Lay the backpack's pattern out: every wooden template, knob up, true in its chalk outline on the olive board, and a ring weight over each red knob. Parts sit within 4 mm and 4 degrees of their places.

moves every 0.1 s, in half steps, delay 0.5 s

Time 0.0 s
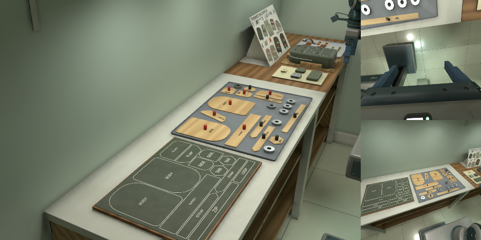C528 R676642659500600500552500585110e679541582

hold
B505500501
B517500504
B534500509
B548501513
B555501515
B555501514
B547501511
B534500509
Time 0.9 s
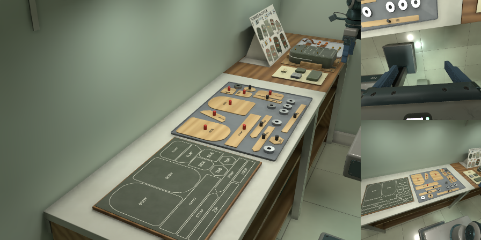C528 R673642661500600500552500586110e676541583

B517500504
hold
hold
hold
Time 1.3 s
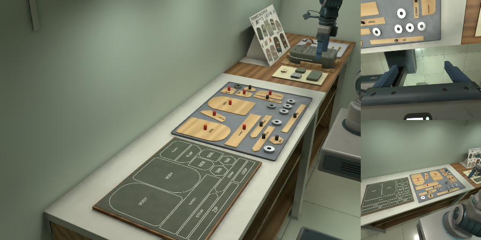C528 R646643672500600500548500588110e652541595

hold
hold
hold
R490500502
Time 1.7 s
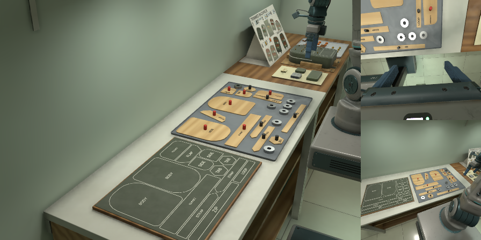C528 R641642674500600500547500588110e648541597

R477500503
R457500505500498500500
R440502505
R415504504500498500500
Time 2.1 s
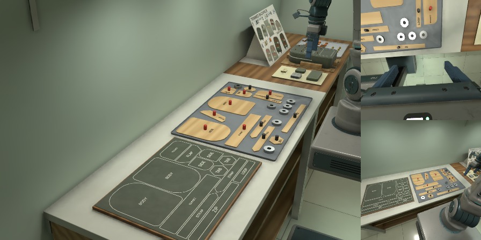C528 R642642674500600500547500588110e648541597

R399508500500498500460
R388510496500496500460
R386514491500496500460
R387518483500498500460
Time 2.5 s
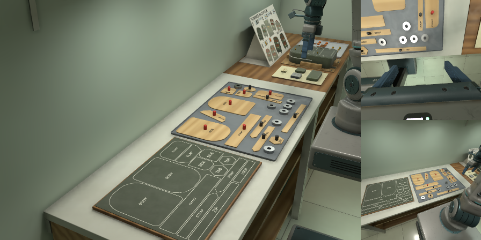C528 R635642675500600500546500589110e647542597

R390522478501498502468
R392526473
R394528468501496502500
R394532463
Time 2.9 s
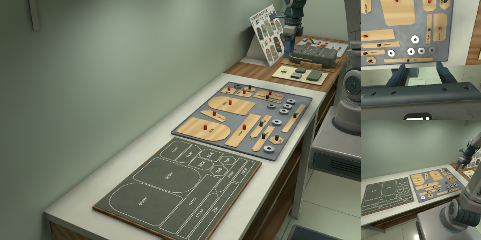C528 R614644674501600500545500590066e641544601

R398536457500498500500
R403538453498498501500
R404540451
R409544447500498500500
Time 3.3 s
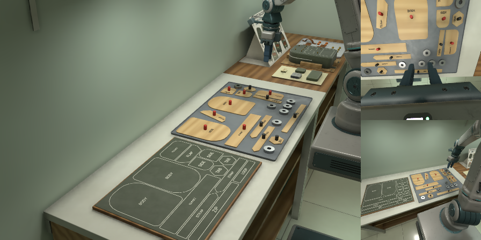C528 R591649670500600500543500590030e632546603

R412546443500496500500
R417548439
R420550436501498502500
R423552432501498502500
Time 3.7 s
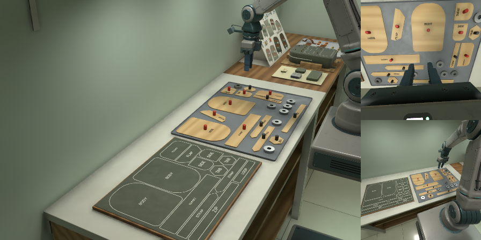C528 R570657661500600500542500591030e622551605

R426556431
R431558431500498500500
R434560430
R438562428500496500500
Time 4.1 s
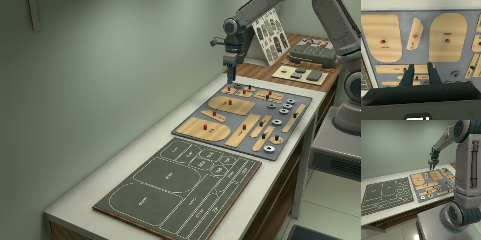C528 R552666648501600500540500592030e610556605

R443562430
R456558440
R468548453
R482536471
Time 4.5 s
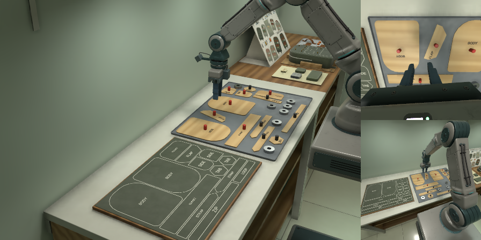C528 R537678634501600500539500592030e599563602

R489524485
R496512495
hold
R500500500
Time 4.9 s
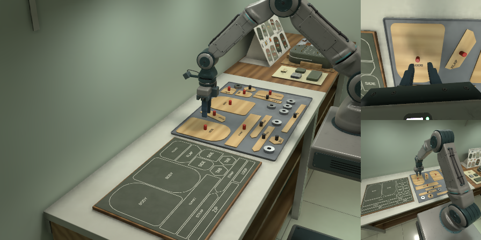C528 R527691621501600500537500593030e588571597

hold
hold
R503502503
R507506508501498502500
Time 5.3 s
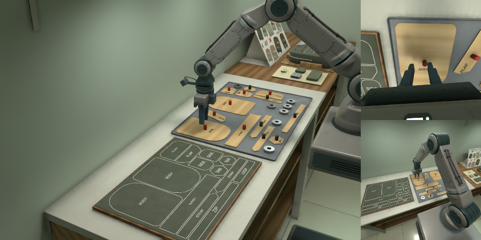C528 R525695618500600500537500593030e584575596

R510510509
R512514508
R509520505
R503524503
R501524502
R500522500
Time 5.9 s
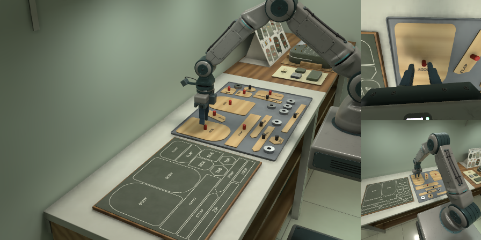C528 R525696618500600500537500593030e584575596

R500516500
R500512500
hold
R500504500
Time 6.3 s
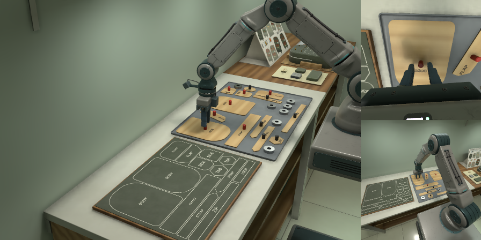C528 R527700620500600500536500593030e583576597

R500500500498500501470
hold
R501500502500500500500
hold
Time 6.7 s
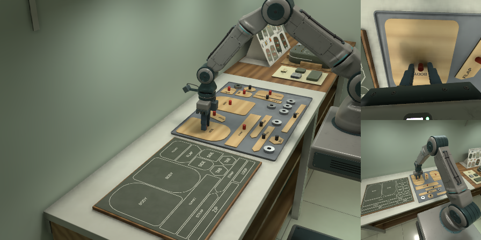C528 R527703620500600500536500593030e582579598

R500498500
R500490500
R501478497
R500458494
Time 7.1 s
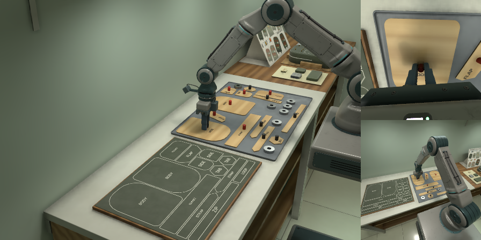C528 R527704620499600500536501593012e582579599

R494442485
R484436466500502500500
R476444441
R466458417
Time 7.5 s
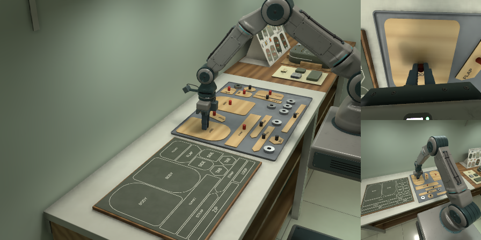C528 R527703620500600500536500593012e583578598

R459472400
R458486392
R457494390
R455498391
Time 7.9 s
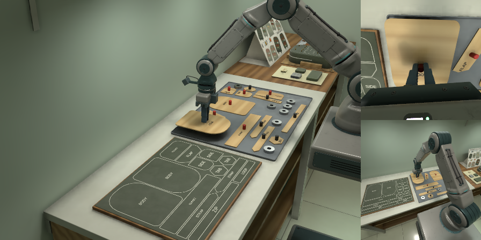C528 R525693616499600500537500593012e586573595

R455500391500502500500
R455500391
R455500391
R456500393
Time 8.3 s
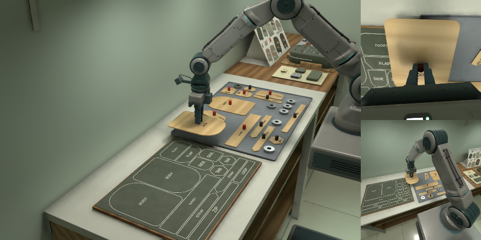C528 R518686597500600500537500593012e584571583

R456502393
R456504393
R458508396498502501500
R464514411
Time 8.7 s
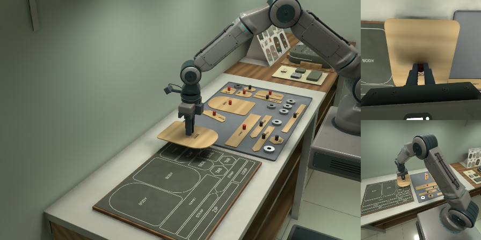C528 R508686574500600500538500592012e579575571

R470518432
R483520457
R491518478
R497510493
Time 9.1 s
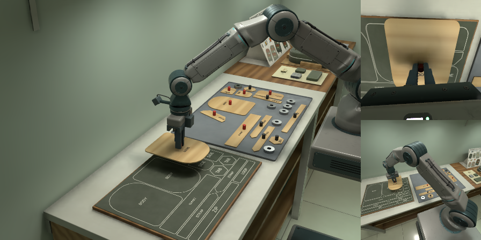C528 R499687552500600500538500592012e575582560

hold
hold
R501500502
hold
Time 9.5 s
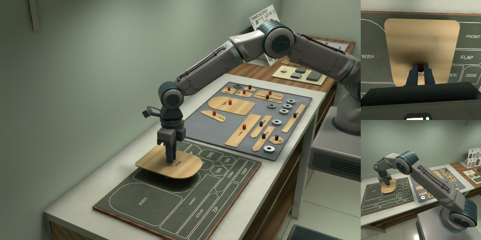C528 R493691536500600500539500592012e570593551

hold
R498510501
R494522500
R494532500
R496534502
R501530502
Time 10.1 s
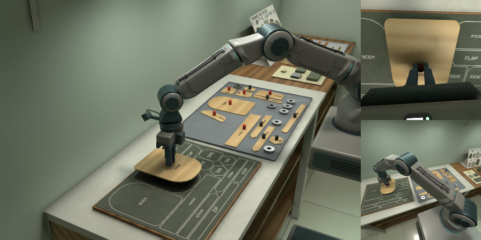C528 R493692536500600500539500592012e570593551

R500524500
R500514500
R500508500500500500518
hold
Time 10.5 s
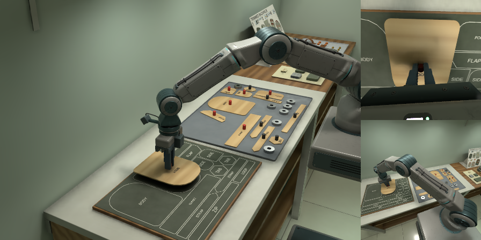C528 R492696536500600500539500592012e569596551

hold
hold
R500498500
R500490500
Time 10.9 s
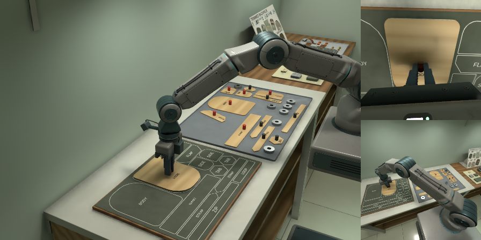C528 R492701536500600500539500592012e568600551

R501480502
R506468510500498500500
R512460523503494501500
R521460546502492504500
R532468567502488504500
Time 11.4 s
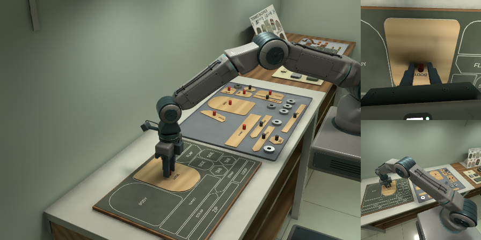C528 R492701536500600500539500592030e568600551

R540478587502484504500
R545488598502482506500
R546494602503482507500
R546498602503482507500
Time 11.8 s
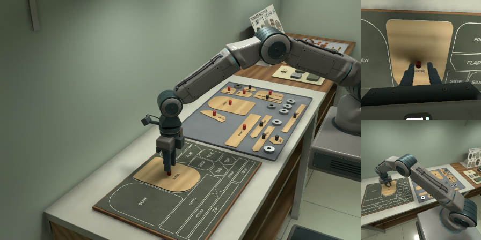C528 R493695538499600500537500593030e569595552

R546498602500482506500
R547500604500482506500
R549498603500482506500
R548500601502482506500
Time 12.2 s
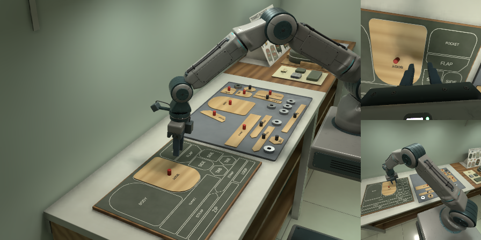C528 R501691557495600501526500597030e576579564

R546498602500482506500
R546500602500482506500
R546500602501484508500
R546500602501484508500
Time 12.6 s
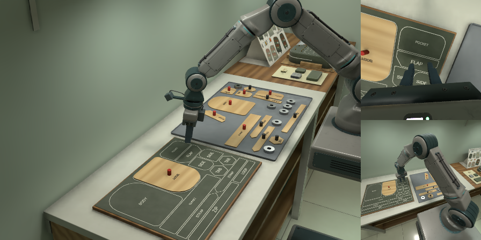C528 R510690576490599501514500599030e581573575

R546498602499482507500
R546498602499482507500
R548500601499482507500
R547500600500482506500
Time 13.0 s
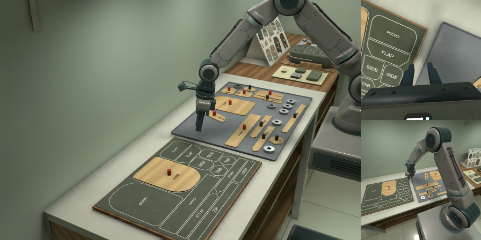C528 R519690597485599500501500600030e588568589

R548500601499482507500
R546500602499482507500
R546498602499482507500
R545498600499482507500
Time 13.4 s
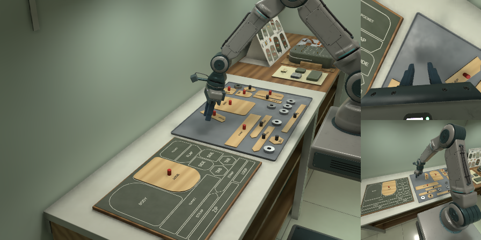C528 R529690618480598498489500599030e597566606

R547500600499482507500
R548504601497482508500
R545506600496482506500
R543508595498484505500
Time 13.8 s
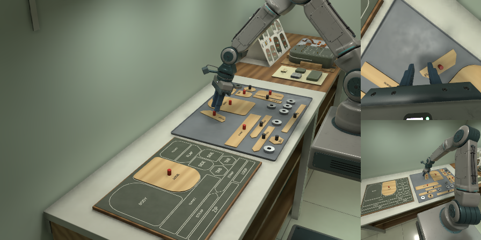C528 R539690639476597494476500597030e610568623

R536512578498486505500
R529518560498490505500
R518520538499494503500
R508518520
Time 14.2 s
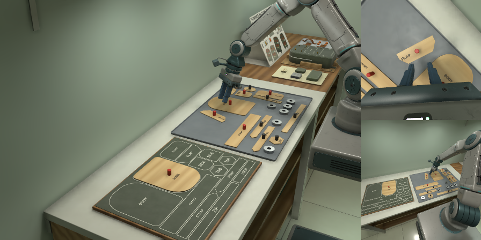C528 R548690660472595489463500593030e623574638

R503510507
hold
hold
hold
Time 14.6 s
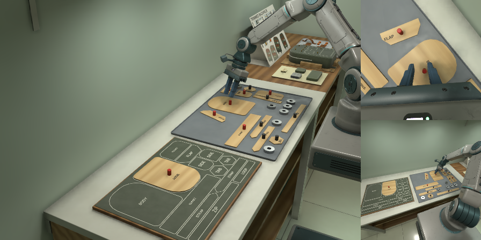C528 R557693678470594484453500589030e633585649

R501510497500498500500
R503518497
R505526496
R503528497
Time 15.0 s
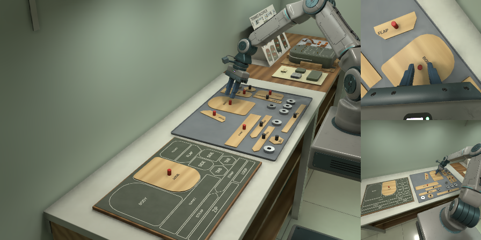C528 R557695679470594484453500588030e633586650

R502526499
R500520500
R500512500
R500506500
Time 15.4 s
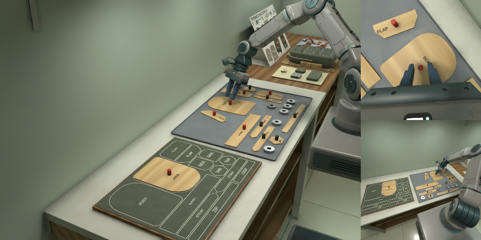C528 R558698679470594483452500588030e633588651

R500502500
hold
R500500500501500502470
hold
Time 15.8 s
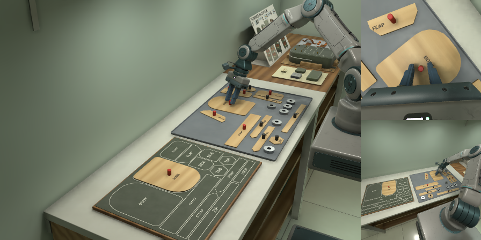C528 R558703679470594483452500588030e632590652

R500500500500500500500
hold
R500494500
R500486500
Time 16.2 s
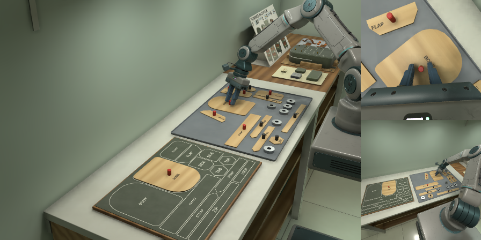C528 R558703679470594484452500588030e632591652

R498468496
R496452491
R489442474
R478446451
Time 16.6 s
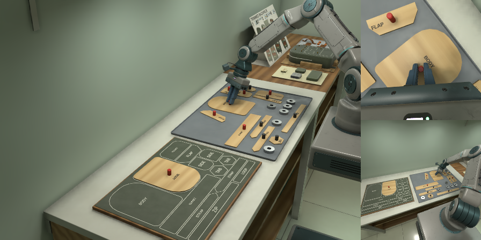C528 R558703679470594484452500588012e632591652

R463456426
R455470411
R450482399
R450492395
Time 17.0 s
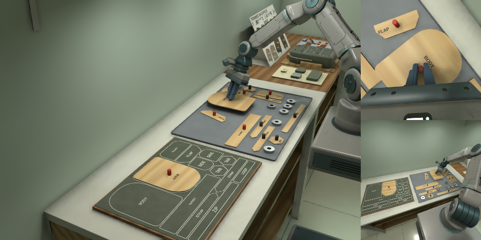C528 R557694677470594484452500588012e633584649

R450498395
R449500396
R449498396
R449498396500502500500
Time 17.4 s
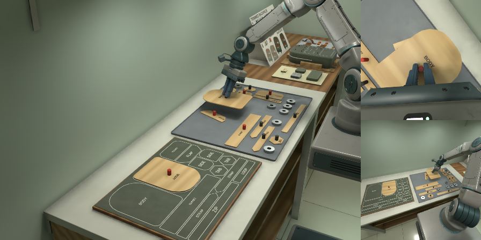C528 R550688662470594484452500588012e630577643

R451498397
R450500395
R450500395
R449498396
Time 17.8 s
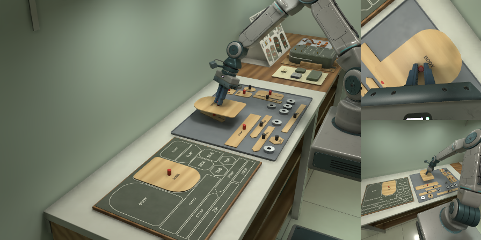C528 R539687640470594484452500588012e620572634

R449498398
R449500398
R449500398
R450500395
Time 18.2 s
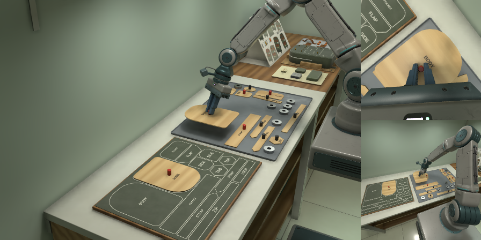C528 R528687616470594484453500588012e606568620

R450500395
R449498396
R449498396
R450498395
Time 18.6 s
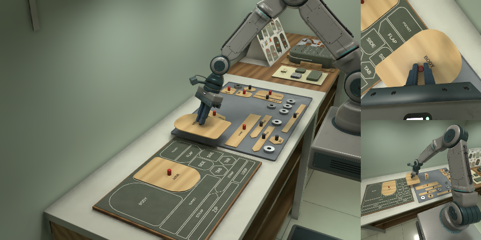C528 R517687594470594484453500588012e596568606

R451500397
R451500397
R449498396498502501500
R449498398
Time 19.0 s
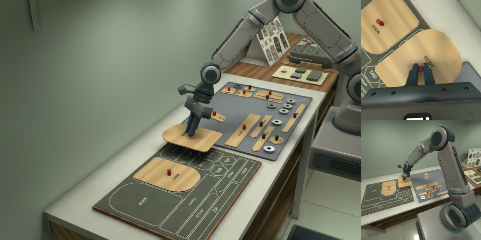C528 R508687575470594484453500588012e589569595

R449498398500500500500
R449500398
R450500395
R449500396
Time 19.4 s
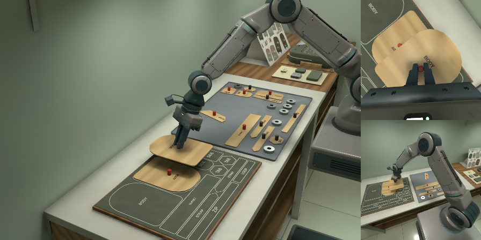C528 R497687554470594484453500588012e581573580

R449502398
R451508401
R457512410
R463516426
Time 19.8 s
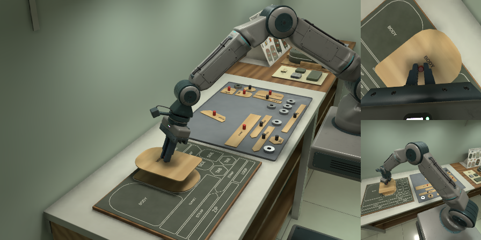C528 R486687529470594484453500588012e574584561

R475518450
R485518474498502501500
R493514488
hold
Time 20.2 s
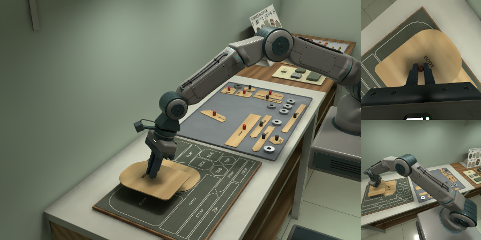C528 R476689509470594484453500588012e569599548

hold
hold
hold
hold
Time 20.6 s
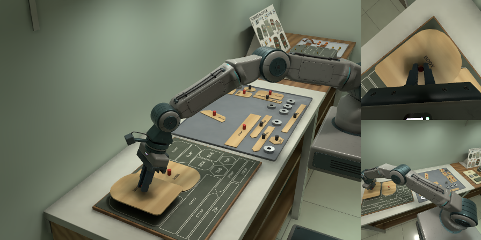C528 R472692501470594484454500589012e567607543

R498508501
R498518501
R498526501500498500500
R498526501
R501524502
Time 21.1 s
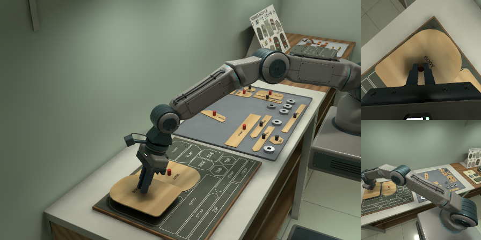C528 R472693501470594484454500589012e567609542

R501518502
R501512502
R500506500500500500518
R500502500
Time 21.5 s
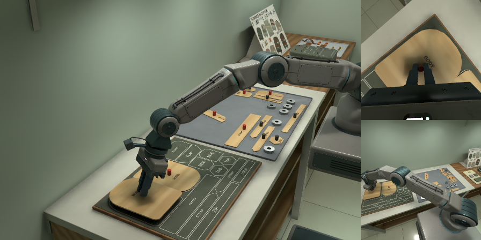C528 R472697501470594484453500588012e566611542

hold
hold
hold
R500490500
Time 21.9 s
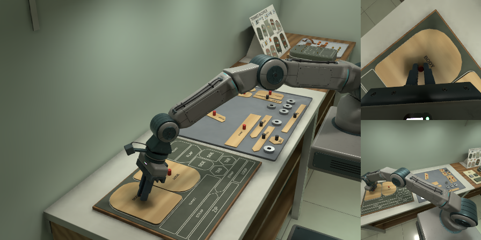C528 R471700501470594484453500588012e566614542

R501480502
R508466510502502499500
R517460521502504499500
R533460543501506497500
R549470562502510495500
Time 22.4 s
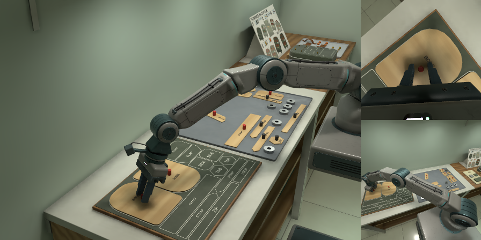C528 R472700501470594484453500588030e566614542

R562482578503514492500
R570490586503514492500
R572496592503514492500
R573498593503514492500
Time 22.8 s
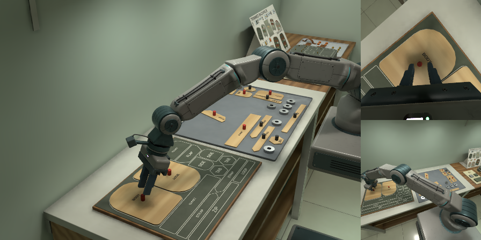C528 R474694504470594485455500589030e567607543

R574500591503516492500
R574500591503516492500
R574500591501516491500
R572500592501514491500
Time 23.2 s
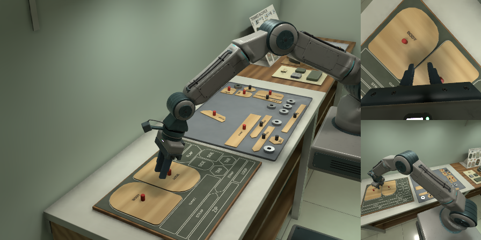C528 R487690521473596489463500593030e572589551

R573500593503514490500
R572500592503514492500
R574500591501516491500
R574502591501516491500
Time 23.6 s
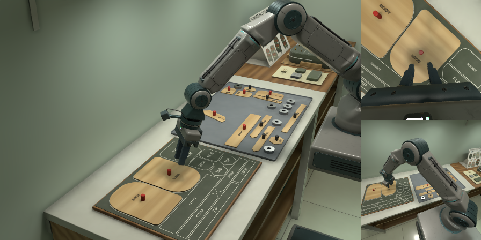C528 R502690540476597494474500597030e579576558

R572502592501516491500
R571500590501514493500
R572500592501514491500
R574500591501514491500
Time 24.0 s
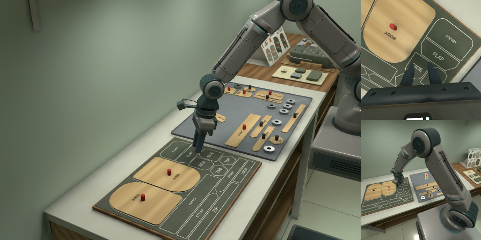C528 R517690559481598497484500599030e585568567

R574500591501516491500
R573500589501516491500
R571500590501516491500
R571504590499514492500
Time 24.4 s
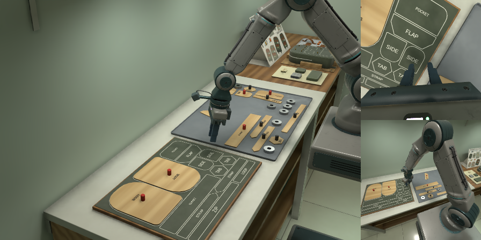C528 R532690577486599499495500600030e592562576

R573506589499514492500
R569510584499514492500
R559516571500512494500
R544520555500510496500
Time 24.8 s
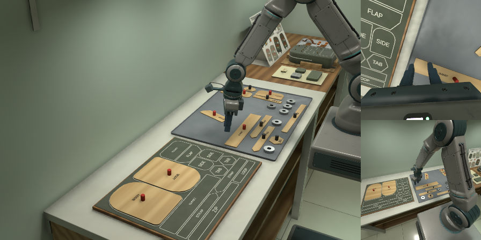C528 R547690596493600500506500600030e598558585

R528522536
R514518518501502497500
R504512505
R500504500
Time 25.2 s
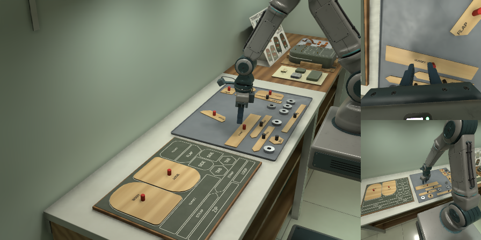C528 R563692616498600500517500598030e604557598

hold
hold
R500508500
R499518498500502500500
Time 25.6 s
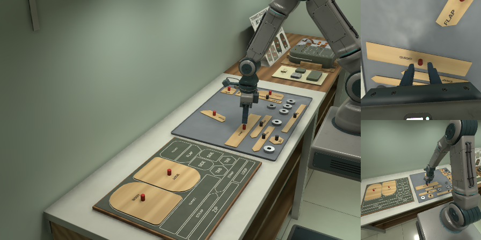C528 R567696621500600500520500598030e603559601

R499526498
R501526497
R502522499
R500518500
R499512503
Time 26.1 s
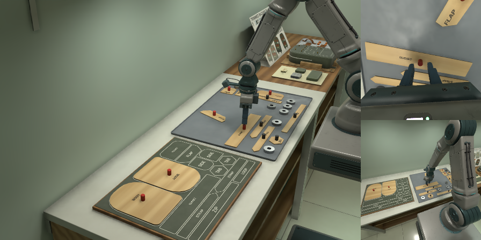C528 R567697621500600500520500598030e603560601

R500506500
hold
hold
R500500500498500501469
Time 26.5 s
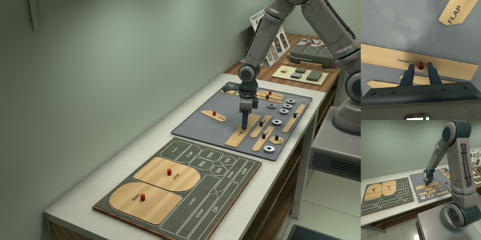C528 R567702620500600500521500598030e599563603

hold
R501500502500500500500
hold
hold
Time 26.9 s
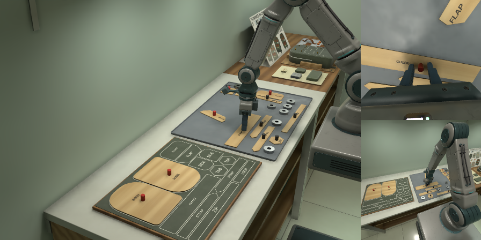C528 R567703620500600500521500598030e598564603

R500492500
R500480500
R498462494
R495450487
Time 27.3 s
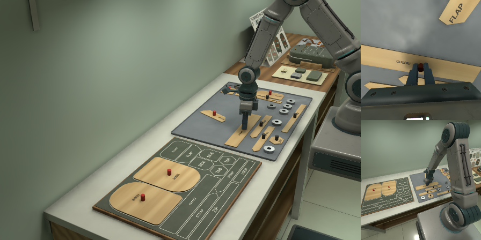C528 R567704620500600500521500598012e598564604

R485448467
R474452446
R464464424
R458476409
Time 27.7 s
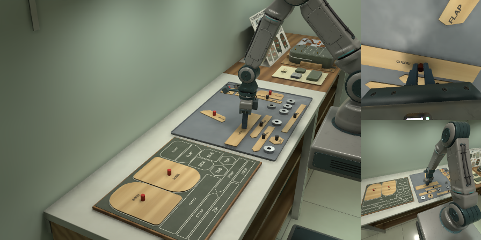C528 R567702620500600500521500598012e599563603

R453486400
R452494399
R452498399
R453500400
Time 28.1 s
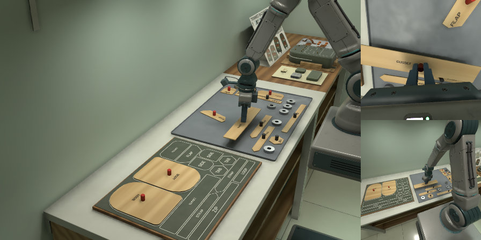C528 R563691612500600500521500598012e604556593

R453500400
R452500399
R450500399
R450498399500502500500
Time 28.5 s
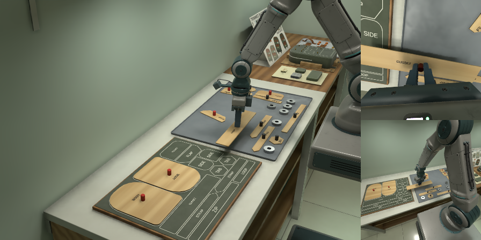C528 R553688592500600500521500598012e600556581

R453500400
R452500399
R453500400
R453498400
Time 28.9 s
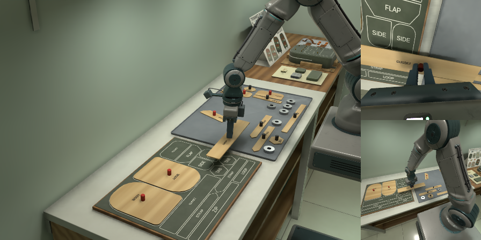C528 R544688573500600500521500598012e596558572

R452498399
R452500399
R453502400
R453504400
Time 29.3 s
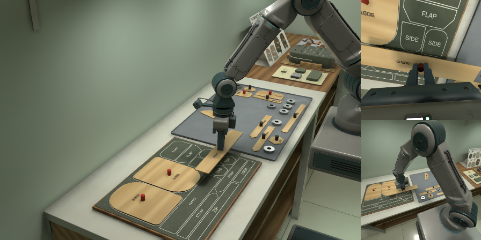C528 R534688552500600500522499598012e591562560

R453506402498502501500
R455510406
R462514423
R471518439
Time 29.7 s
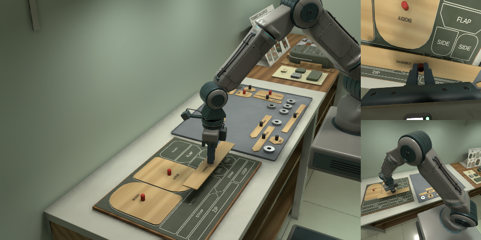C528 R524688531500600501522499598012e587569549

R483518464
R492516481
R496510495
hold
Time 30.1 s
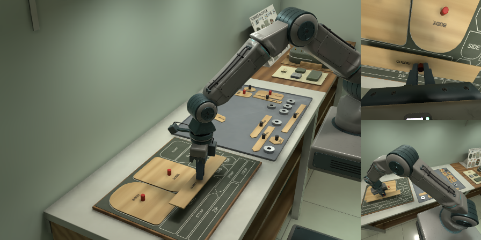C528 R515689511500600500522500597012e582580539

hold
hold
hold
R500508500
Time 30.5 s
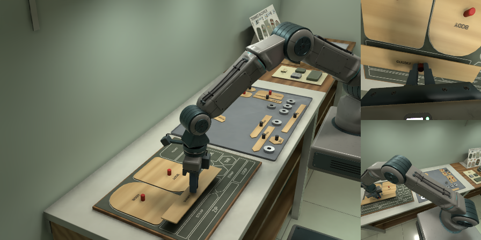C528 R511693502500600500522500597012e579588534

R500516500
R500524500
R500524500
R500522500
R500518500
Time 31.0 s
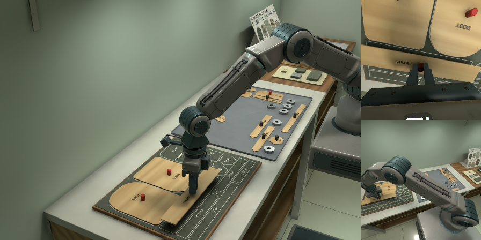C528 R510694502500600500522500597012e578588534

R500512500
R500506500500502500518
hold
hold
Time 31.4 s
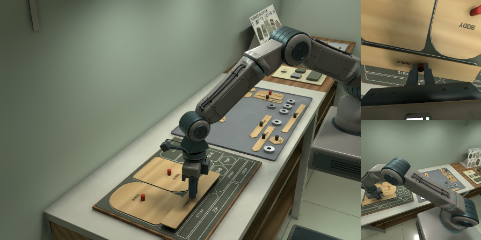C528 R510698502500600500522500597012e577591533

hold
hold
R500490500
R502478504
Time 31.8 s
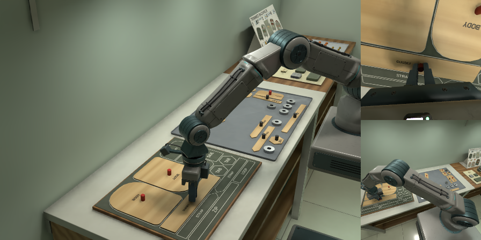C528 R510701502500600500523500597019e577593533

R508464514
R514458529500502500500
R526462552500506500500
R537472575500510500500
R545482594500512500500
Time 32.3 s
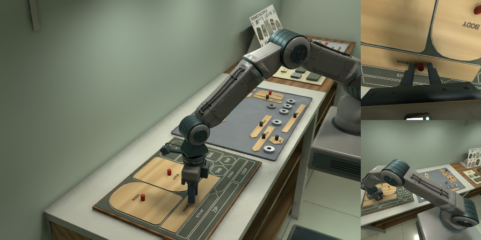C528 R510700502500600500523500597030e577592533

R549490603502512499500
R552496606502512499500
R552498606500512500500
R552498606499512498500
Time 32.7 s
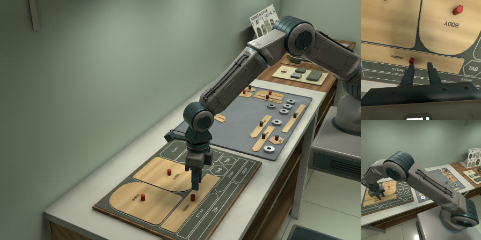C528 R514692509500600500526500597030e580584536

R552500606499512498500
R552500606502512499500
R552500606502512499500
R552500606500512500500
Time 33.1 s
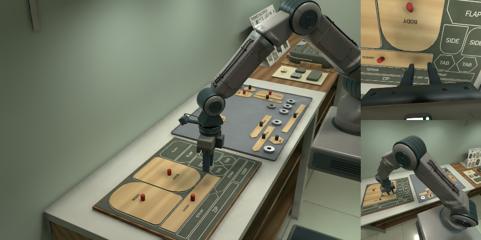C528 R524690531499600500534500594030e585572546

R550500607500512500500
R552500606500514500500
R552500606502514499500
R552500606501512497500
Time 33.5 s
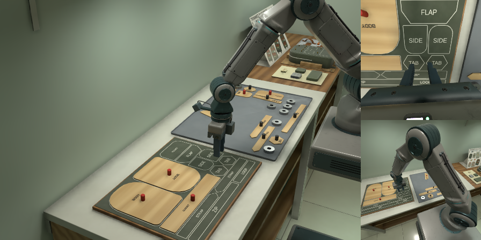C528 R535690553500600500542500591030e590564557

R552500606499512498500
R552500606500512500500
R550498607500512500500
R550500605500512500500
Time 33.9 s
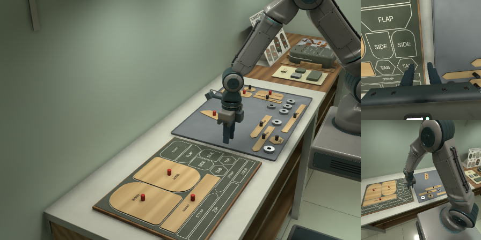C528 R546690575499600500551500586030e595559569

R552500606500514500500
R552500606502512499500
R552498606502512499500
R550500605500512500500
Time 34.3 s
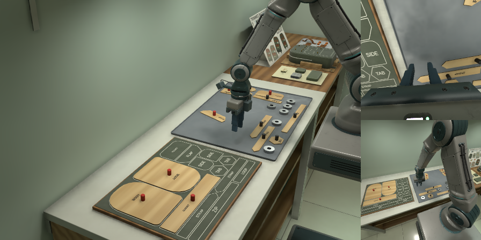C528 R556690597500600500558500582030e599556581

R550500607500514500500
R552500606500514500500
R552500606500512500500
R552500606500512500500
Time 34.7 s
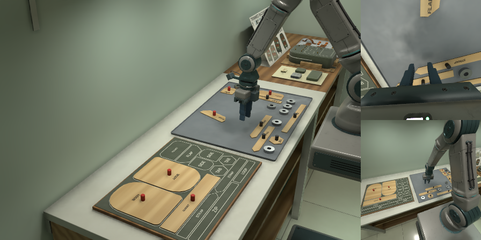C528 R567690619500600500565500576030e604556593

R550500607502512499500
R550500607502512499500
R552500606500512500500
R552500606500514500500
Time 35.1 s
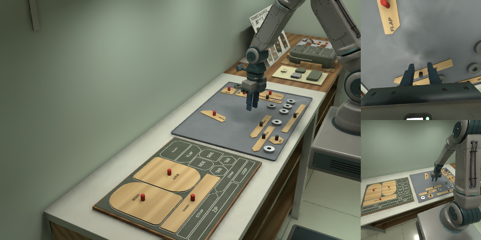C528 R579690644500600500572501569030e611557608

R552500606502514499500
R550502605502512499500
R550502605500512500500
R551506604500512500500
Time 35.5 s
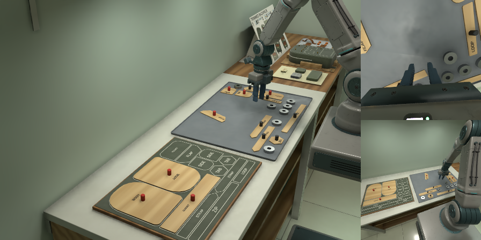C528 R589690666500600500578500562030e616561620

R549510599501512502500
R541516585501510502500
R532520567502508499500
R519522542502504499500
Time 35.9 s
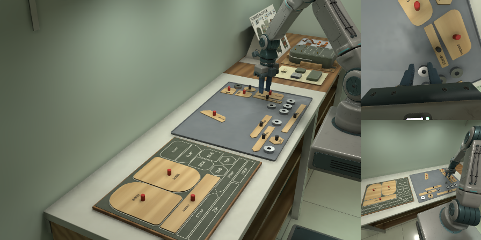C528 R600691688500600500584500555030e621568631

R508520520
R503512507
hold
R499500498500502500500
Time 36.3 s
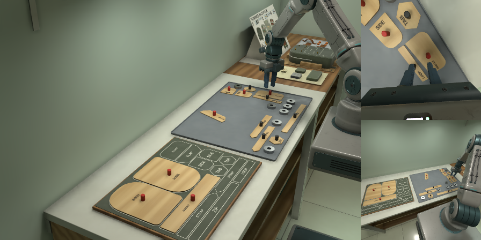C528 R608693704500600499587501549030e625575639

hold
hold
R502508499
R503516497
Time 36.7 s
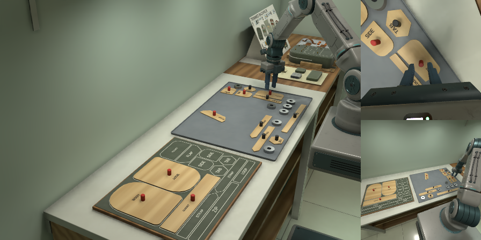C528 R610696708500600500588500548030e626580643

R503526497
R503528497
R502524499
R500516500
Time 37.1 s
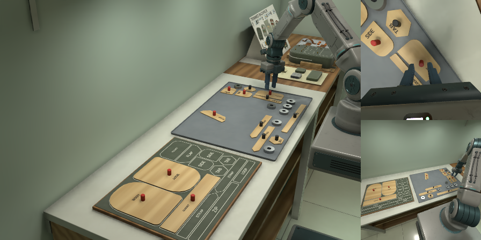C528 R610696708500600500588500547030e626580643

R500510500
R500506500
hold
hold
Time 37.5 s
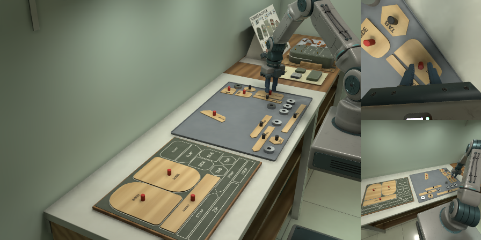C528 R611702708500600500588500547030e625583645

R500500500500498500470
hold
hold
hold
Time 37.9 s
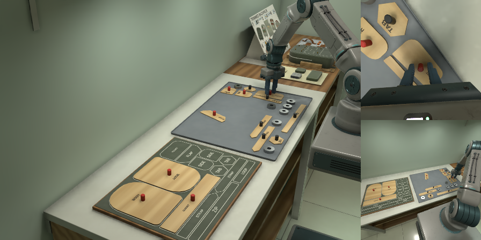C528 R611704708500600500588500547030e625584646

R500498500
R500490500
R499478498
R495460493
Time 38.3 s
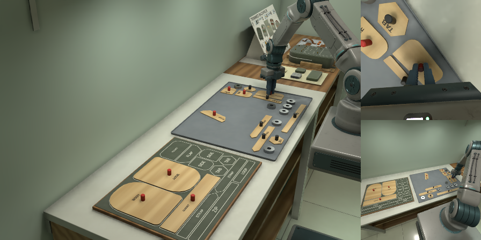C528 R611704708500600500588500548012e625584646

R488448486500496500500
R473444470500490500500
R455452449500482500500
R439466430500476500500
R430478419500474500500
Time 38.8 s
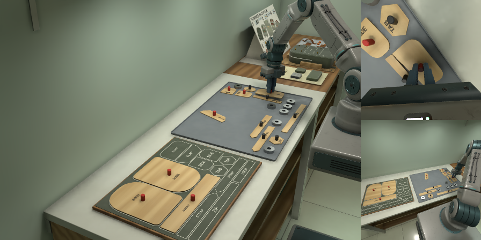C528 R610699707500600500588500548012e626581644

R424488414499472498500
R423494413499470498500
R423498413500470500500
R425500412498470501500
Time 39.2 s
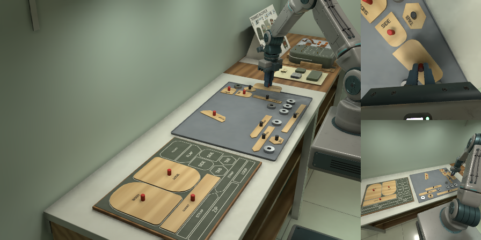C528 R604690700500600500583500556012e624574638

R423500413498470501500
R423500413500470500500
R423500413500470500500
R425500412500470500500
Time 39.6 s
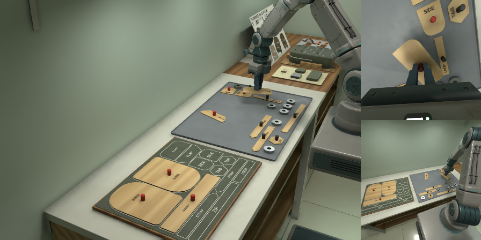C528 R586688680500600501568499573012e617566626

R424500414500472500500
R423500413500472500500
R423500413498470501500
R425500412498470501500
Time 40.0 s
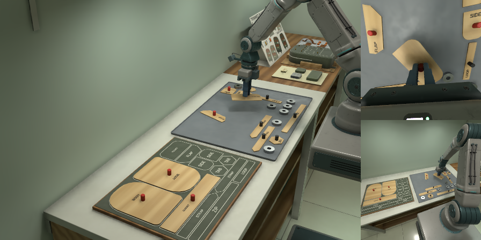C528 R570688662500600500550500586012e610564618

R425498412500470500500
R423498413501470502500
R423500413500470500500
R424500414500470500500
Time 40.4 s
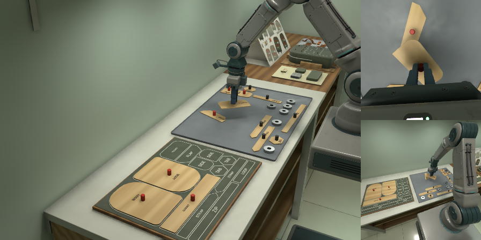C528 R554688644500600500531500595012e603564610

R423500413500472500500
R423500413501472502500
R424500414501470502500
R426500414498470501500
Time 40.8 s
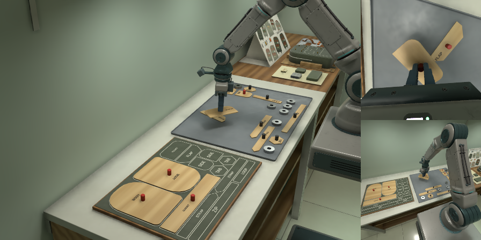C528 R541688627500600500513500599012e598565604

R423500413498470501500
R424502414500470500500
R426506414500472500500
R430510419500472500500
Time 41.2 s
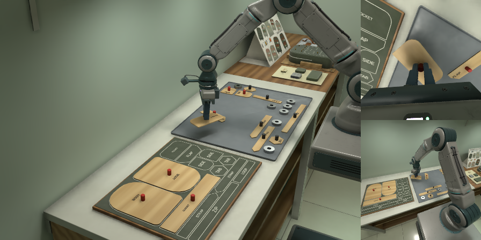C528 R525688610500600500492500600012e589569596

R440514432501476502500
R452518446501482502500
R469520467498490501500
R484518483498494501500
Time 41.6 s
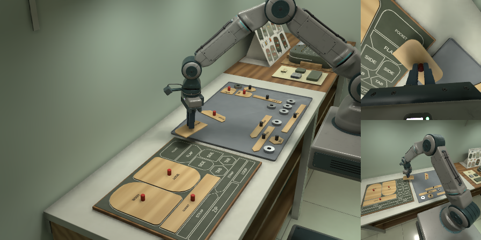C528 R509688591500600500470500596012e581576589

hold
R499502498
R500500500
hold
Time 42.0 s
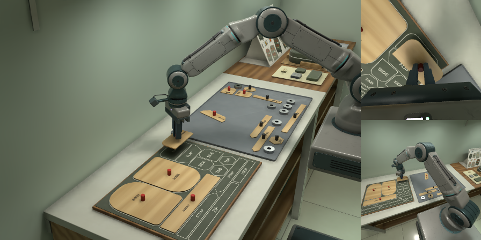C528 R497692578500600500456500590012e573586582

R500502500
R501508502
R501518502
R501526502
R503528501
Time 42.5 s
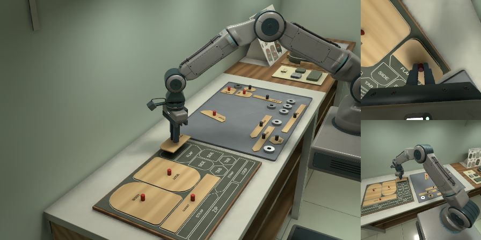C528 R496694577500600500455500589012e571589582

R501524502
R501520502
R500512500
R500506500502500499518
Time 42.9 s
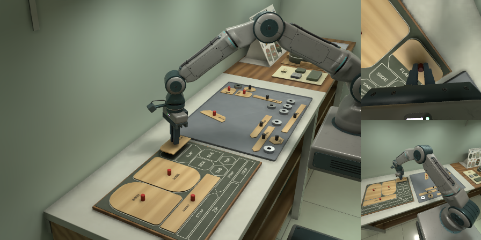C528 R496696577500600500455500589012e571590582

R500502500
R500502500500500500500
hold
R501498502
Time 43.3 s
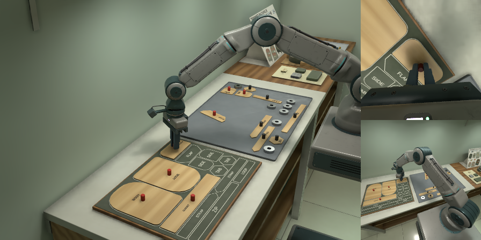C528 R496701577500600500455500589012e569593582

R500490500
R501480502
R505468507
R511460517
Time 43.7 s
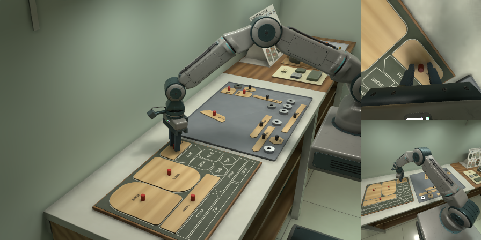C528 R496702577500600500455500589030e569593581

R522462538
R533468560
R545478579
R552486589500498500500
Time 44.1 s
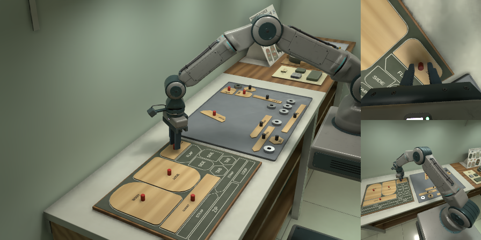C528 R496699577500600500455500589030e570592582

R556492596
R555496596
R555498596
R555500596
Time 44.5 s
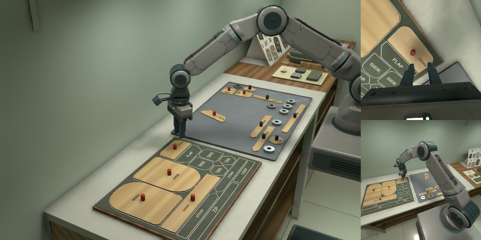C528 R503691589500600500455500589030e576583588

R555500596500498500500
R555500596
R555502596
R555504596
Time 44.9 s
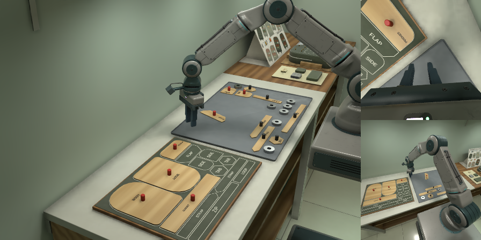C528 R513690606500600500454500589030e582578596

R553508593
R551510587
R543516573
R532520558500498500500
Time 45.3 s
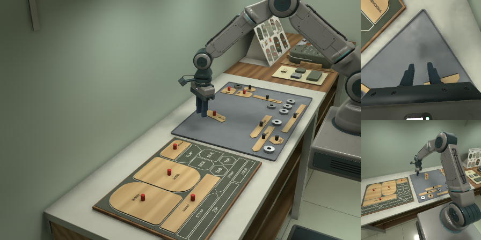C528 R524690626500600500453500588030e589575607

R519522535
R509518518
R505510507
hold
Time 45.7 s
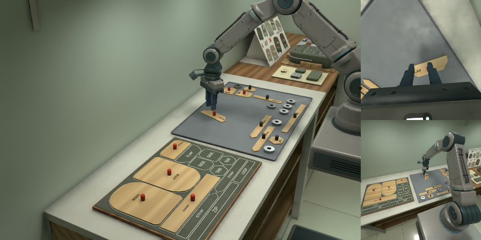C528 R535692645500600500453500588030e596575617

R500500500
hold
hold
R500508500
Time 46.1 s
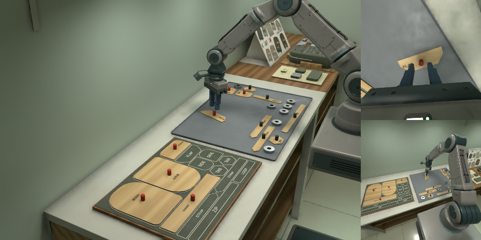C528 R539696652500600500452500588030e598578622

R500518500
R499526498502502499500
R499526498
R500524500
R501520502
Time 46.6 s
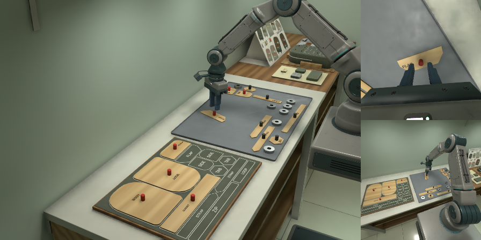C528 R539696652500600500452500588030e597578622

R501512502
hold
R500502500
R500500500500500500470
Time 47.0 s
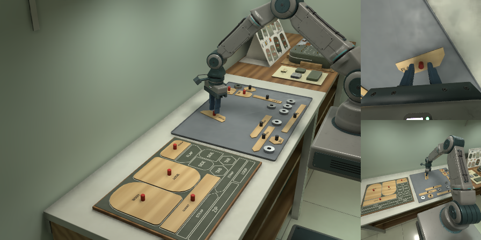C528 R539701651500600501453500588030e595581623

hold
hold
R500500500
hold
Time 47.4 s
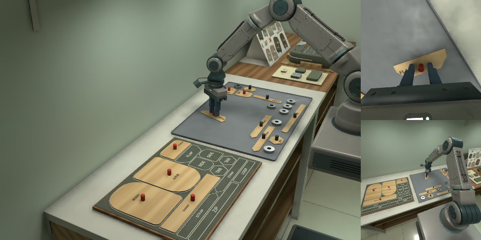C528 R539704652500600501453499588030e595583623

R500490500
R499478498
R497460493498502501500
R495448483498506501500
R487446462500516500500
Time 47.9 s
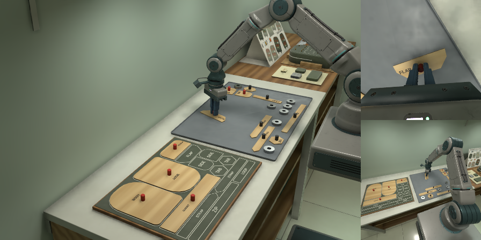C528 R539704652500600501453499588012e595583623

R479452439499526498500
R473466423499534498500
R471478413500538500500
R469488409500540500500
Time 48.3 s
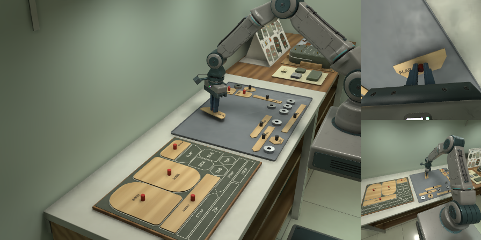C528 R538698651500600500454500589012e596580622

R467494408500540500500
R468500407499540498500
R469500409500540500500
R469498409500540500500
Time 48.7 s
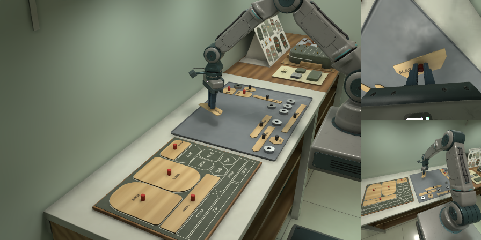C528 R534689638500600500472500596012e595573614

R467498410500540500500
R467500410500540500500
R467502408498540501500
R469502409498540501500
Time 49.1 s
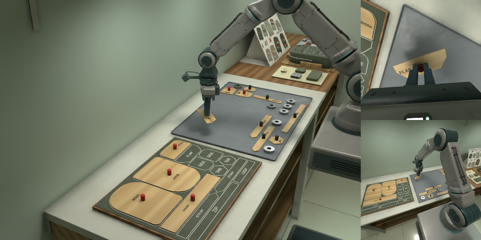C528 R527688619500600500501500600012e590570601

R469504409500540500500
R469506409500540500500
R471508413500538500500
R473512424500532500500
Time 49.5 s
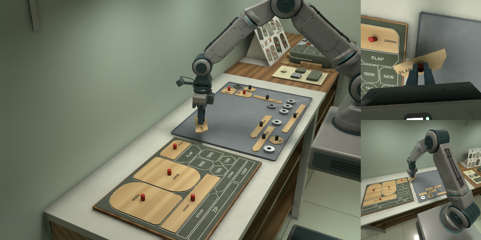C528 R520688600500600500530500596012e585570588

R479518439500526500500
R486520460500518500500
R494518481500510500500
R498510494
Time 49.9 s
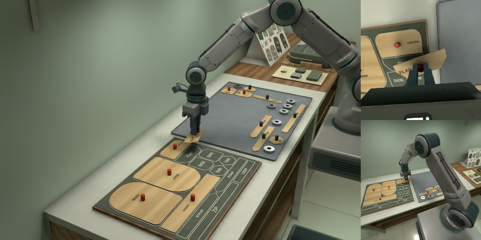C528 R513689579500600500558500581012e580573572

R499504498
hold
hold
R498508501
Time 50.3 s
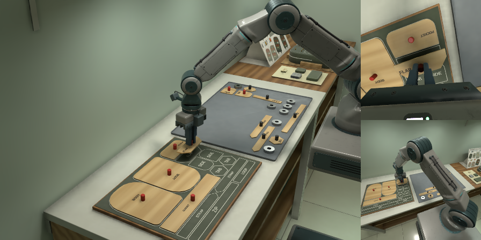C528 R510693570500600500569499573012e578577566

R498516501500502500500
R499524503
R501526502
R500524500
R500520500
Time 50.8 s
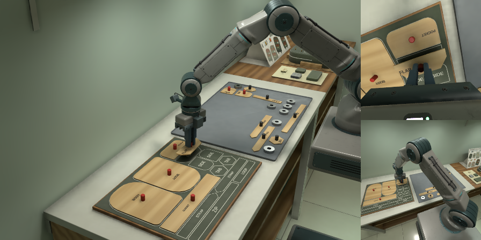C528 R510694569500600500569500572012e577578565

R500512500
R500506500500500500518
hold
hold
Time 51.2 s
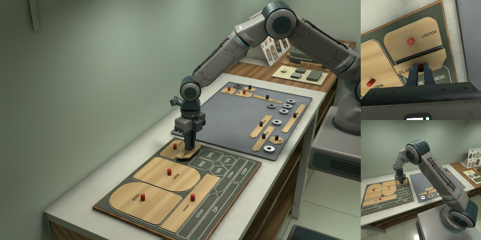C528 R510698569500600500570500572012e575580566

hold
R501498502
R501490502
R502478504
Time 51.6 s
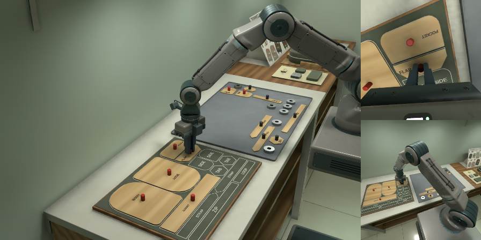C528 R510701569500600500570500572013e574582565

R506464510
R512458525
R526462552
R537470575500498500500
R547482593
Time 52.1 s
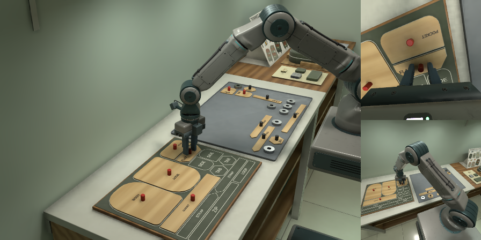C528 R510701569500600500570500572030e574582566

R551490602
R554496605
R554498605
R554500605500498500500
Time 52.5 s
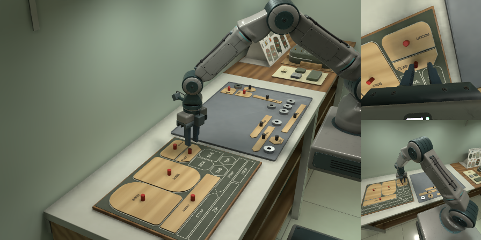C528 R512693575500600500570500572030e578576568

R553500608
R553500608
R552500606
R554500605
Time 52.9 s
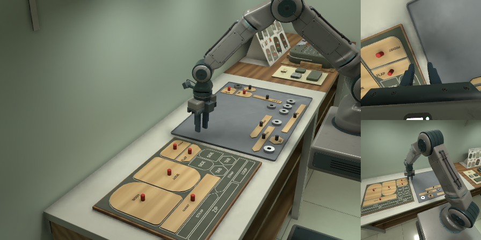C528 R522690595500600500569500572030e584570580

R552500606500498500500
R552498606
R552500606
R554500605
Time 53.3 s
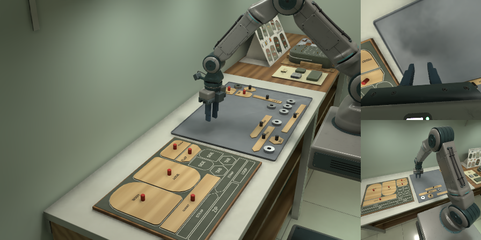C528 R533690617500600500569500573030e589568592

R552500606
R552500606
R552500606500498500500
R554500605
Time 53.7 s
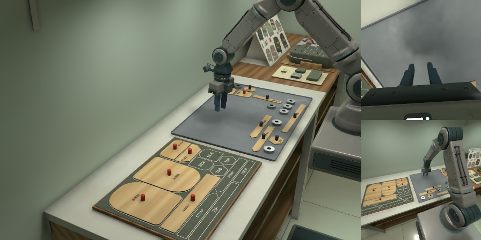C528 R544690639500600500568500573030e595568605

R554500605
R552500606
R552502606
R554506605502498499500
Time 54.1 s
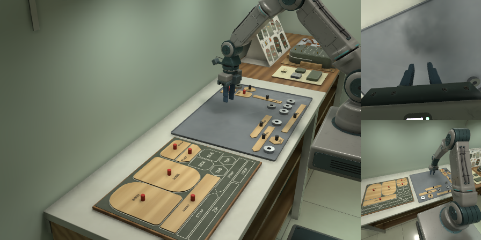C528 R555690661500600500568500573030e600570617

R552510600
R544516586
R533520569
R520522544
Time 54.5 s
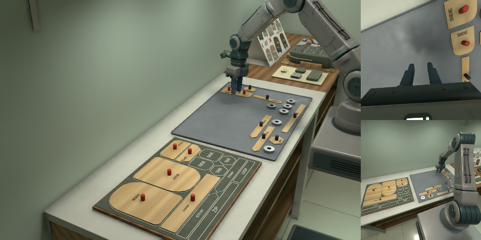C528 R566690683500600499567501574030e607576628

R511520521
R505512507
hold
hold
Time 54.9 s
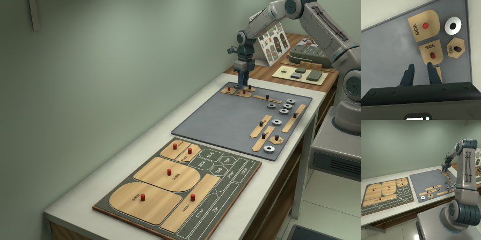C528 R577693705500600500566500575030e613587641

hold
R498508501501500502500
R498518501
R500526500
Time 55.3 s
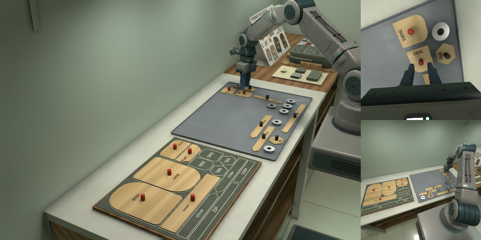C528 R580696710500600500566500575030e613590644

R500528500
R499524498
R500518500
R500510500
R500506500
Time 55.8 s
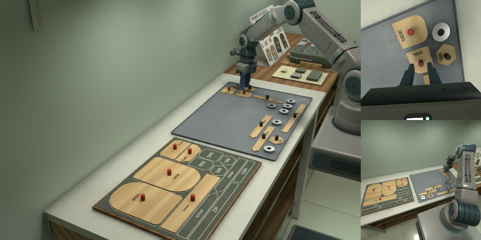C528 R579698710500600500566500575030e613591644

hold
R500502500500500500470
R500500500
hold
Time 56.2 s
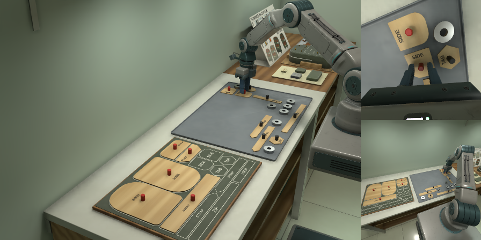C528 R579703710500600500566500575030e613593645

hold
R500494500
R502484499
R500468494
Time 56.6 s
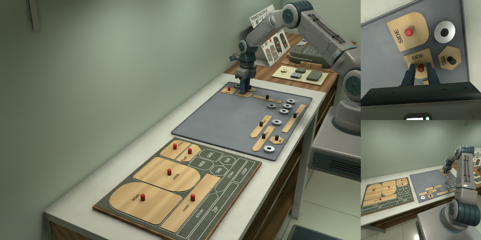C528 R579704710500600500566500575012e612594645

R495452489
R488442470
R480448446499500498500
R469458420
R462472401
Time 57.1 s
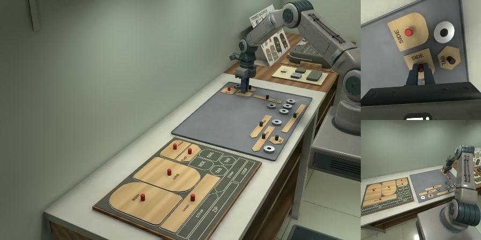C528 R579702710500600500566500575012e613593645

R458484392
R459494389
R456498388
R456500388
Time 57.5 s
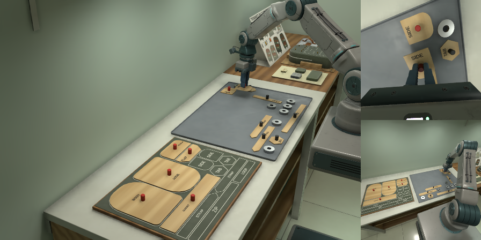C528 R577692704500600501567500575012e613584639

R456500388
R459500389
R459498389498502501500
R458498387
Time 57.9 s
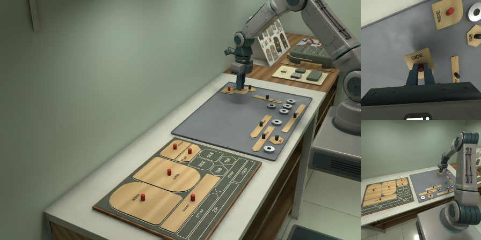C528 R568688680500600501567500575012e607571624

R456500388
R456500388
R457500390
R459500389
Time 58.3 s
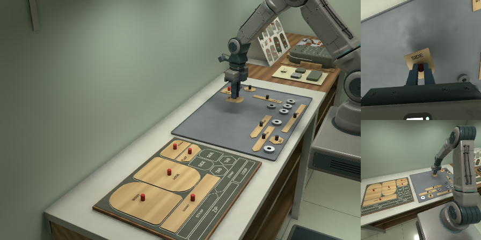C528 R560688659500600500567500575012e604566615

R459500389
R456500388
R456500388
R459500389
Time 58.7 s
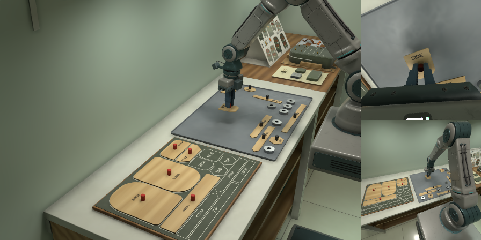C528 R550688633500600500567500574012e598562600

R459500389500502500500
R459500389
R457500390
R457500390
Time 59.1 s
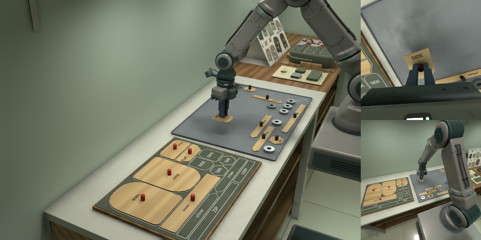C528 R543688613500600500567500574012e595562590

R457502390
R458508392
R462512403
R469516420
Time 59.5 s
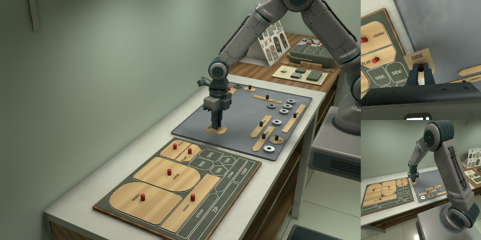C528 R534688590500600500568500573012e591563577

R478518442
R488520466
R495516487
R498508496
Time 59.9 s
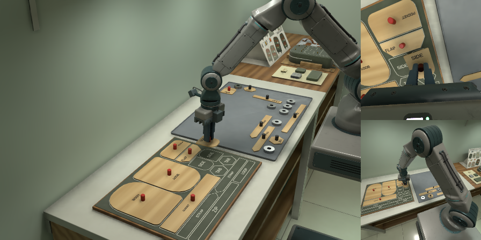C528 R525689567500600500568500573012e587566565

hold
hold
hold
hold
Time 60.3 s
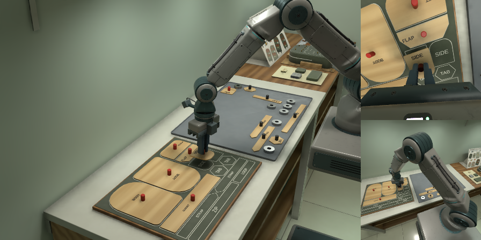C528 R520693554500600500568500573012e583571557

R499508503499502498500
R498518501499504498500
R498526501500504500500
R500526500
R501522502
R500518500
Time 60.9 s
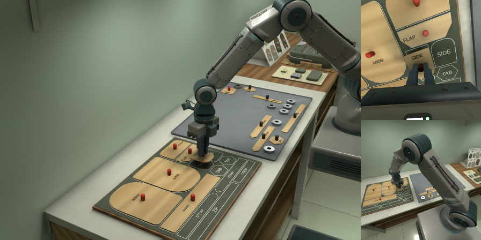C528 R520694554499600500568500573012e582572557

R500512500
R500508500500502500518
hold
hold
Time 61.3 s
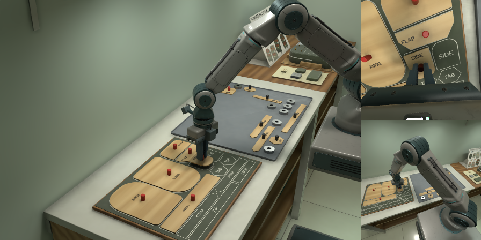C528 R520698554500600500569500572012e580575557

hold
R502496499
R500490500
R501480502
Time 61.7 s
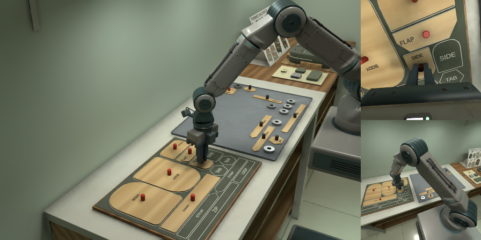C528 R520701554500600500570500571030e579577557

R503468512
R508460525
R513462549
R519470572
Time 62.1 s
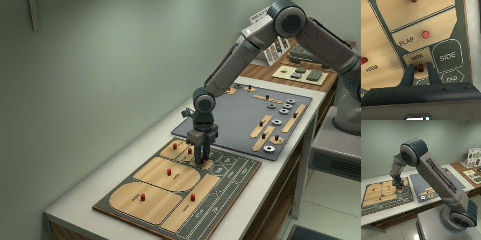C528 R520701554500600500570500571030e579577557

R523482594500502500500
R526488606
R530494609500502500500
R530498609500504500500
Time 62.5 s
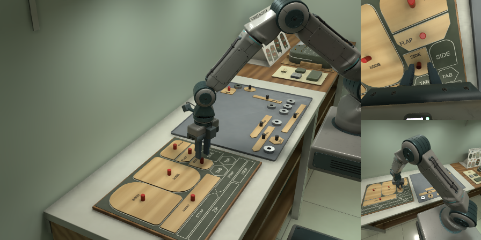C528 R520695556500600500570500571030e582573558

R528500610
R528500610
R528500610502502499500
R530500609
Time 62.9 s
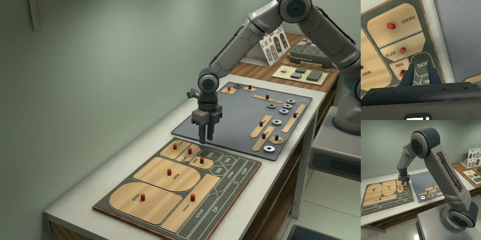C528 R525691574500600500571500571030e585568568

R528500610500504500500
R528500612
R528500612500502500500
R530500609500502500500
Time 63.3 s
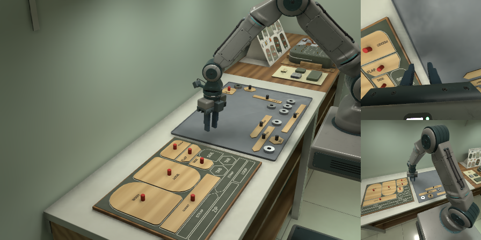C528 R531690597500600500572500570030e588566581

R527500608
R528500610500504500500
R528500610
R530498609
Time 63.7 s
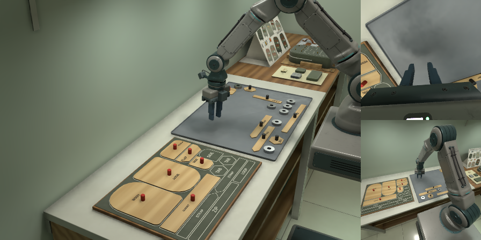C528 R536690620500600500573500568030e590567593

R528498610502502499500
R528500610
R528502610500504500500
R528500612
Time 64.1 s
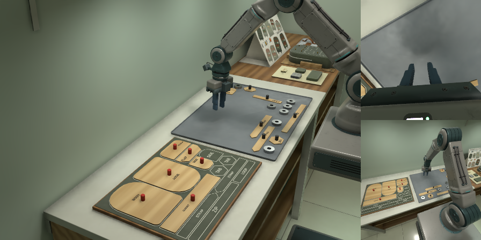C528 R542690642500600500574500567030e593570606

R530500611
R530500609503502501500
R528502610
R528504610500504500500
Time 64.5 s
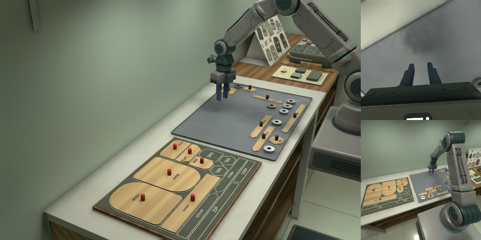C528 R548690665500600500575500566030e596575617

R527508608
R526510602
R522516586503502501500
R518520566
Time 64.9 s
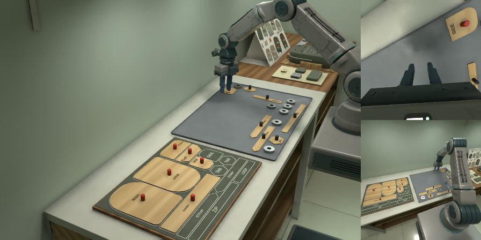C528 R554690688500600500577500564030e600584629

R510522541
R504518520
R501512508
hold
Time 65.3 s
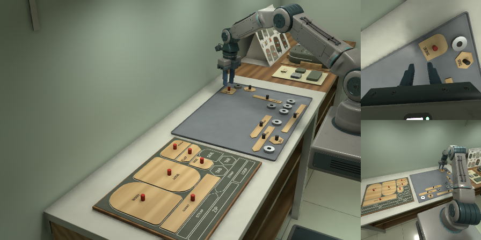C528 R560692712500600499578500563030e604602644

hold
hold
R499508498
R499516498
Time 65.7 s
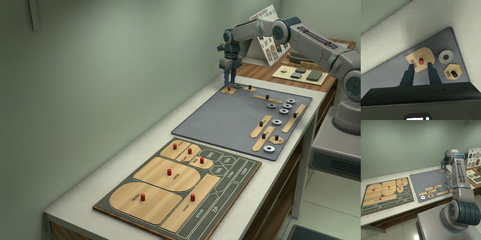C528 R562696720500600500578500562030e605610647

R499526498498502501500
R500528500
R501524502
R500518500
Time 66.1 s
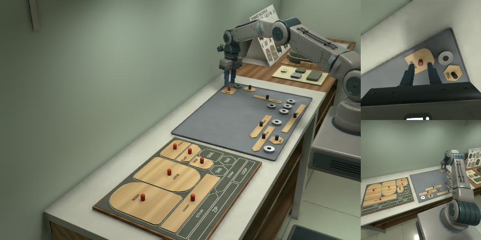C528 R562696720500600500578500562030e605611647

R500510500
R500506500
hold
hold
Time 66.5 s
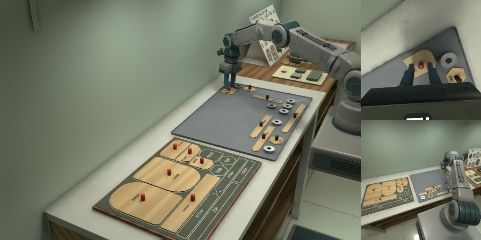C528 R562702720500600500579501562030e605614648

R500498500500500500470
hold
R500500500
hold
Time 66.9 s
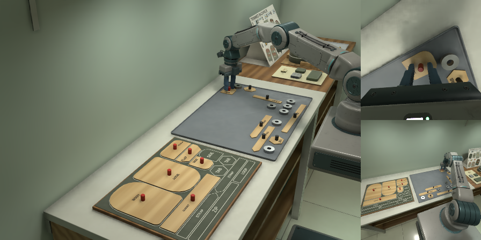C528 R562704720500600500579501562030e604615648

R500498500
R500490500
R499478498502498499500
R499458492502496499500
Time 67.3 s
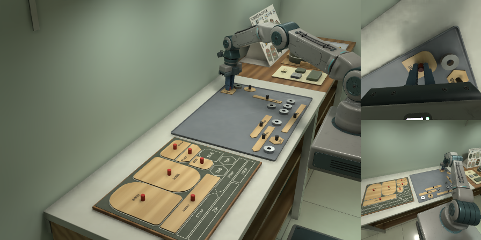C528 R562704720500600500579501562012e604616648

R496444480500494500500
R490444454500488500500
R484452429499480498500
R476464404499472498500
R475478391500468500500
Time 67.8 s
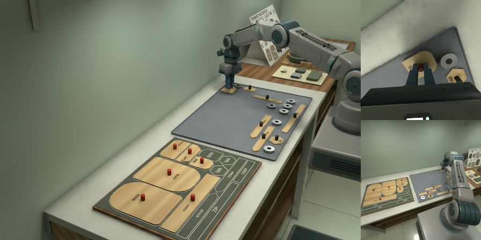C528 R562701720500600500578500562012e604614648

R474490383500466500500
R476496382500466500500
R474498383497466499500
R474500383497466499500
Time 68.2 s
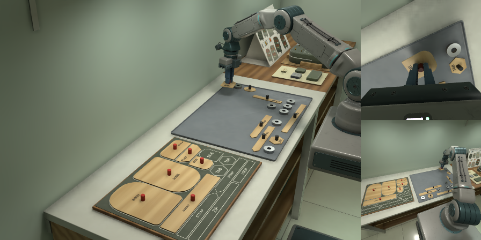C528 R560690709500600501571500570012e604598642

R474500383500466500500
R474500383500466500500
R474498383500466500500
R474500383499466498500
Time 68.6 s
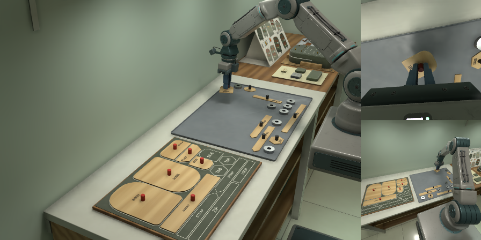C528 R554688685500600501552500585012e602582630

R474500383500466500500
R474498383500466500500
R475498385498466501500
R475500385497466499500
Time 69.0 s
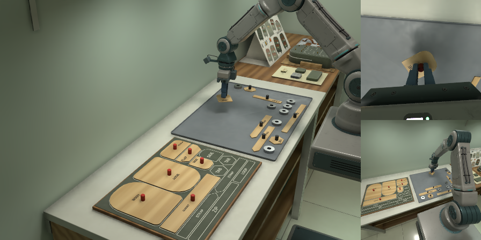C528 R549688661500600501530500595012e601572620

R475500385499466498500
R474500383500466500500
R474500383500466500500
R475500385500466500500
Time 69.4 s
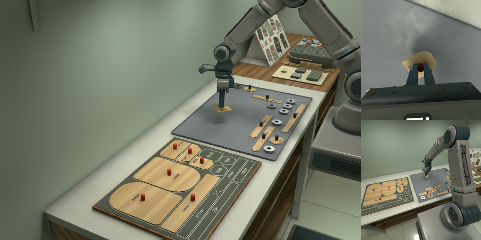C528 R544688637500600501505499600012e599567609

R474500383500466500500
R474502383498466501500
R473504386498466501500
R475508391500468500500
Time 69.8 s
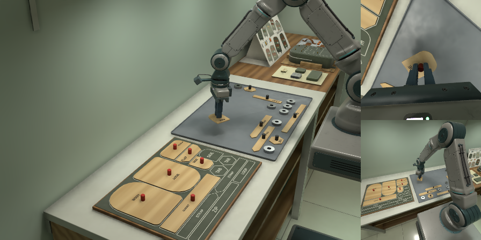C528 R538688612500600500481500598012e596564599

R478514405500474500500
R484520424500478500500
R490520454498486501500
R495518476498492501500
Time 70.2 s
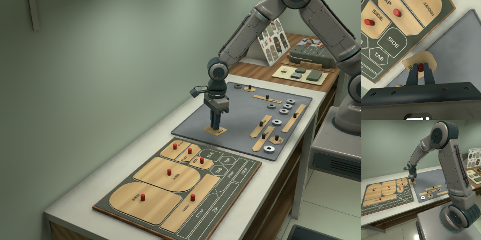C528 R533688588500600500457500591012e592564589

R499510492
hold
hold
hold
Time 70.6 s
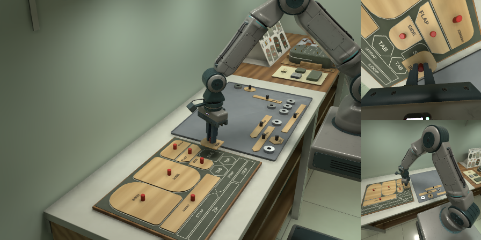C528 R529692570500600500442500581012e587567581

R500510500
R500518500
R498526501
R498526501
R500524500
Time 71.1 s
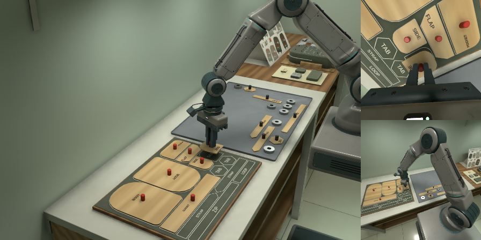C528 R528693568500600499440500580012e586568580

R500520500
R500512500
R500506500502502499518
hold
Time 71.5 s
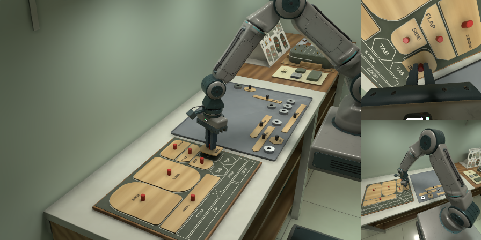C528 R528697568500600499440501580012e584570580

R500500500500500500500
R501500502
R501498502
R500492500
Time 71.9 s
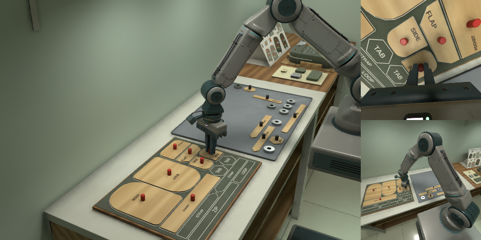C528 R528701568500600499440500580016e582573579

R502482499
R508470503
R518462508502498499500
R540464518505496496500
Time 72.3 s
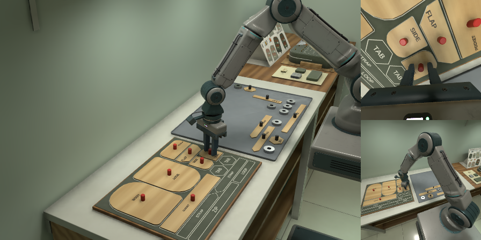C528 R528701568500600500441500580030e581573579

R561468527506494493500
R582478538507494491500
R594484544508492488500
R601492547510492487500
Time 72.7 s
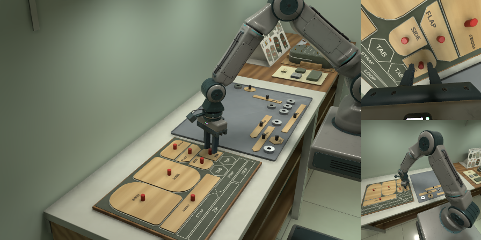C528 R529698569500600500440500580030e583570579

R601496547510490487500
R603500546510490487500
R601500547512490487500
R601500547512492487500
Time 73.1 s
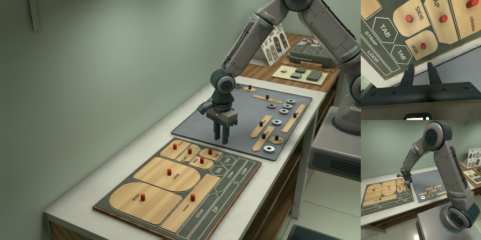C528 R540691574504600504438500578030e591563580

R601502545511492489500
R598506544511492489500
R593508542511492489500
R577514535510492492500
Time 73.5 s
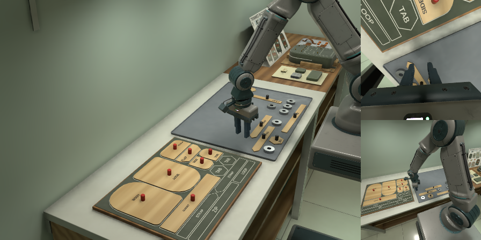C528 R564690585513598512432500573030e601555580

R561516527506494493500
R537518517505496496500
R519516509
R506510504502500499500
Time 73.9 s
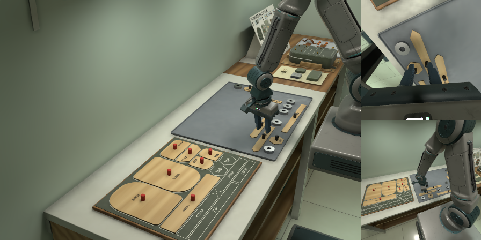C528 R582691593519596519428500570030e604552579

R503504501
R500500500
hold
hold
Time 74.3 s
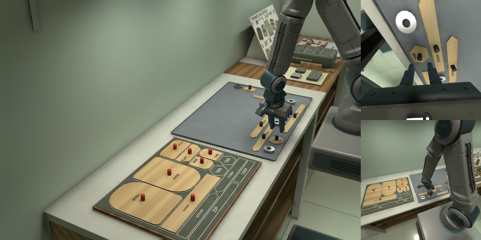C528 R595694599522594525425500566030e603553578

R497508499
R497518497
R498526496
R498528496
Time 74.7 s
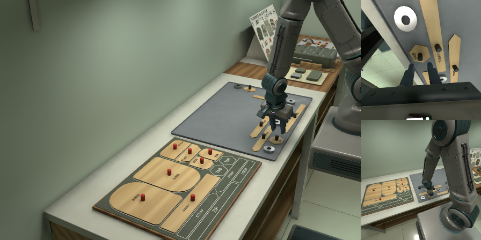C528 R596695599522594526425500566030e601554577

R499524498
R500518500
R500512500
hold
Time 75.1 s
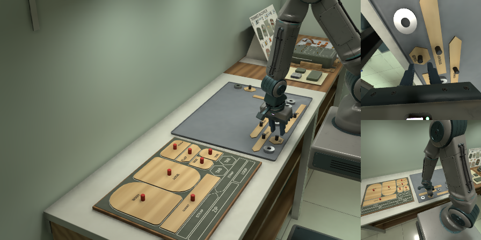C528 R595698599522594526425500566030e599555576

hold
R500500500
R500500500499500498470
hold
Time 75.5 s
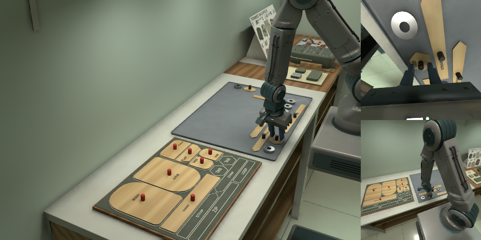C528 R595702599522594526425500566030e594560574

hold
hold
R501496502
R501488502
R499472498501500502500
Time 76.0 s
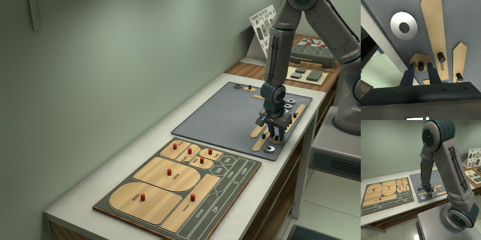C528 R595703599523594526425500566029e593560574

R496456495
R483448485
R469450472
R449458456
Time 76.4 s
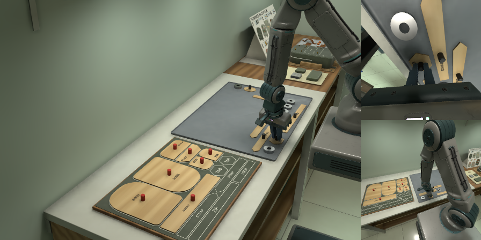C528 R595702599523594525425501566012e593560575

R435470440499502498500
R423480432
R419490429
R418496428
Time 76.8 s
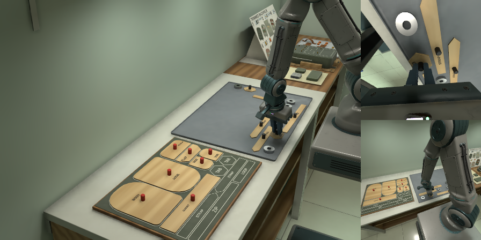C528 R594695597522594526425499566012e602554576

R420500427500502500500
R418500428
R418500428
R420502427499502503500
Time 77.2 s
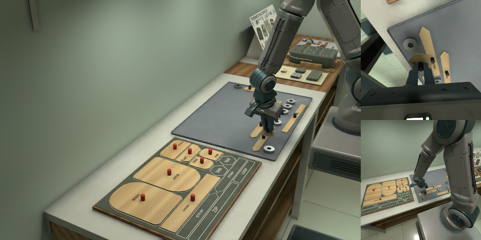C528 R579687584523594525426500567012e603553572

R420504427
R421506429e459542463
R422508430500502500500
R430512440
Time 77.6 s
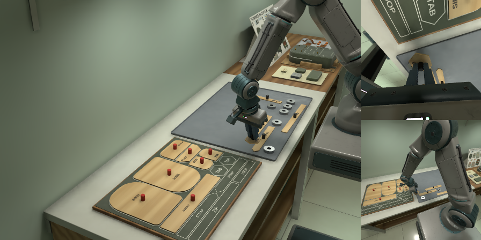C528 R564687571524594525426500568012e596557568

R444516452
R462518466
R479518480
R491514493
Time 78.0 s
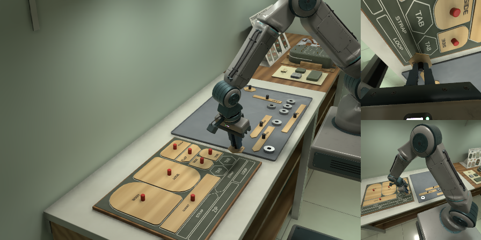C528 R548688556523594525427500569012e588565562

R497508499
hold
hold
hold
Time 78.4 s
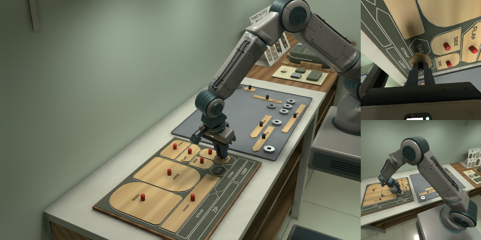C528 R535691545524594525428500569012e580576556

hold
R497508499
R497518497
R497526497
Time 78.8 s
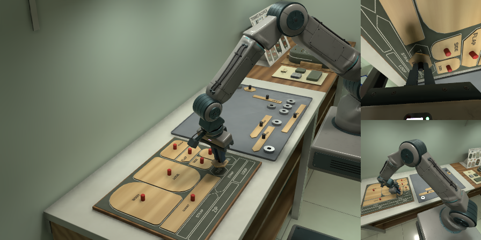C528 R535693544523594525428500569012e579576555

R499526498
R500522500
R500518500
R500512500
R500508500500500500518
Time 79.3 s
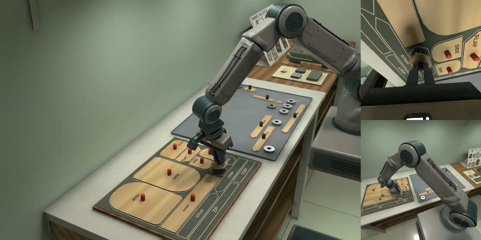C528 R534696544524594525428500569012e578579555

hold
hold
hold
R501498502
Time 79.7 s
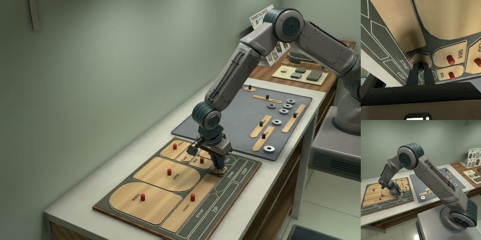C528 R534700544523594525428500569012e577581554

R501490502
R501478502
R505466513498504501500
R510460529498510501500
R518464555499518503500
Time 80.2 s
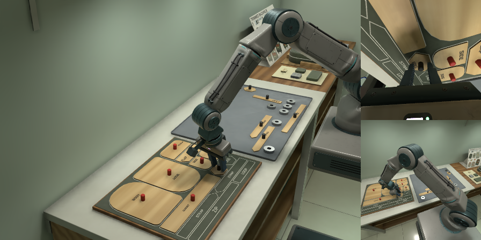C528 R534700544523594525428500569030e576581554

R525474576497526503500
R530484596497532503500
R532490606497534503500
R536496609497536503500
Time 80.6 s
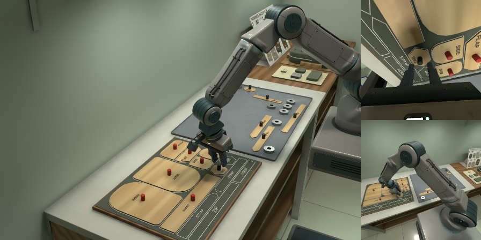C528 R535695545524594524429500570030e578578555

R536498609496536506500
R536500609496536506500
R534500609498536505500
R534500609500536504500
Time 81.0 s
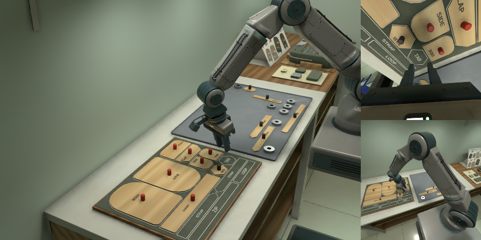C528 R540690562525595518444500583030e583570564

R534500609500536506500
R535500611500536506500
R532500610499536507500
R532500610500536504500
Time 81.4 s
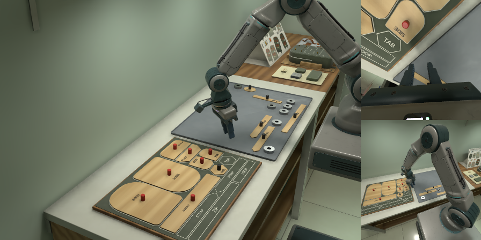C528 R547690584525597508467500594030e588565577

R532500610500536506500
R534500609500536506500
R535500611500536506500
R533500612502536506500
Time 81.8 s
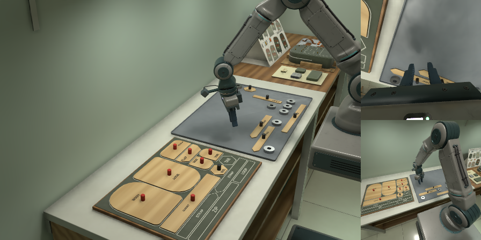C528 R554690607522598502492500600030e593563589

R532500610502536506500
R532500610502536506500
R533500612502538506500
R533502612504536505500
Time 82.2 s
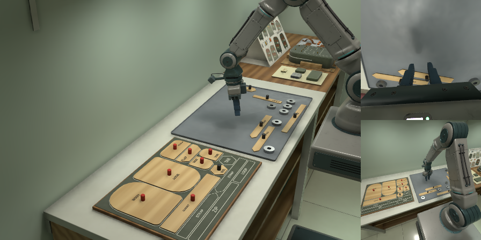C528 R561690630517598496518500598030e598564601

R531500613504536505500
R533500612504536505500
R534500614505536507500
R533500612504536505500
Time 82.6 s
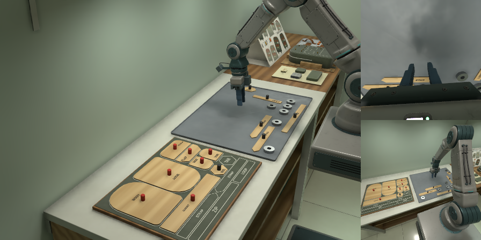C528 R568690653512599494543500590030e602566613

R533500612506536504500
R533502612506536504500
R534504614506536504500
R533506612506536504500
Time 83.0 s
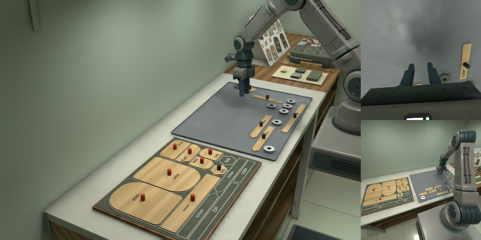C528 R575690679506600494568500574030e607574627

R531510606506534504500
R528516590505528502500
R521520572505522502500
R512522545504514500500
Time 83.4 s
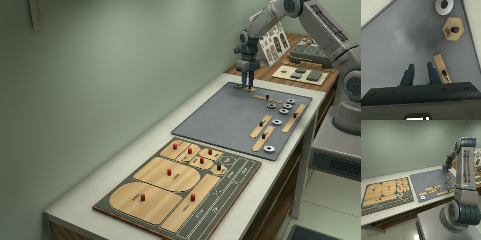C528 R581690700503600496583500556030e609580635

R507518523503508501500
R501512508
R501504502
R500500500
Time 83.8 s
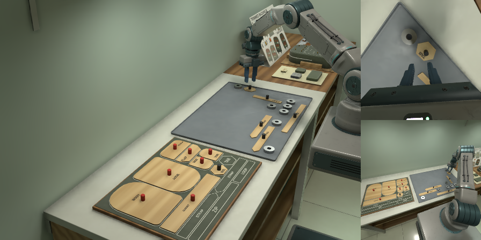C528 R587693720500600498593500537030e613593645

hold
hold
R500508500
R500518500
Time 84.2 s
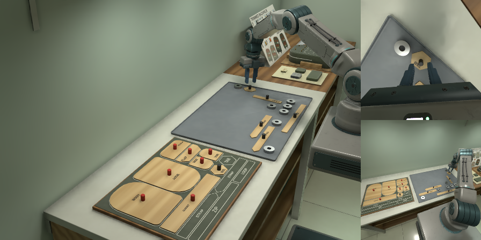C528 R589696725500600500595500532030e614600649

R500526500499500498500
R500528500
R500524500
R500518500
R500510500
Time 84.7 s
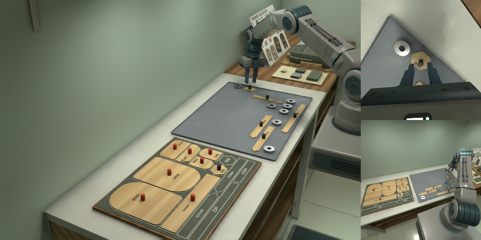C528 R589697725500600500595500532030e614600649

R499506498
hold
R502502499500500500470
hold
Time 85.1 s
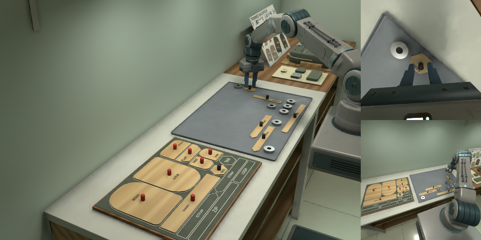C528 R589702725501600500595500532030e613604650

hold
R500500500
R500498500
R500490500
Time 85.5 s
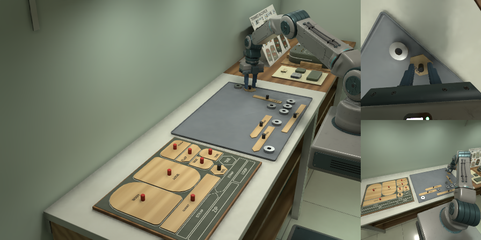C528 R589704725500600500595500532030e613605650

R499478498
R497460493501498502500
R496448484501496502500
R489444461500490500500
R481452437499484498500
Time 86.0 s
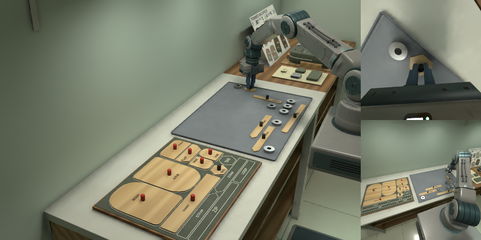C528 R589704725500600500595500532012e613605650

R475464413499476498500
R473476398500472500500
R470486391500472500500
R467494388500470500500
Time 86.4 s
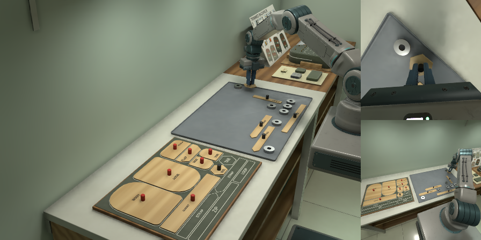C528 R588696723500600500594500533012e614598648

R469498387497470499500
R470500389497470499500
R470500389500470500500
R469500387500470500500
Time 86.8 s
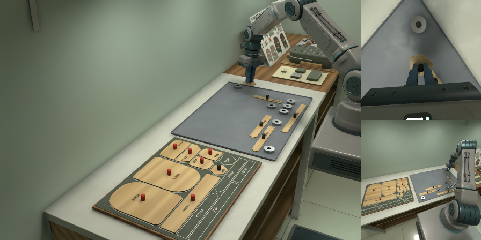C528 R584689707500600501588500547012e612582638

R469498387500470500500
R469498392499470498500
R468500390497472499500
R470500389498472501500
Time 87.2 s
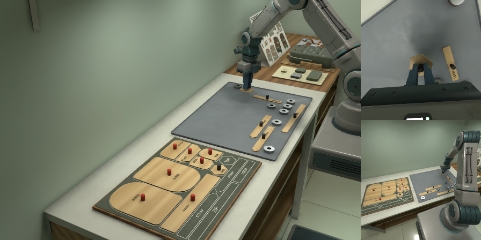C528 R577688681500600500575500567012e610569624

R470500389500470500500
R470500389500470500500
R470500389500470500500
R470500389500470500500
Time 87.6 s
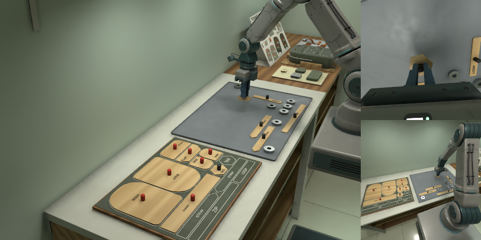C528 R570688658500600500558499581012e608562613

R470500389500470500500
R468500390498470501500
R470498389498470501500
R470500391500470500500
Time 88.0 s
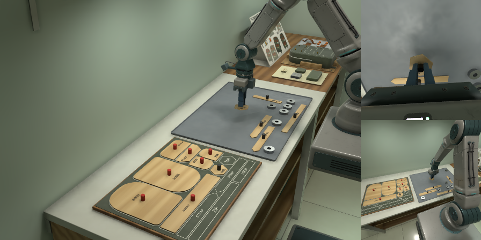C528 R564688635500600500540500591012e606558602

R470500389500470500500
R470500389500472500500
R470500389500472500500
R468502390500470500500
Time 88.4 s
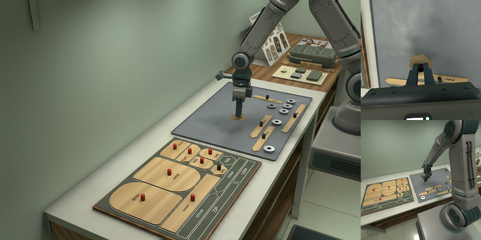C528 R558688615500600500522500598012e604556594

R469506392498470501500
R474510398497472499500
R477514412500476500500
R481518432500482500500
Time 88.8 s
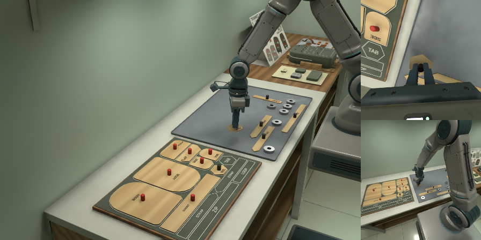C528 R552688592500600500501500600012e601556584

R487520458500490500500
R494518479498494501500
hold
hold
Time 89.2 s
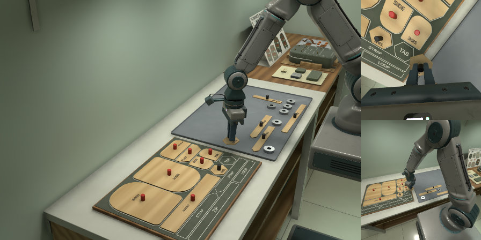C528 R546689570500600500480500598012e596558574

hold
R500500500
R500502500
R500510500
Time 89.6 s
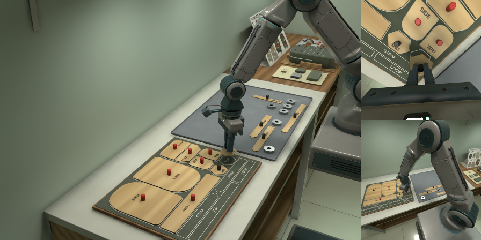C528 R543693559500600500471500596012e592561569

R500518500
R499524498
R500526500502502499500
R500524500
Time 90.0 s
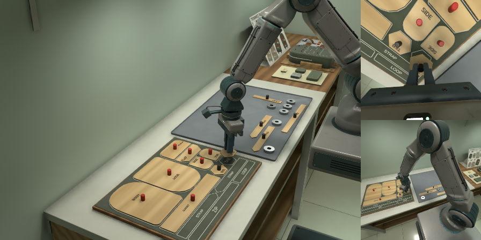C528 R543693559500600500471500596012e592561569

R500520500500500500500
R500512500
R500506500500500500518
R500502500
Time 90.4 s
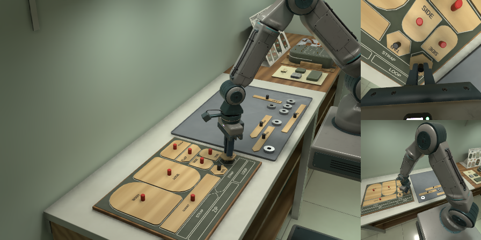C528 R543697559500600500471500596012e589563569

hold
hold
R501498502
R500490500
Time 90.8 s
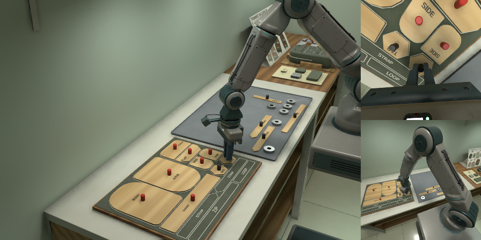C528 R543701559500600500471500596012e587566568

R503480501
R510468509500502500500
R519460520499506498500
R536462541500514496500
R557472561502520495500
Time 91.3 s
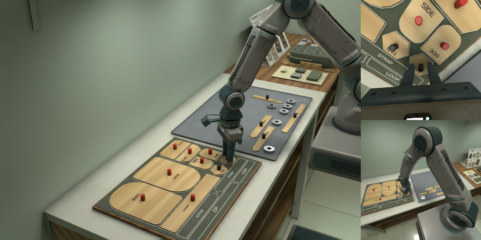C528 R543700559500600500471500596030e587566568

R572482576501524493500
R579490582501528491500
R582496585501530491500
R583500587501530491500
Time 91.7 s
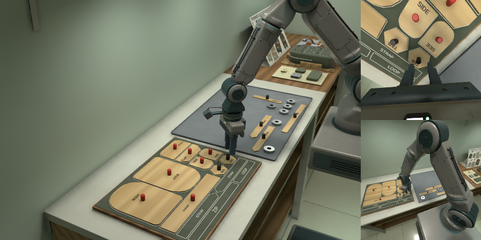C528 R547693563501600500476500597030e593560571

R582502585501528491500
R579506582501526491500
R567514570499524492500
R555518555500520494500
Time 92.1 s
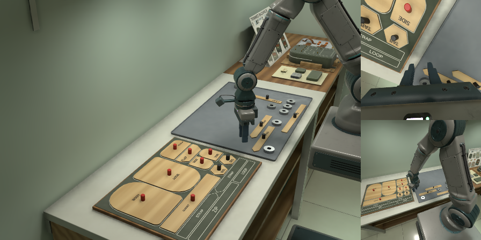C528 R560691578506600500492500600030e599556576

R534520536500512496500
R518518517
R505512507500502500500
hold
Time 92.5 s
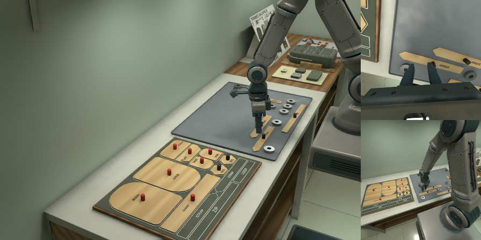C528 R577692595511599499512500599030e605553584

R500500500
hold
R499502498
R500508500
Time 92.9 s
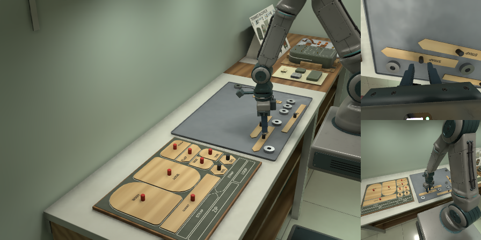C528 R583696601514599497520500598030e604555591

R498518501
R498524501
R499528498
R499524498
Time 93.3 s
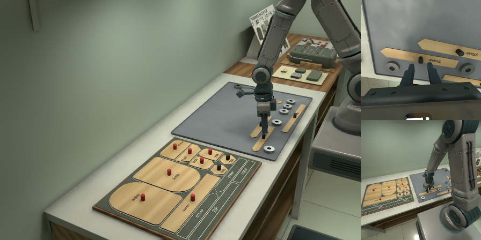C528 R583696601513599497520500598030e604555591

R500518500
R501512502
hold
R500502500
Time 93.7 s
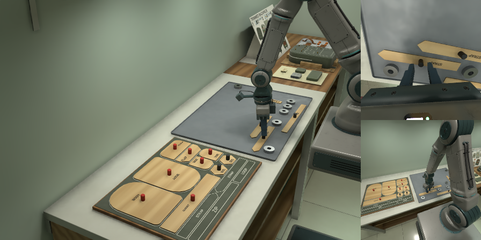C528 R583700601513599497520500598030e601557592

hold
R500500500502500499470
hold
hold
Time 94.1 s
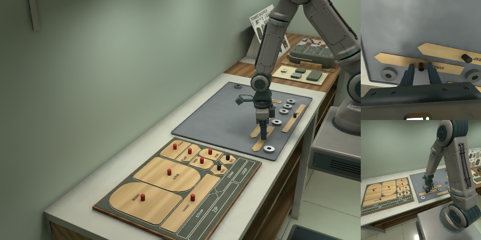C528 R583703601513599497520500598030e598560593

hold
R500496500
R500486500498500501500
R498472496
R497454493
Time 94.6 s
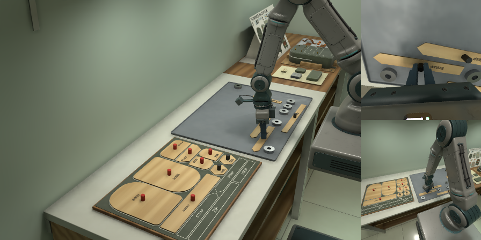C528 R583703601514599498520499598012e597560592

R486446477
R474448459
R461458436
R450470419
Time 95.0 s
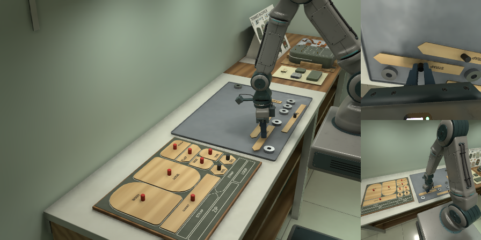C528 R583701601513599497520500598012e598559592

R443482409500502500500
R441492403
R441496403
R441498403
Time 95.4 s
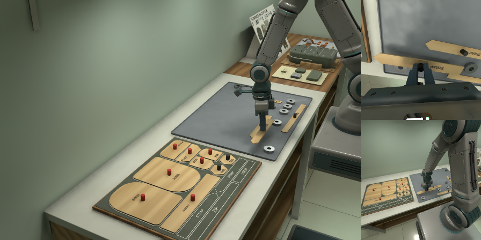C528 R579691595513599497520500598012e606553587

R441500403e470520448
R441502403500502500500e469524446
R442504405e469528450
R442508407e466530453
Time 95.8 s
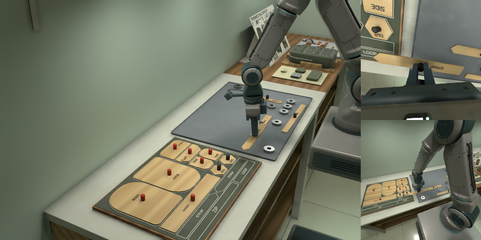C528 R568688576513599498521500598012e604552576

R448512415498502501500e467532457
R457518431
R470520452
R483518475
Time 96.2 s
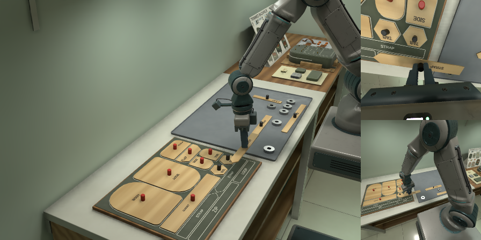C528 R555688556514599498522499598012e598556566

R493514488
hold
hold
hold
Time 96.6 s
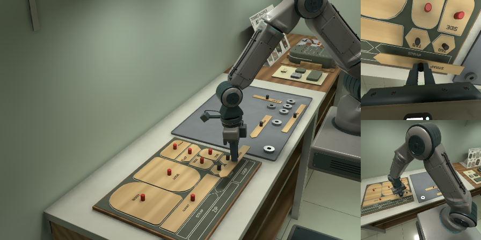C528 R545691540514599497523500597012e591563557

hold
hold
R501498502
hold
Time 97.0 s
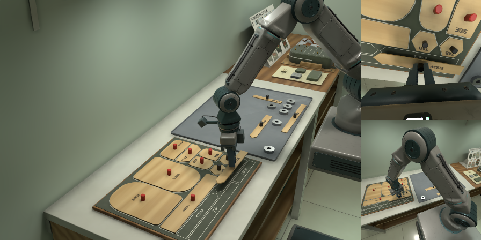C528 R544693537513599497523500597012e589566554

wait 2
R498510501
R498518501
R498526501
R497528499
R500526500
R500520500
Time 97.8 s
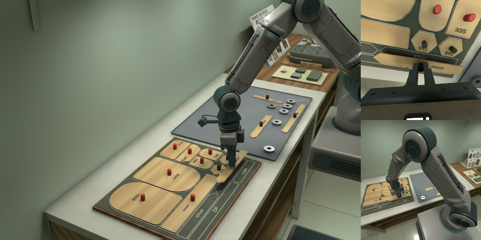C528 R544693537513599497523500597012e589566555

R500512500
R500506500500500500518
R500502500
hold
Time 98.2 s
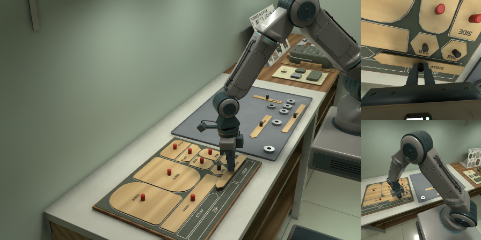C528 R543698537513599497523500597012e586569554

hold
R500498500
R500490500
R501480502
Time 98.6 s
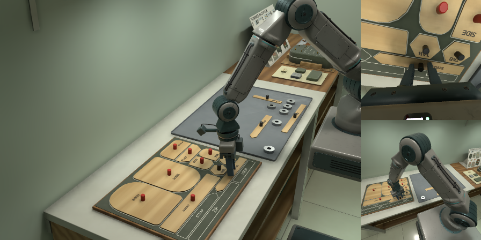C528 R544701537514599497523500597030e585570554

R504470509500502500500
R511462521501506502500
R522464543501512502500
R531470565501516502500
R539480584501522502500
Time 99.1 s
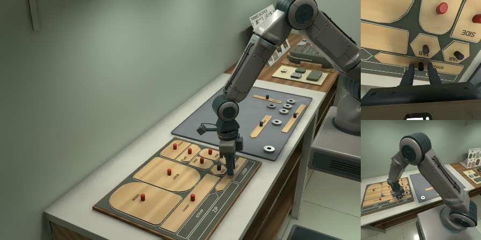C528 R544700537514599497523500597030e585570554

R543486595502526504500
R547494600502528504500
R548498601502528504500
R546500602502528504500
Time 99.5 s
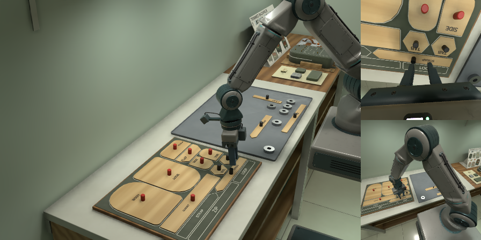C528 R547693543512599497528500596030e590564556

R546500602503528503500
R546500602503528503500
R546500602503526503500
R546500602503526503500
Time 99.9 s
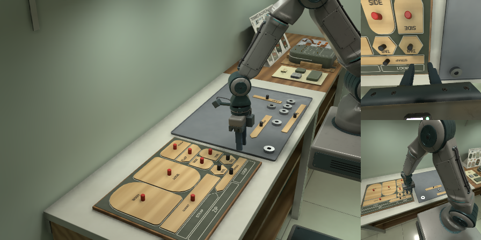C528 R557690566508600495548500588030e598556568

R548500601503528503500
R548502601505528502500
R548502601505528502500
R545506598503526503500
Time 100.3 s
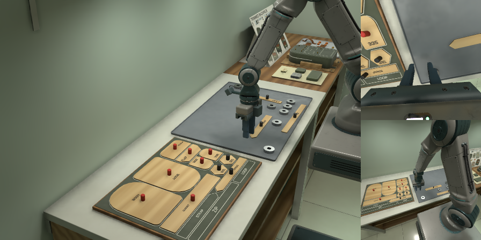C528 R565690584505600495562500578030e602554576

R543510595503526503500
R537516580503522503500
R528520562504516500500
R518520538502510499500
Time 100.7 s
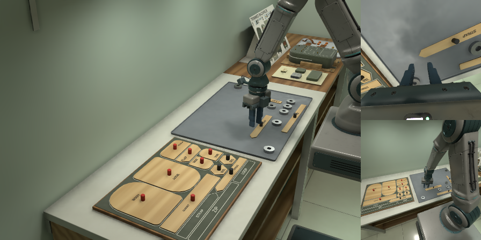C528 R575690605502600497576500565030e606552586

R508518520
hold
R501504502
hold
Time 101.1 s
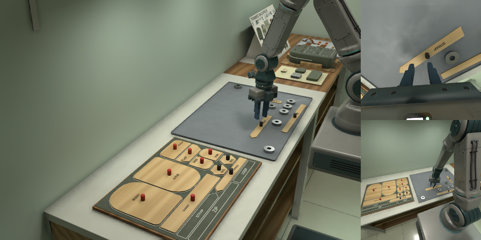C528 R583693623500600499586501551030e609554597

hold
R499508498501502502500
R499518498
R499526498
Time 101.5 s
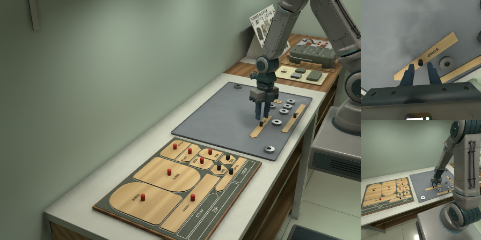C528 R585696627500600500588500548030e608556601

R500528500
R500524500
R502518499
R500512500
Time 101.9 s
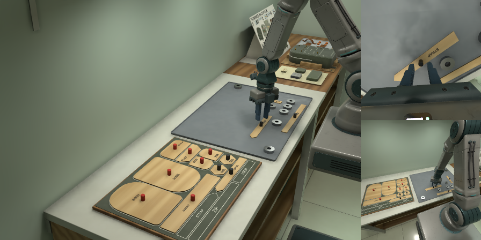C528 R585697627500600500588500547030e608556602

hold
hold
R500500500
R500500500500500500470
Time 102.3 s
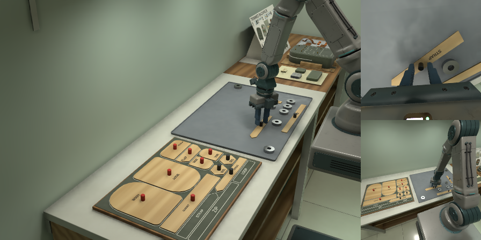C528 R585702627500600500588500547030e605560605

hold
hold
hold
R500494500
R500486500
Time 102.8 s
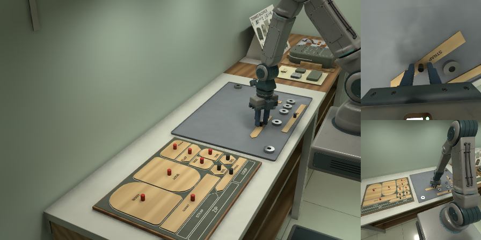C528 R585704627500600500588500547030e604561606

R498470496500498500500
R496454491499494498500
R492446480499486498500
R483452464500476500500
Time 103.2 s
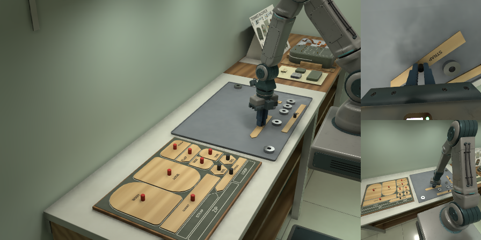C528 R585703627500600500588500547012e604561606

R476464452500468500500
R472474442500464500500
R471482439500462500500
R469488439500460500500
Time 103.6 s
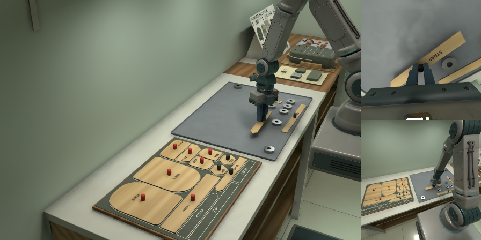C528 R584695625500600500586500551012e608555600

R469494439500460500500
R469496439500460500500
R469498439500460500500
R469498439500460500500
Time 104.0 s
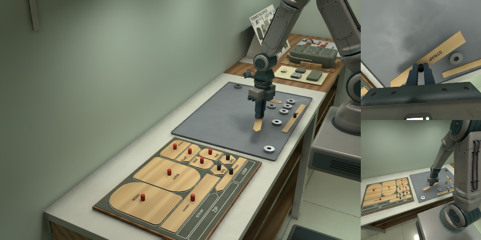C528 R579689615500600500573500568012e610552593

R468500437500460500500
R470500437498460501500
R471500439498460501500
R469500439500462500500
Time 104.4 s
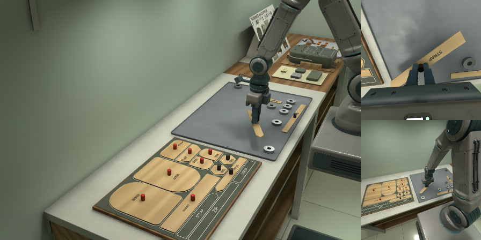C528 R573688603500600500550500586012e610551586

R469500439500462500500
R470500437500460500500
R471500439498460501500
R471500439500460500500
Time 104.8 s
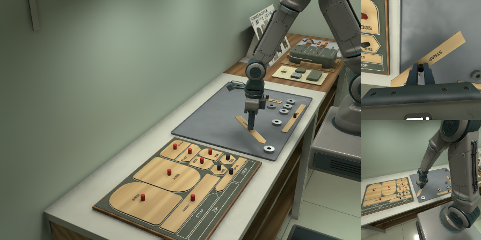C528 R566688590500600500524500597012e607551581

R469500439500462500500
R469500439500460500500
R469498441499460503500
R469498439499460503500
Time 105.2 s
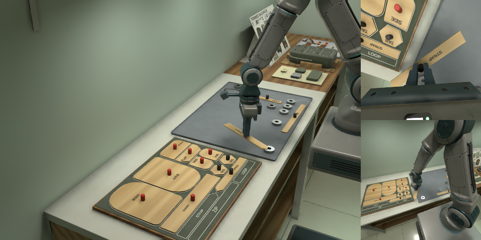C528 R560688577500600500495500600012e604552577

R471500439500462500500
R468500438500462500500
R469500439500460500500
R469500439500460500500
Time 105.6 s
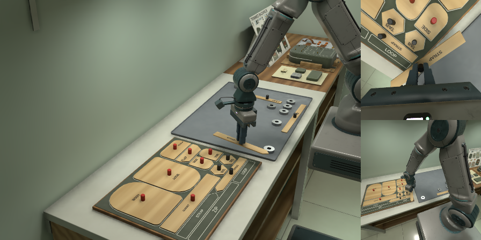C528 R553688563500600500464500593012e600555572

R471500439500460500500
R469500439498460501500
R471498439498460501500
R469500439500460500500
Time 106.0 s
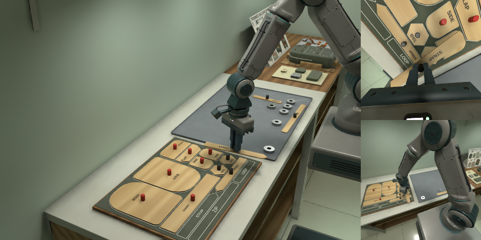C528 R547688551500600500442500582012e597557569

R469500439501462502500
R468500438501462502500
R469498439500460500500
R471500439498460501500
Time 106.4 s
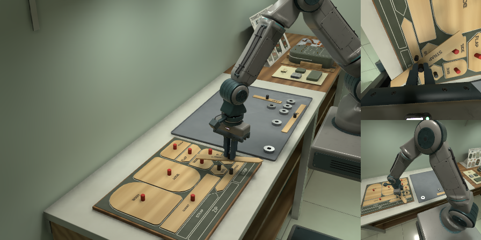C528 R541688539500600500421500562012e592561565

R469500439498460501500
R469500439500460500500
R469500439500460500500
R471502439501462502500
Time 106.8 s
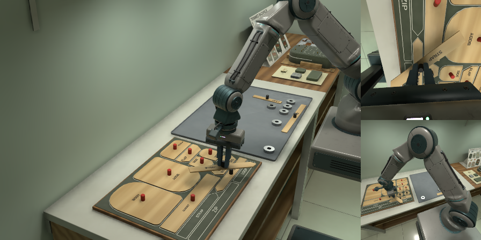C528 R534688524500600500406500533012e586568560

R471502439499462503500
R471502439498460501500
R469506439500460500500
R469508441500462500500
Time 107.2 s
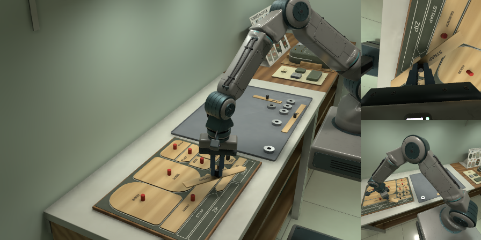C528 R528688513500600500400500509012e582573557

R473512444500466500500
R475514456499472503500
R483516468499478503500
R490516480500486500500
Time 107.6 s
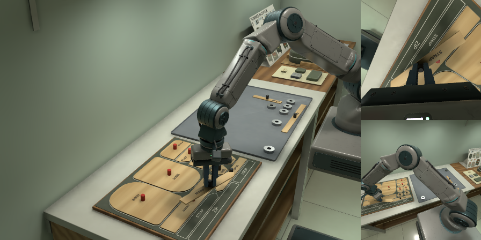C528 R522688501500600500402500480012e577581552

R495514489500494500500
hold
hold
hold
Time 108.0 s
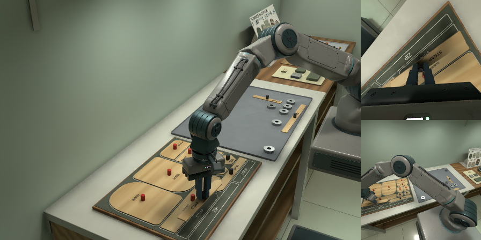C528 R516691490500600500409500458012e573591546

hold
R500508500
R499518498
R499526498
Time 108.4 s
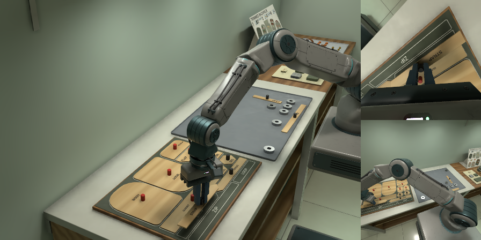C528 R515694488500600500411500454012e571595543

R499528498
R500524500
R500520500
R500514500
R500506500500500500518
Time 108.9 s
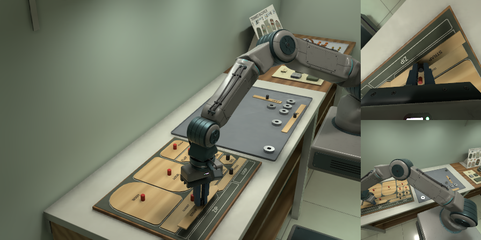C528 R515695488500600500411500454012e571596543

hold
hold
hold
hold
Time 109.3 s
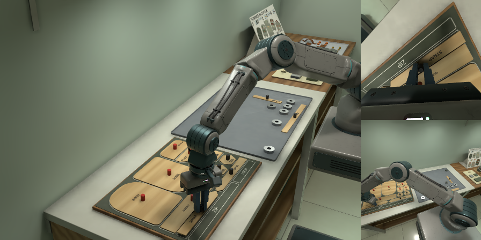C528 R515701488500600500411500454012e570600542

R501490502
R502478504
R507464512500504500500
R515456526500510500500
R528460551500520500500
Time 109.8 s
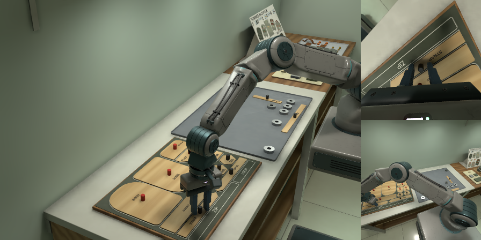C528 R515701488500600500411500454030e570600542

R540470577500528500500
R549482594499534498500
R554488601499538498500
R558494604499540498500
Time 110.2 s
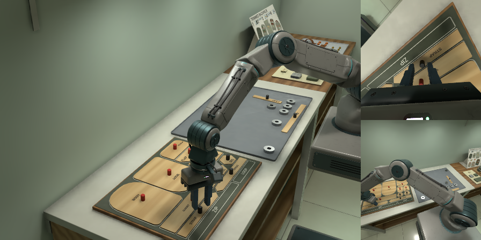C528 R516696489500600500410500456030e571596543

R560498605502540499500
R562500604502540499500
R561500602500540500500
R561500602499540498500
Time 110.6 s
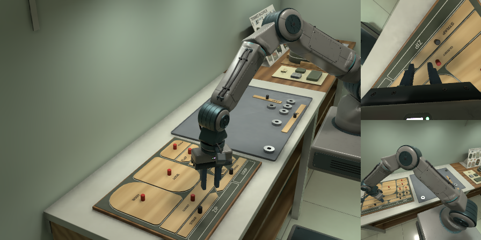C528 R524691505500600500403500476030e576582553

R561500602501538497500
R562500600502538499500
R564500599500540500500
R565500601500540500500
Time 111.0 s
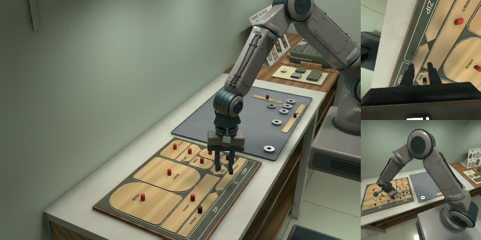C528 R538690529499600500400499508030e587566565

R565500601499540498500
R566500598501540497500
R566500598502540499500
R568500597502538499500
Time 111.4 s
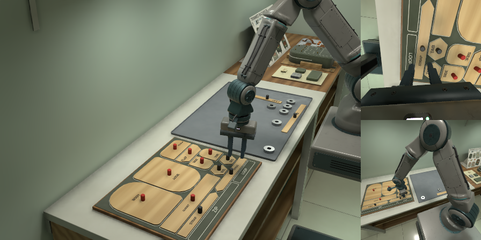C528 R549690548499600500405499532030e593560571

R568500597500538500500
R570500597500540500500
R570500597500540500500
R572498596499538498500
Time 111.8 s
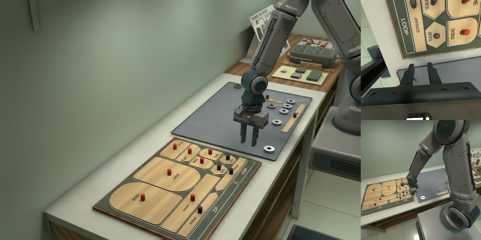C528 R563690568500600500419500558030e602554578

R572500596499538498500
R571500594502540499500
R573500593502540499500
R575500593502540499500
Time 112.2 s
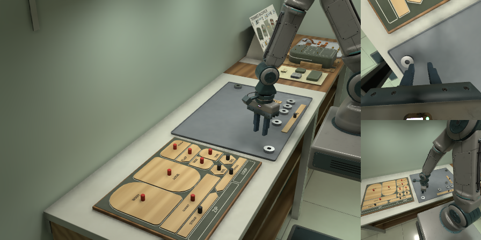C528 R579690591499600500441500581030e612550589

R575500594500538500500
R575500593500538500500
R577502592500538500500
R575506588501538497500
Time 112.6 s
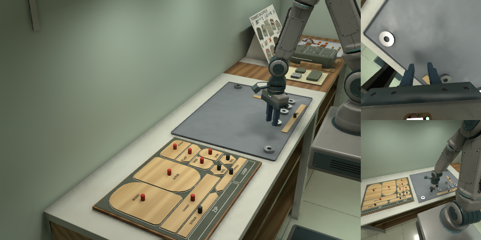C528 R592690608500600500463500593030e619549596

R572510585501538497500
R562514572500532500500
R550520558500524500500
R530520537502516499500
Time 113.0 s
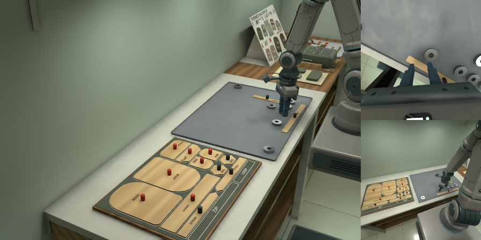C528 R610690630499600500493500600030e632549609

R514520518502508499500
R505512507
hold
hold
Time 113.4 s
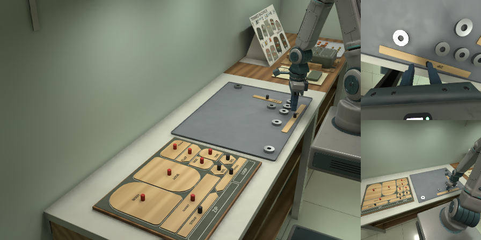C528 R622693644500600499515501599030e637551616

hold
hold
R501508497
R502518495500502500500
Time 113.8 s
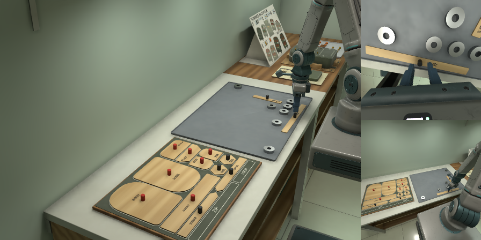C528 R625696648500600500520500598030e639554621

R502526495
R501528497
R500524500
R500518500
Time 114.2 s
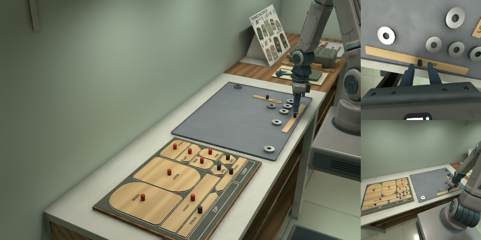C528 R625696648500600500520500598030e638554621

R500512500
hold
hold
R500500500
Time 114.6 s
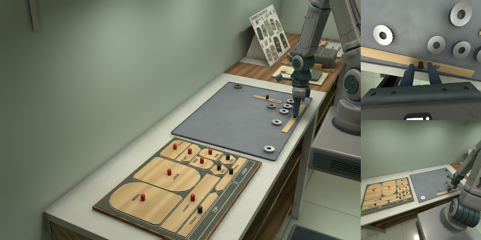C528 R625701647500600500521500598030e636557625

R500500500500500500470
hold
hold
hold
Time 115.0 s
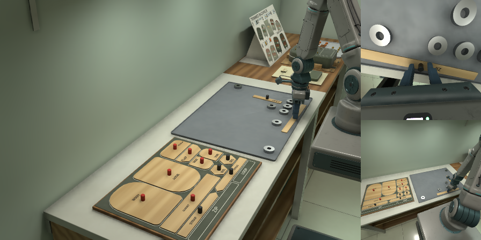C528 R625704647500600500521500598030e635559627

R500494500
R500486500
R497470497500498500500
R493454492
R479446480
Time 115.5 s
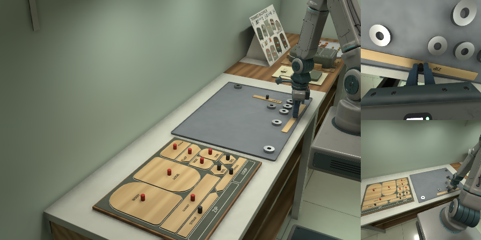C528 R625704647500600500521500598012e635559627

R461448462
R442460444
R428472430
R422484420
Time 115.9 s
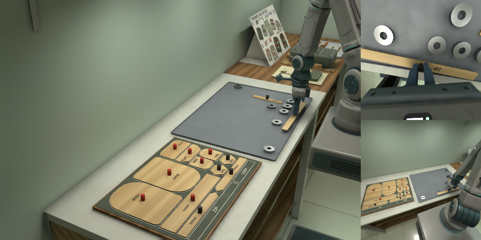C528 R625699647500600500520500598012e636557624

R420492416
R422498415
R422500415
R424500414
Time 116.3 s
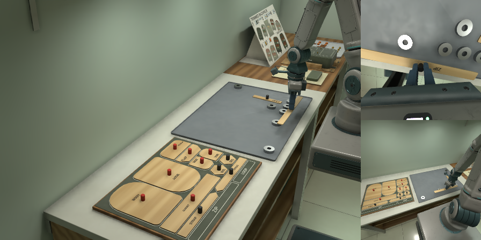C528 R616690638500600501520499598012e635550612

R425500412
R427500411
R430500408
R430498408
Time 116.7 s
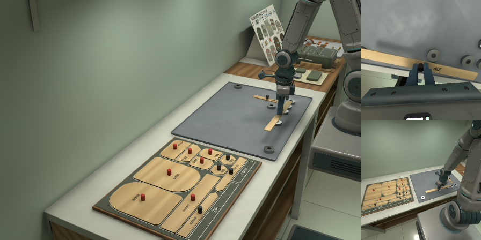C528 R597688618500600501520499598012e623547598

R432498407
R433500406
R435500405
R437500405
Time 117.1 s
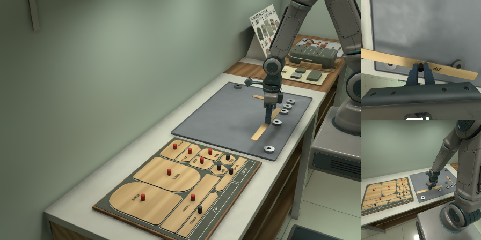C528 R582688600500600501520499598012e614548587

R438500402
R442500401
R444500400
R444500400
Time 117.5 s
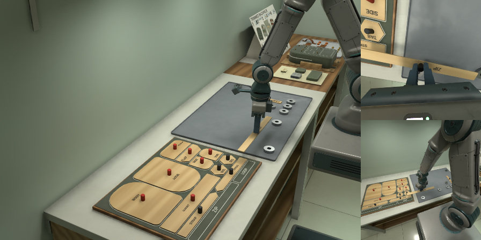C528 R570688583500600501520499598012e609550579

R446500399
R448500398
R449498396
R450500395
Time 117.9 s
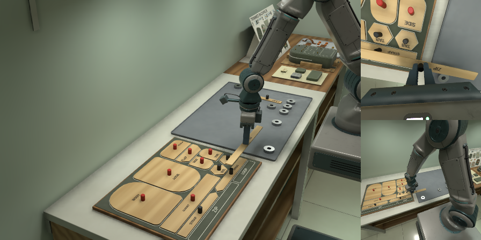C528 R557688562500600501520499598012e603553567

R453500396
R455500395
R457500395
R460504393
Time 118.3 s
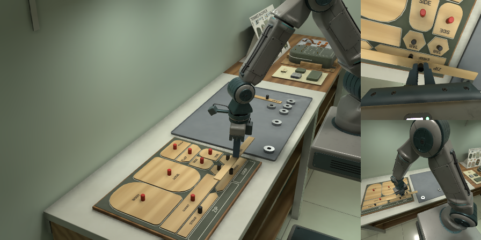C528 R546688541500600501520499598012e598558556

R461508395
R466512406
R473516423
R482520445
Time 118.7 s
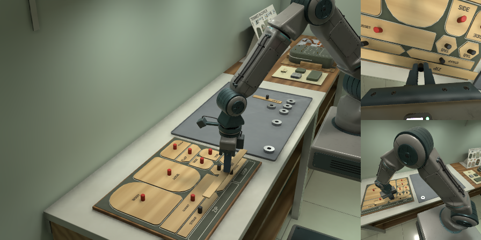C528 R536688519500600501520499598012e593565544

R492520469
R497514488
R498506496
hold
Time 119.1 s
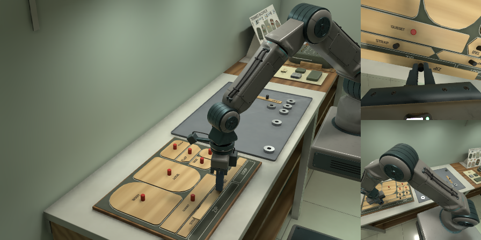C528 R529690499500600501520499598012e589574533

R500500500
hold
R500504500
R500512500
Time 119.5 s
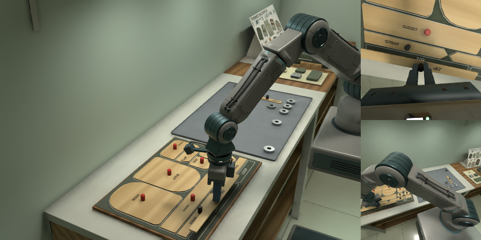C528 R527693493500600500520500598012e587580528

R500522500
R500526500
R500524500
R500520500
R500516500
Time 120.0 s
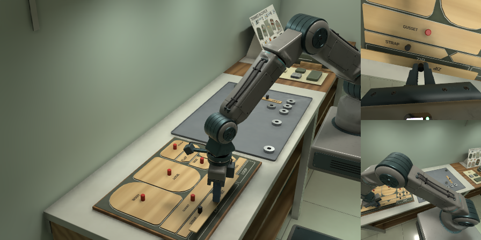C528 R527694492500600500520500598012e587581528

R500510500
R500504500500500500518
R500500500
hold
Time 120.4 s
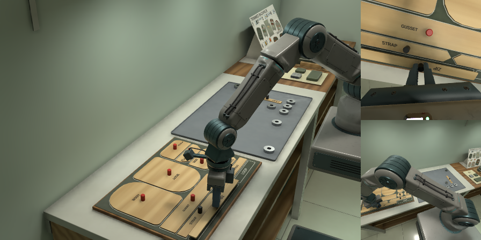C528 R527699492500600500520500598012e585583527

hold
R500494500
R500484500
R503472507
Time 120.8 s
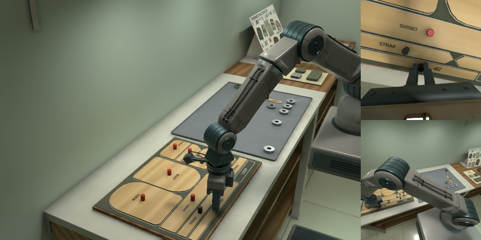C528 R527701492500600500520500598013e584585527

R508460520
R517458543
R525464567
R535476590
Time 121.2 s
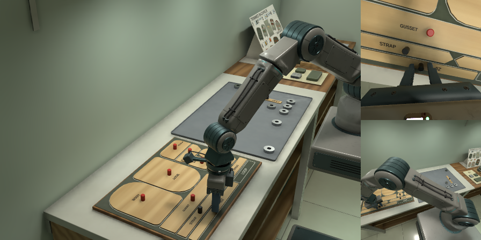C528 R527700492500600501520500598030e585585527

R540486603
R542492608
R543496610
R544500612
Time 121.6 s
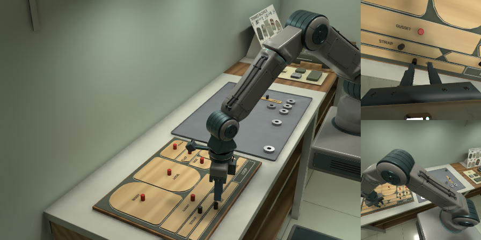C528 R529693498499600500520500598030e587578530

R544500612
R543500610
R543500610
R543500610
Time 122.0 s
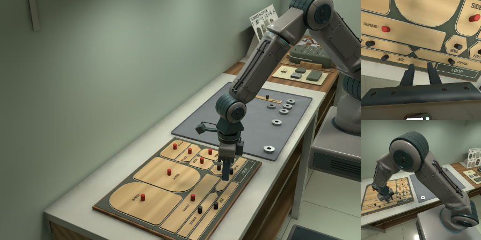C528 R537690519499600500520500598030e592567541

R544500612
R541500611
R541500611
R543500610
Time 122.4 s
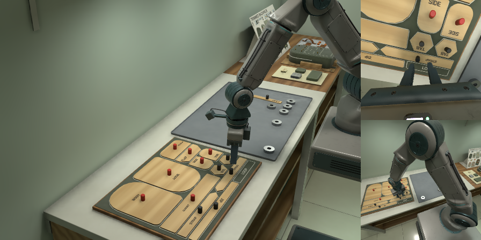C528 R546690542500600500520500598030e595560554

R543500610
R543500610
R541498611
R543500610
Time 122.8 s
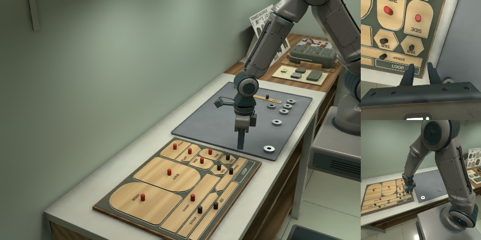C528 R555690565500600500520500598030e599556566

R543500610
R543500610
R543500610
R543500610
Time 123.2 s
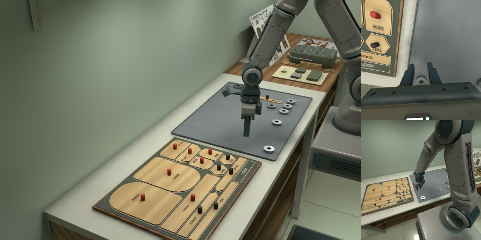C528 R564690588500600500520500598030e603553580

R543500610
R541500611
R541500611
R541500611
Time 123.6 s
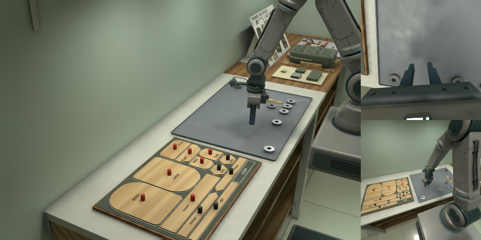C528 R572690611500600500520500598030e609553593

R543500610
R543498610
R543500610
R541500611
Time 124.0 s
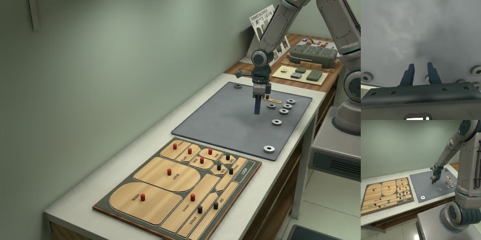C528 R581690634500600500520500598030e615554606

R541502611
R541504611
R542508608
R538512597
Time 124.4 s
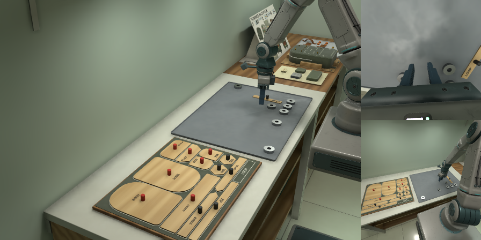C528 R590690657500600500520500598030e622558618

R530518578
R520520554
R513520531
R506516515
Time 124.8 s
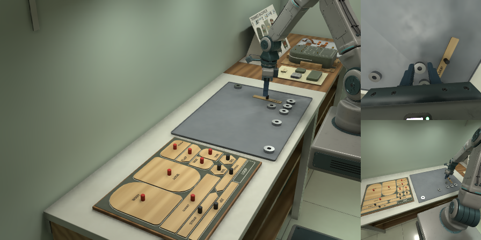C528 R599691680500600500520500598030e628564629

hold
hold
hold
hold
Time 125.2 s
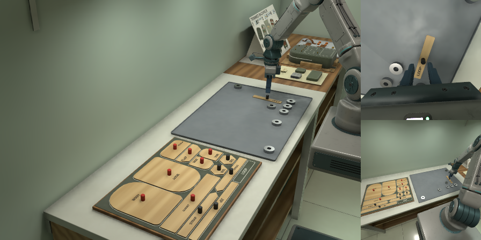C528 R604694694500600500520500598030e632572639

hold
R499508498
R499518498498502501500
R499526498
R498528501
R499526498
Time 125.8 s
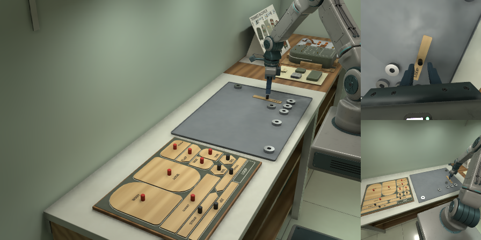C528 R605696695500600500520500598030e632573640

R499520498
R500510500
R500506500
hold
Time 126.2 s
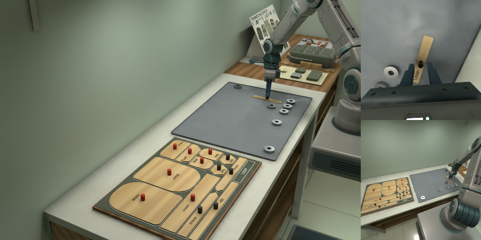C528 R605701695500600499521501598030e631576642

hold
R500500500501500502470
hold
hold
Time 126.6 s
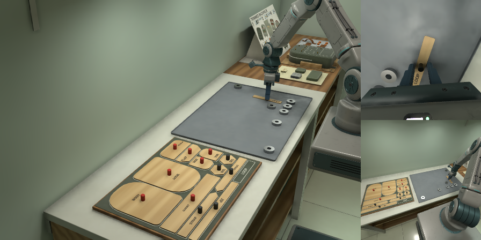C528 R605703695500600499521501598030e630578643

hold
R500498500
R500490500
R499478498501500497500
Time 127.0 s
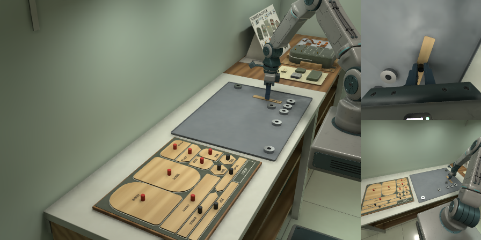C528 R605704695499600500521500598012e631578644

R498460494
R494446485500504500500
R489444461498510501500
R481452437500516500500
R471464414500524500500
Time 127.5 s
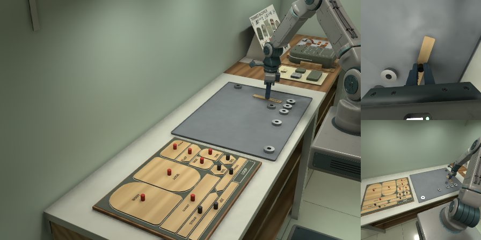C528 R605703695499600500521500598012e631578643

R467476399500528500500
R467488393499530498500
R463496390497530499500
R463500390497532499500
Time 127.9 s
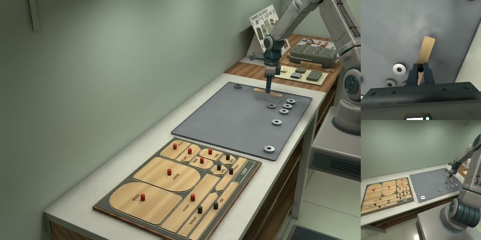C528 R603692690500600500525500597012e631570637

R466500391500532500500
R466500391500532500500
R466500391500530500500
R464500391498530501500
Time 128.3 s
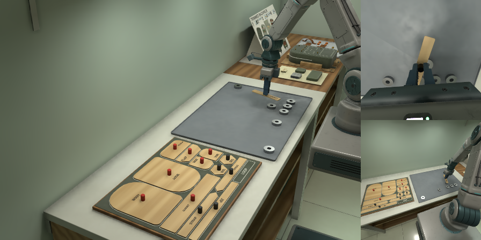C528 R596688669500600501544499590012e626560624

R463498390498530501500
R466500391499532498500
R466500391499532498500
R464500391500530500500
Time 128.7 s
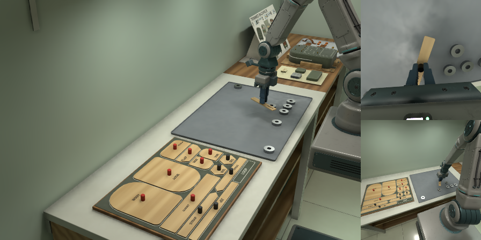C528 R589688646500600501564500577012e620555611

R464500391498530501500
R465500389498532501500
R464500391500532500500
R466500391500530500500
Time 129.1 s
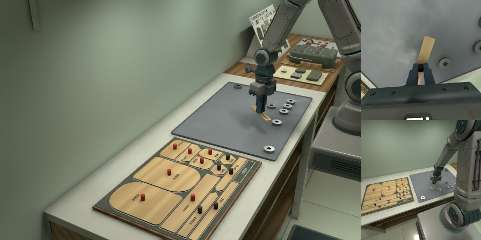C528 R582688623501600500579499561012e614552598

R466500391500530500500
R464500391498532501500
R464500391498532501500
R463500390500532500500
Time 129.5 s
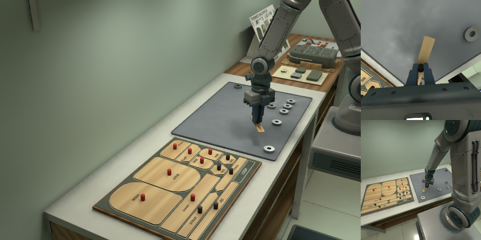C528 R574688601500600500591500542012e609550583

R466502391500530500500
R467506393500530500500
R467510399498530501500
R471514414500524500500
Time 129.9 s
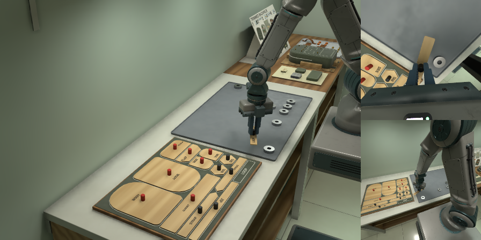C528 R567688578500600500598500521012e606551568

R478518431500518500500
R487518458498512501500
R494518479498508501500
R498510494
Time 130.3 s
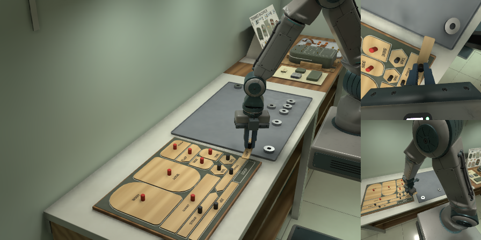C528 R560689556500600500600500499012e605554552

R499504498
hold
hold
R497508499
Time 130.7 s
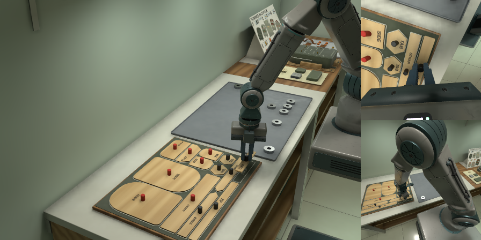C528 R556692543500600500599500487012e602558542

R497518499
R497526499
R498526501
R500522500
R500518500
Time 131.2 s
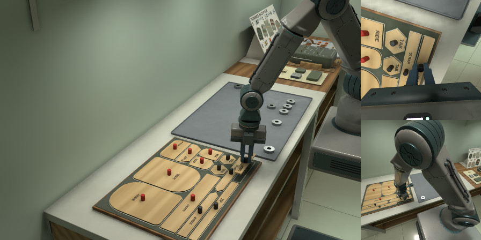C528 R556693543500600500599500486012e601559541

R500512500
R500508500500500500518
hold
hold
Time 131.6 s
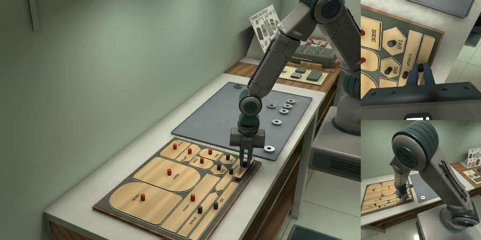C528 R555698542500600500599500486012e598562541

hold
R501498502
R501490502
R501482502
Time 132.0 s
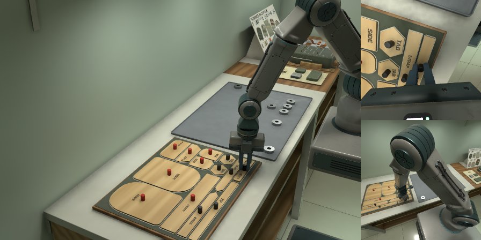C528 R555701542500600500599500486030e596564541

R504472505498500501500
R510466513494500502500
R524468531488502503500
R539474547482502503524e519464579
R549482562476502504500e517466599
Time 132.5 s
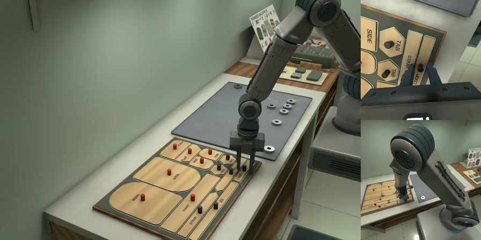C528 R555700542500600500599500486030e596563541

R559488571471504503500e517474610
R562494576471504503500e516482612
R562496576470504506500e516490612
R558500573470502506500e513500611
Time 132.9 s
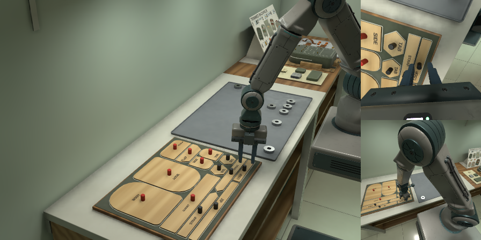C528 R559694547499600494599500485031e601556551

R556504572472502505500e510510608
R547512563476502504500e503518592
R539518547482502503500
R525522529488502503500
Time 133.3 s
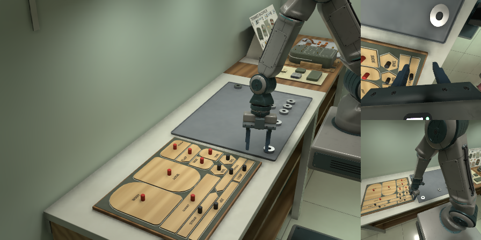C528 R569692559496597477598500483054e604552568

R512518514
R504512505
hold
hold
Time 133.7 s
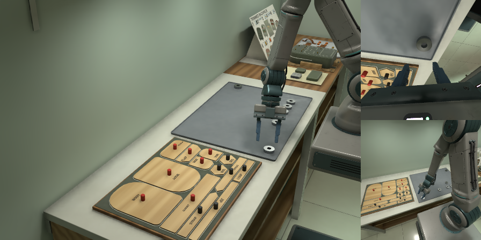C528 R580692574492591459598500481054e606554590

hold
R499508503
R498518501
R498526501
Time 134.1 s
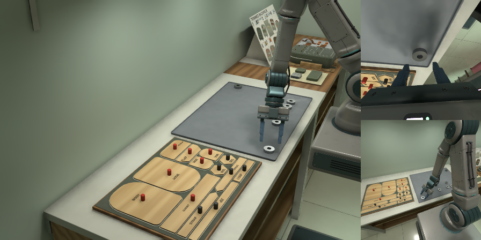C528 R584696578490588454598500480054e604557598

R498528501
R500524500
R500518500
R500512500
hold
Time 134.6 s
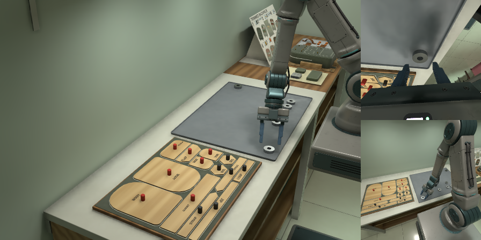C528 R584698578490588454598500480054e603559599

hold
R500500500
R500500500497500499460
R500500500497500499460
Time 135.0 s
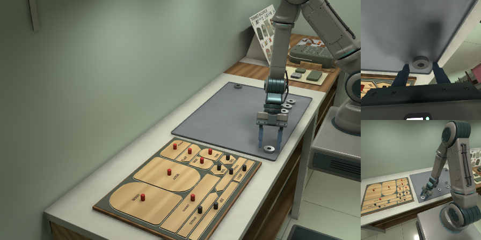C528 R583703578491588454598500480054e599563603

R500500500500500500460
R500500500501500502490
R500496500500500500490
R500486500500500500490
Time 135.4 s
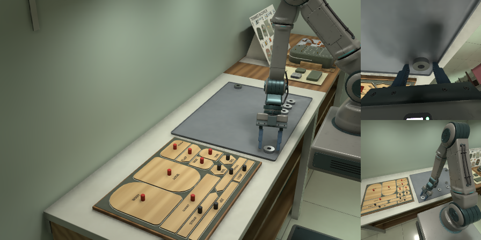C528 R583704578491588454598500480054e599564604

R497470499
R494452496
R481444486
R462444470500502500500
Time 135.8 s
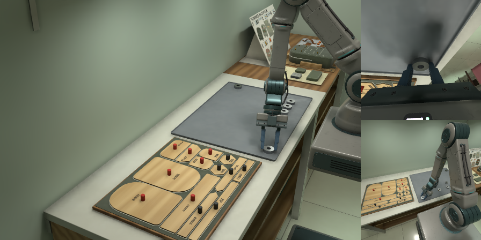C528 R583703578491588454598500480036e599564604

R439454456502504499500
R419468445500506500500
R410480438500506500500
R406490435498506501500
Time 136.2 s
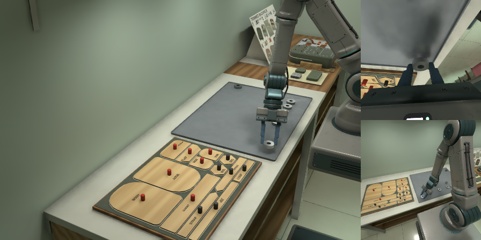C528 R582696578490588454598500480036e602559599

R406496435500506500500
R404498435500508500500
R404498435500508500500
R404498435499506503500
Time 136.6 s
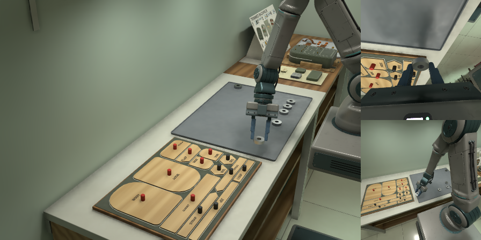C528 R569688568489588455597500477036e605553587

R404500435499506503500
R404500435498508501500
R404500435500508500500
R404498435501506502500
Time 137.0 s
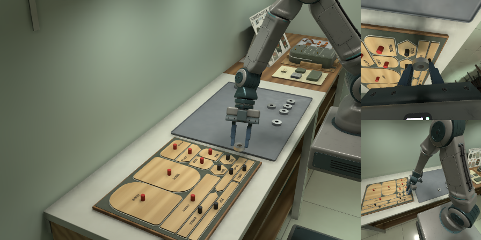C528 R549687554488589455596499472036e598557579

R406498435501506502500
R405498437501508502500
R405500437498508501500
R405500437498506501500
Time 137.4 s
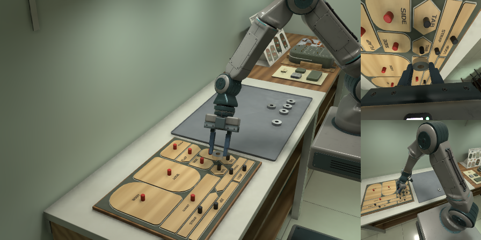C528 R529687541486588455595499468036e590563570

R405500437501506502500
R404500435501506502500
R405504437501508502500
R406508439498508501500
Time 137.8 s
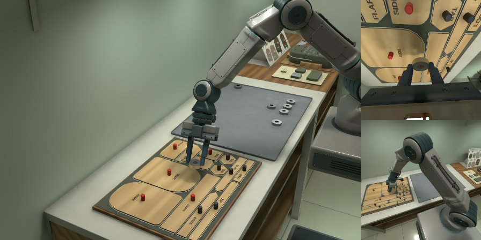C528 R510687527483589457593500463036e583571558

R415512446498506501500
R430516455499504503500
R451518470499504503500
R472518484
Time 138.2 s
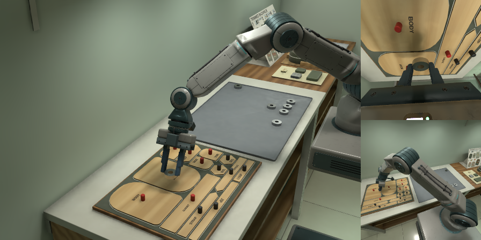C528 R490687513482589457591499460036e575585548

R486514497
hold
hold
hold
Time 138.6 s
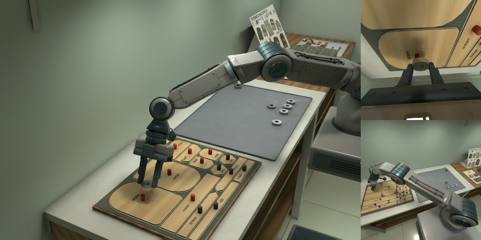C528 R474690502480589458590500456036e568605541

R500500500
hold
hold
R503504501
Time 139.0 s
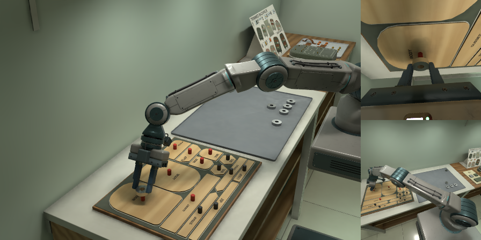C528 R472693501479588458589500455036e566613541

R503510501
R501516502
R500520500
R500522500
R500522500
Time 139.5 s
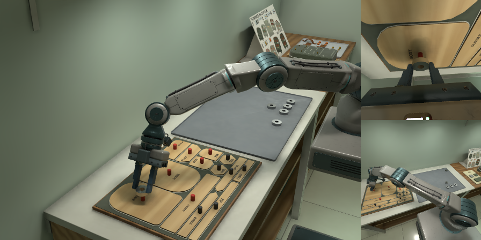C528 R472693501479588458589500455036e566613541

R500518500
R500514500
hold
R501502502500500500517
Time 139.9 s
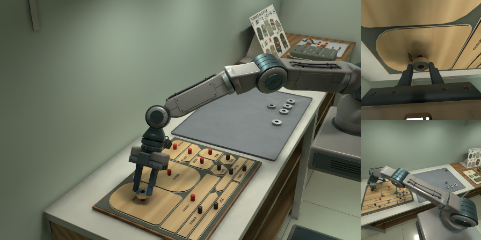C528 R472697501479588458589500455036e566615541

hold
hold
hold
hold
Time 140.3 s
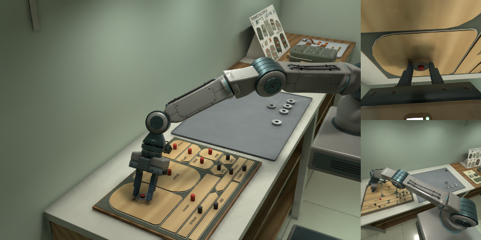C528 R472700501479588458590500455036e565617541

R502490499
R502480499
R507464506
R515458515502498499500
R533458532504492498500
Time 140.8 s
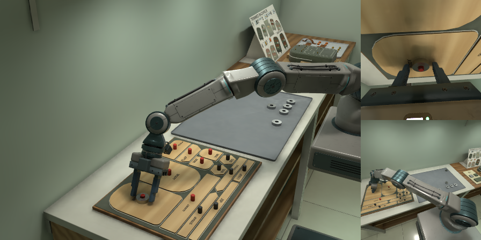C528 R472701501479588458590500455053e565617541

R553470550506488498500e523418508
R569482567507486497500
R579488576509484496500
R584494583509482496500
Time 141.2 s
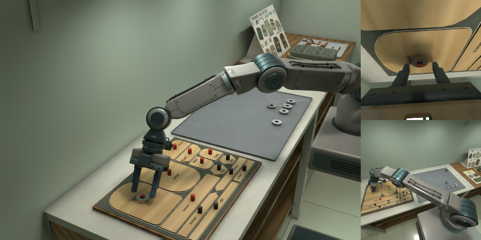C528 R473696502479588458590500455053e566614541

R584498584509482496500
R584502584509482496500
R584502582509482496500
R584502582509482496500
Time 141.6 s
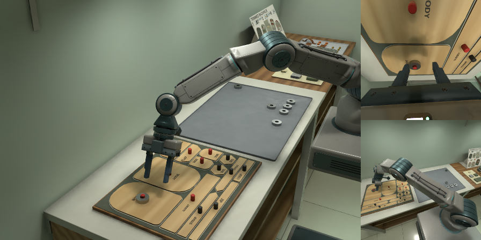C528 R484690513484590460593501463053e570598543

R584500584509482496500
R584500584509482496500
R582502585510482498500
R582502585510482498500
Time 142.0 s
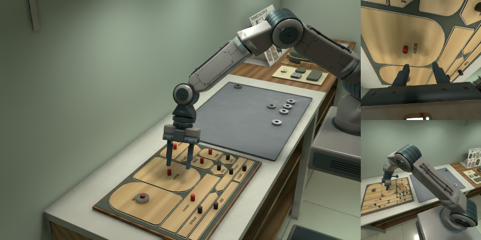C528 R501690530490593464597501475053e576582551

R582502585508482499500
R582500585508482499500
R582500585510484498500
R582500583510484498500
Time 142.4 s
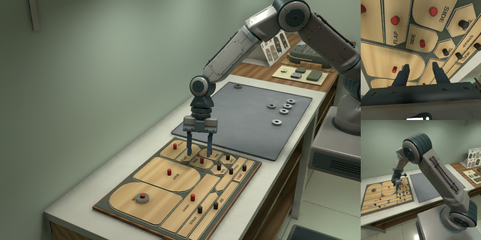C528 R518690547496595469599500487053e582572558

R582502583511482500500
R582502583509482501500
R582500583509482501500
R582500583509484501500
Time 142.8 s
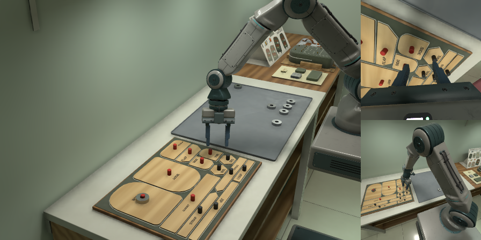C528 R535690564499597474600501500053e588565566

R581500581509484501500
R581500581509482501500
R580500584509482501500
R580502584509484501500
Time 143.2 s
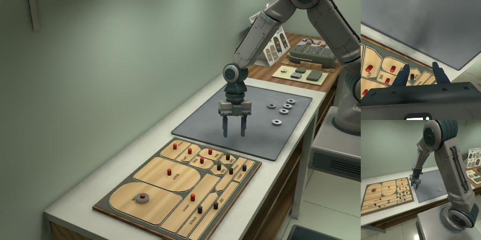C528 R552690581502598481599501512053e595559573

R580502584509484501500
R581502581510482503500
R579504582510482503500
R578508580510484503500
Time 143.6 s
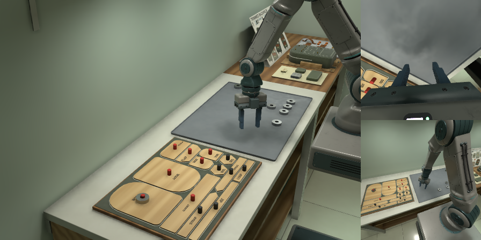C528 R569690599502599487597501525053e602555581

R573514578508486503500
R561520566507488501500
R548524549505490502500
R527524530504492500500
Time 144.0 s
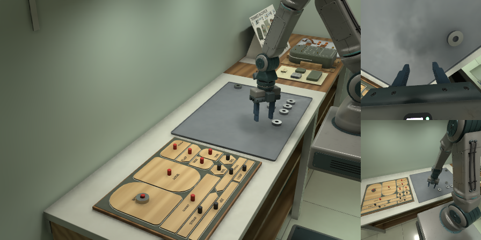C528 R586690616502600494593501537053e609552590

R514522514
hold
R500504500
R500500500
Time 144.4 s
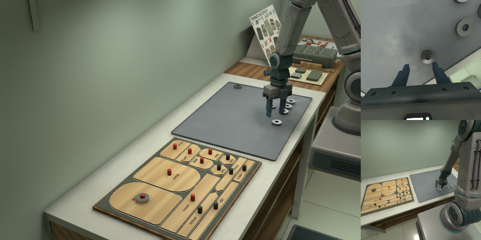C528 R600694631501600499589500545053e615552602

hold
R500502500
R500508500
R499518498
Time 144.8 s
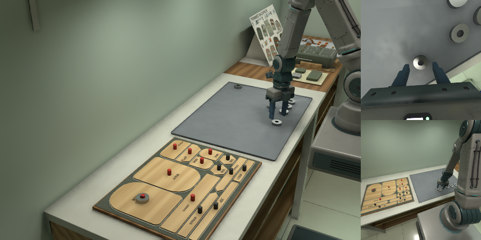C528 R603697633500600500588500548053e615555608

R499526498499500503500
R500528500
R500524500
R500518500
R500512500
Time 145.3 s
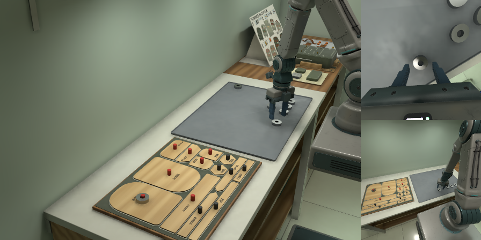C528 R603698633500600500588499548053e614556609

hold
R500502500
hold
R500500500500502500460
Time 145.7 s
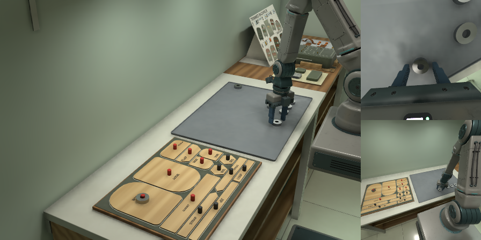C528 R603703633499600500588501548053e614559614

R500500500500502500460
R500500500500500500460
R500500500500500500490
R500494500499500498490
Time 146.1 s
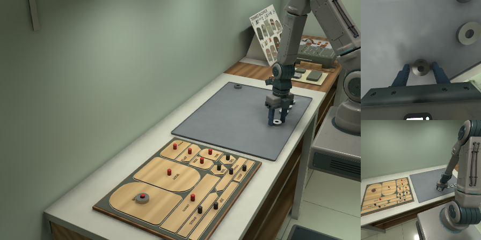C528 R602705633499600500588501548053e613560616

R500486500499500498490
R498470496502498499500
R496452491
R485440478
R473442459
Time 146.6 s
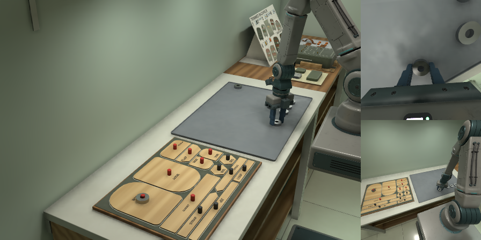C528 R602705633499600500588501547038e613560616

R457454438
R443468420
R437482409
R435492405
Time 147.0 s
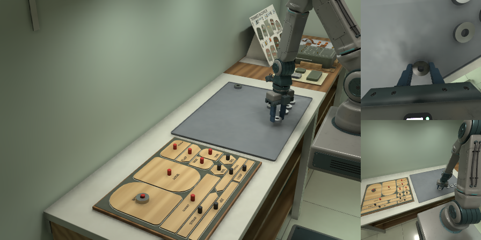C528 R602699633500600501588500548038e615556609

R433496406
R433498406e472506432
R433500406
R433500406498500501500
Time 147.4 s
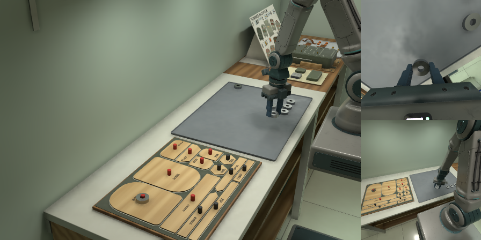C528 R594689621500600501588500548038e615549593

R433500406
R433498406
R435498404
R433500406500500500500
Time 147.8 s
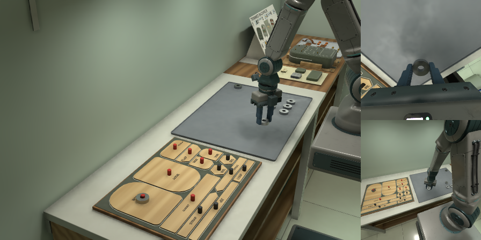C528 R580688601500600501588499548038e609549578

R433500406
R433500406
R433498406
R433498406
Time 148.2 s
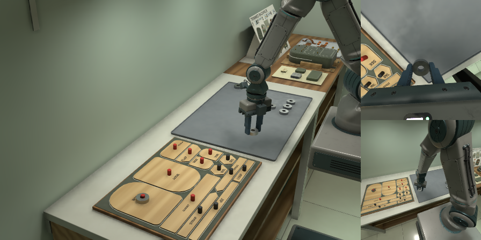C528 R566688582500600500588500548038e605552565

R433500406
R433500406
R433500406
R433498406
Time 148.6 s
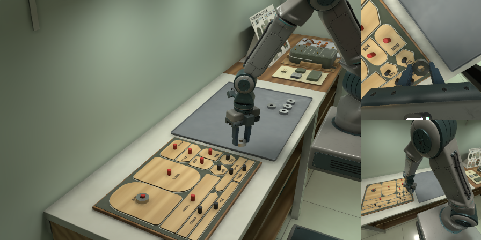C528 R551688559500600501588499547038e599558549

R433500406
R433500406
R434504408
R435506410
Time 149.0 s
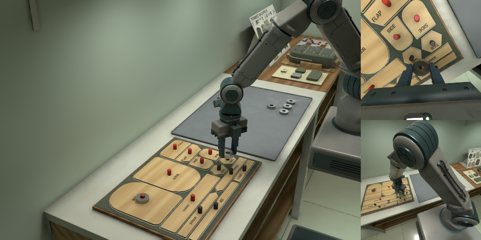C528 R539688542500600501588499547038e596563541

R442512418e474566459
R452516431
R468520453
R479518476
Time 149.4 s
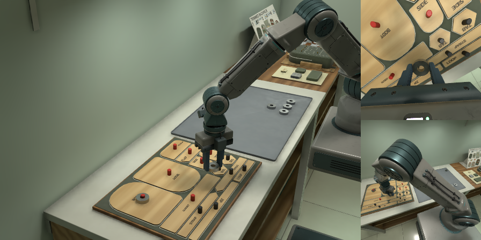C528 R525688523500600501588499548038e591573531

R492514490
hold
hold
hold
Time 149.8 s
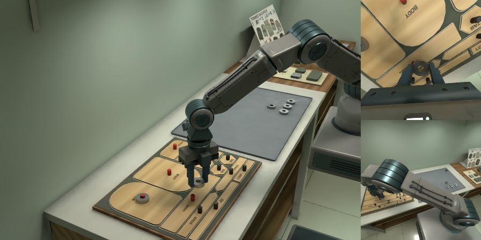C528 R513691505500600501588499548038e586586523

R498504501
R498510501
R498516501
R501520502
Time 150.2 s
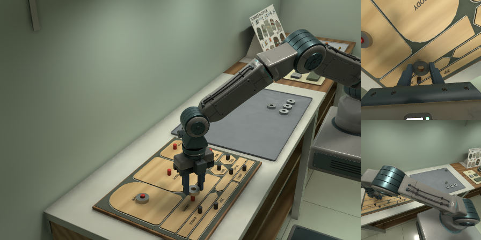C528 R510694502500600500588500548038e584591521

R501522502
R501522502
R500518500
R500512500
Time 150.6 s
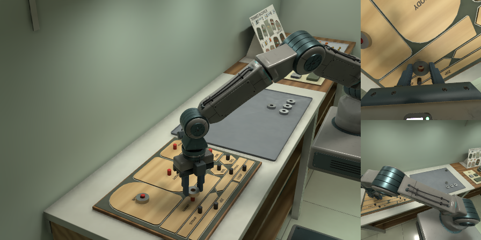C528 R510695502500600500588500548038e584591521

R500506500
R500502500500500500516
hold
hold
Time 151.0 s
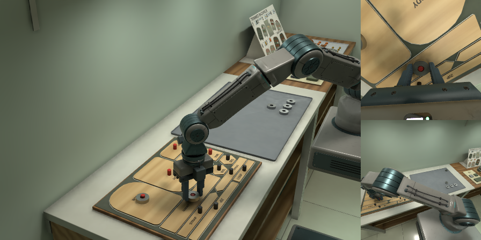C528 R510700502500600500588500548038e583594521

hold
hold
R500490500
R501480502
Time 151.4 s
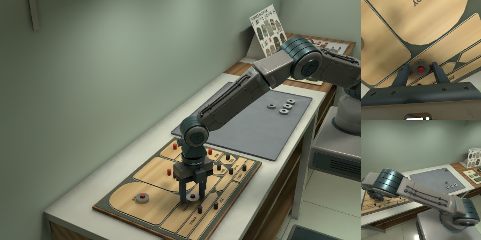C528 R510701502500600500588500548054e582595521

R506464510
R515456520
R529460540500502500500
R543470562
R556480583500504500500
R562486593
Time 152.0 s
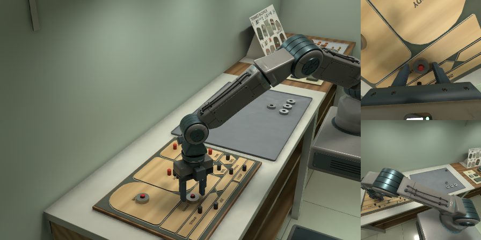C528 R510699502500600500588500548054e582594521

R565494596
R565498596499502498500
R568500597501504497500
R568500597502504499500
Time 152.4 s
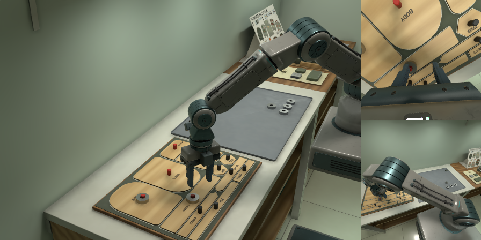C528 R517691512500600500588500547054e587583525

R565500596500504500500
R565500596
R566500598502504499500
R566500598
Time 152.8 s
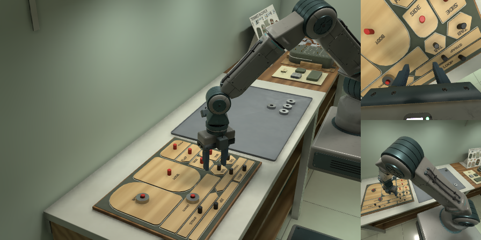C528 R530690532500600499589500545054e592570534

R566498598500502500500
R566498598499504498500
R565500596
R565500596502504499500
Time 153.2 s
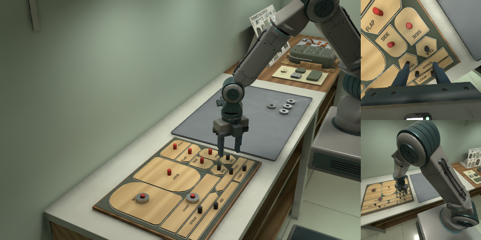C528 R544690552500600499590501543054e596562545

R565500596
R566500598500504500500
R566500598
R566500598
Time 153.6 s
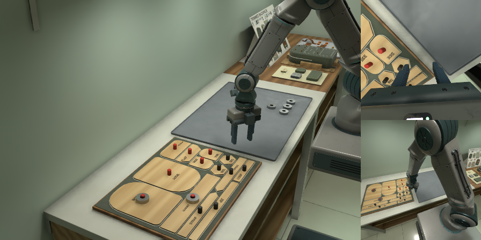C528 R558690573500600500591500540054e600556558

R565500596502502499500
R565500596502504499500
R565500596500504500500
R566500598500504500500
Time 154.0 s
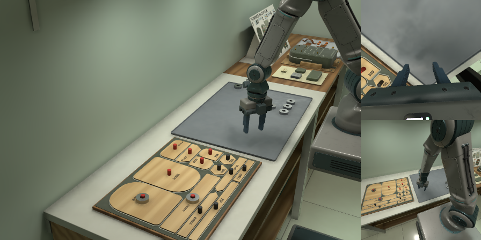C528 R571690593500600500592500538054e604552571

R566500598e523504556
R565500596502504499500e522506554
R564502597
R566504598500504500500
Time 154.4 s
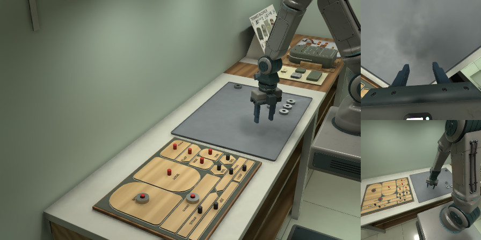C528 R586690615500600500593500536054e611551589

R565508596
R561512592500504500500
R551520576
R539526559
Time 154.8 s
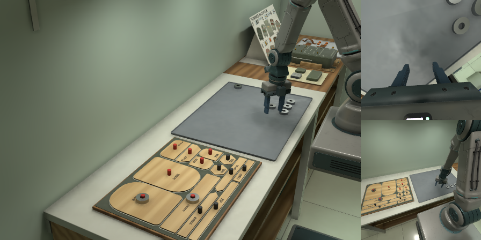C528 R598690633500600500594500534054e615551598

R523526536
R511522517502502499500
R504512505
hold
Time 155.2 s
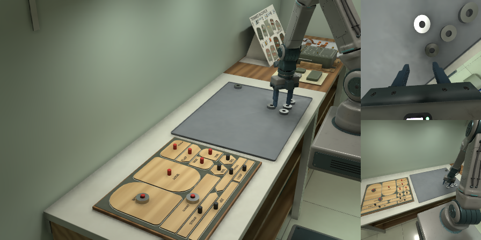C528 R612692653499600500595501532054e621554612

hold
hold
R500508500
R499518498
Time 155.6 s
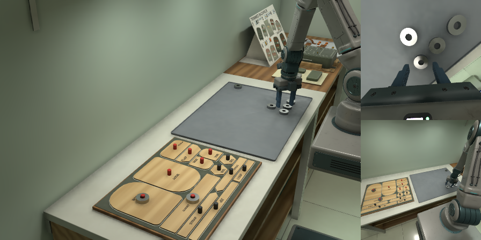C528 R616697659500600500595500531054e622559621

R499526498
R499528498
R501524502
R500518500
R500510500
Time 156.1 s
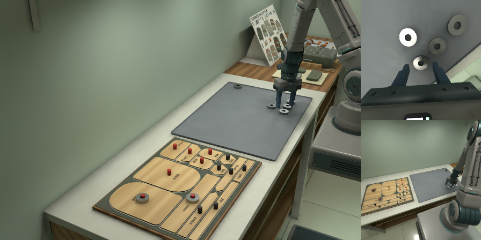C528 R616698659500600500595500531054e622560621

R500506500
hold
hold
R500500500499500498460
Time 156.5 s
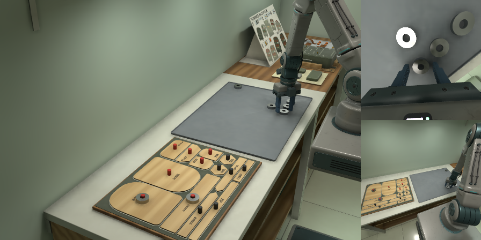C528 R616704659500600500595500531054e621563625

R502500499499500498460
R499500498500500500461
hold
R500498500
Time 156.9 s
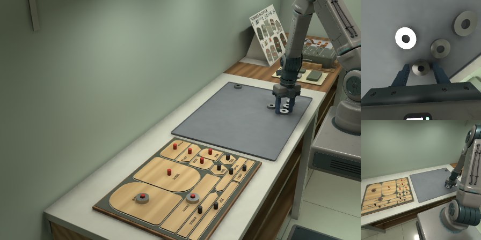C528 R616705659500600500595500531054e621564627

R500490500
R500478500
R496460495
R488444487500498500500
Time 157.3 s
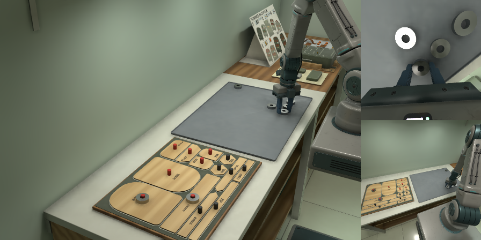C528 R616705659500600500595500531039e621564626

R471440471500496500500
R452448452500496500500
R435462436500496500500
R426476424500494500500
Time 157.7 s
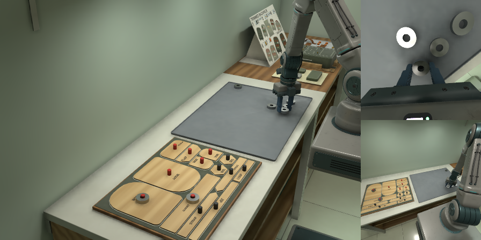C528 R616702659500600500595500531039e621563625

R420488420500492500500
R416494418498492501500
R416498417498494501500
R418500417500494500500
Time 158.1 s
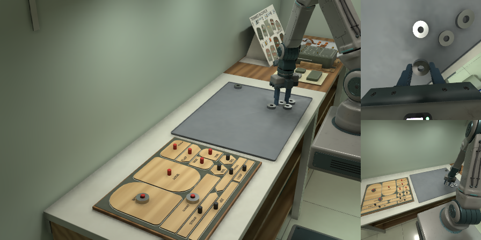C528 R609691652500600500594500533039e620555613

R416500417500494500500
R416498418500492500500
R417498419498492501500
R419500419498494501500
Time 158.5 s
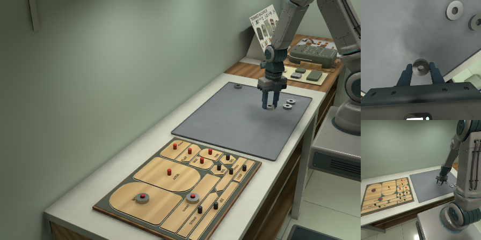C528 R592688635500600500592500538039e614552600

R417500419500494500500
R416500417500494500500
R416500418500492500500
R417500419
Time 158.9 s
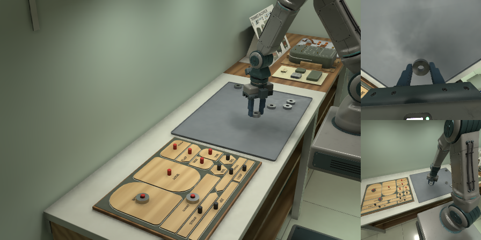C528 R575688618500600500590500543039e607553588

R417498419500494500500
R418498417499492503500
R418500417499492503500
R417500419500494500500
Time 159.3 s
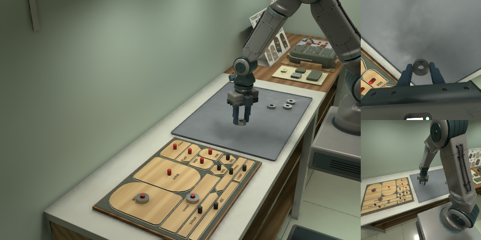C528 R555688599501600500588499547039e598556574

R416500417500494500500
R416500418500492500500
R417498419498492501500e468544453
R417498419498494501500e468548455
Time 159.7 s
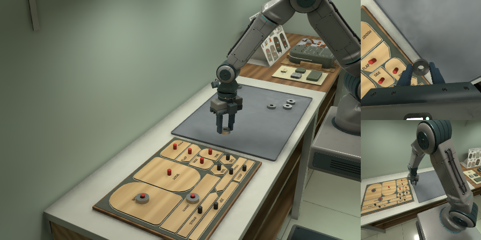C528 R540688584500600500586500551039e593560567

R416500418501494502500
R417502419501494502500
R418506421498494501500
R422510426498494501500
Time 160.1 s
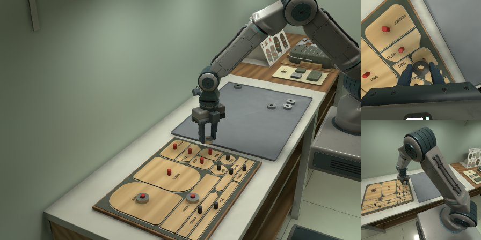C528 R523688567501600500583499555039e587567557

R435514436501494502500
R448516448501494502500
R467518468
R483518485
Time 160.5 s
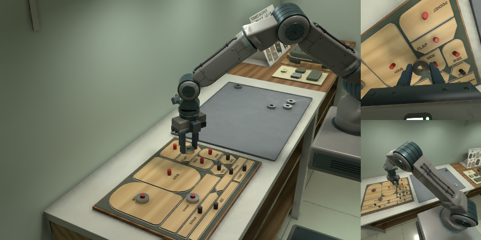C528 R504689548501600500581499559039e578582547

R493510494
R499502498
hold
hold
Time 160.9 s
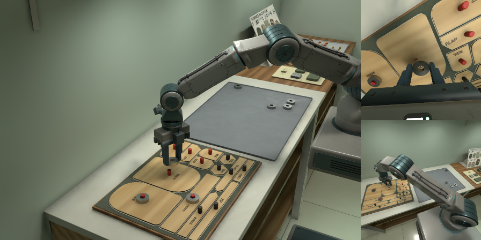C528 R493692537500600501578499562039e573593543

R498504501
R498510501
R498518501
R500520500
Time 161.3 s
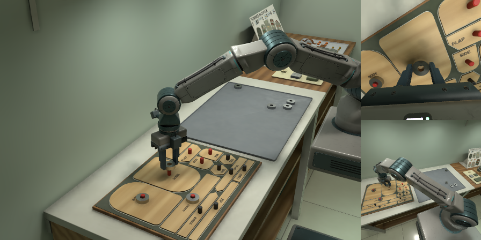C528 R492694536500600500578500562039e571597542

R500522500
R501522502
R501518502
R500512500
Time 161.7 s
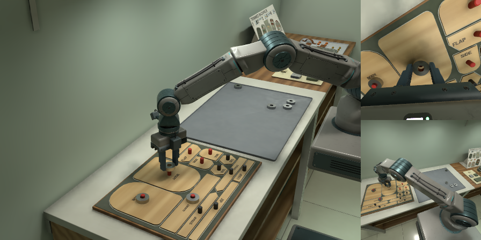C528 R492695536500600500578500562039e571597542

R500506500
R500504500500500500515
hold
hold
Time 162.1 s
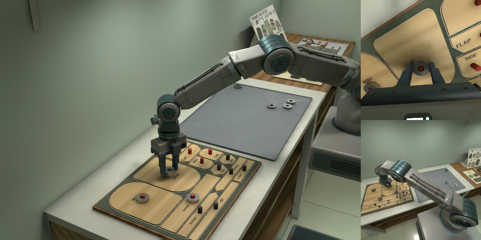C528 R492700536500600500578500562039e570600542

hold
R500498500
R500490500
R501478502
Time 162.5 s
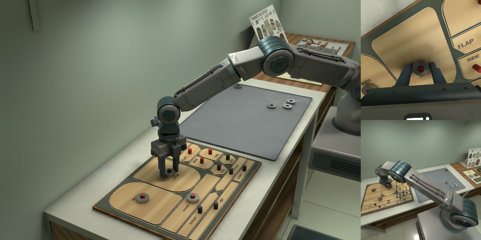C528 R492701536500600500578500562054e569601542

R507464508
R517456519
R533460538
R548468560
R563480576
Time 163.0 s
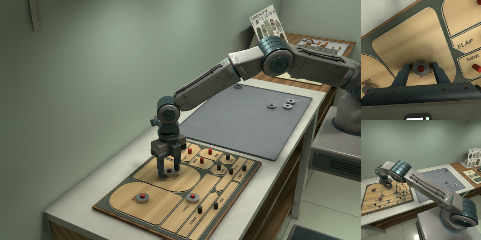C528 R492700536500600500578500562054e569601542

R572488585
R576494590
R577496592
R577498592
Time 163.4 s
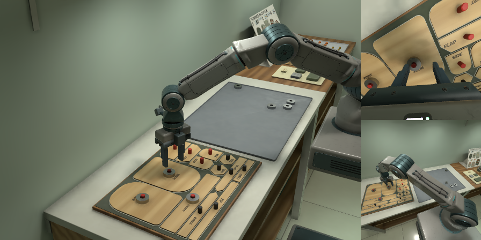C528 R496693541500600500578500562054e572592544

R577500592
R576500590
R576500590
R576500590
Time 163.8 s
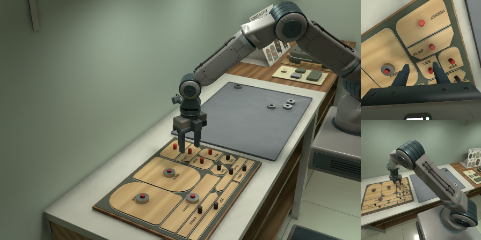C528 R511690559500600500578500562054e579578552

R577500592
R577500592
R574500591
R574500591500500500500
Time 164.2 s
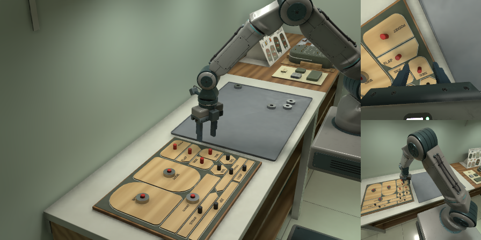C528 R526690578500600500578500562054e585568562

R577500592
R577500592
R574498591
R576500590
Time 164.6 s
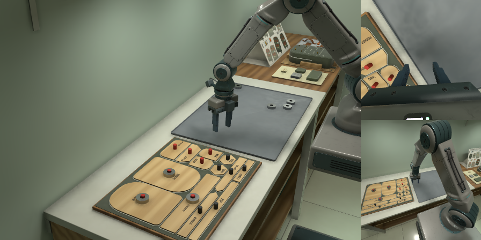C528 R542690597500600500578500562054e591562573

R576500590e529494551
R576500590
R574498591
R575500593
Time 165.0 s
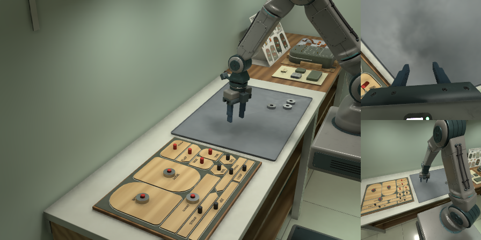C528 R560690618500600500578500562054e599558589

R575500593
R576502590
R576502590
R574508591
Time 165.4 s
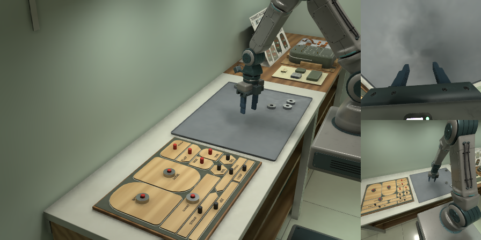C528 R573690635500600500578500562054e604557597

R570514586
R560520573
R547524556
R527524534
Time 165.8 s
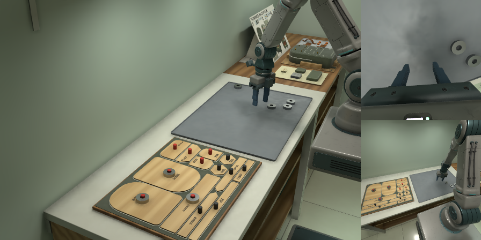C528 R589690654500600500578500562054e611558609

R513522516
R504514505
hold
hold
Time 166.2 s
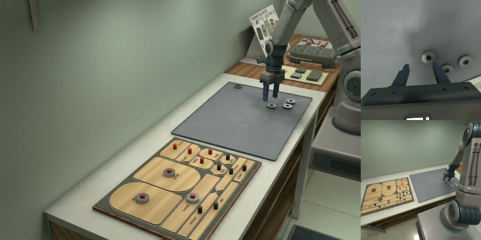C528 R603693670500600500578500562054e618562621

hold
hold
R499508498
R499518498
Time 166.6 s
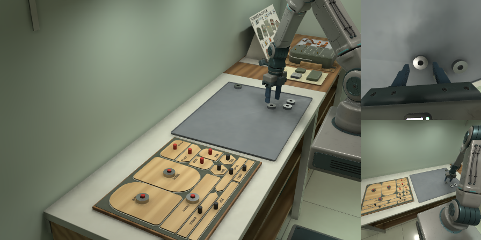C528 R605697674500600500578500562054e619565626

R499526498
R500528500
R500524500
R500518500
R500512500
hold
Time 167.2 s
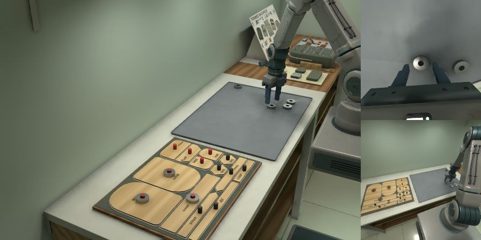C528 R605699673500600500578500562054e619566627

hold
R500500500501500502460
R500500500501500502460
R500500500500500500460
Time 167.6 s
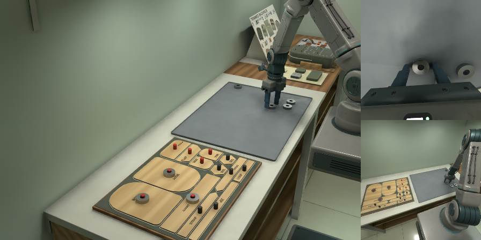C528 R605704673500600500578500562054e617570630

hold
R499498498
R500490500
R499478498
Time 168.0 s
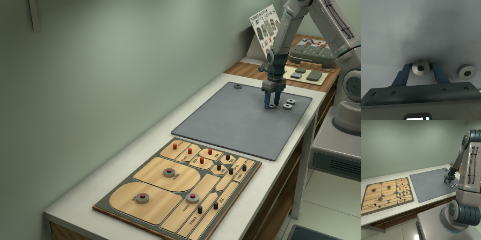C528 R605705673500600500578500562036e618570631

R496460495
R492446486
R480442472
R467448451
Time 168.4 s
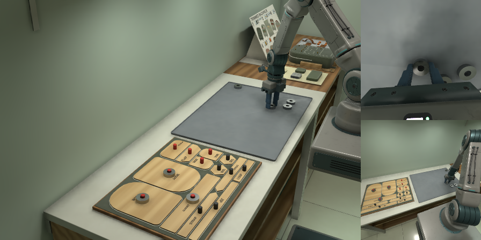C528 R605705673500600500578500562036e618570630

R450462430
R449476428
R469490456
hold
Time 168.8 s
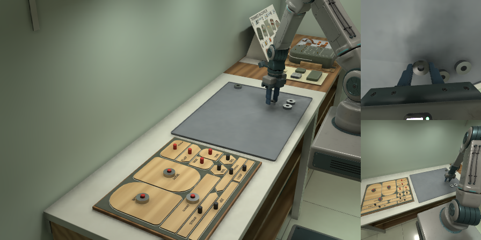C528 R604697672500600500578500562037e619565626

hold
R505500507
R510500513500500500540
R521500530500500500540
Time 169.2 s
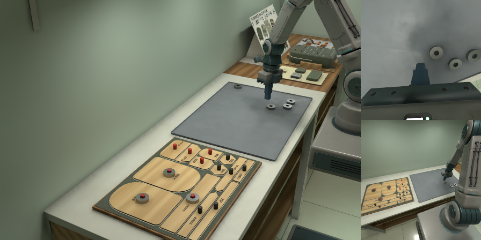C528 R596689660500600500578500562000e616558614

R531500544500500500540
R536506550500500500515
R532514547
R523528536
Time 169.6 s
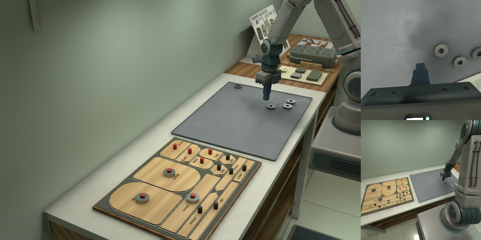C528 R595689658500600500579500562000e616557613

R516538524
R509536511
R504526505
hold
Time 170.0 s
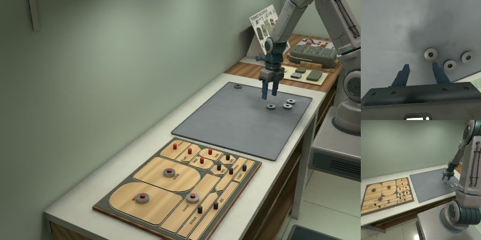C528 R600689666500600500579500562053e619559618

R500504500
hold
hold
hold
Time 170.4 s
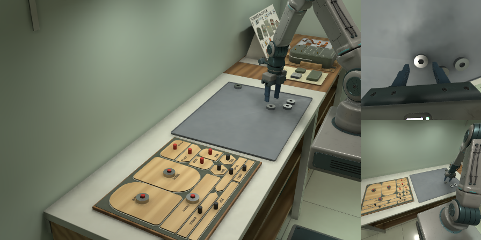C528 R604696672500600500579500562053e619565625

hold
R499500498
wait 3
R500508500
R500516500
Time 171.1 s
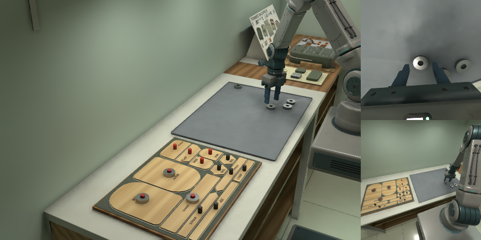C528 R604697672500600500578500562053e619565626

R500524500
R502528499
R501526497
R499518498
R500510500
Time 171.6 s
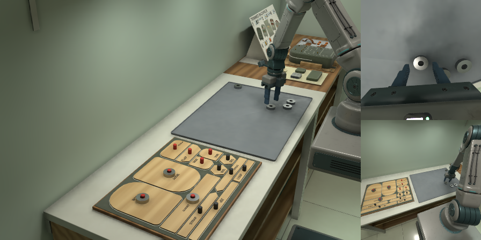C528 R604699672500600500578500562053e618565626

R500506500
hold
hold
R500500500500500500460
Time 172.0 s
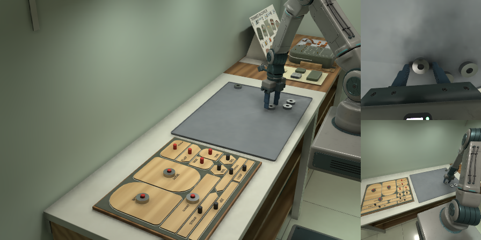C528 R604704671500600500578500562053e617569629

R500500500500500500460
R500500500500500500460
hold
R500498500
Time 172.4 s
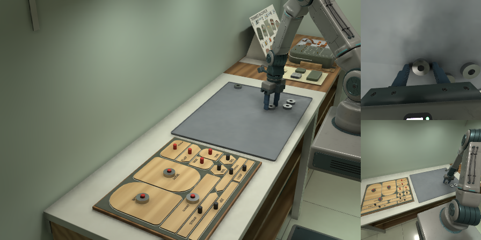C528 R604705671500600500578500562053e617569630

R500490500
R500478500
R497460497
R491448489
R479444470
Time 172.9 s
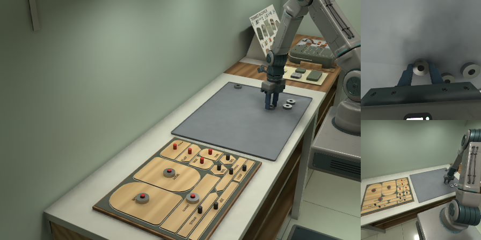C528 R604705671500600500578500562036e617569630

R466450449
R450460432
R440472417
R435486410
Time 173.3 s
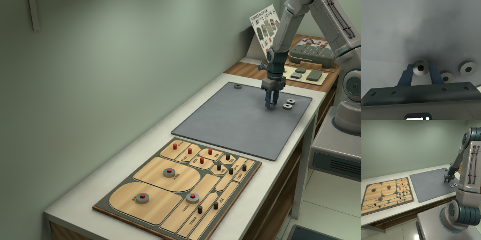C528 R604701671500600500578500562036e618567627

R434494408
R434498408
R436498407
R434500408
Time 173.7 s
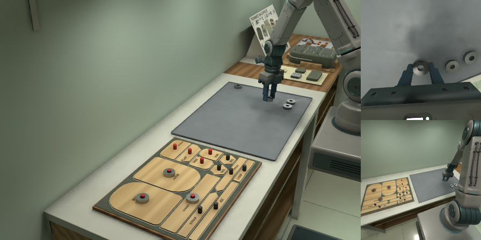C528 R597690662500600500579500562036e617559616

R434500408
R434500408
R434498408
R434500408
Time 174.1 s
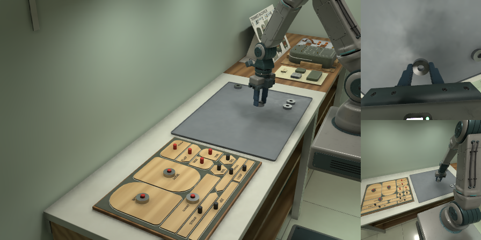C528 R584688643500600500578500562036e611555604

R434500408
R434500408
R434498408
R434500408
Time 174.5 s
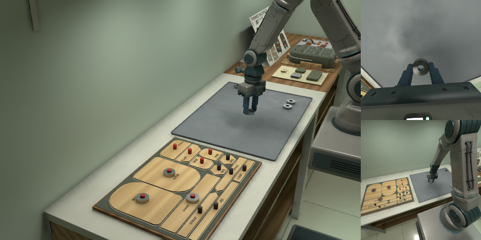C528 R570688624500600500579500562036e605555592

R434500408
R434498408
R434498408
R432500409
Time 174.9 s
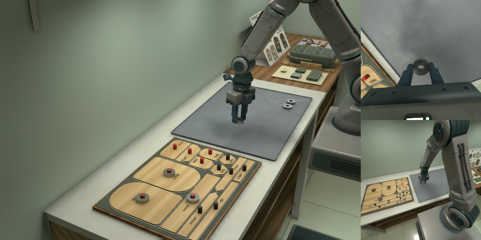C528 R556688605500600500578500562036e599556580

R435504410
R436506412
R439508415e472538447
R448514426
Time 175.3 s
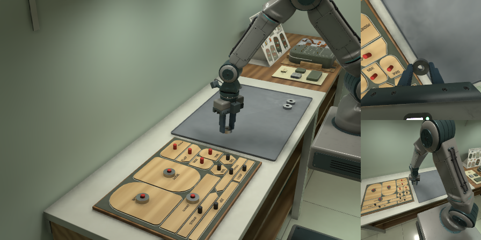C528 R541688583500600500578500562036e593561566

R459518443
R476518467
R487516484
R495510493
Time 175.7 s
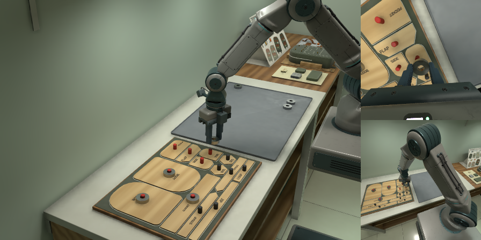C528 R527689564500600501578500562036e587567555

hold
hold
hold
R501504502
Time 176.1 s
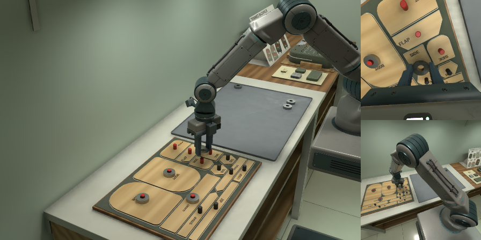C528 R520693554500600501578500562036e584572550

R501510502
R502516499499500498500
R502518499
R500520500
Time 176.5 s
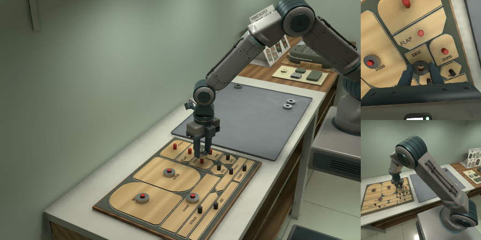C528 R520694554499600500578500562036e583573550

R500522500
R500518500
R501512502
R501506502
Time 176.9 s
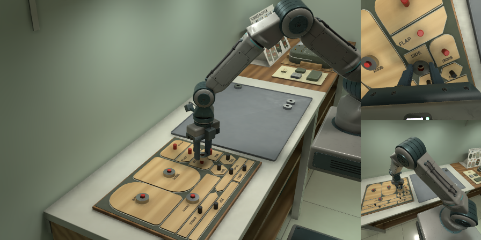C528 R520697554500600500578500562036e582575550

R501504502500500500517
R500502500
hold
hold
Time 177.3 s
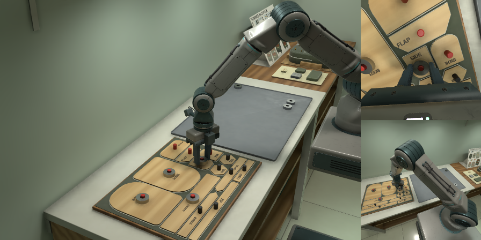C528 R520701554500600500578500562036e580577550

R500498500
R500490500
R501480502
R507468506
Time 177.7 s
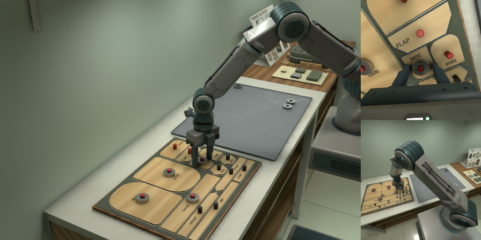C528 R520701554500600500578500562053e580578550

R513458516
R529460534500502500500
R545470551500506500500
R560480568500506500500
R569488578500506500500
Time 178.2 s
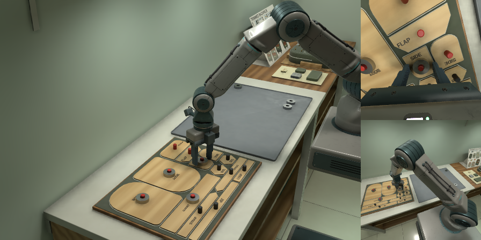C528 R520700554500600500578500562053e580577550

R573494584500508500500
R573496584500508500500
R574498584500506500500
R574500586500506500500
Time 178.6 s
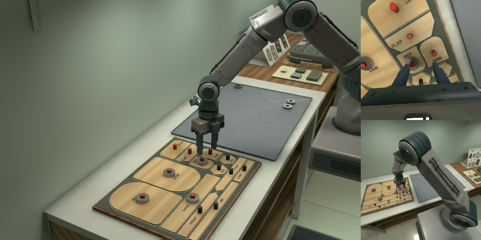C528 R525692560500600500579500561053e586569553

R574500586502508499500
R576500586501508497500
R575500584499508498500
R574500586500508500500
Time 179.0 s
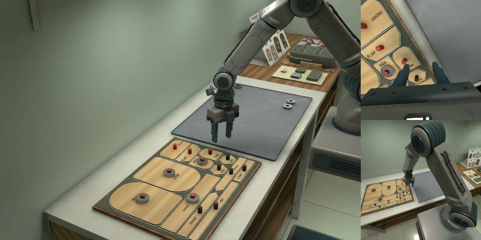C528 R542690579499600500583500556053e593560566

R574500586500506500500
R574500584502506499500
R574500584500508500500
R573500584500508500500
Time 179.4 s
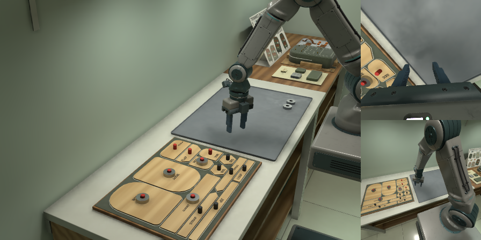C528 R556690595500600500585500552053e598557574

R574500586500508500500
R576500586502506499500
R574500584502506499500
R574500584500508500500
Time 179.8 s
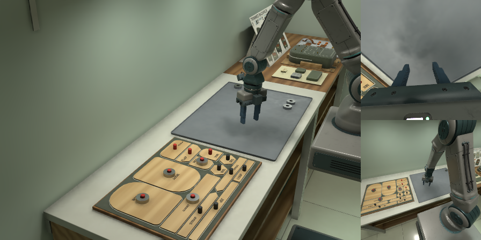C528 R571690612500600500588500548053e604554586

R574500586499508498500
R574500586499508498500
R573502584502508499500
R574504584502508499500
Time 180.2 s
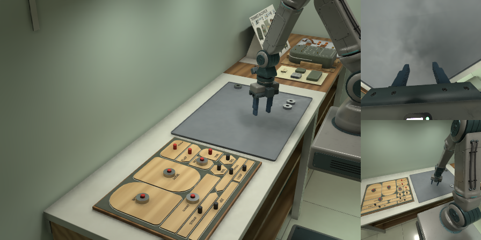C528 R586690630499600500590501543053e611553598

R573508583500506500500
R569512580500506500500
R558520567500506500500
R543524552
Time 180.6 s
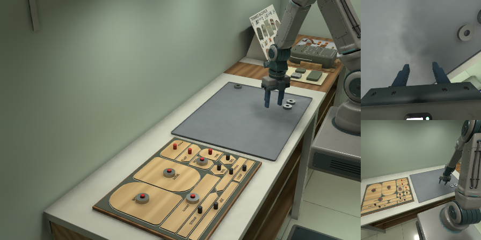C528 R602690648500600500592500538053e618554609

R525526529502502499500
R512520513502502499500
R503512503
R501504502
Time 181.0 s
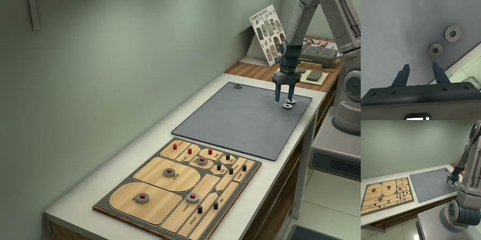C528 R617692665500600500594500534053e625558620

hold
hold
R499508498
R499518498
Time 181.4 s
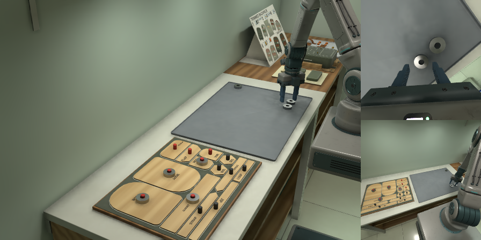C528 R623697672500600500595500532053e628562627

R502526499
R503526501
R500522500
R498518501
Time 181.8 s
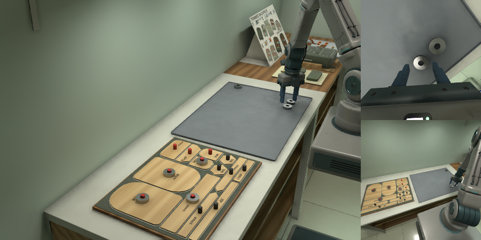C528 R623697672500600500595500532053e627563628

R499512498
hold
hold
R500500500
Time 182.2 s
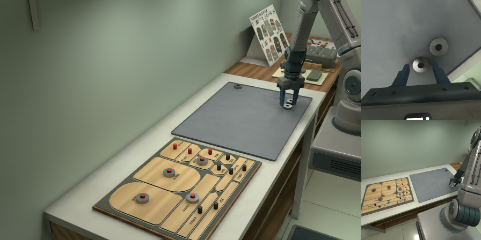C528 R623702672500600500595500532053e627565631

R501500502501500502460
R501500502501500502460
R500500500500500500460
R499500498500500500490
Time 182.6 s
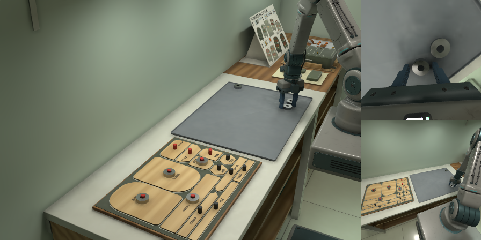C528 R623705672500600500595500532053e627567632

R498494501500500500490
R500486500500500500490
R497470499
R493452494
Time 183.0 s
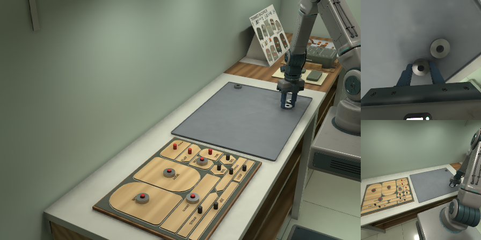C528 R623705672499600500595500532039e628567633

R481442484
R461446468499496498500
R440456453499494498500
R422468441500494500500
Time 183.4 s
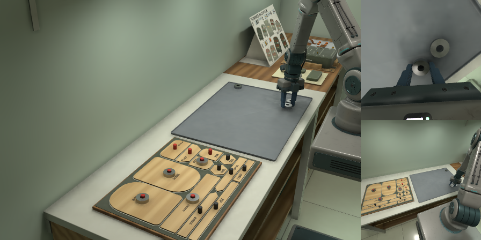C528 R623702672500600500595500532039e628565631

R413482434500494500500
R409492431498492501500
R407496432498492501500e452496451
R409498431500492500500e452500451
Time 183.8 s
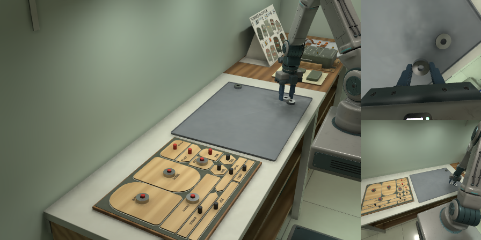C528 R618692668500600500594500533039e626559623

R409500431500494500500
R409500431500494500500
R407498432498492501500
R409498431500492500500
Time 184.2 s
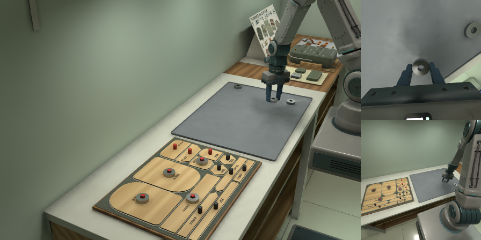C528 R599689654500600500593500538039e619555612

R409500431500492500500
R409500431500492500500
R407500432498494501500
R407500432501494502500
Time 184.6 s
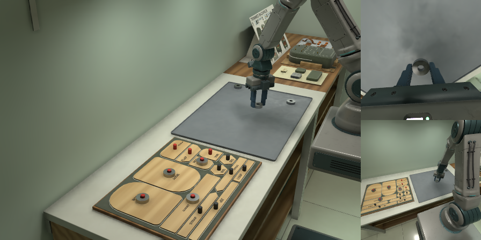C528 R580689640500600500591500542039e609556602

R409500431501492502500
R409498431500492500500
R410498433498492501500
R408500434498492501500
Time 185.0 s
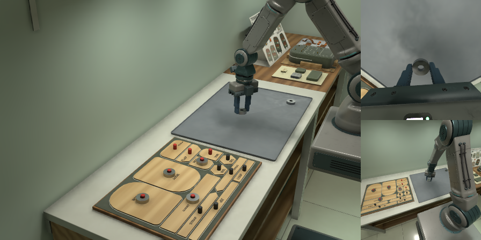C528 R561689626501600500588499547039e601558592

R407500432501494502500
R409500431500494500500
R409500431500492500500
R408500434500492500500
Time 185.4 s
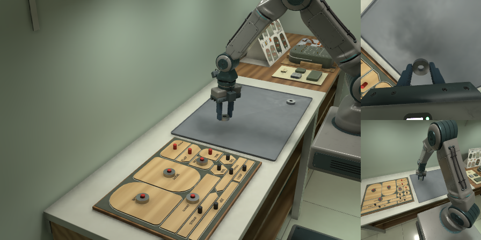C528 R542689611501600500586499552039e593562583

R409504436501492502500
R411506435499494503500
R422512441499494503500
R435516451
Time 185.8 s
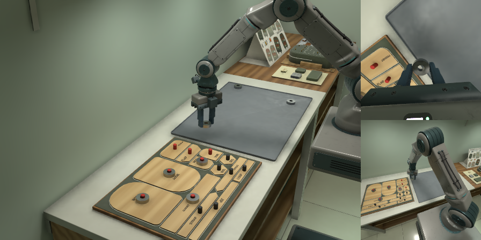C528 R523689597501600500583499556039e585569575

R455518464500496500500
R473518481
R489514494
R497506499
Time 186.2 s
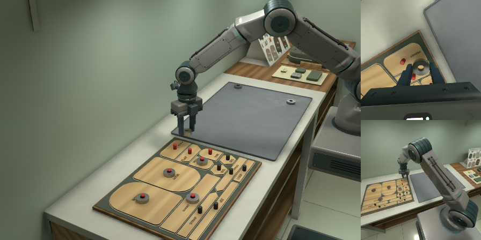C528 R505690584500600500580500560039e576579569

R500500500
hold
hold
R500504500
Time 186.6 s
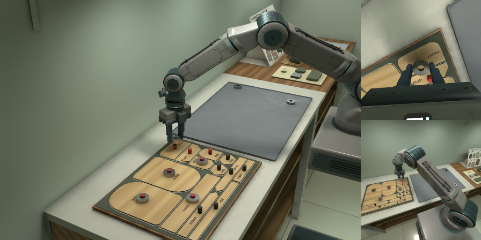C528 R496694577500600500579500562039e571588565

R500510500
R500516500
R500518500
R502522499
R500522500
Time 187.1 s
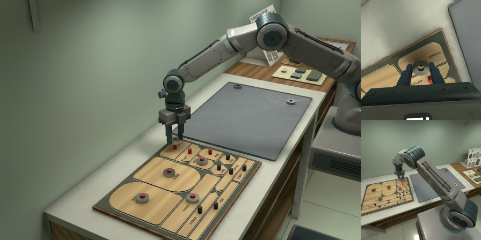C528 R496694577500600500579500562039e570589565

R500518500
R500512500
hold
R501504502500500500515
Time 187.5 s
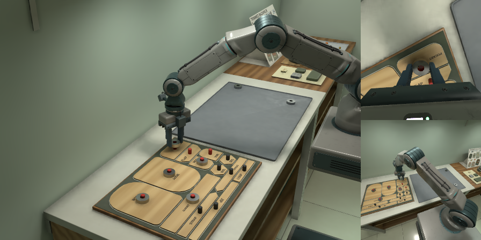C528 R496698577500600500579500562039e570591565

hold
hold
hold
R502498499
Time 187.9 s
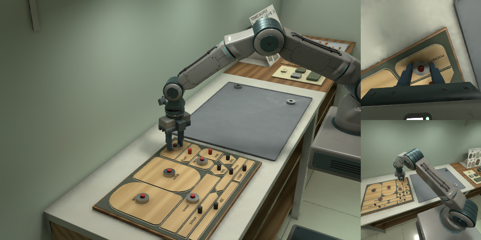C528 R496701577500600500579500562039e568593565

R500490500
R500480500
R507466506
R518458512
R536460531
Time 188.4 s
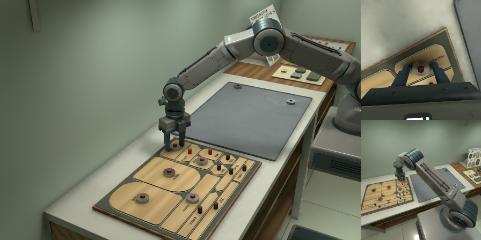C528 R496702577500600500579500562054e568593566

R555468544
R574480558
R584488567
R590494571e538450530
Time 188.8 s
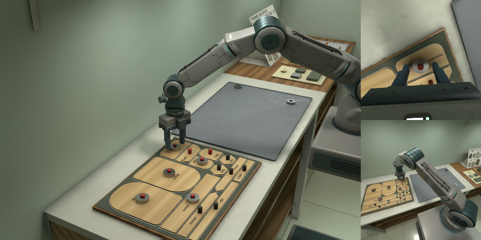C528 R497698577500600500578500562054e570591566

R590496573
R590498571
R588500572
R590500571
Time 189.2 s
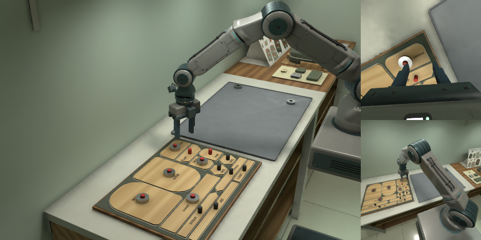C528 R507691586500600500579500562054e576579570

R590500571
R591500573
R589500574
R590500571
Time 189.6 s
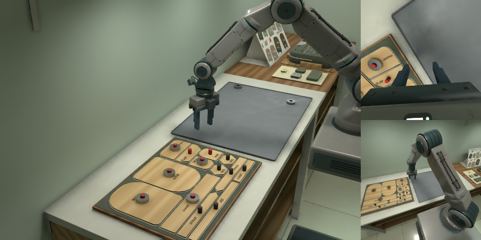C528 R526690601500600500579500562054e584570577

R590500571
R590500571
R589500574
R589500574
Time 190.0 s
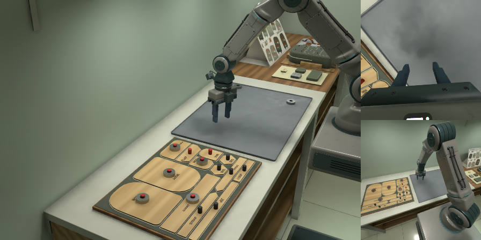C528 R544690616500600500579500562054e592563586

R588498572
R590500571
R590500571
R590500571
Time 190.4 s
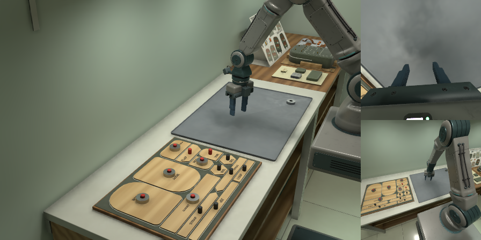C528 R565691632500600500579500562054e602559599

R590500571
R589500574
R589500574
R590500571
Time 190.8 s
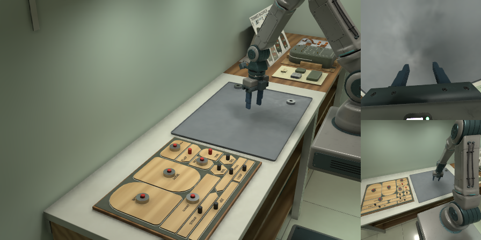C528 R581690646500600500579500562054e609558606

R590504571
R587508570501500502500
R582512568
R570520556
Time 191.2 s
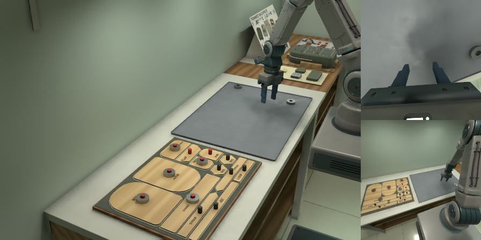C528 R600690661500600500579500562054e619558616

R552526543
R532526526
R516520513
R504512505
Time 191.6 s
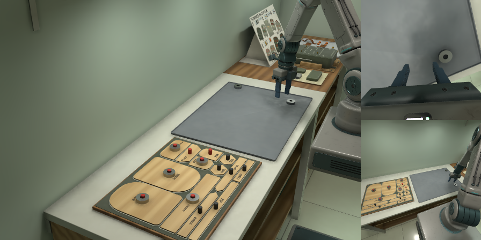C528 R620692677499600500579501562054e631562628

hold
R500500500
hold
hold
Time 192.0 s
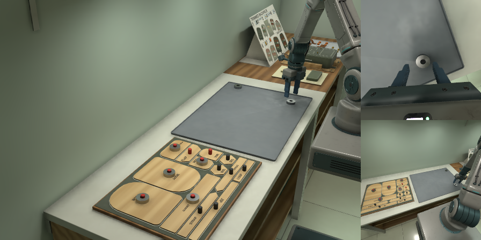C528 R630696685499600499578501562054e635565634

hold
R500508500
R499518498501500497500
R499526498
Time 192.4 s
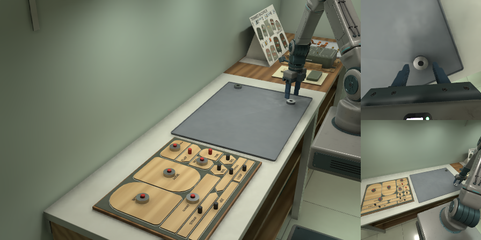C528 R630698686500600500578501562054e635567635

R499528498
R500524500
R500518500
R498510501
R500506500
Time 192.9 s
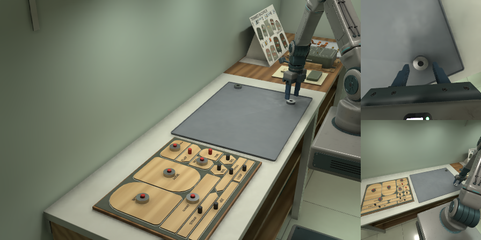C528 R630699685500600500579500562054e635568636

hold
hold
R500500500500500500460
R500500500500500500460
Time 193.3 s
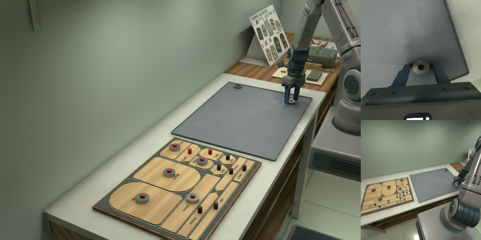C528 R630704685501600500578499562054e634571638

R500500500500500500460
R500500500500500500490
R500498500500500500490
R500490500500500500490
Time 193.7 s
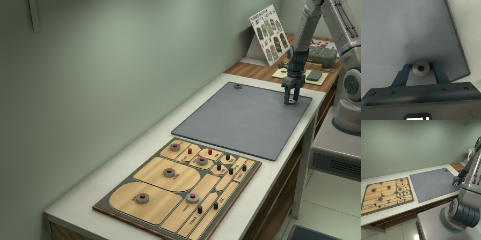C528 R630705685501600500578499562054e634571639

R499478498
R496460495499500503500
R489446489
R475444476500500500500
R457450459
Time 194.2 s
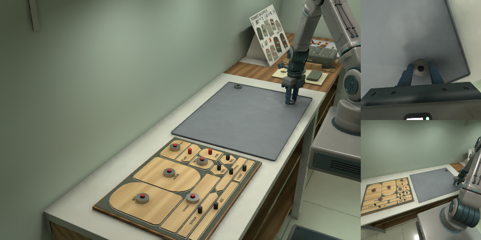C528 R630705685501600500578499562036e634571639

R439460441
R428472430
R421486422
R418494421
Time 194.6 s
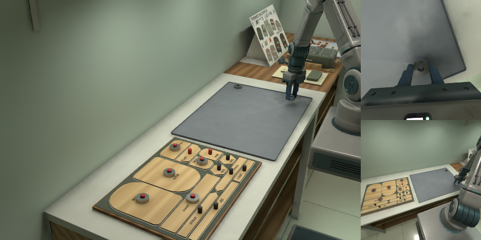C528 R629698685499600500579500562036e635566635

R418498421
R421498422
R421500422
R418498421
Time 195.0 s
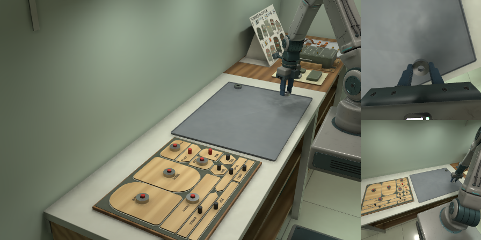C528 R616689672500600501579500562036e627557621

R418500421
R418500421
R419500423
R419498423
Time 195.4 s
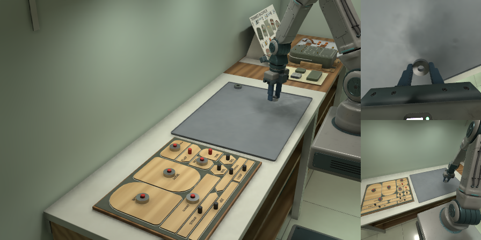C528 R601689657500600501579500562036e620556613

R419498423
R420500420
R420500420
R418500421
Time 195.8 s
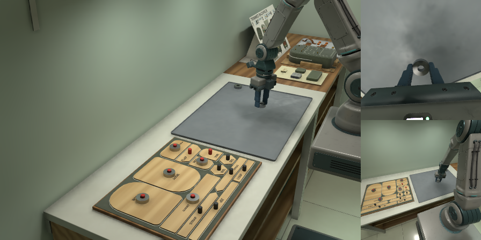C528 R584689641500600501579500562036e612555603

R419500423
R419500423
R419498423
R420498420e464522448
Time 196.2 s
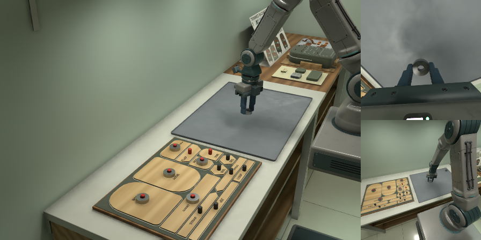C528 R567689625500600501579500562036e604556593

R419498423e464526448
R419500423
R419502423
R421502422
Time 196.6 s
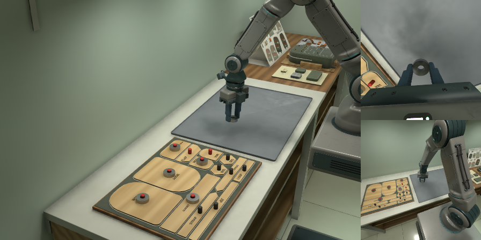C528 R548689606500600501579500562036e595560580

R421506424
R425508427
R436514440498500501500
R451518453
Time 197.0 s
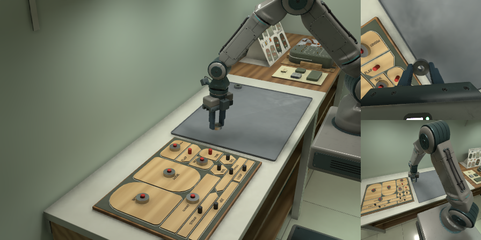C528 R533689592500600501579500562036e589564572

R469520472
R485516485
R496508495
R500502500
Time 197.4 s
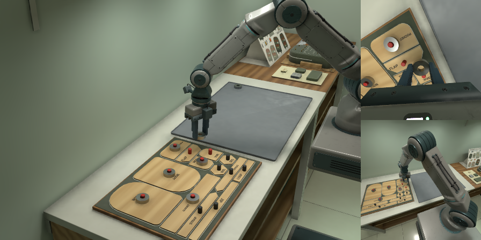C528 R517690576500600501579499562036e582572563

hold
R500500500
hold
R501504502
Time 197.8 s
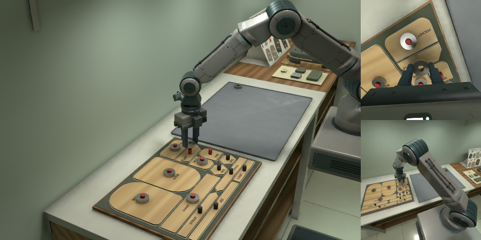C528 R510694569500600500578500562036e577578560

R501510502
R501516502
R498520501
R500522500
R500522500
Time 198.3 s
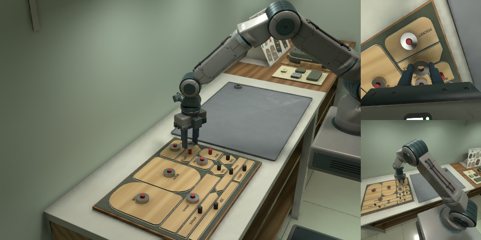C528 R510694569500600500578500562036e577579560

R500518500
R500512500
R500508500
R503504501500500500517
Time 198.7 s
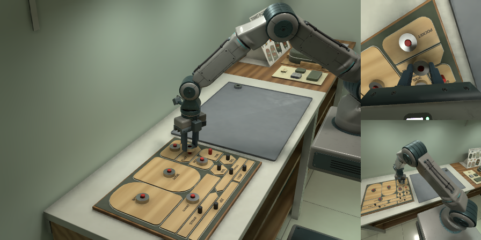C528 R509698569500600500578500562036e575581560

hold
hold
R500500500
R500498500
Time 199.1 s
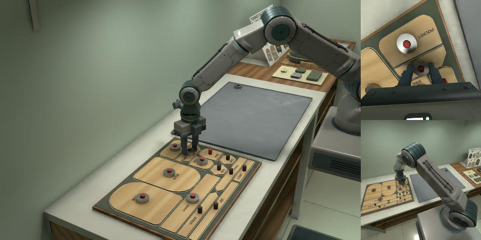C528 R509701569500600500578500562036e574583560

R500490500
R501480502
R504466509
R508456520
R518458544500502500500
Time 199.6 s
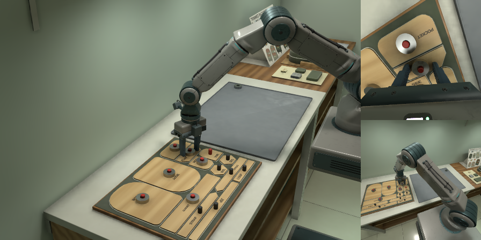C528 R510702569500600500578500562053e574583560

R527470567502504499500
R535482590502506499500
R539488601500506500500
R544494607501508502500
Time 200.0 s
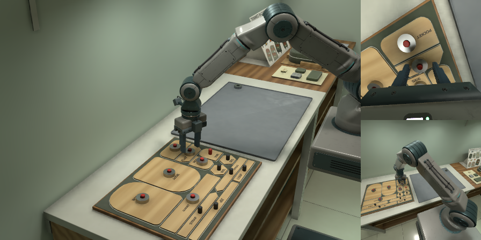C528 R510697570500600500578500562053e576581561

R545498609501508502500
R544498607502506499500
R542498608502506499500
R544500607503506501500
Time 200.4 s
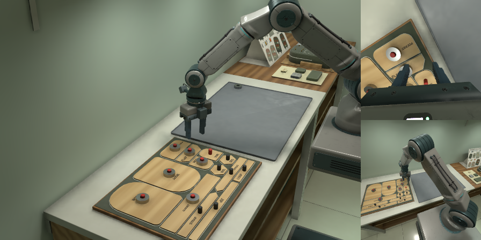C528 R516691585500600501580500560053e580574567

R544502607501508502500
R545500609500508500500
R543500610502506499500
R544500607503506501500
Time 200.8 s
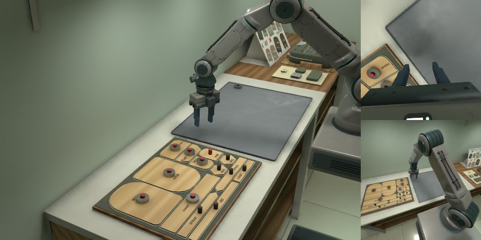C528 R525690608499600501583500556053e583571579

R544500607503506501500
R544500607501508502500
R542500608500508500500
R544500607502506499500
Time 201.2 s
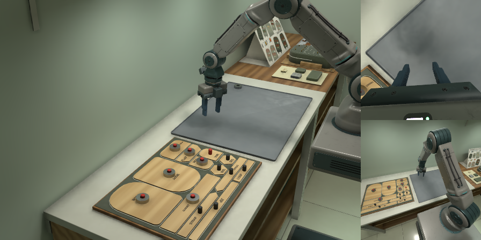C528 R534690630499600502586500551053e586570591

R543498610503506501500
R544500607503506501500
R544500607503508501500
R544500607503508501500
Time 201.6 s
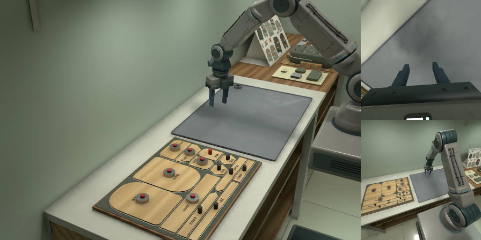C528 R543691652498600503588500547053e590572603

R542498608501506502500
R544500607500506500500
R544502607502506499500
R542502608503508501500
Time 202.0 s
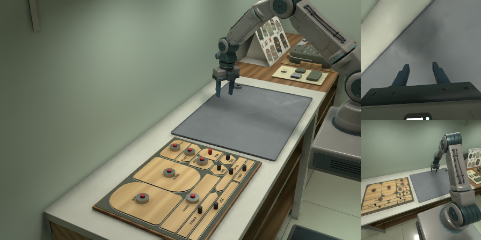C528 R552690675498600504590500543053e594576615

R542502608503508501500
R544508607503506501500
R542514602503506501500
R535520585
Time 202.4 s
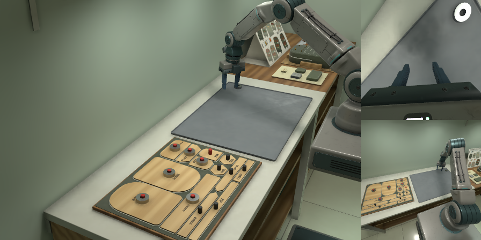C528 R561690697498600504592500539053e598583628

R527526565501504502500
R516526539
R508522519
R500512506502502499500
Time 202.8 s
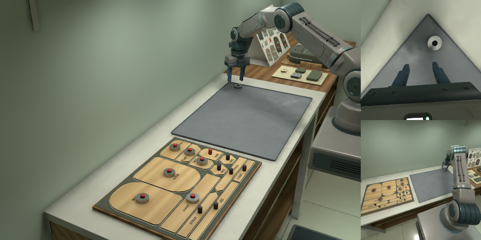C528 R571692722498600506594500534053e605600644

R499504503
hold
hold
R500508500
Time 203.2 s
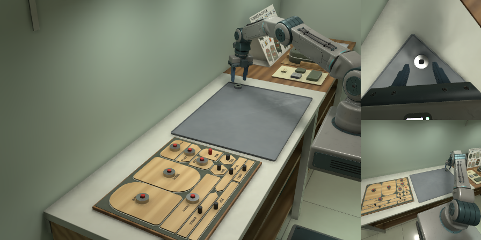C528 R575696731498600506595500532053e609611650

R499516498
R501524497
R501526497500498500500
R500524500
R501518502
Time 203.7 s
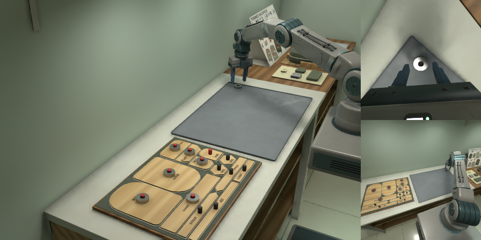C528 R575698732498600507595500531053e609613650

R500512500
hold
hold
R500500500500500500460
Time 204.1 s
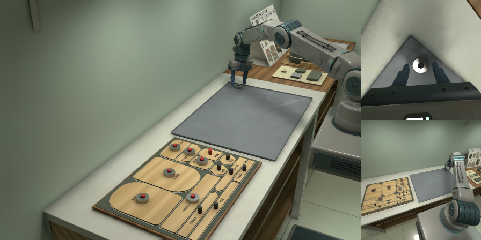C528 R575702731498600507595500532053e608615650

R500500500500500500460
R500500500500500500460
R500500500500500500490
R500498500500500500490
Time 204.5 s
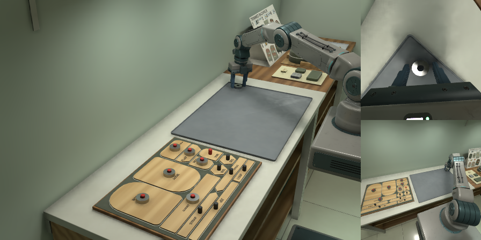C528 R575705731498600507595500532053e608617651

R500490500500500500490
R500478500
R500460494
R496446484
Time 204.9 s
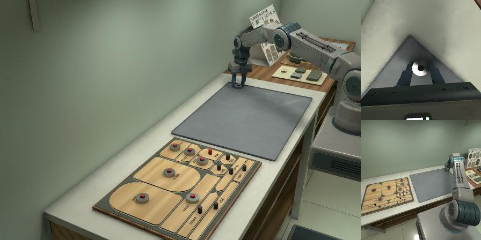C528 R575705732498600507595500532039e608617651

R489440463500498500500
R482448440500494500500e477412455
R475460417500492500500
R470472400500490500500
R469484392499490498500
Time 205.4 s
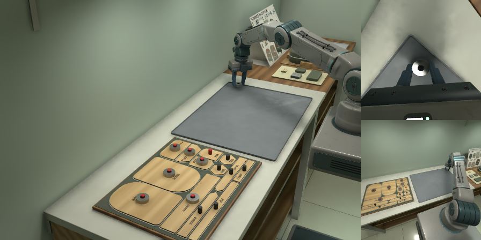C528 R575701731498600507595500532039e608614650

R470492389499490498500
R468498390499490498500
R468498390498490501500
R468498390498490501500
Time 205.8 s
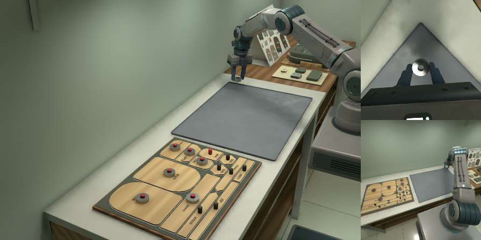C528 R571690720497600507594500535039e605596642

R470498389500490500500
R468500390499490498500
R468500390499490498500
R468500390498490501500
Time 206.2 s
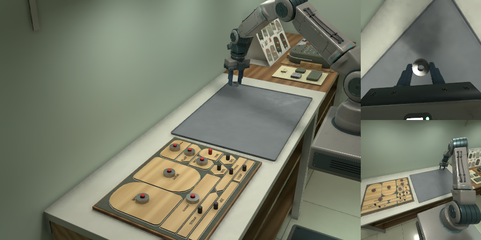C528 R564688695497600507590500543039e600578625

R470498389498490501500
R469498392500490500500
R469500392500490500500
R468500390500490500500
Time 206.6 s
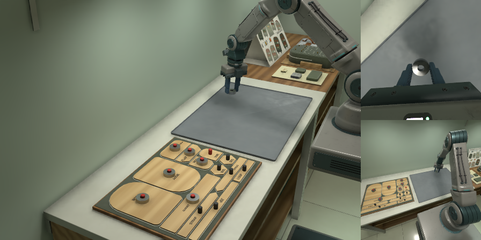C528 R558688675497600507588500548039e598572616

R468498390500490500500
R470498389499490498500
R470500391499490498500
R469500392498490501500
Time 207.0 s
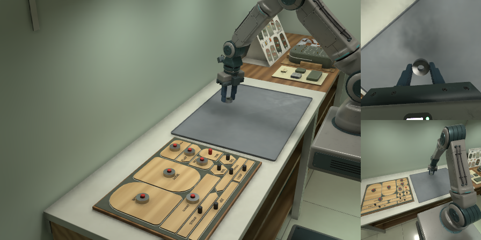C528 R551688649496600506583500555039e595565600

R469500392498490501500
R468498390500490500500
R468500390500488500500
R468500390500490500500
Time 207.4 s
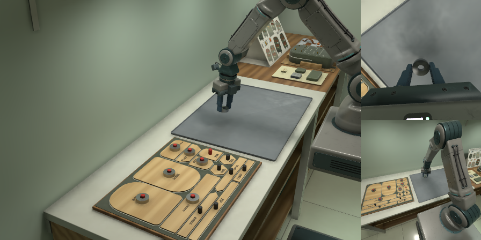C528 R545688626496600506579500561039e593562588

R469502392500490500500
R469506394500490500500
R472510399500490500500
R476514415498492501500
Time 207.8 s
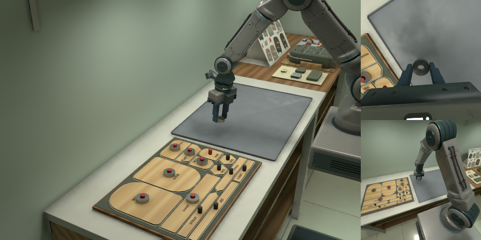C528 R539688607495600505575500566039e592562579

R481516432498494501500
R489518457500496500500
R494516479
R498510494
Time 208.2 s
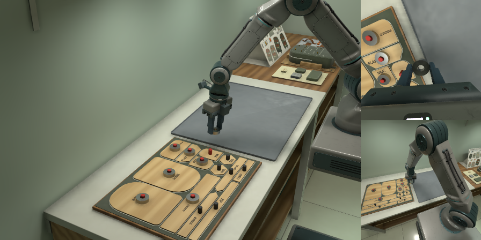C528 R532689581495600505569500572039e589564564

hold
hold
hold
R500504500
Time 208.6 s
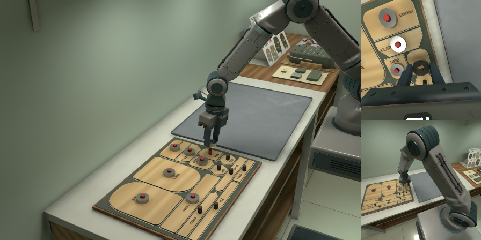C528 R528692569495600505567500575039e588566559

R500510500
R500516500
R501520502
R501522502
R502522499
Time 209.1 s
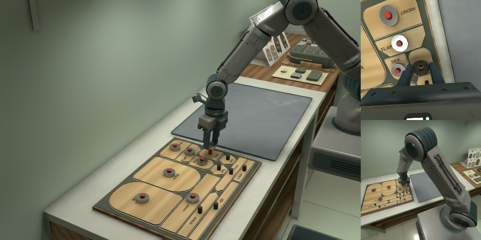C528 R528694569495600505567500575039e587567558

R500518500
R500512500
R500508500
R500504500500500500515
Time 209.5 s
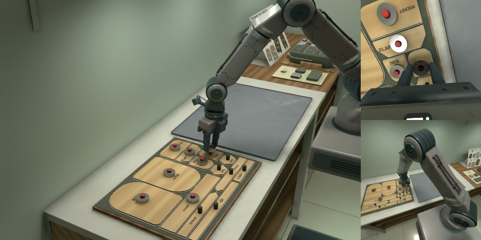C528 R528697569495600505567500575039e585569558

hold
hold
hold
R502498499
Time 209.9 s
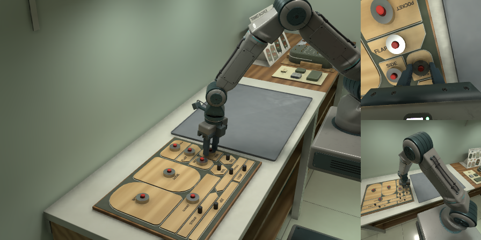C528 R528701569495600505567500575039e583571558

R500490500
R500478500
R501456502500496500500
R502436506497490499500
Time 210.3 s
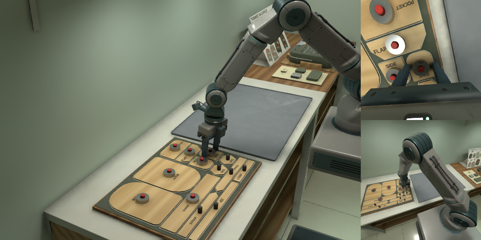C528 R528701569495600505567500575054e583572558

R502422516497484497500
R504420531497482497500
R505434550498480496500
R507454569498480496500e522480538
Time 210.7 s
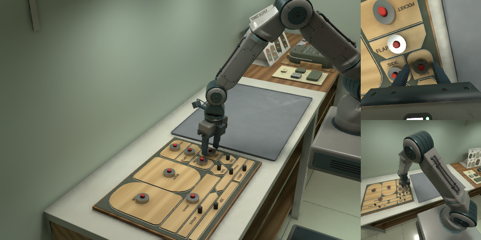C528 R528698568495600505566500575054e584570558

R509478589498478496500
R509492600498478496500
R509498596498480496500
R508500579498482496500
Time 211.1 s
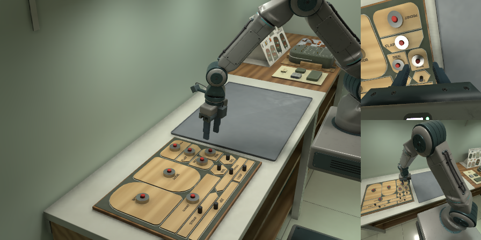C528 R528683573496600503558500582054e591562563

R507500553498488496500
R505500533499492498500
R502500514
hold
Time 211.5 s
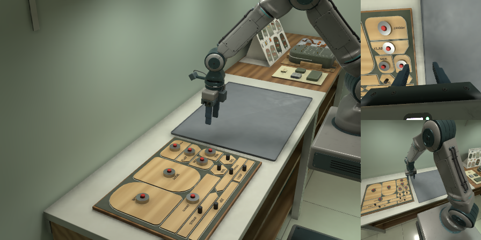C528 R530678591498600501544500590054e594560573

hold
hold
hold
hold
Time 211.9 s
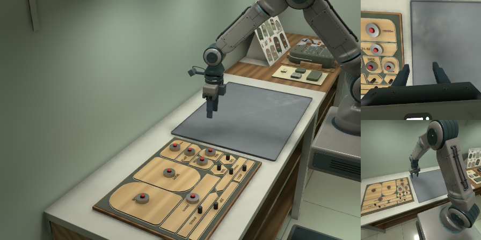C528 R531678602500600500537500593054e594561580

hold
hold
hold
hold
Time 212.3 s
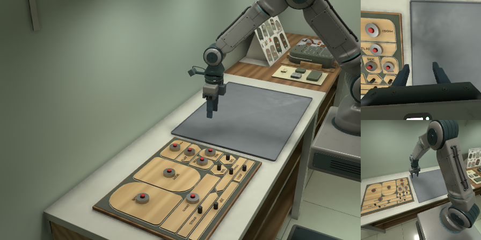C528 R531678602500600500537500593054e594561581

hold
hold
hold
hold
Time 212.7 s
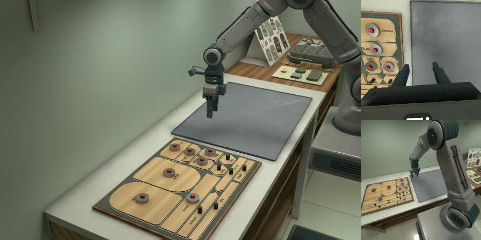C528 R531678602500600500537500593054e594561580

done
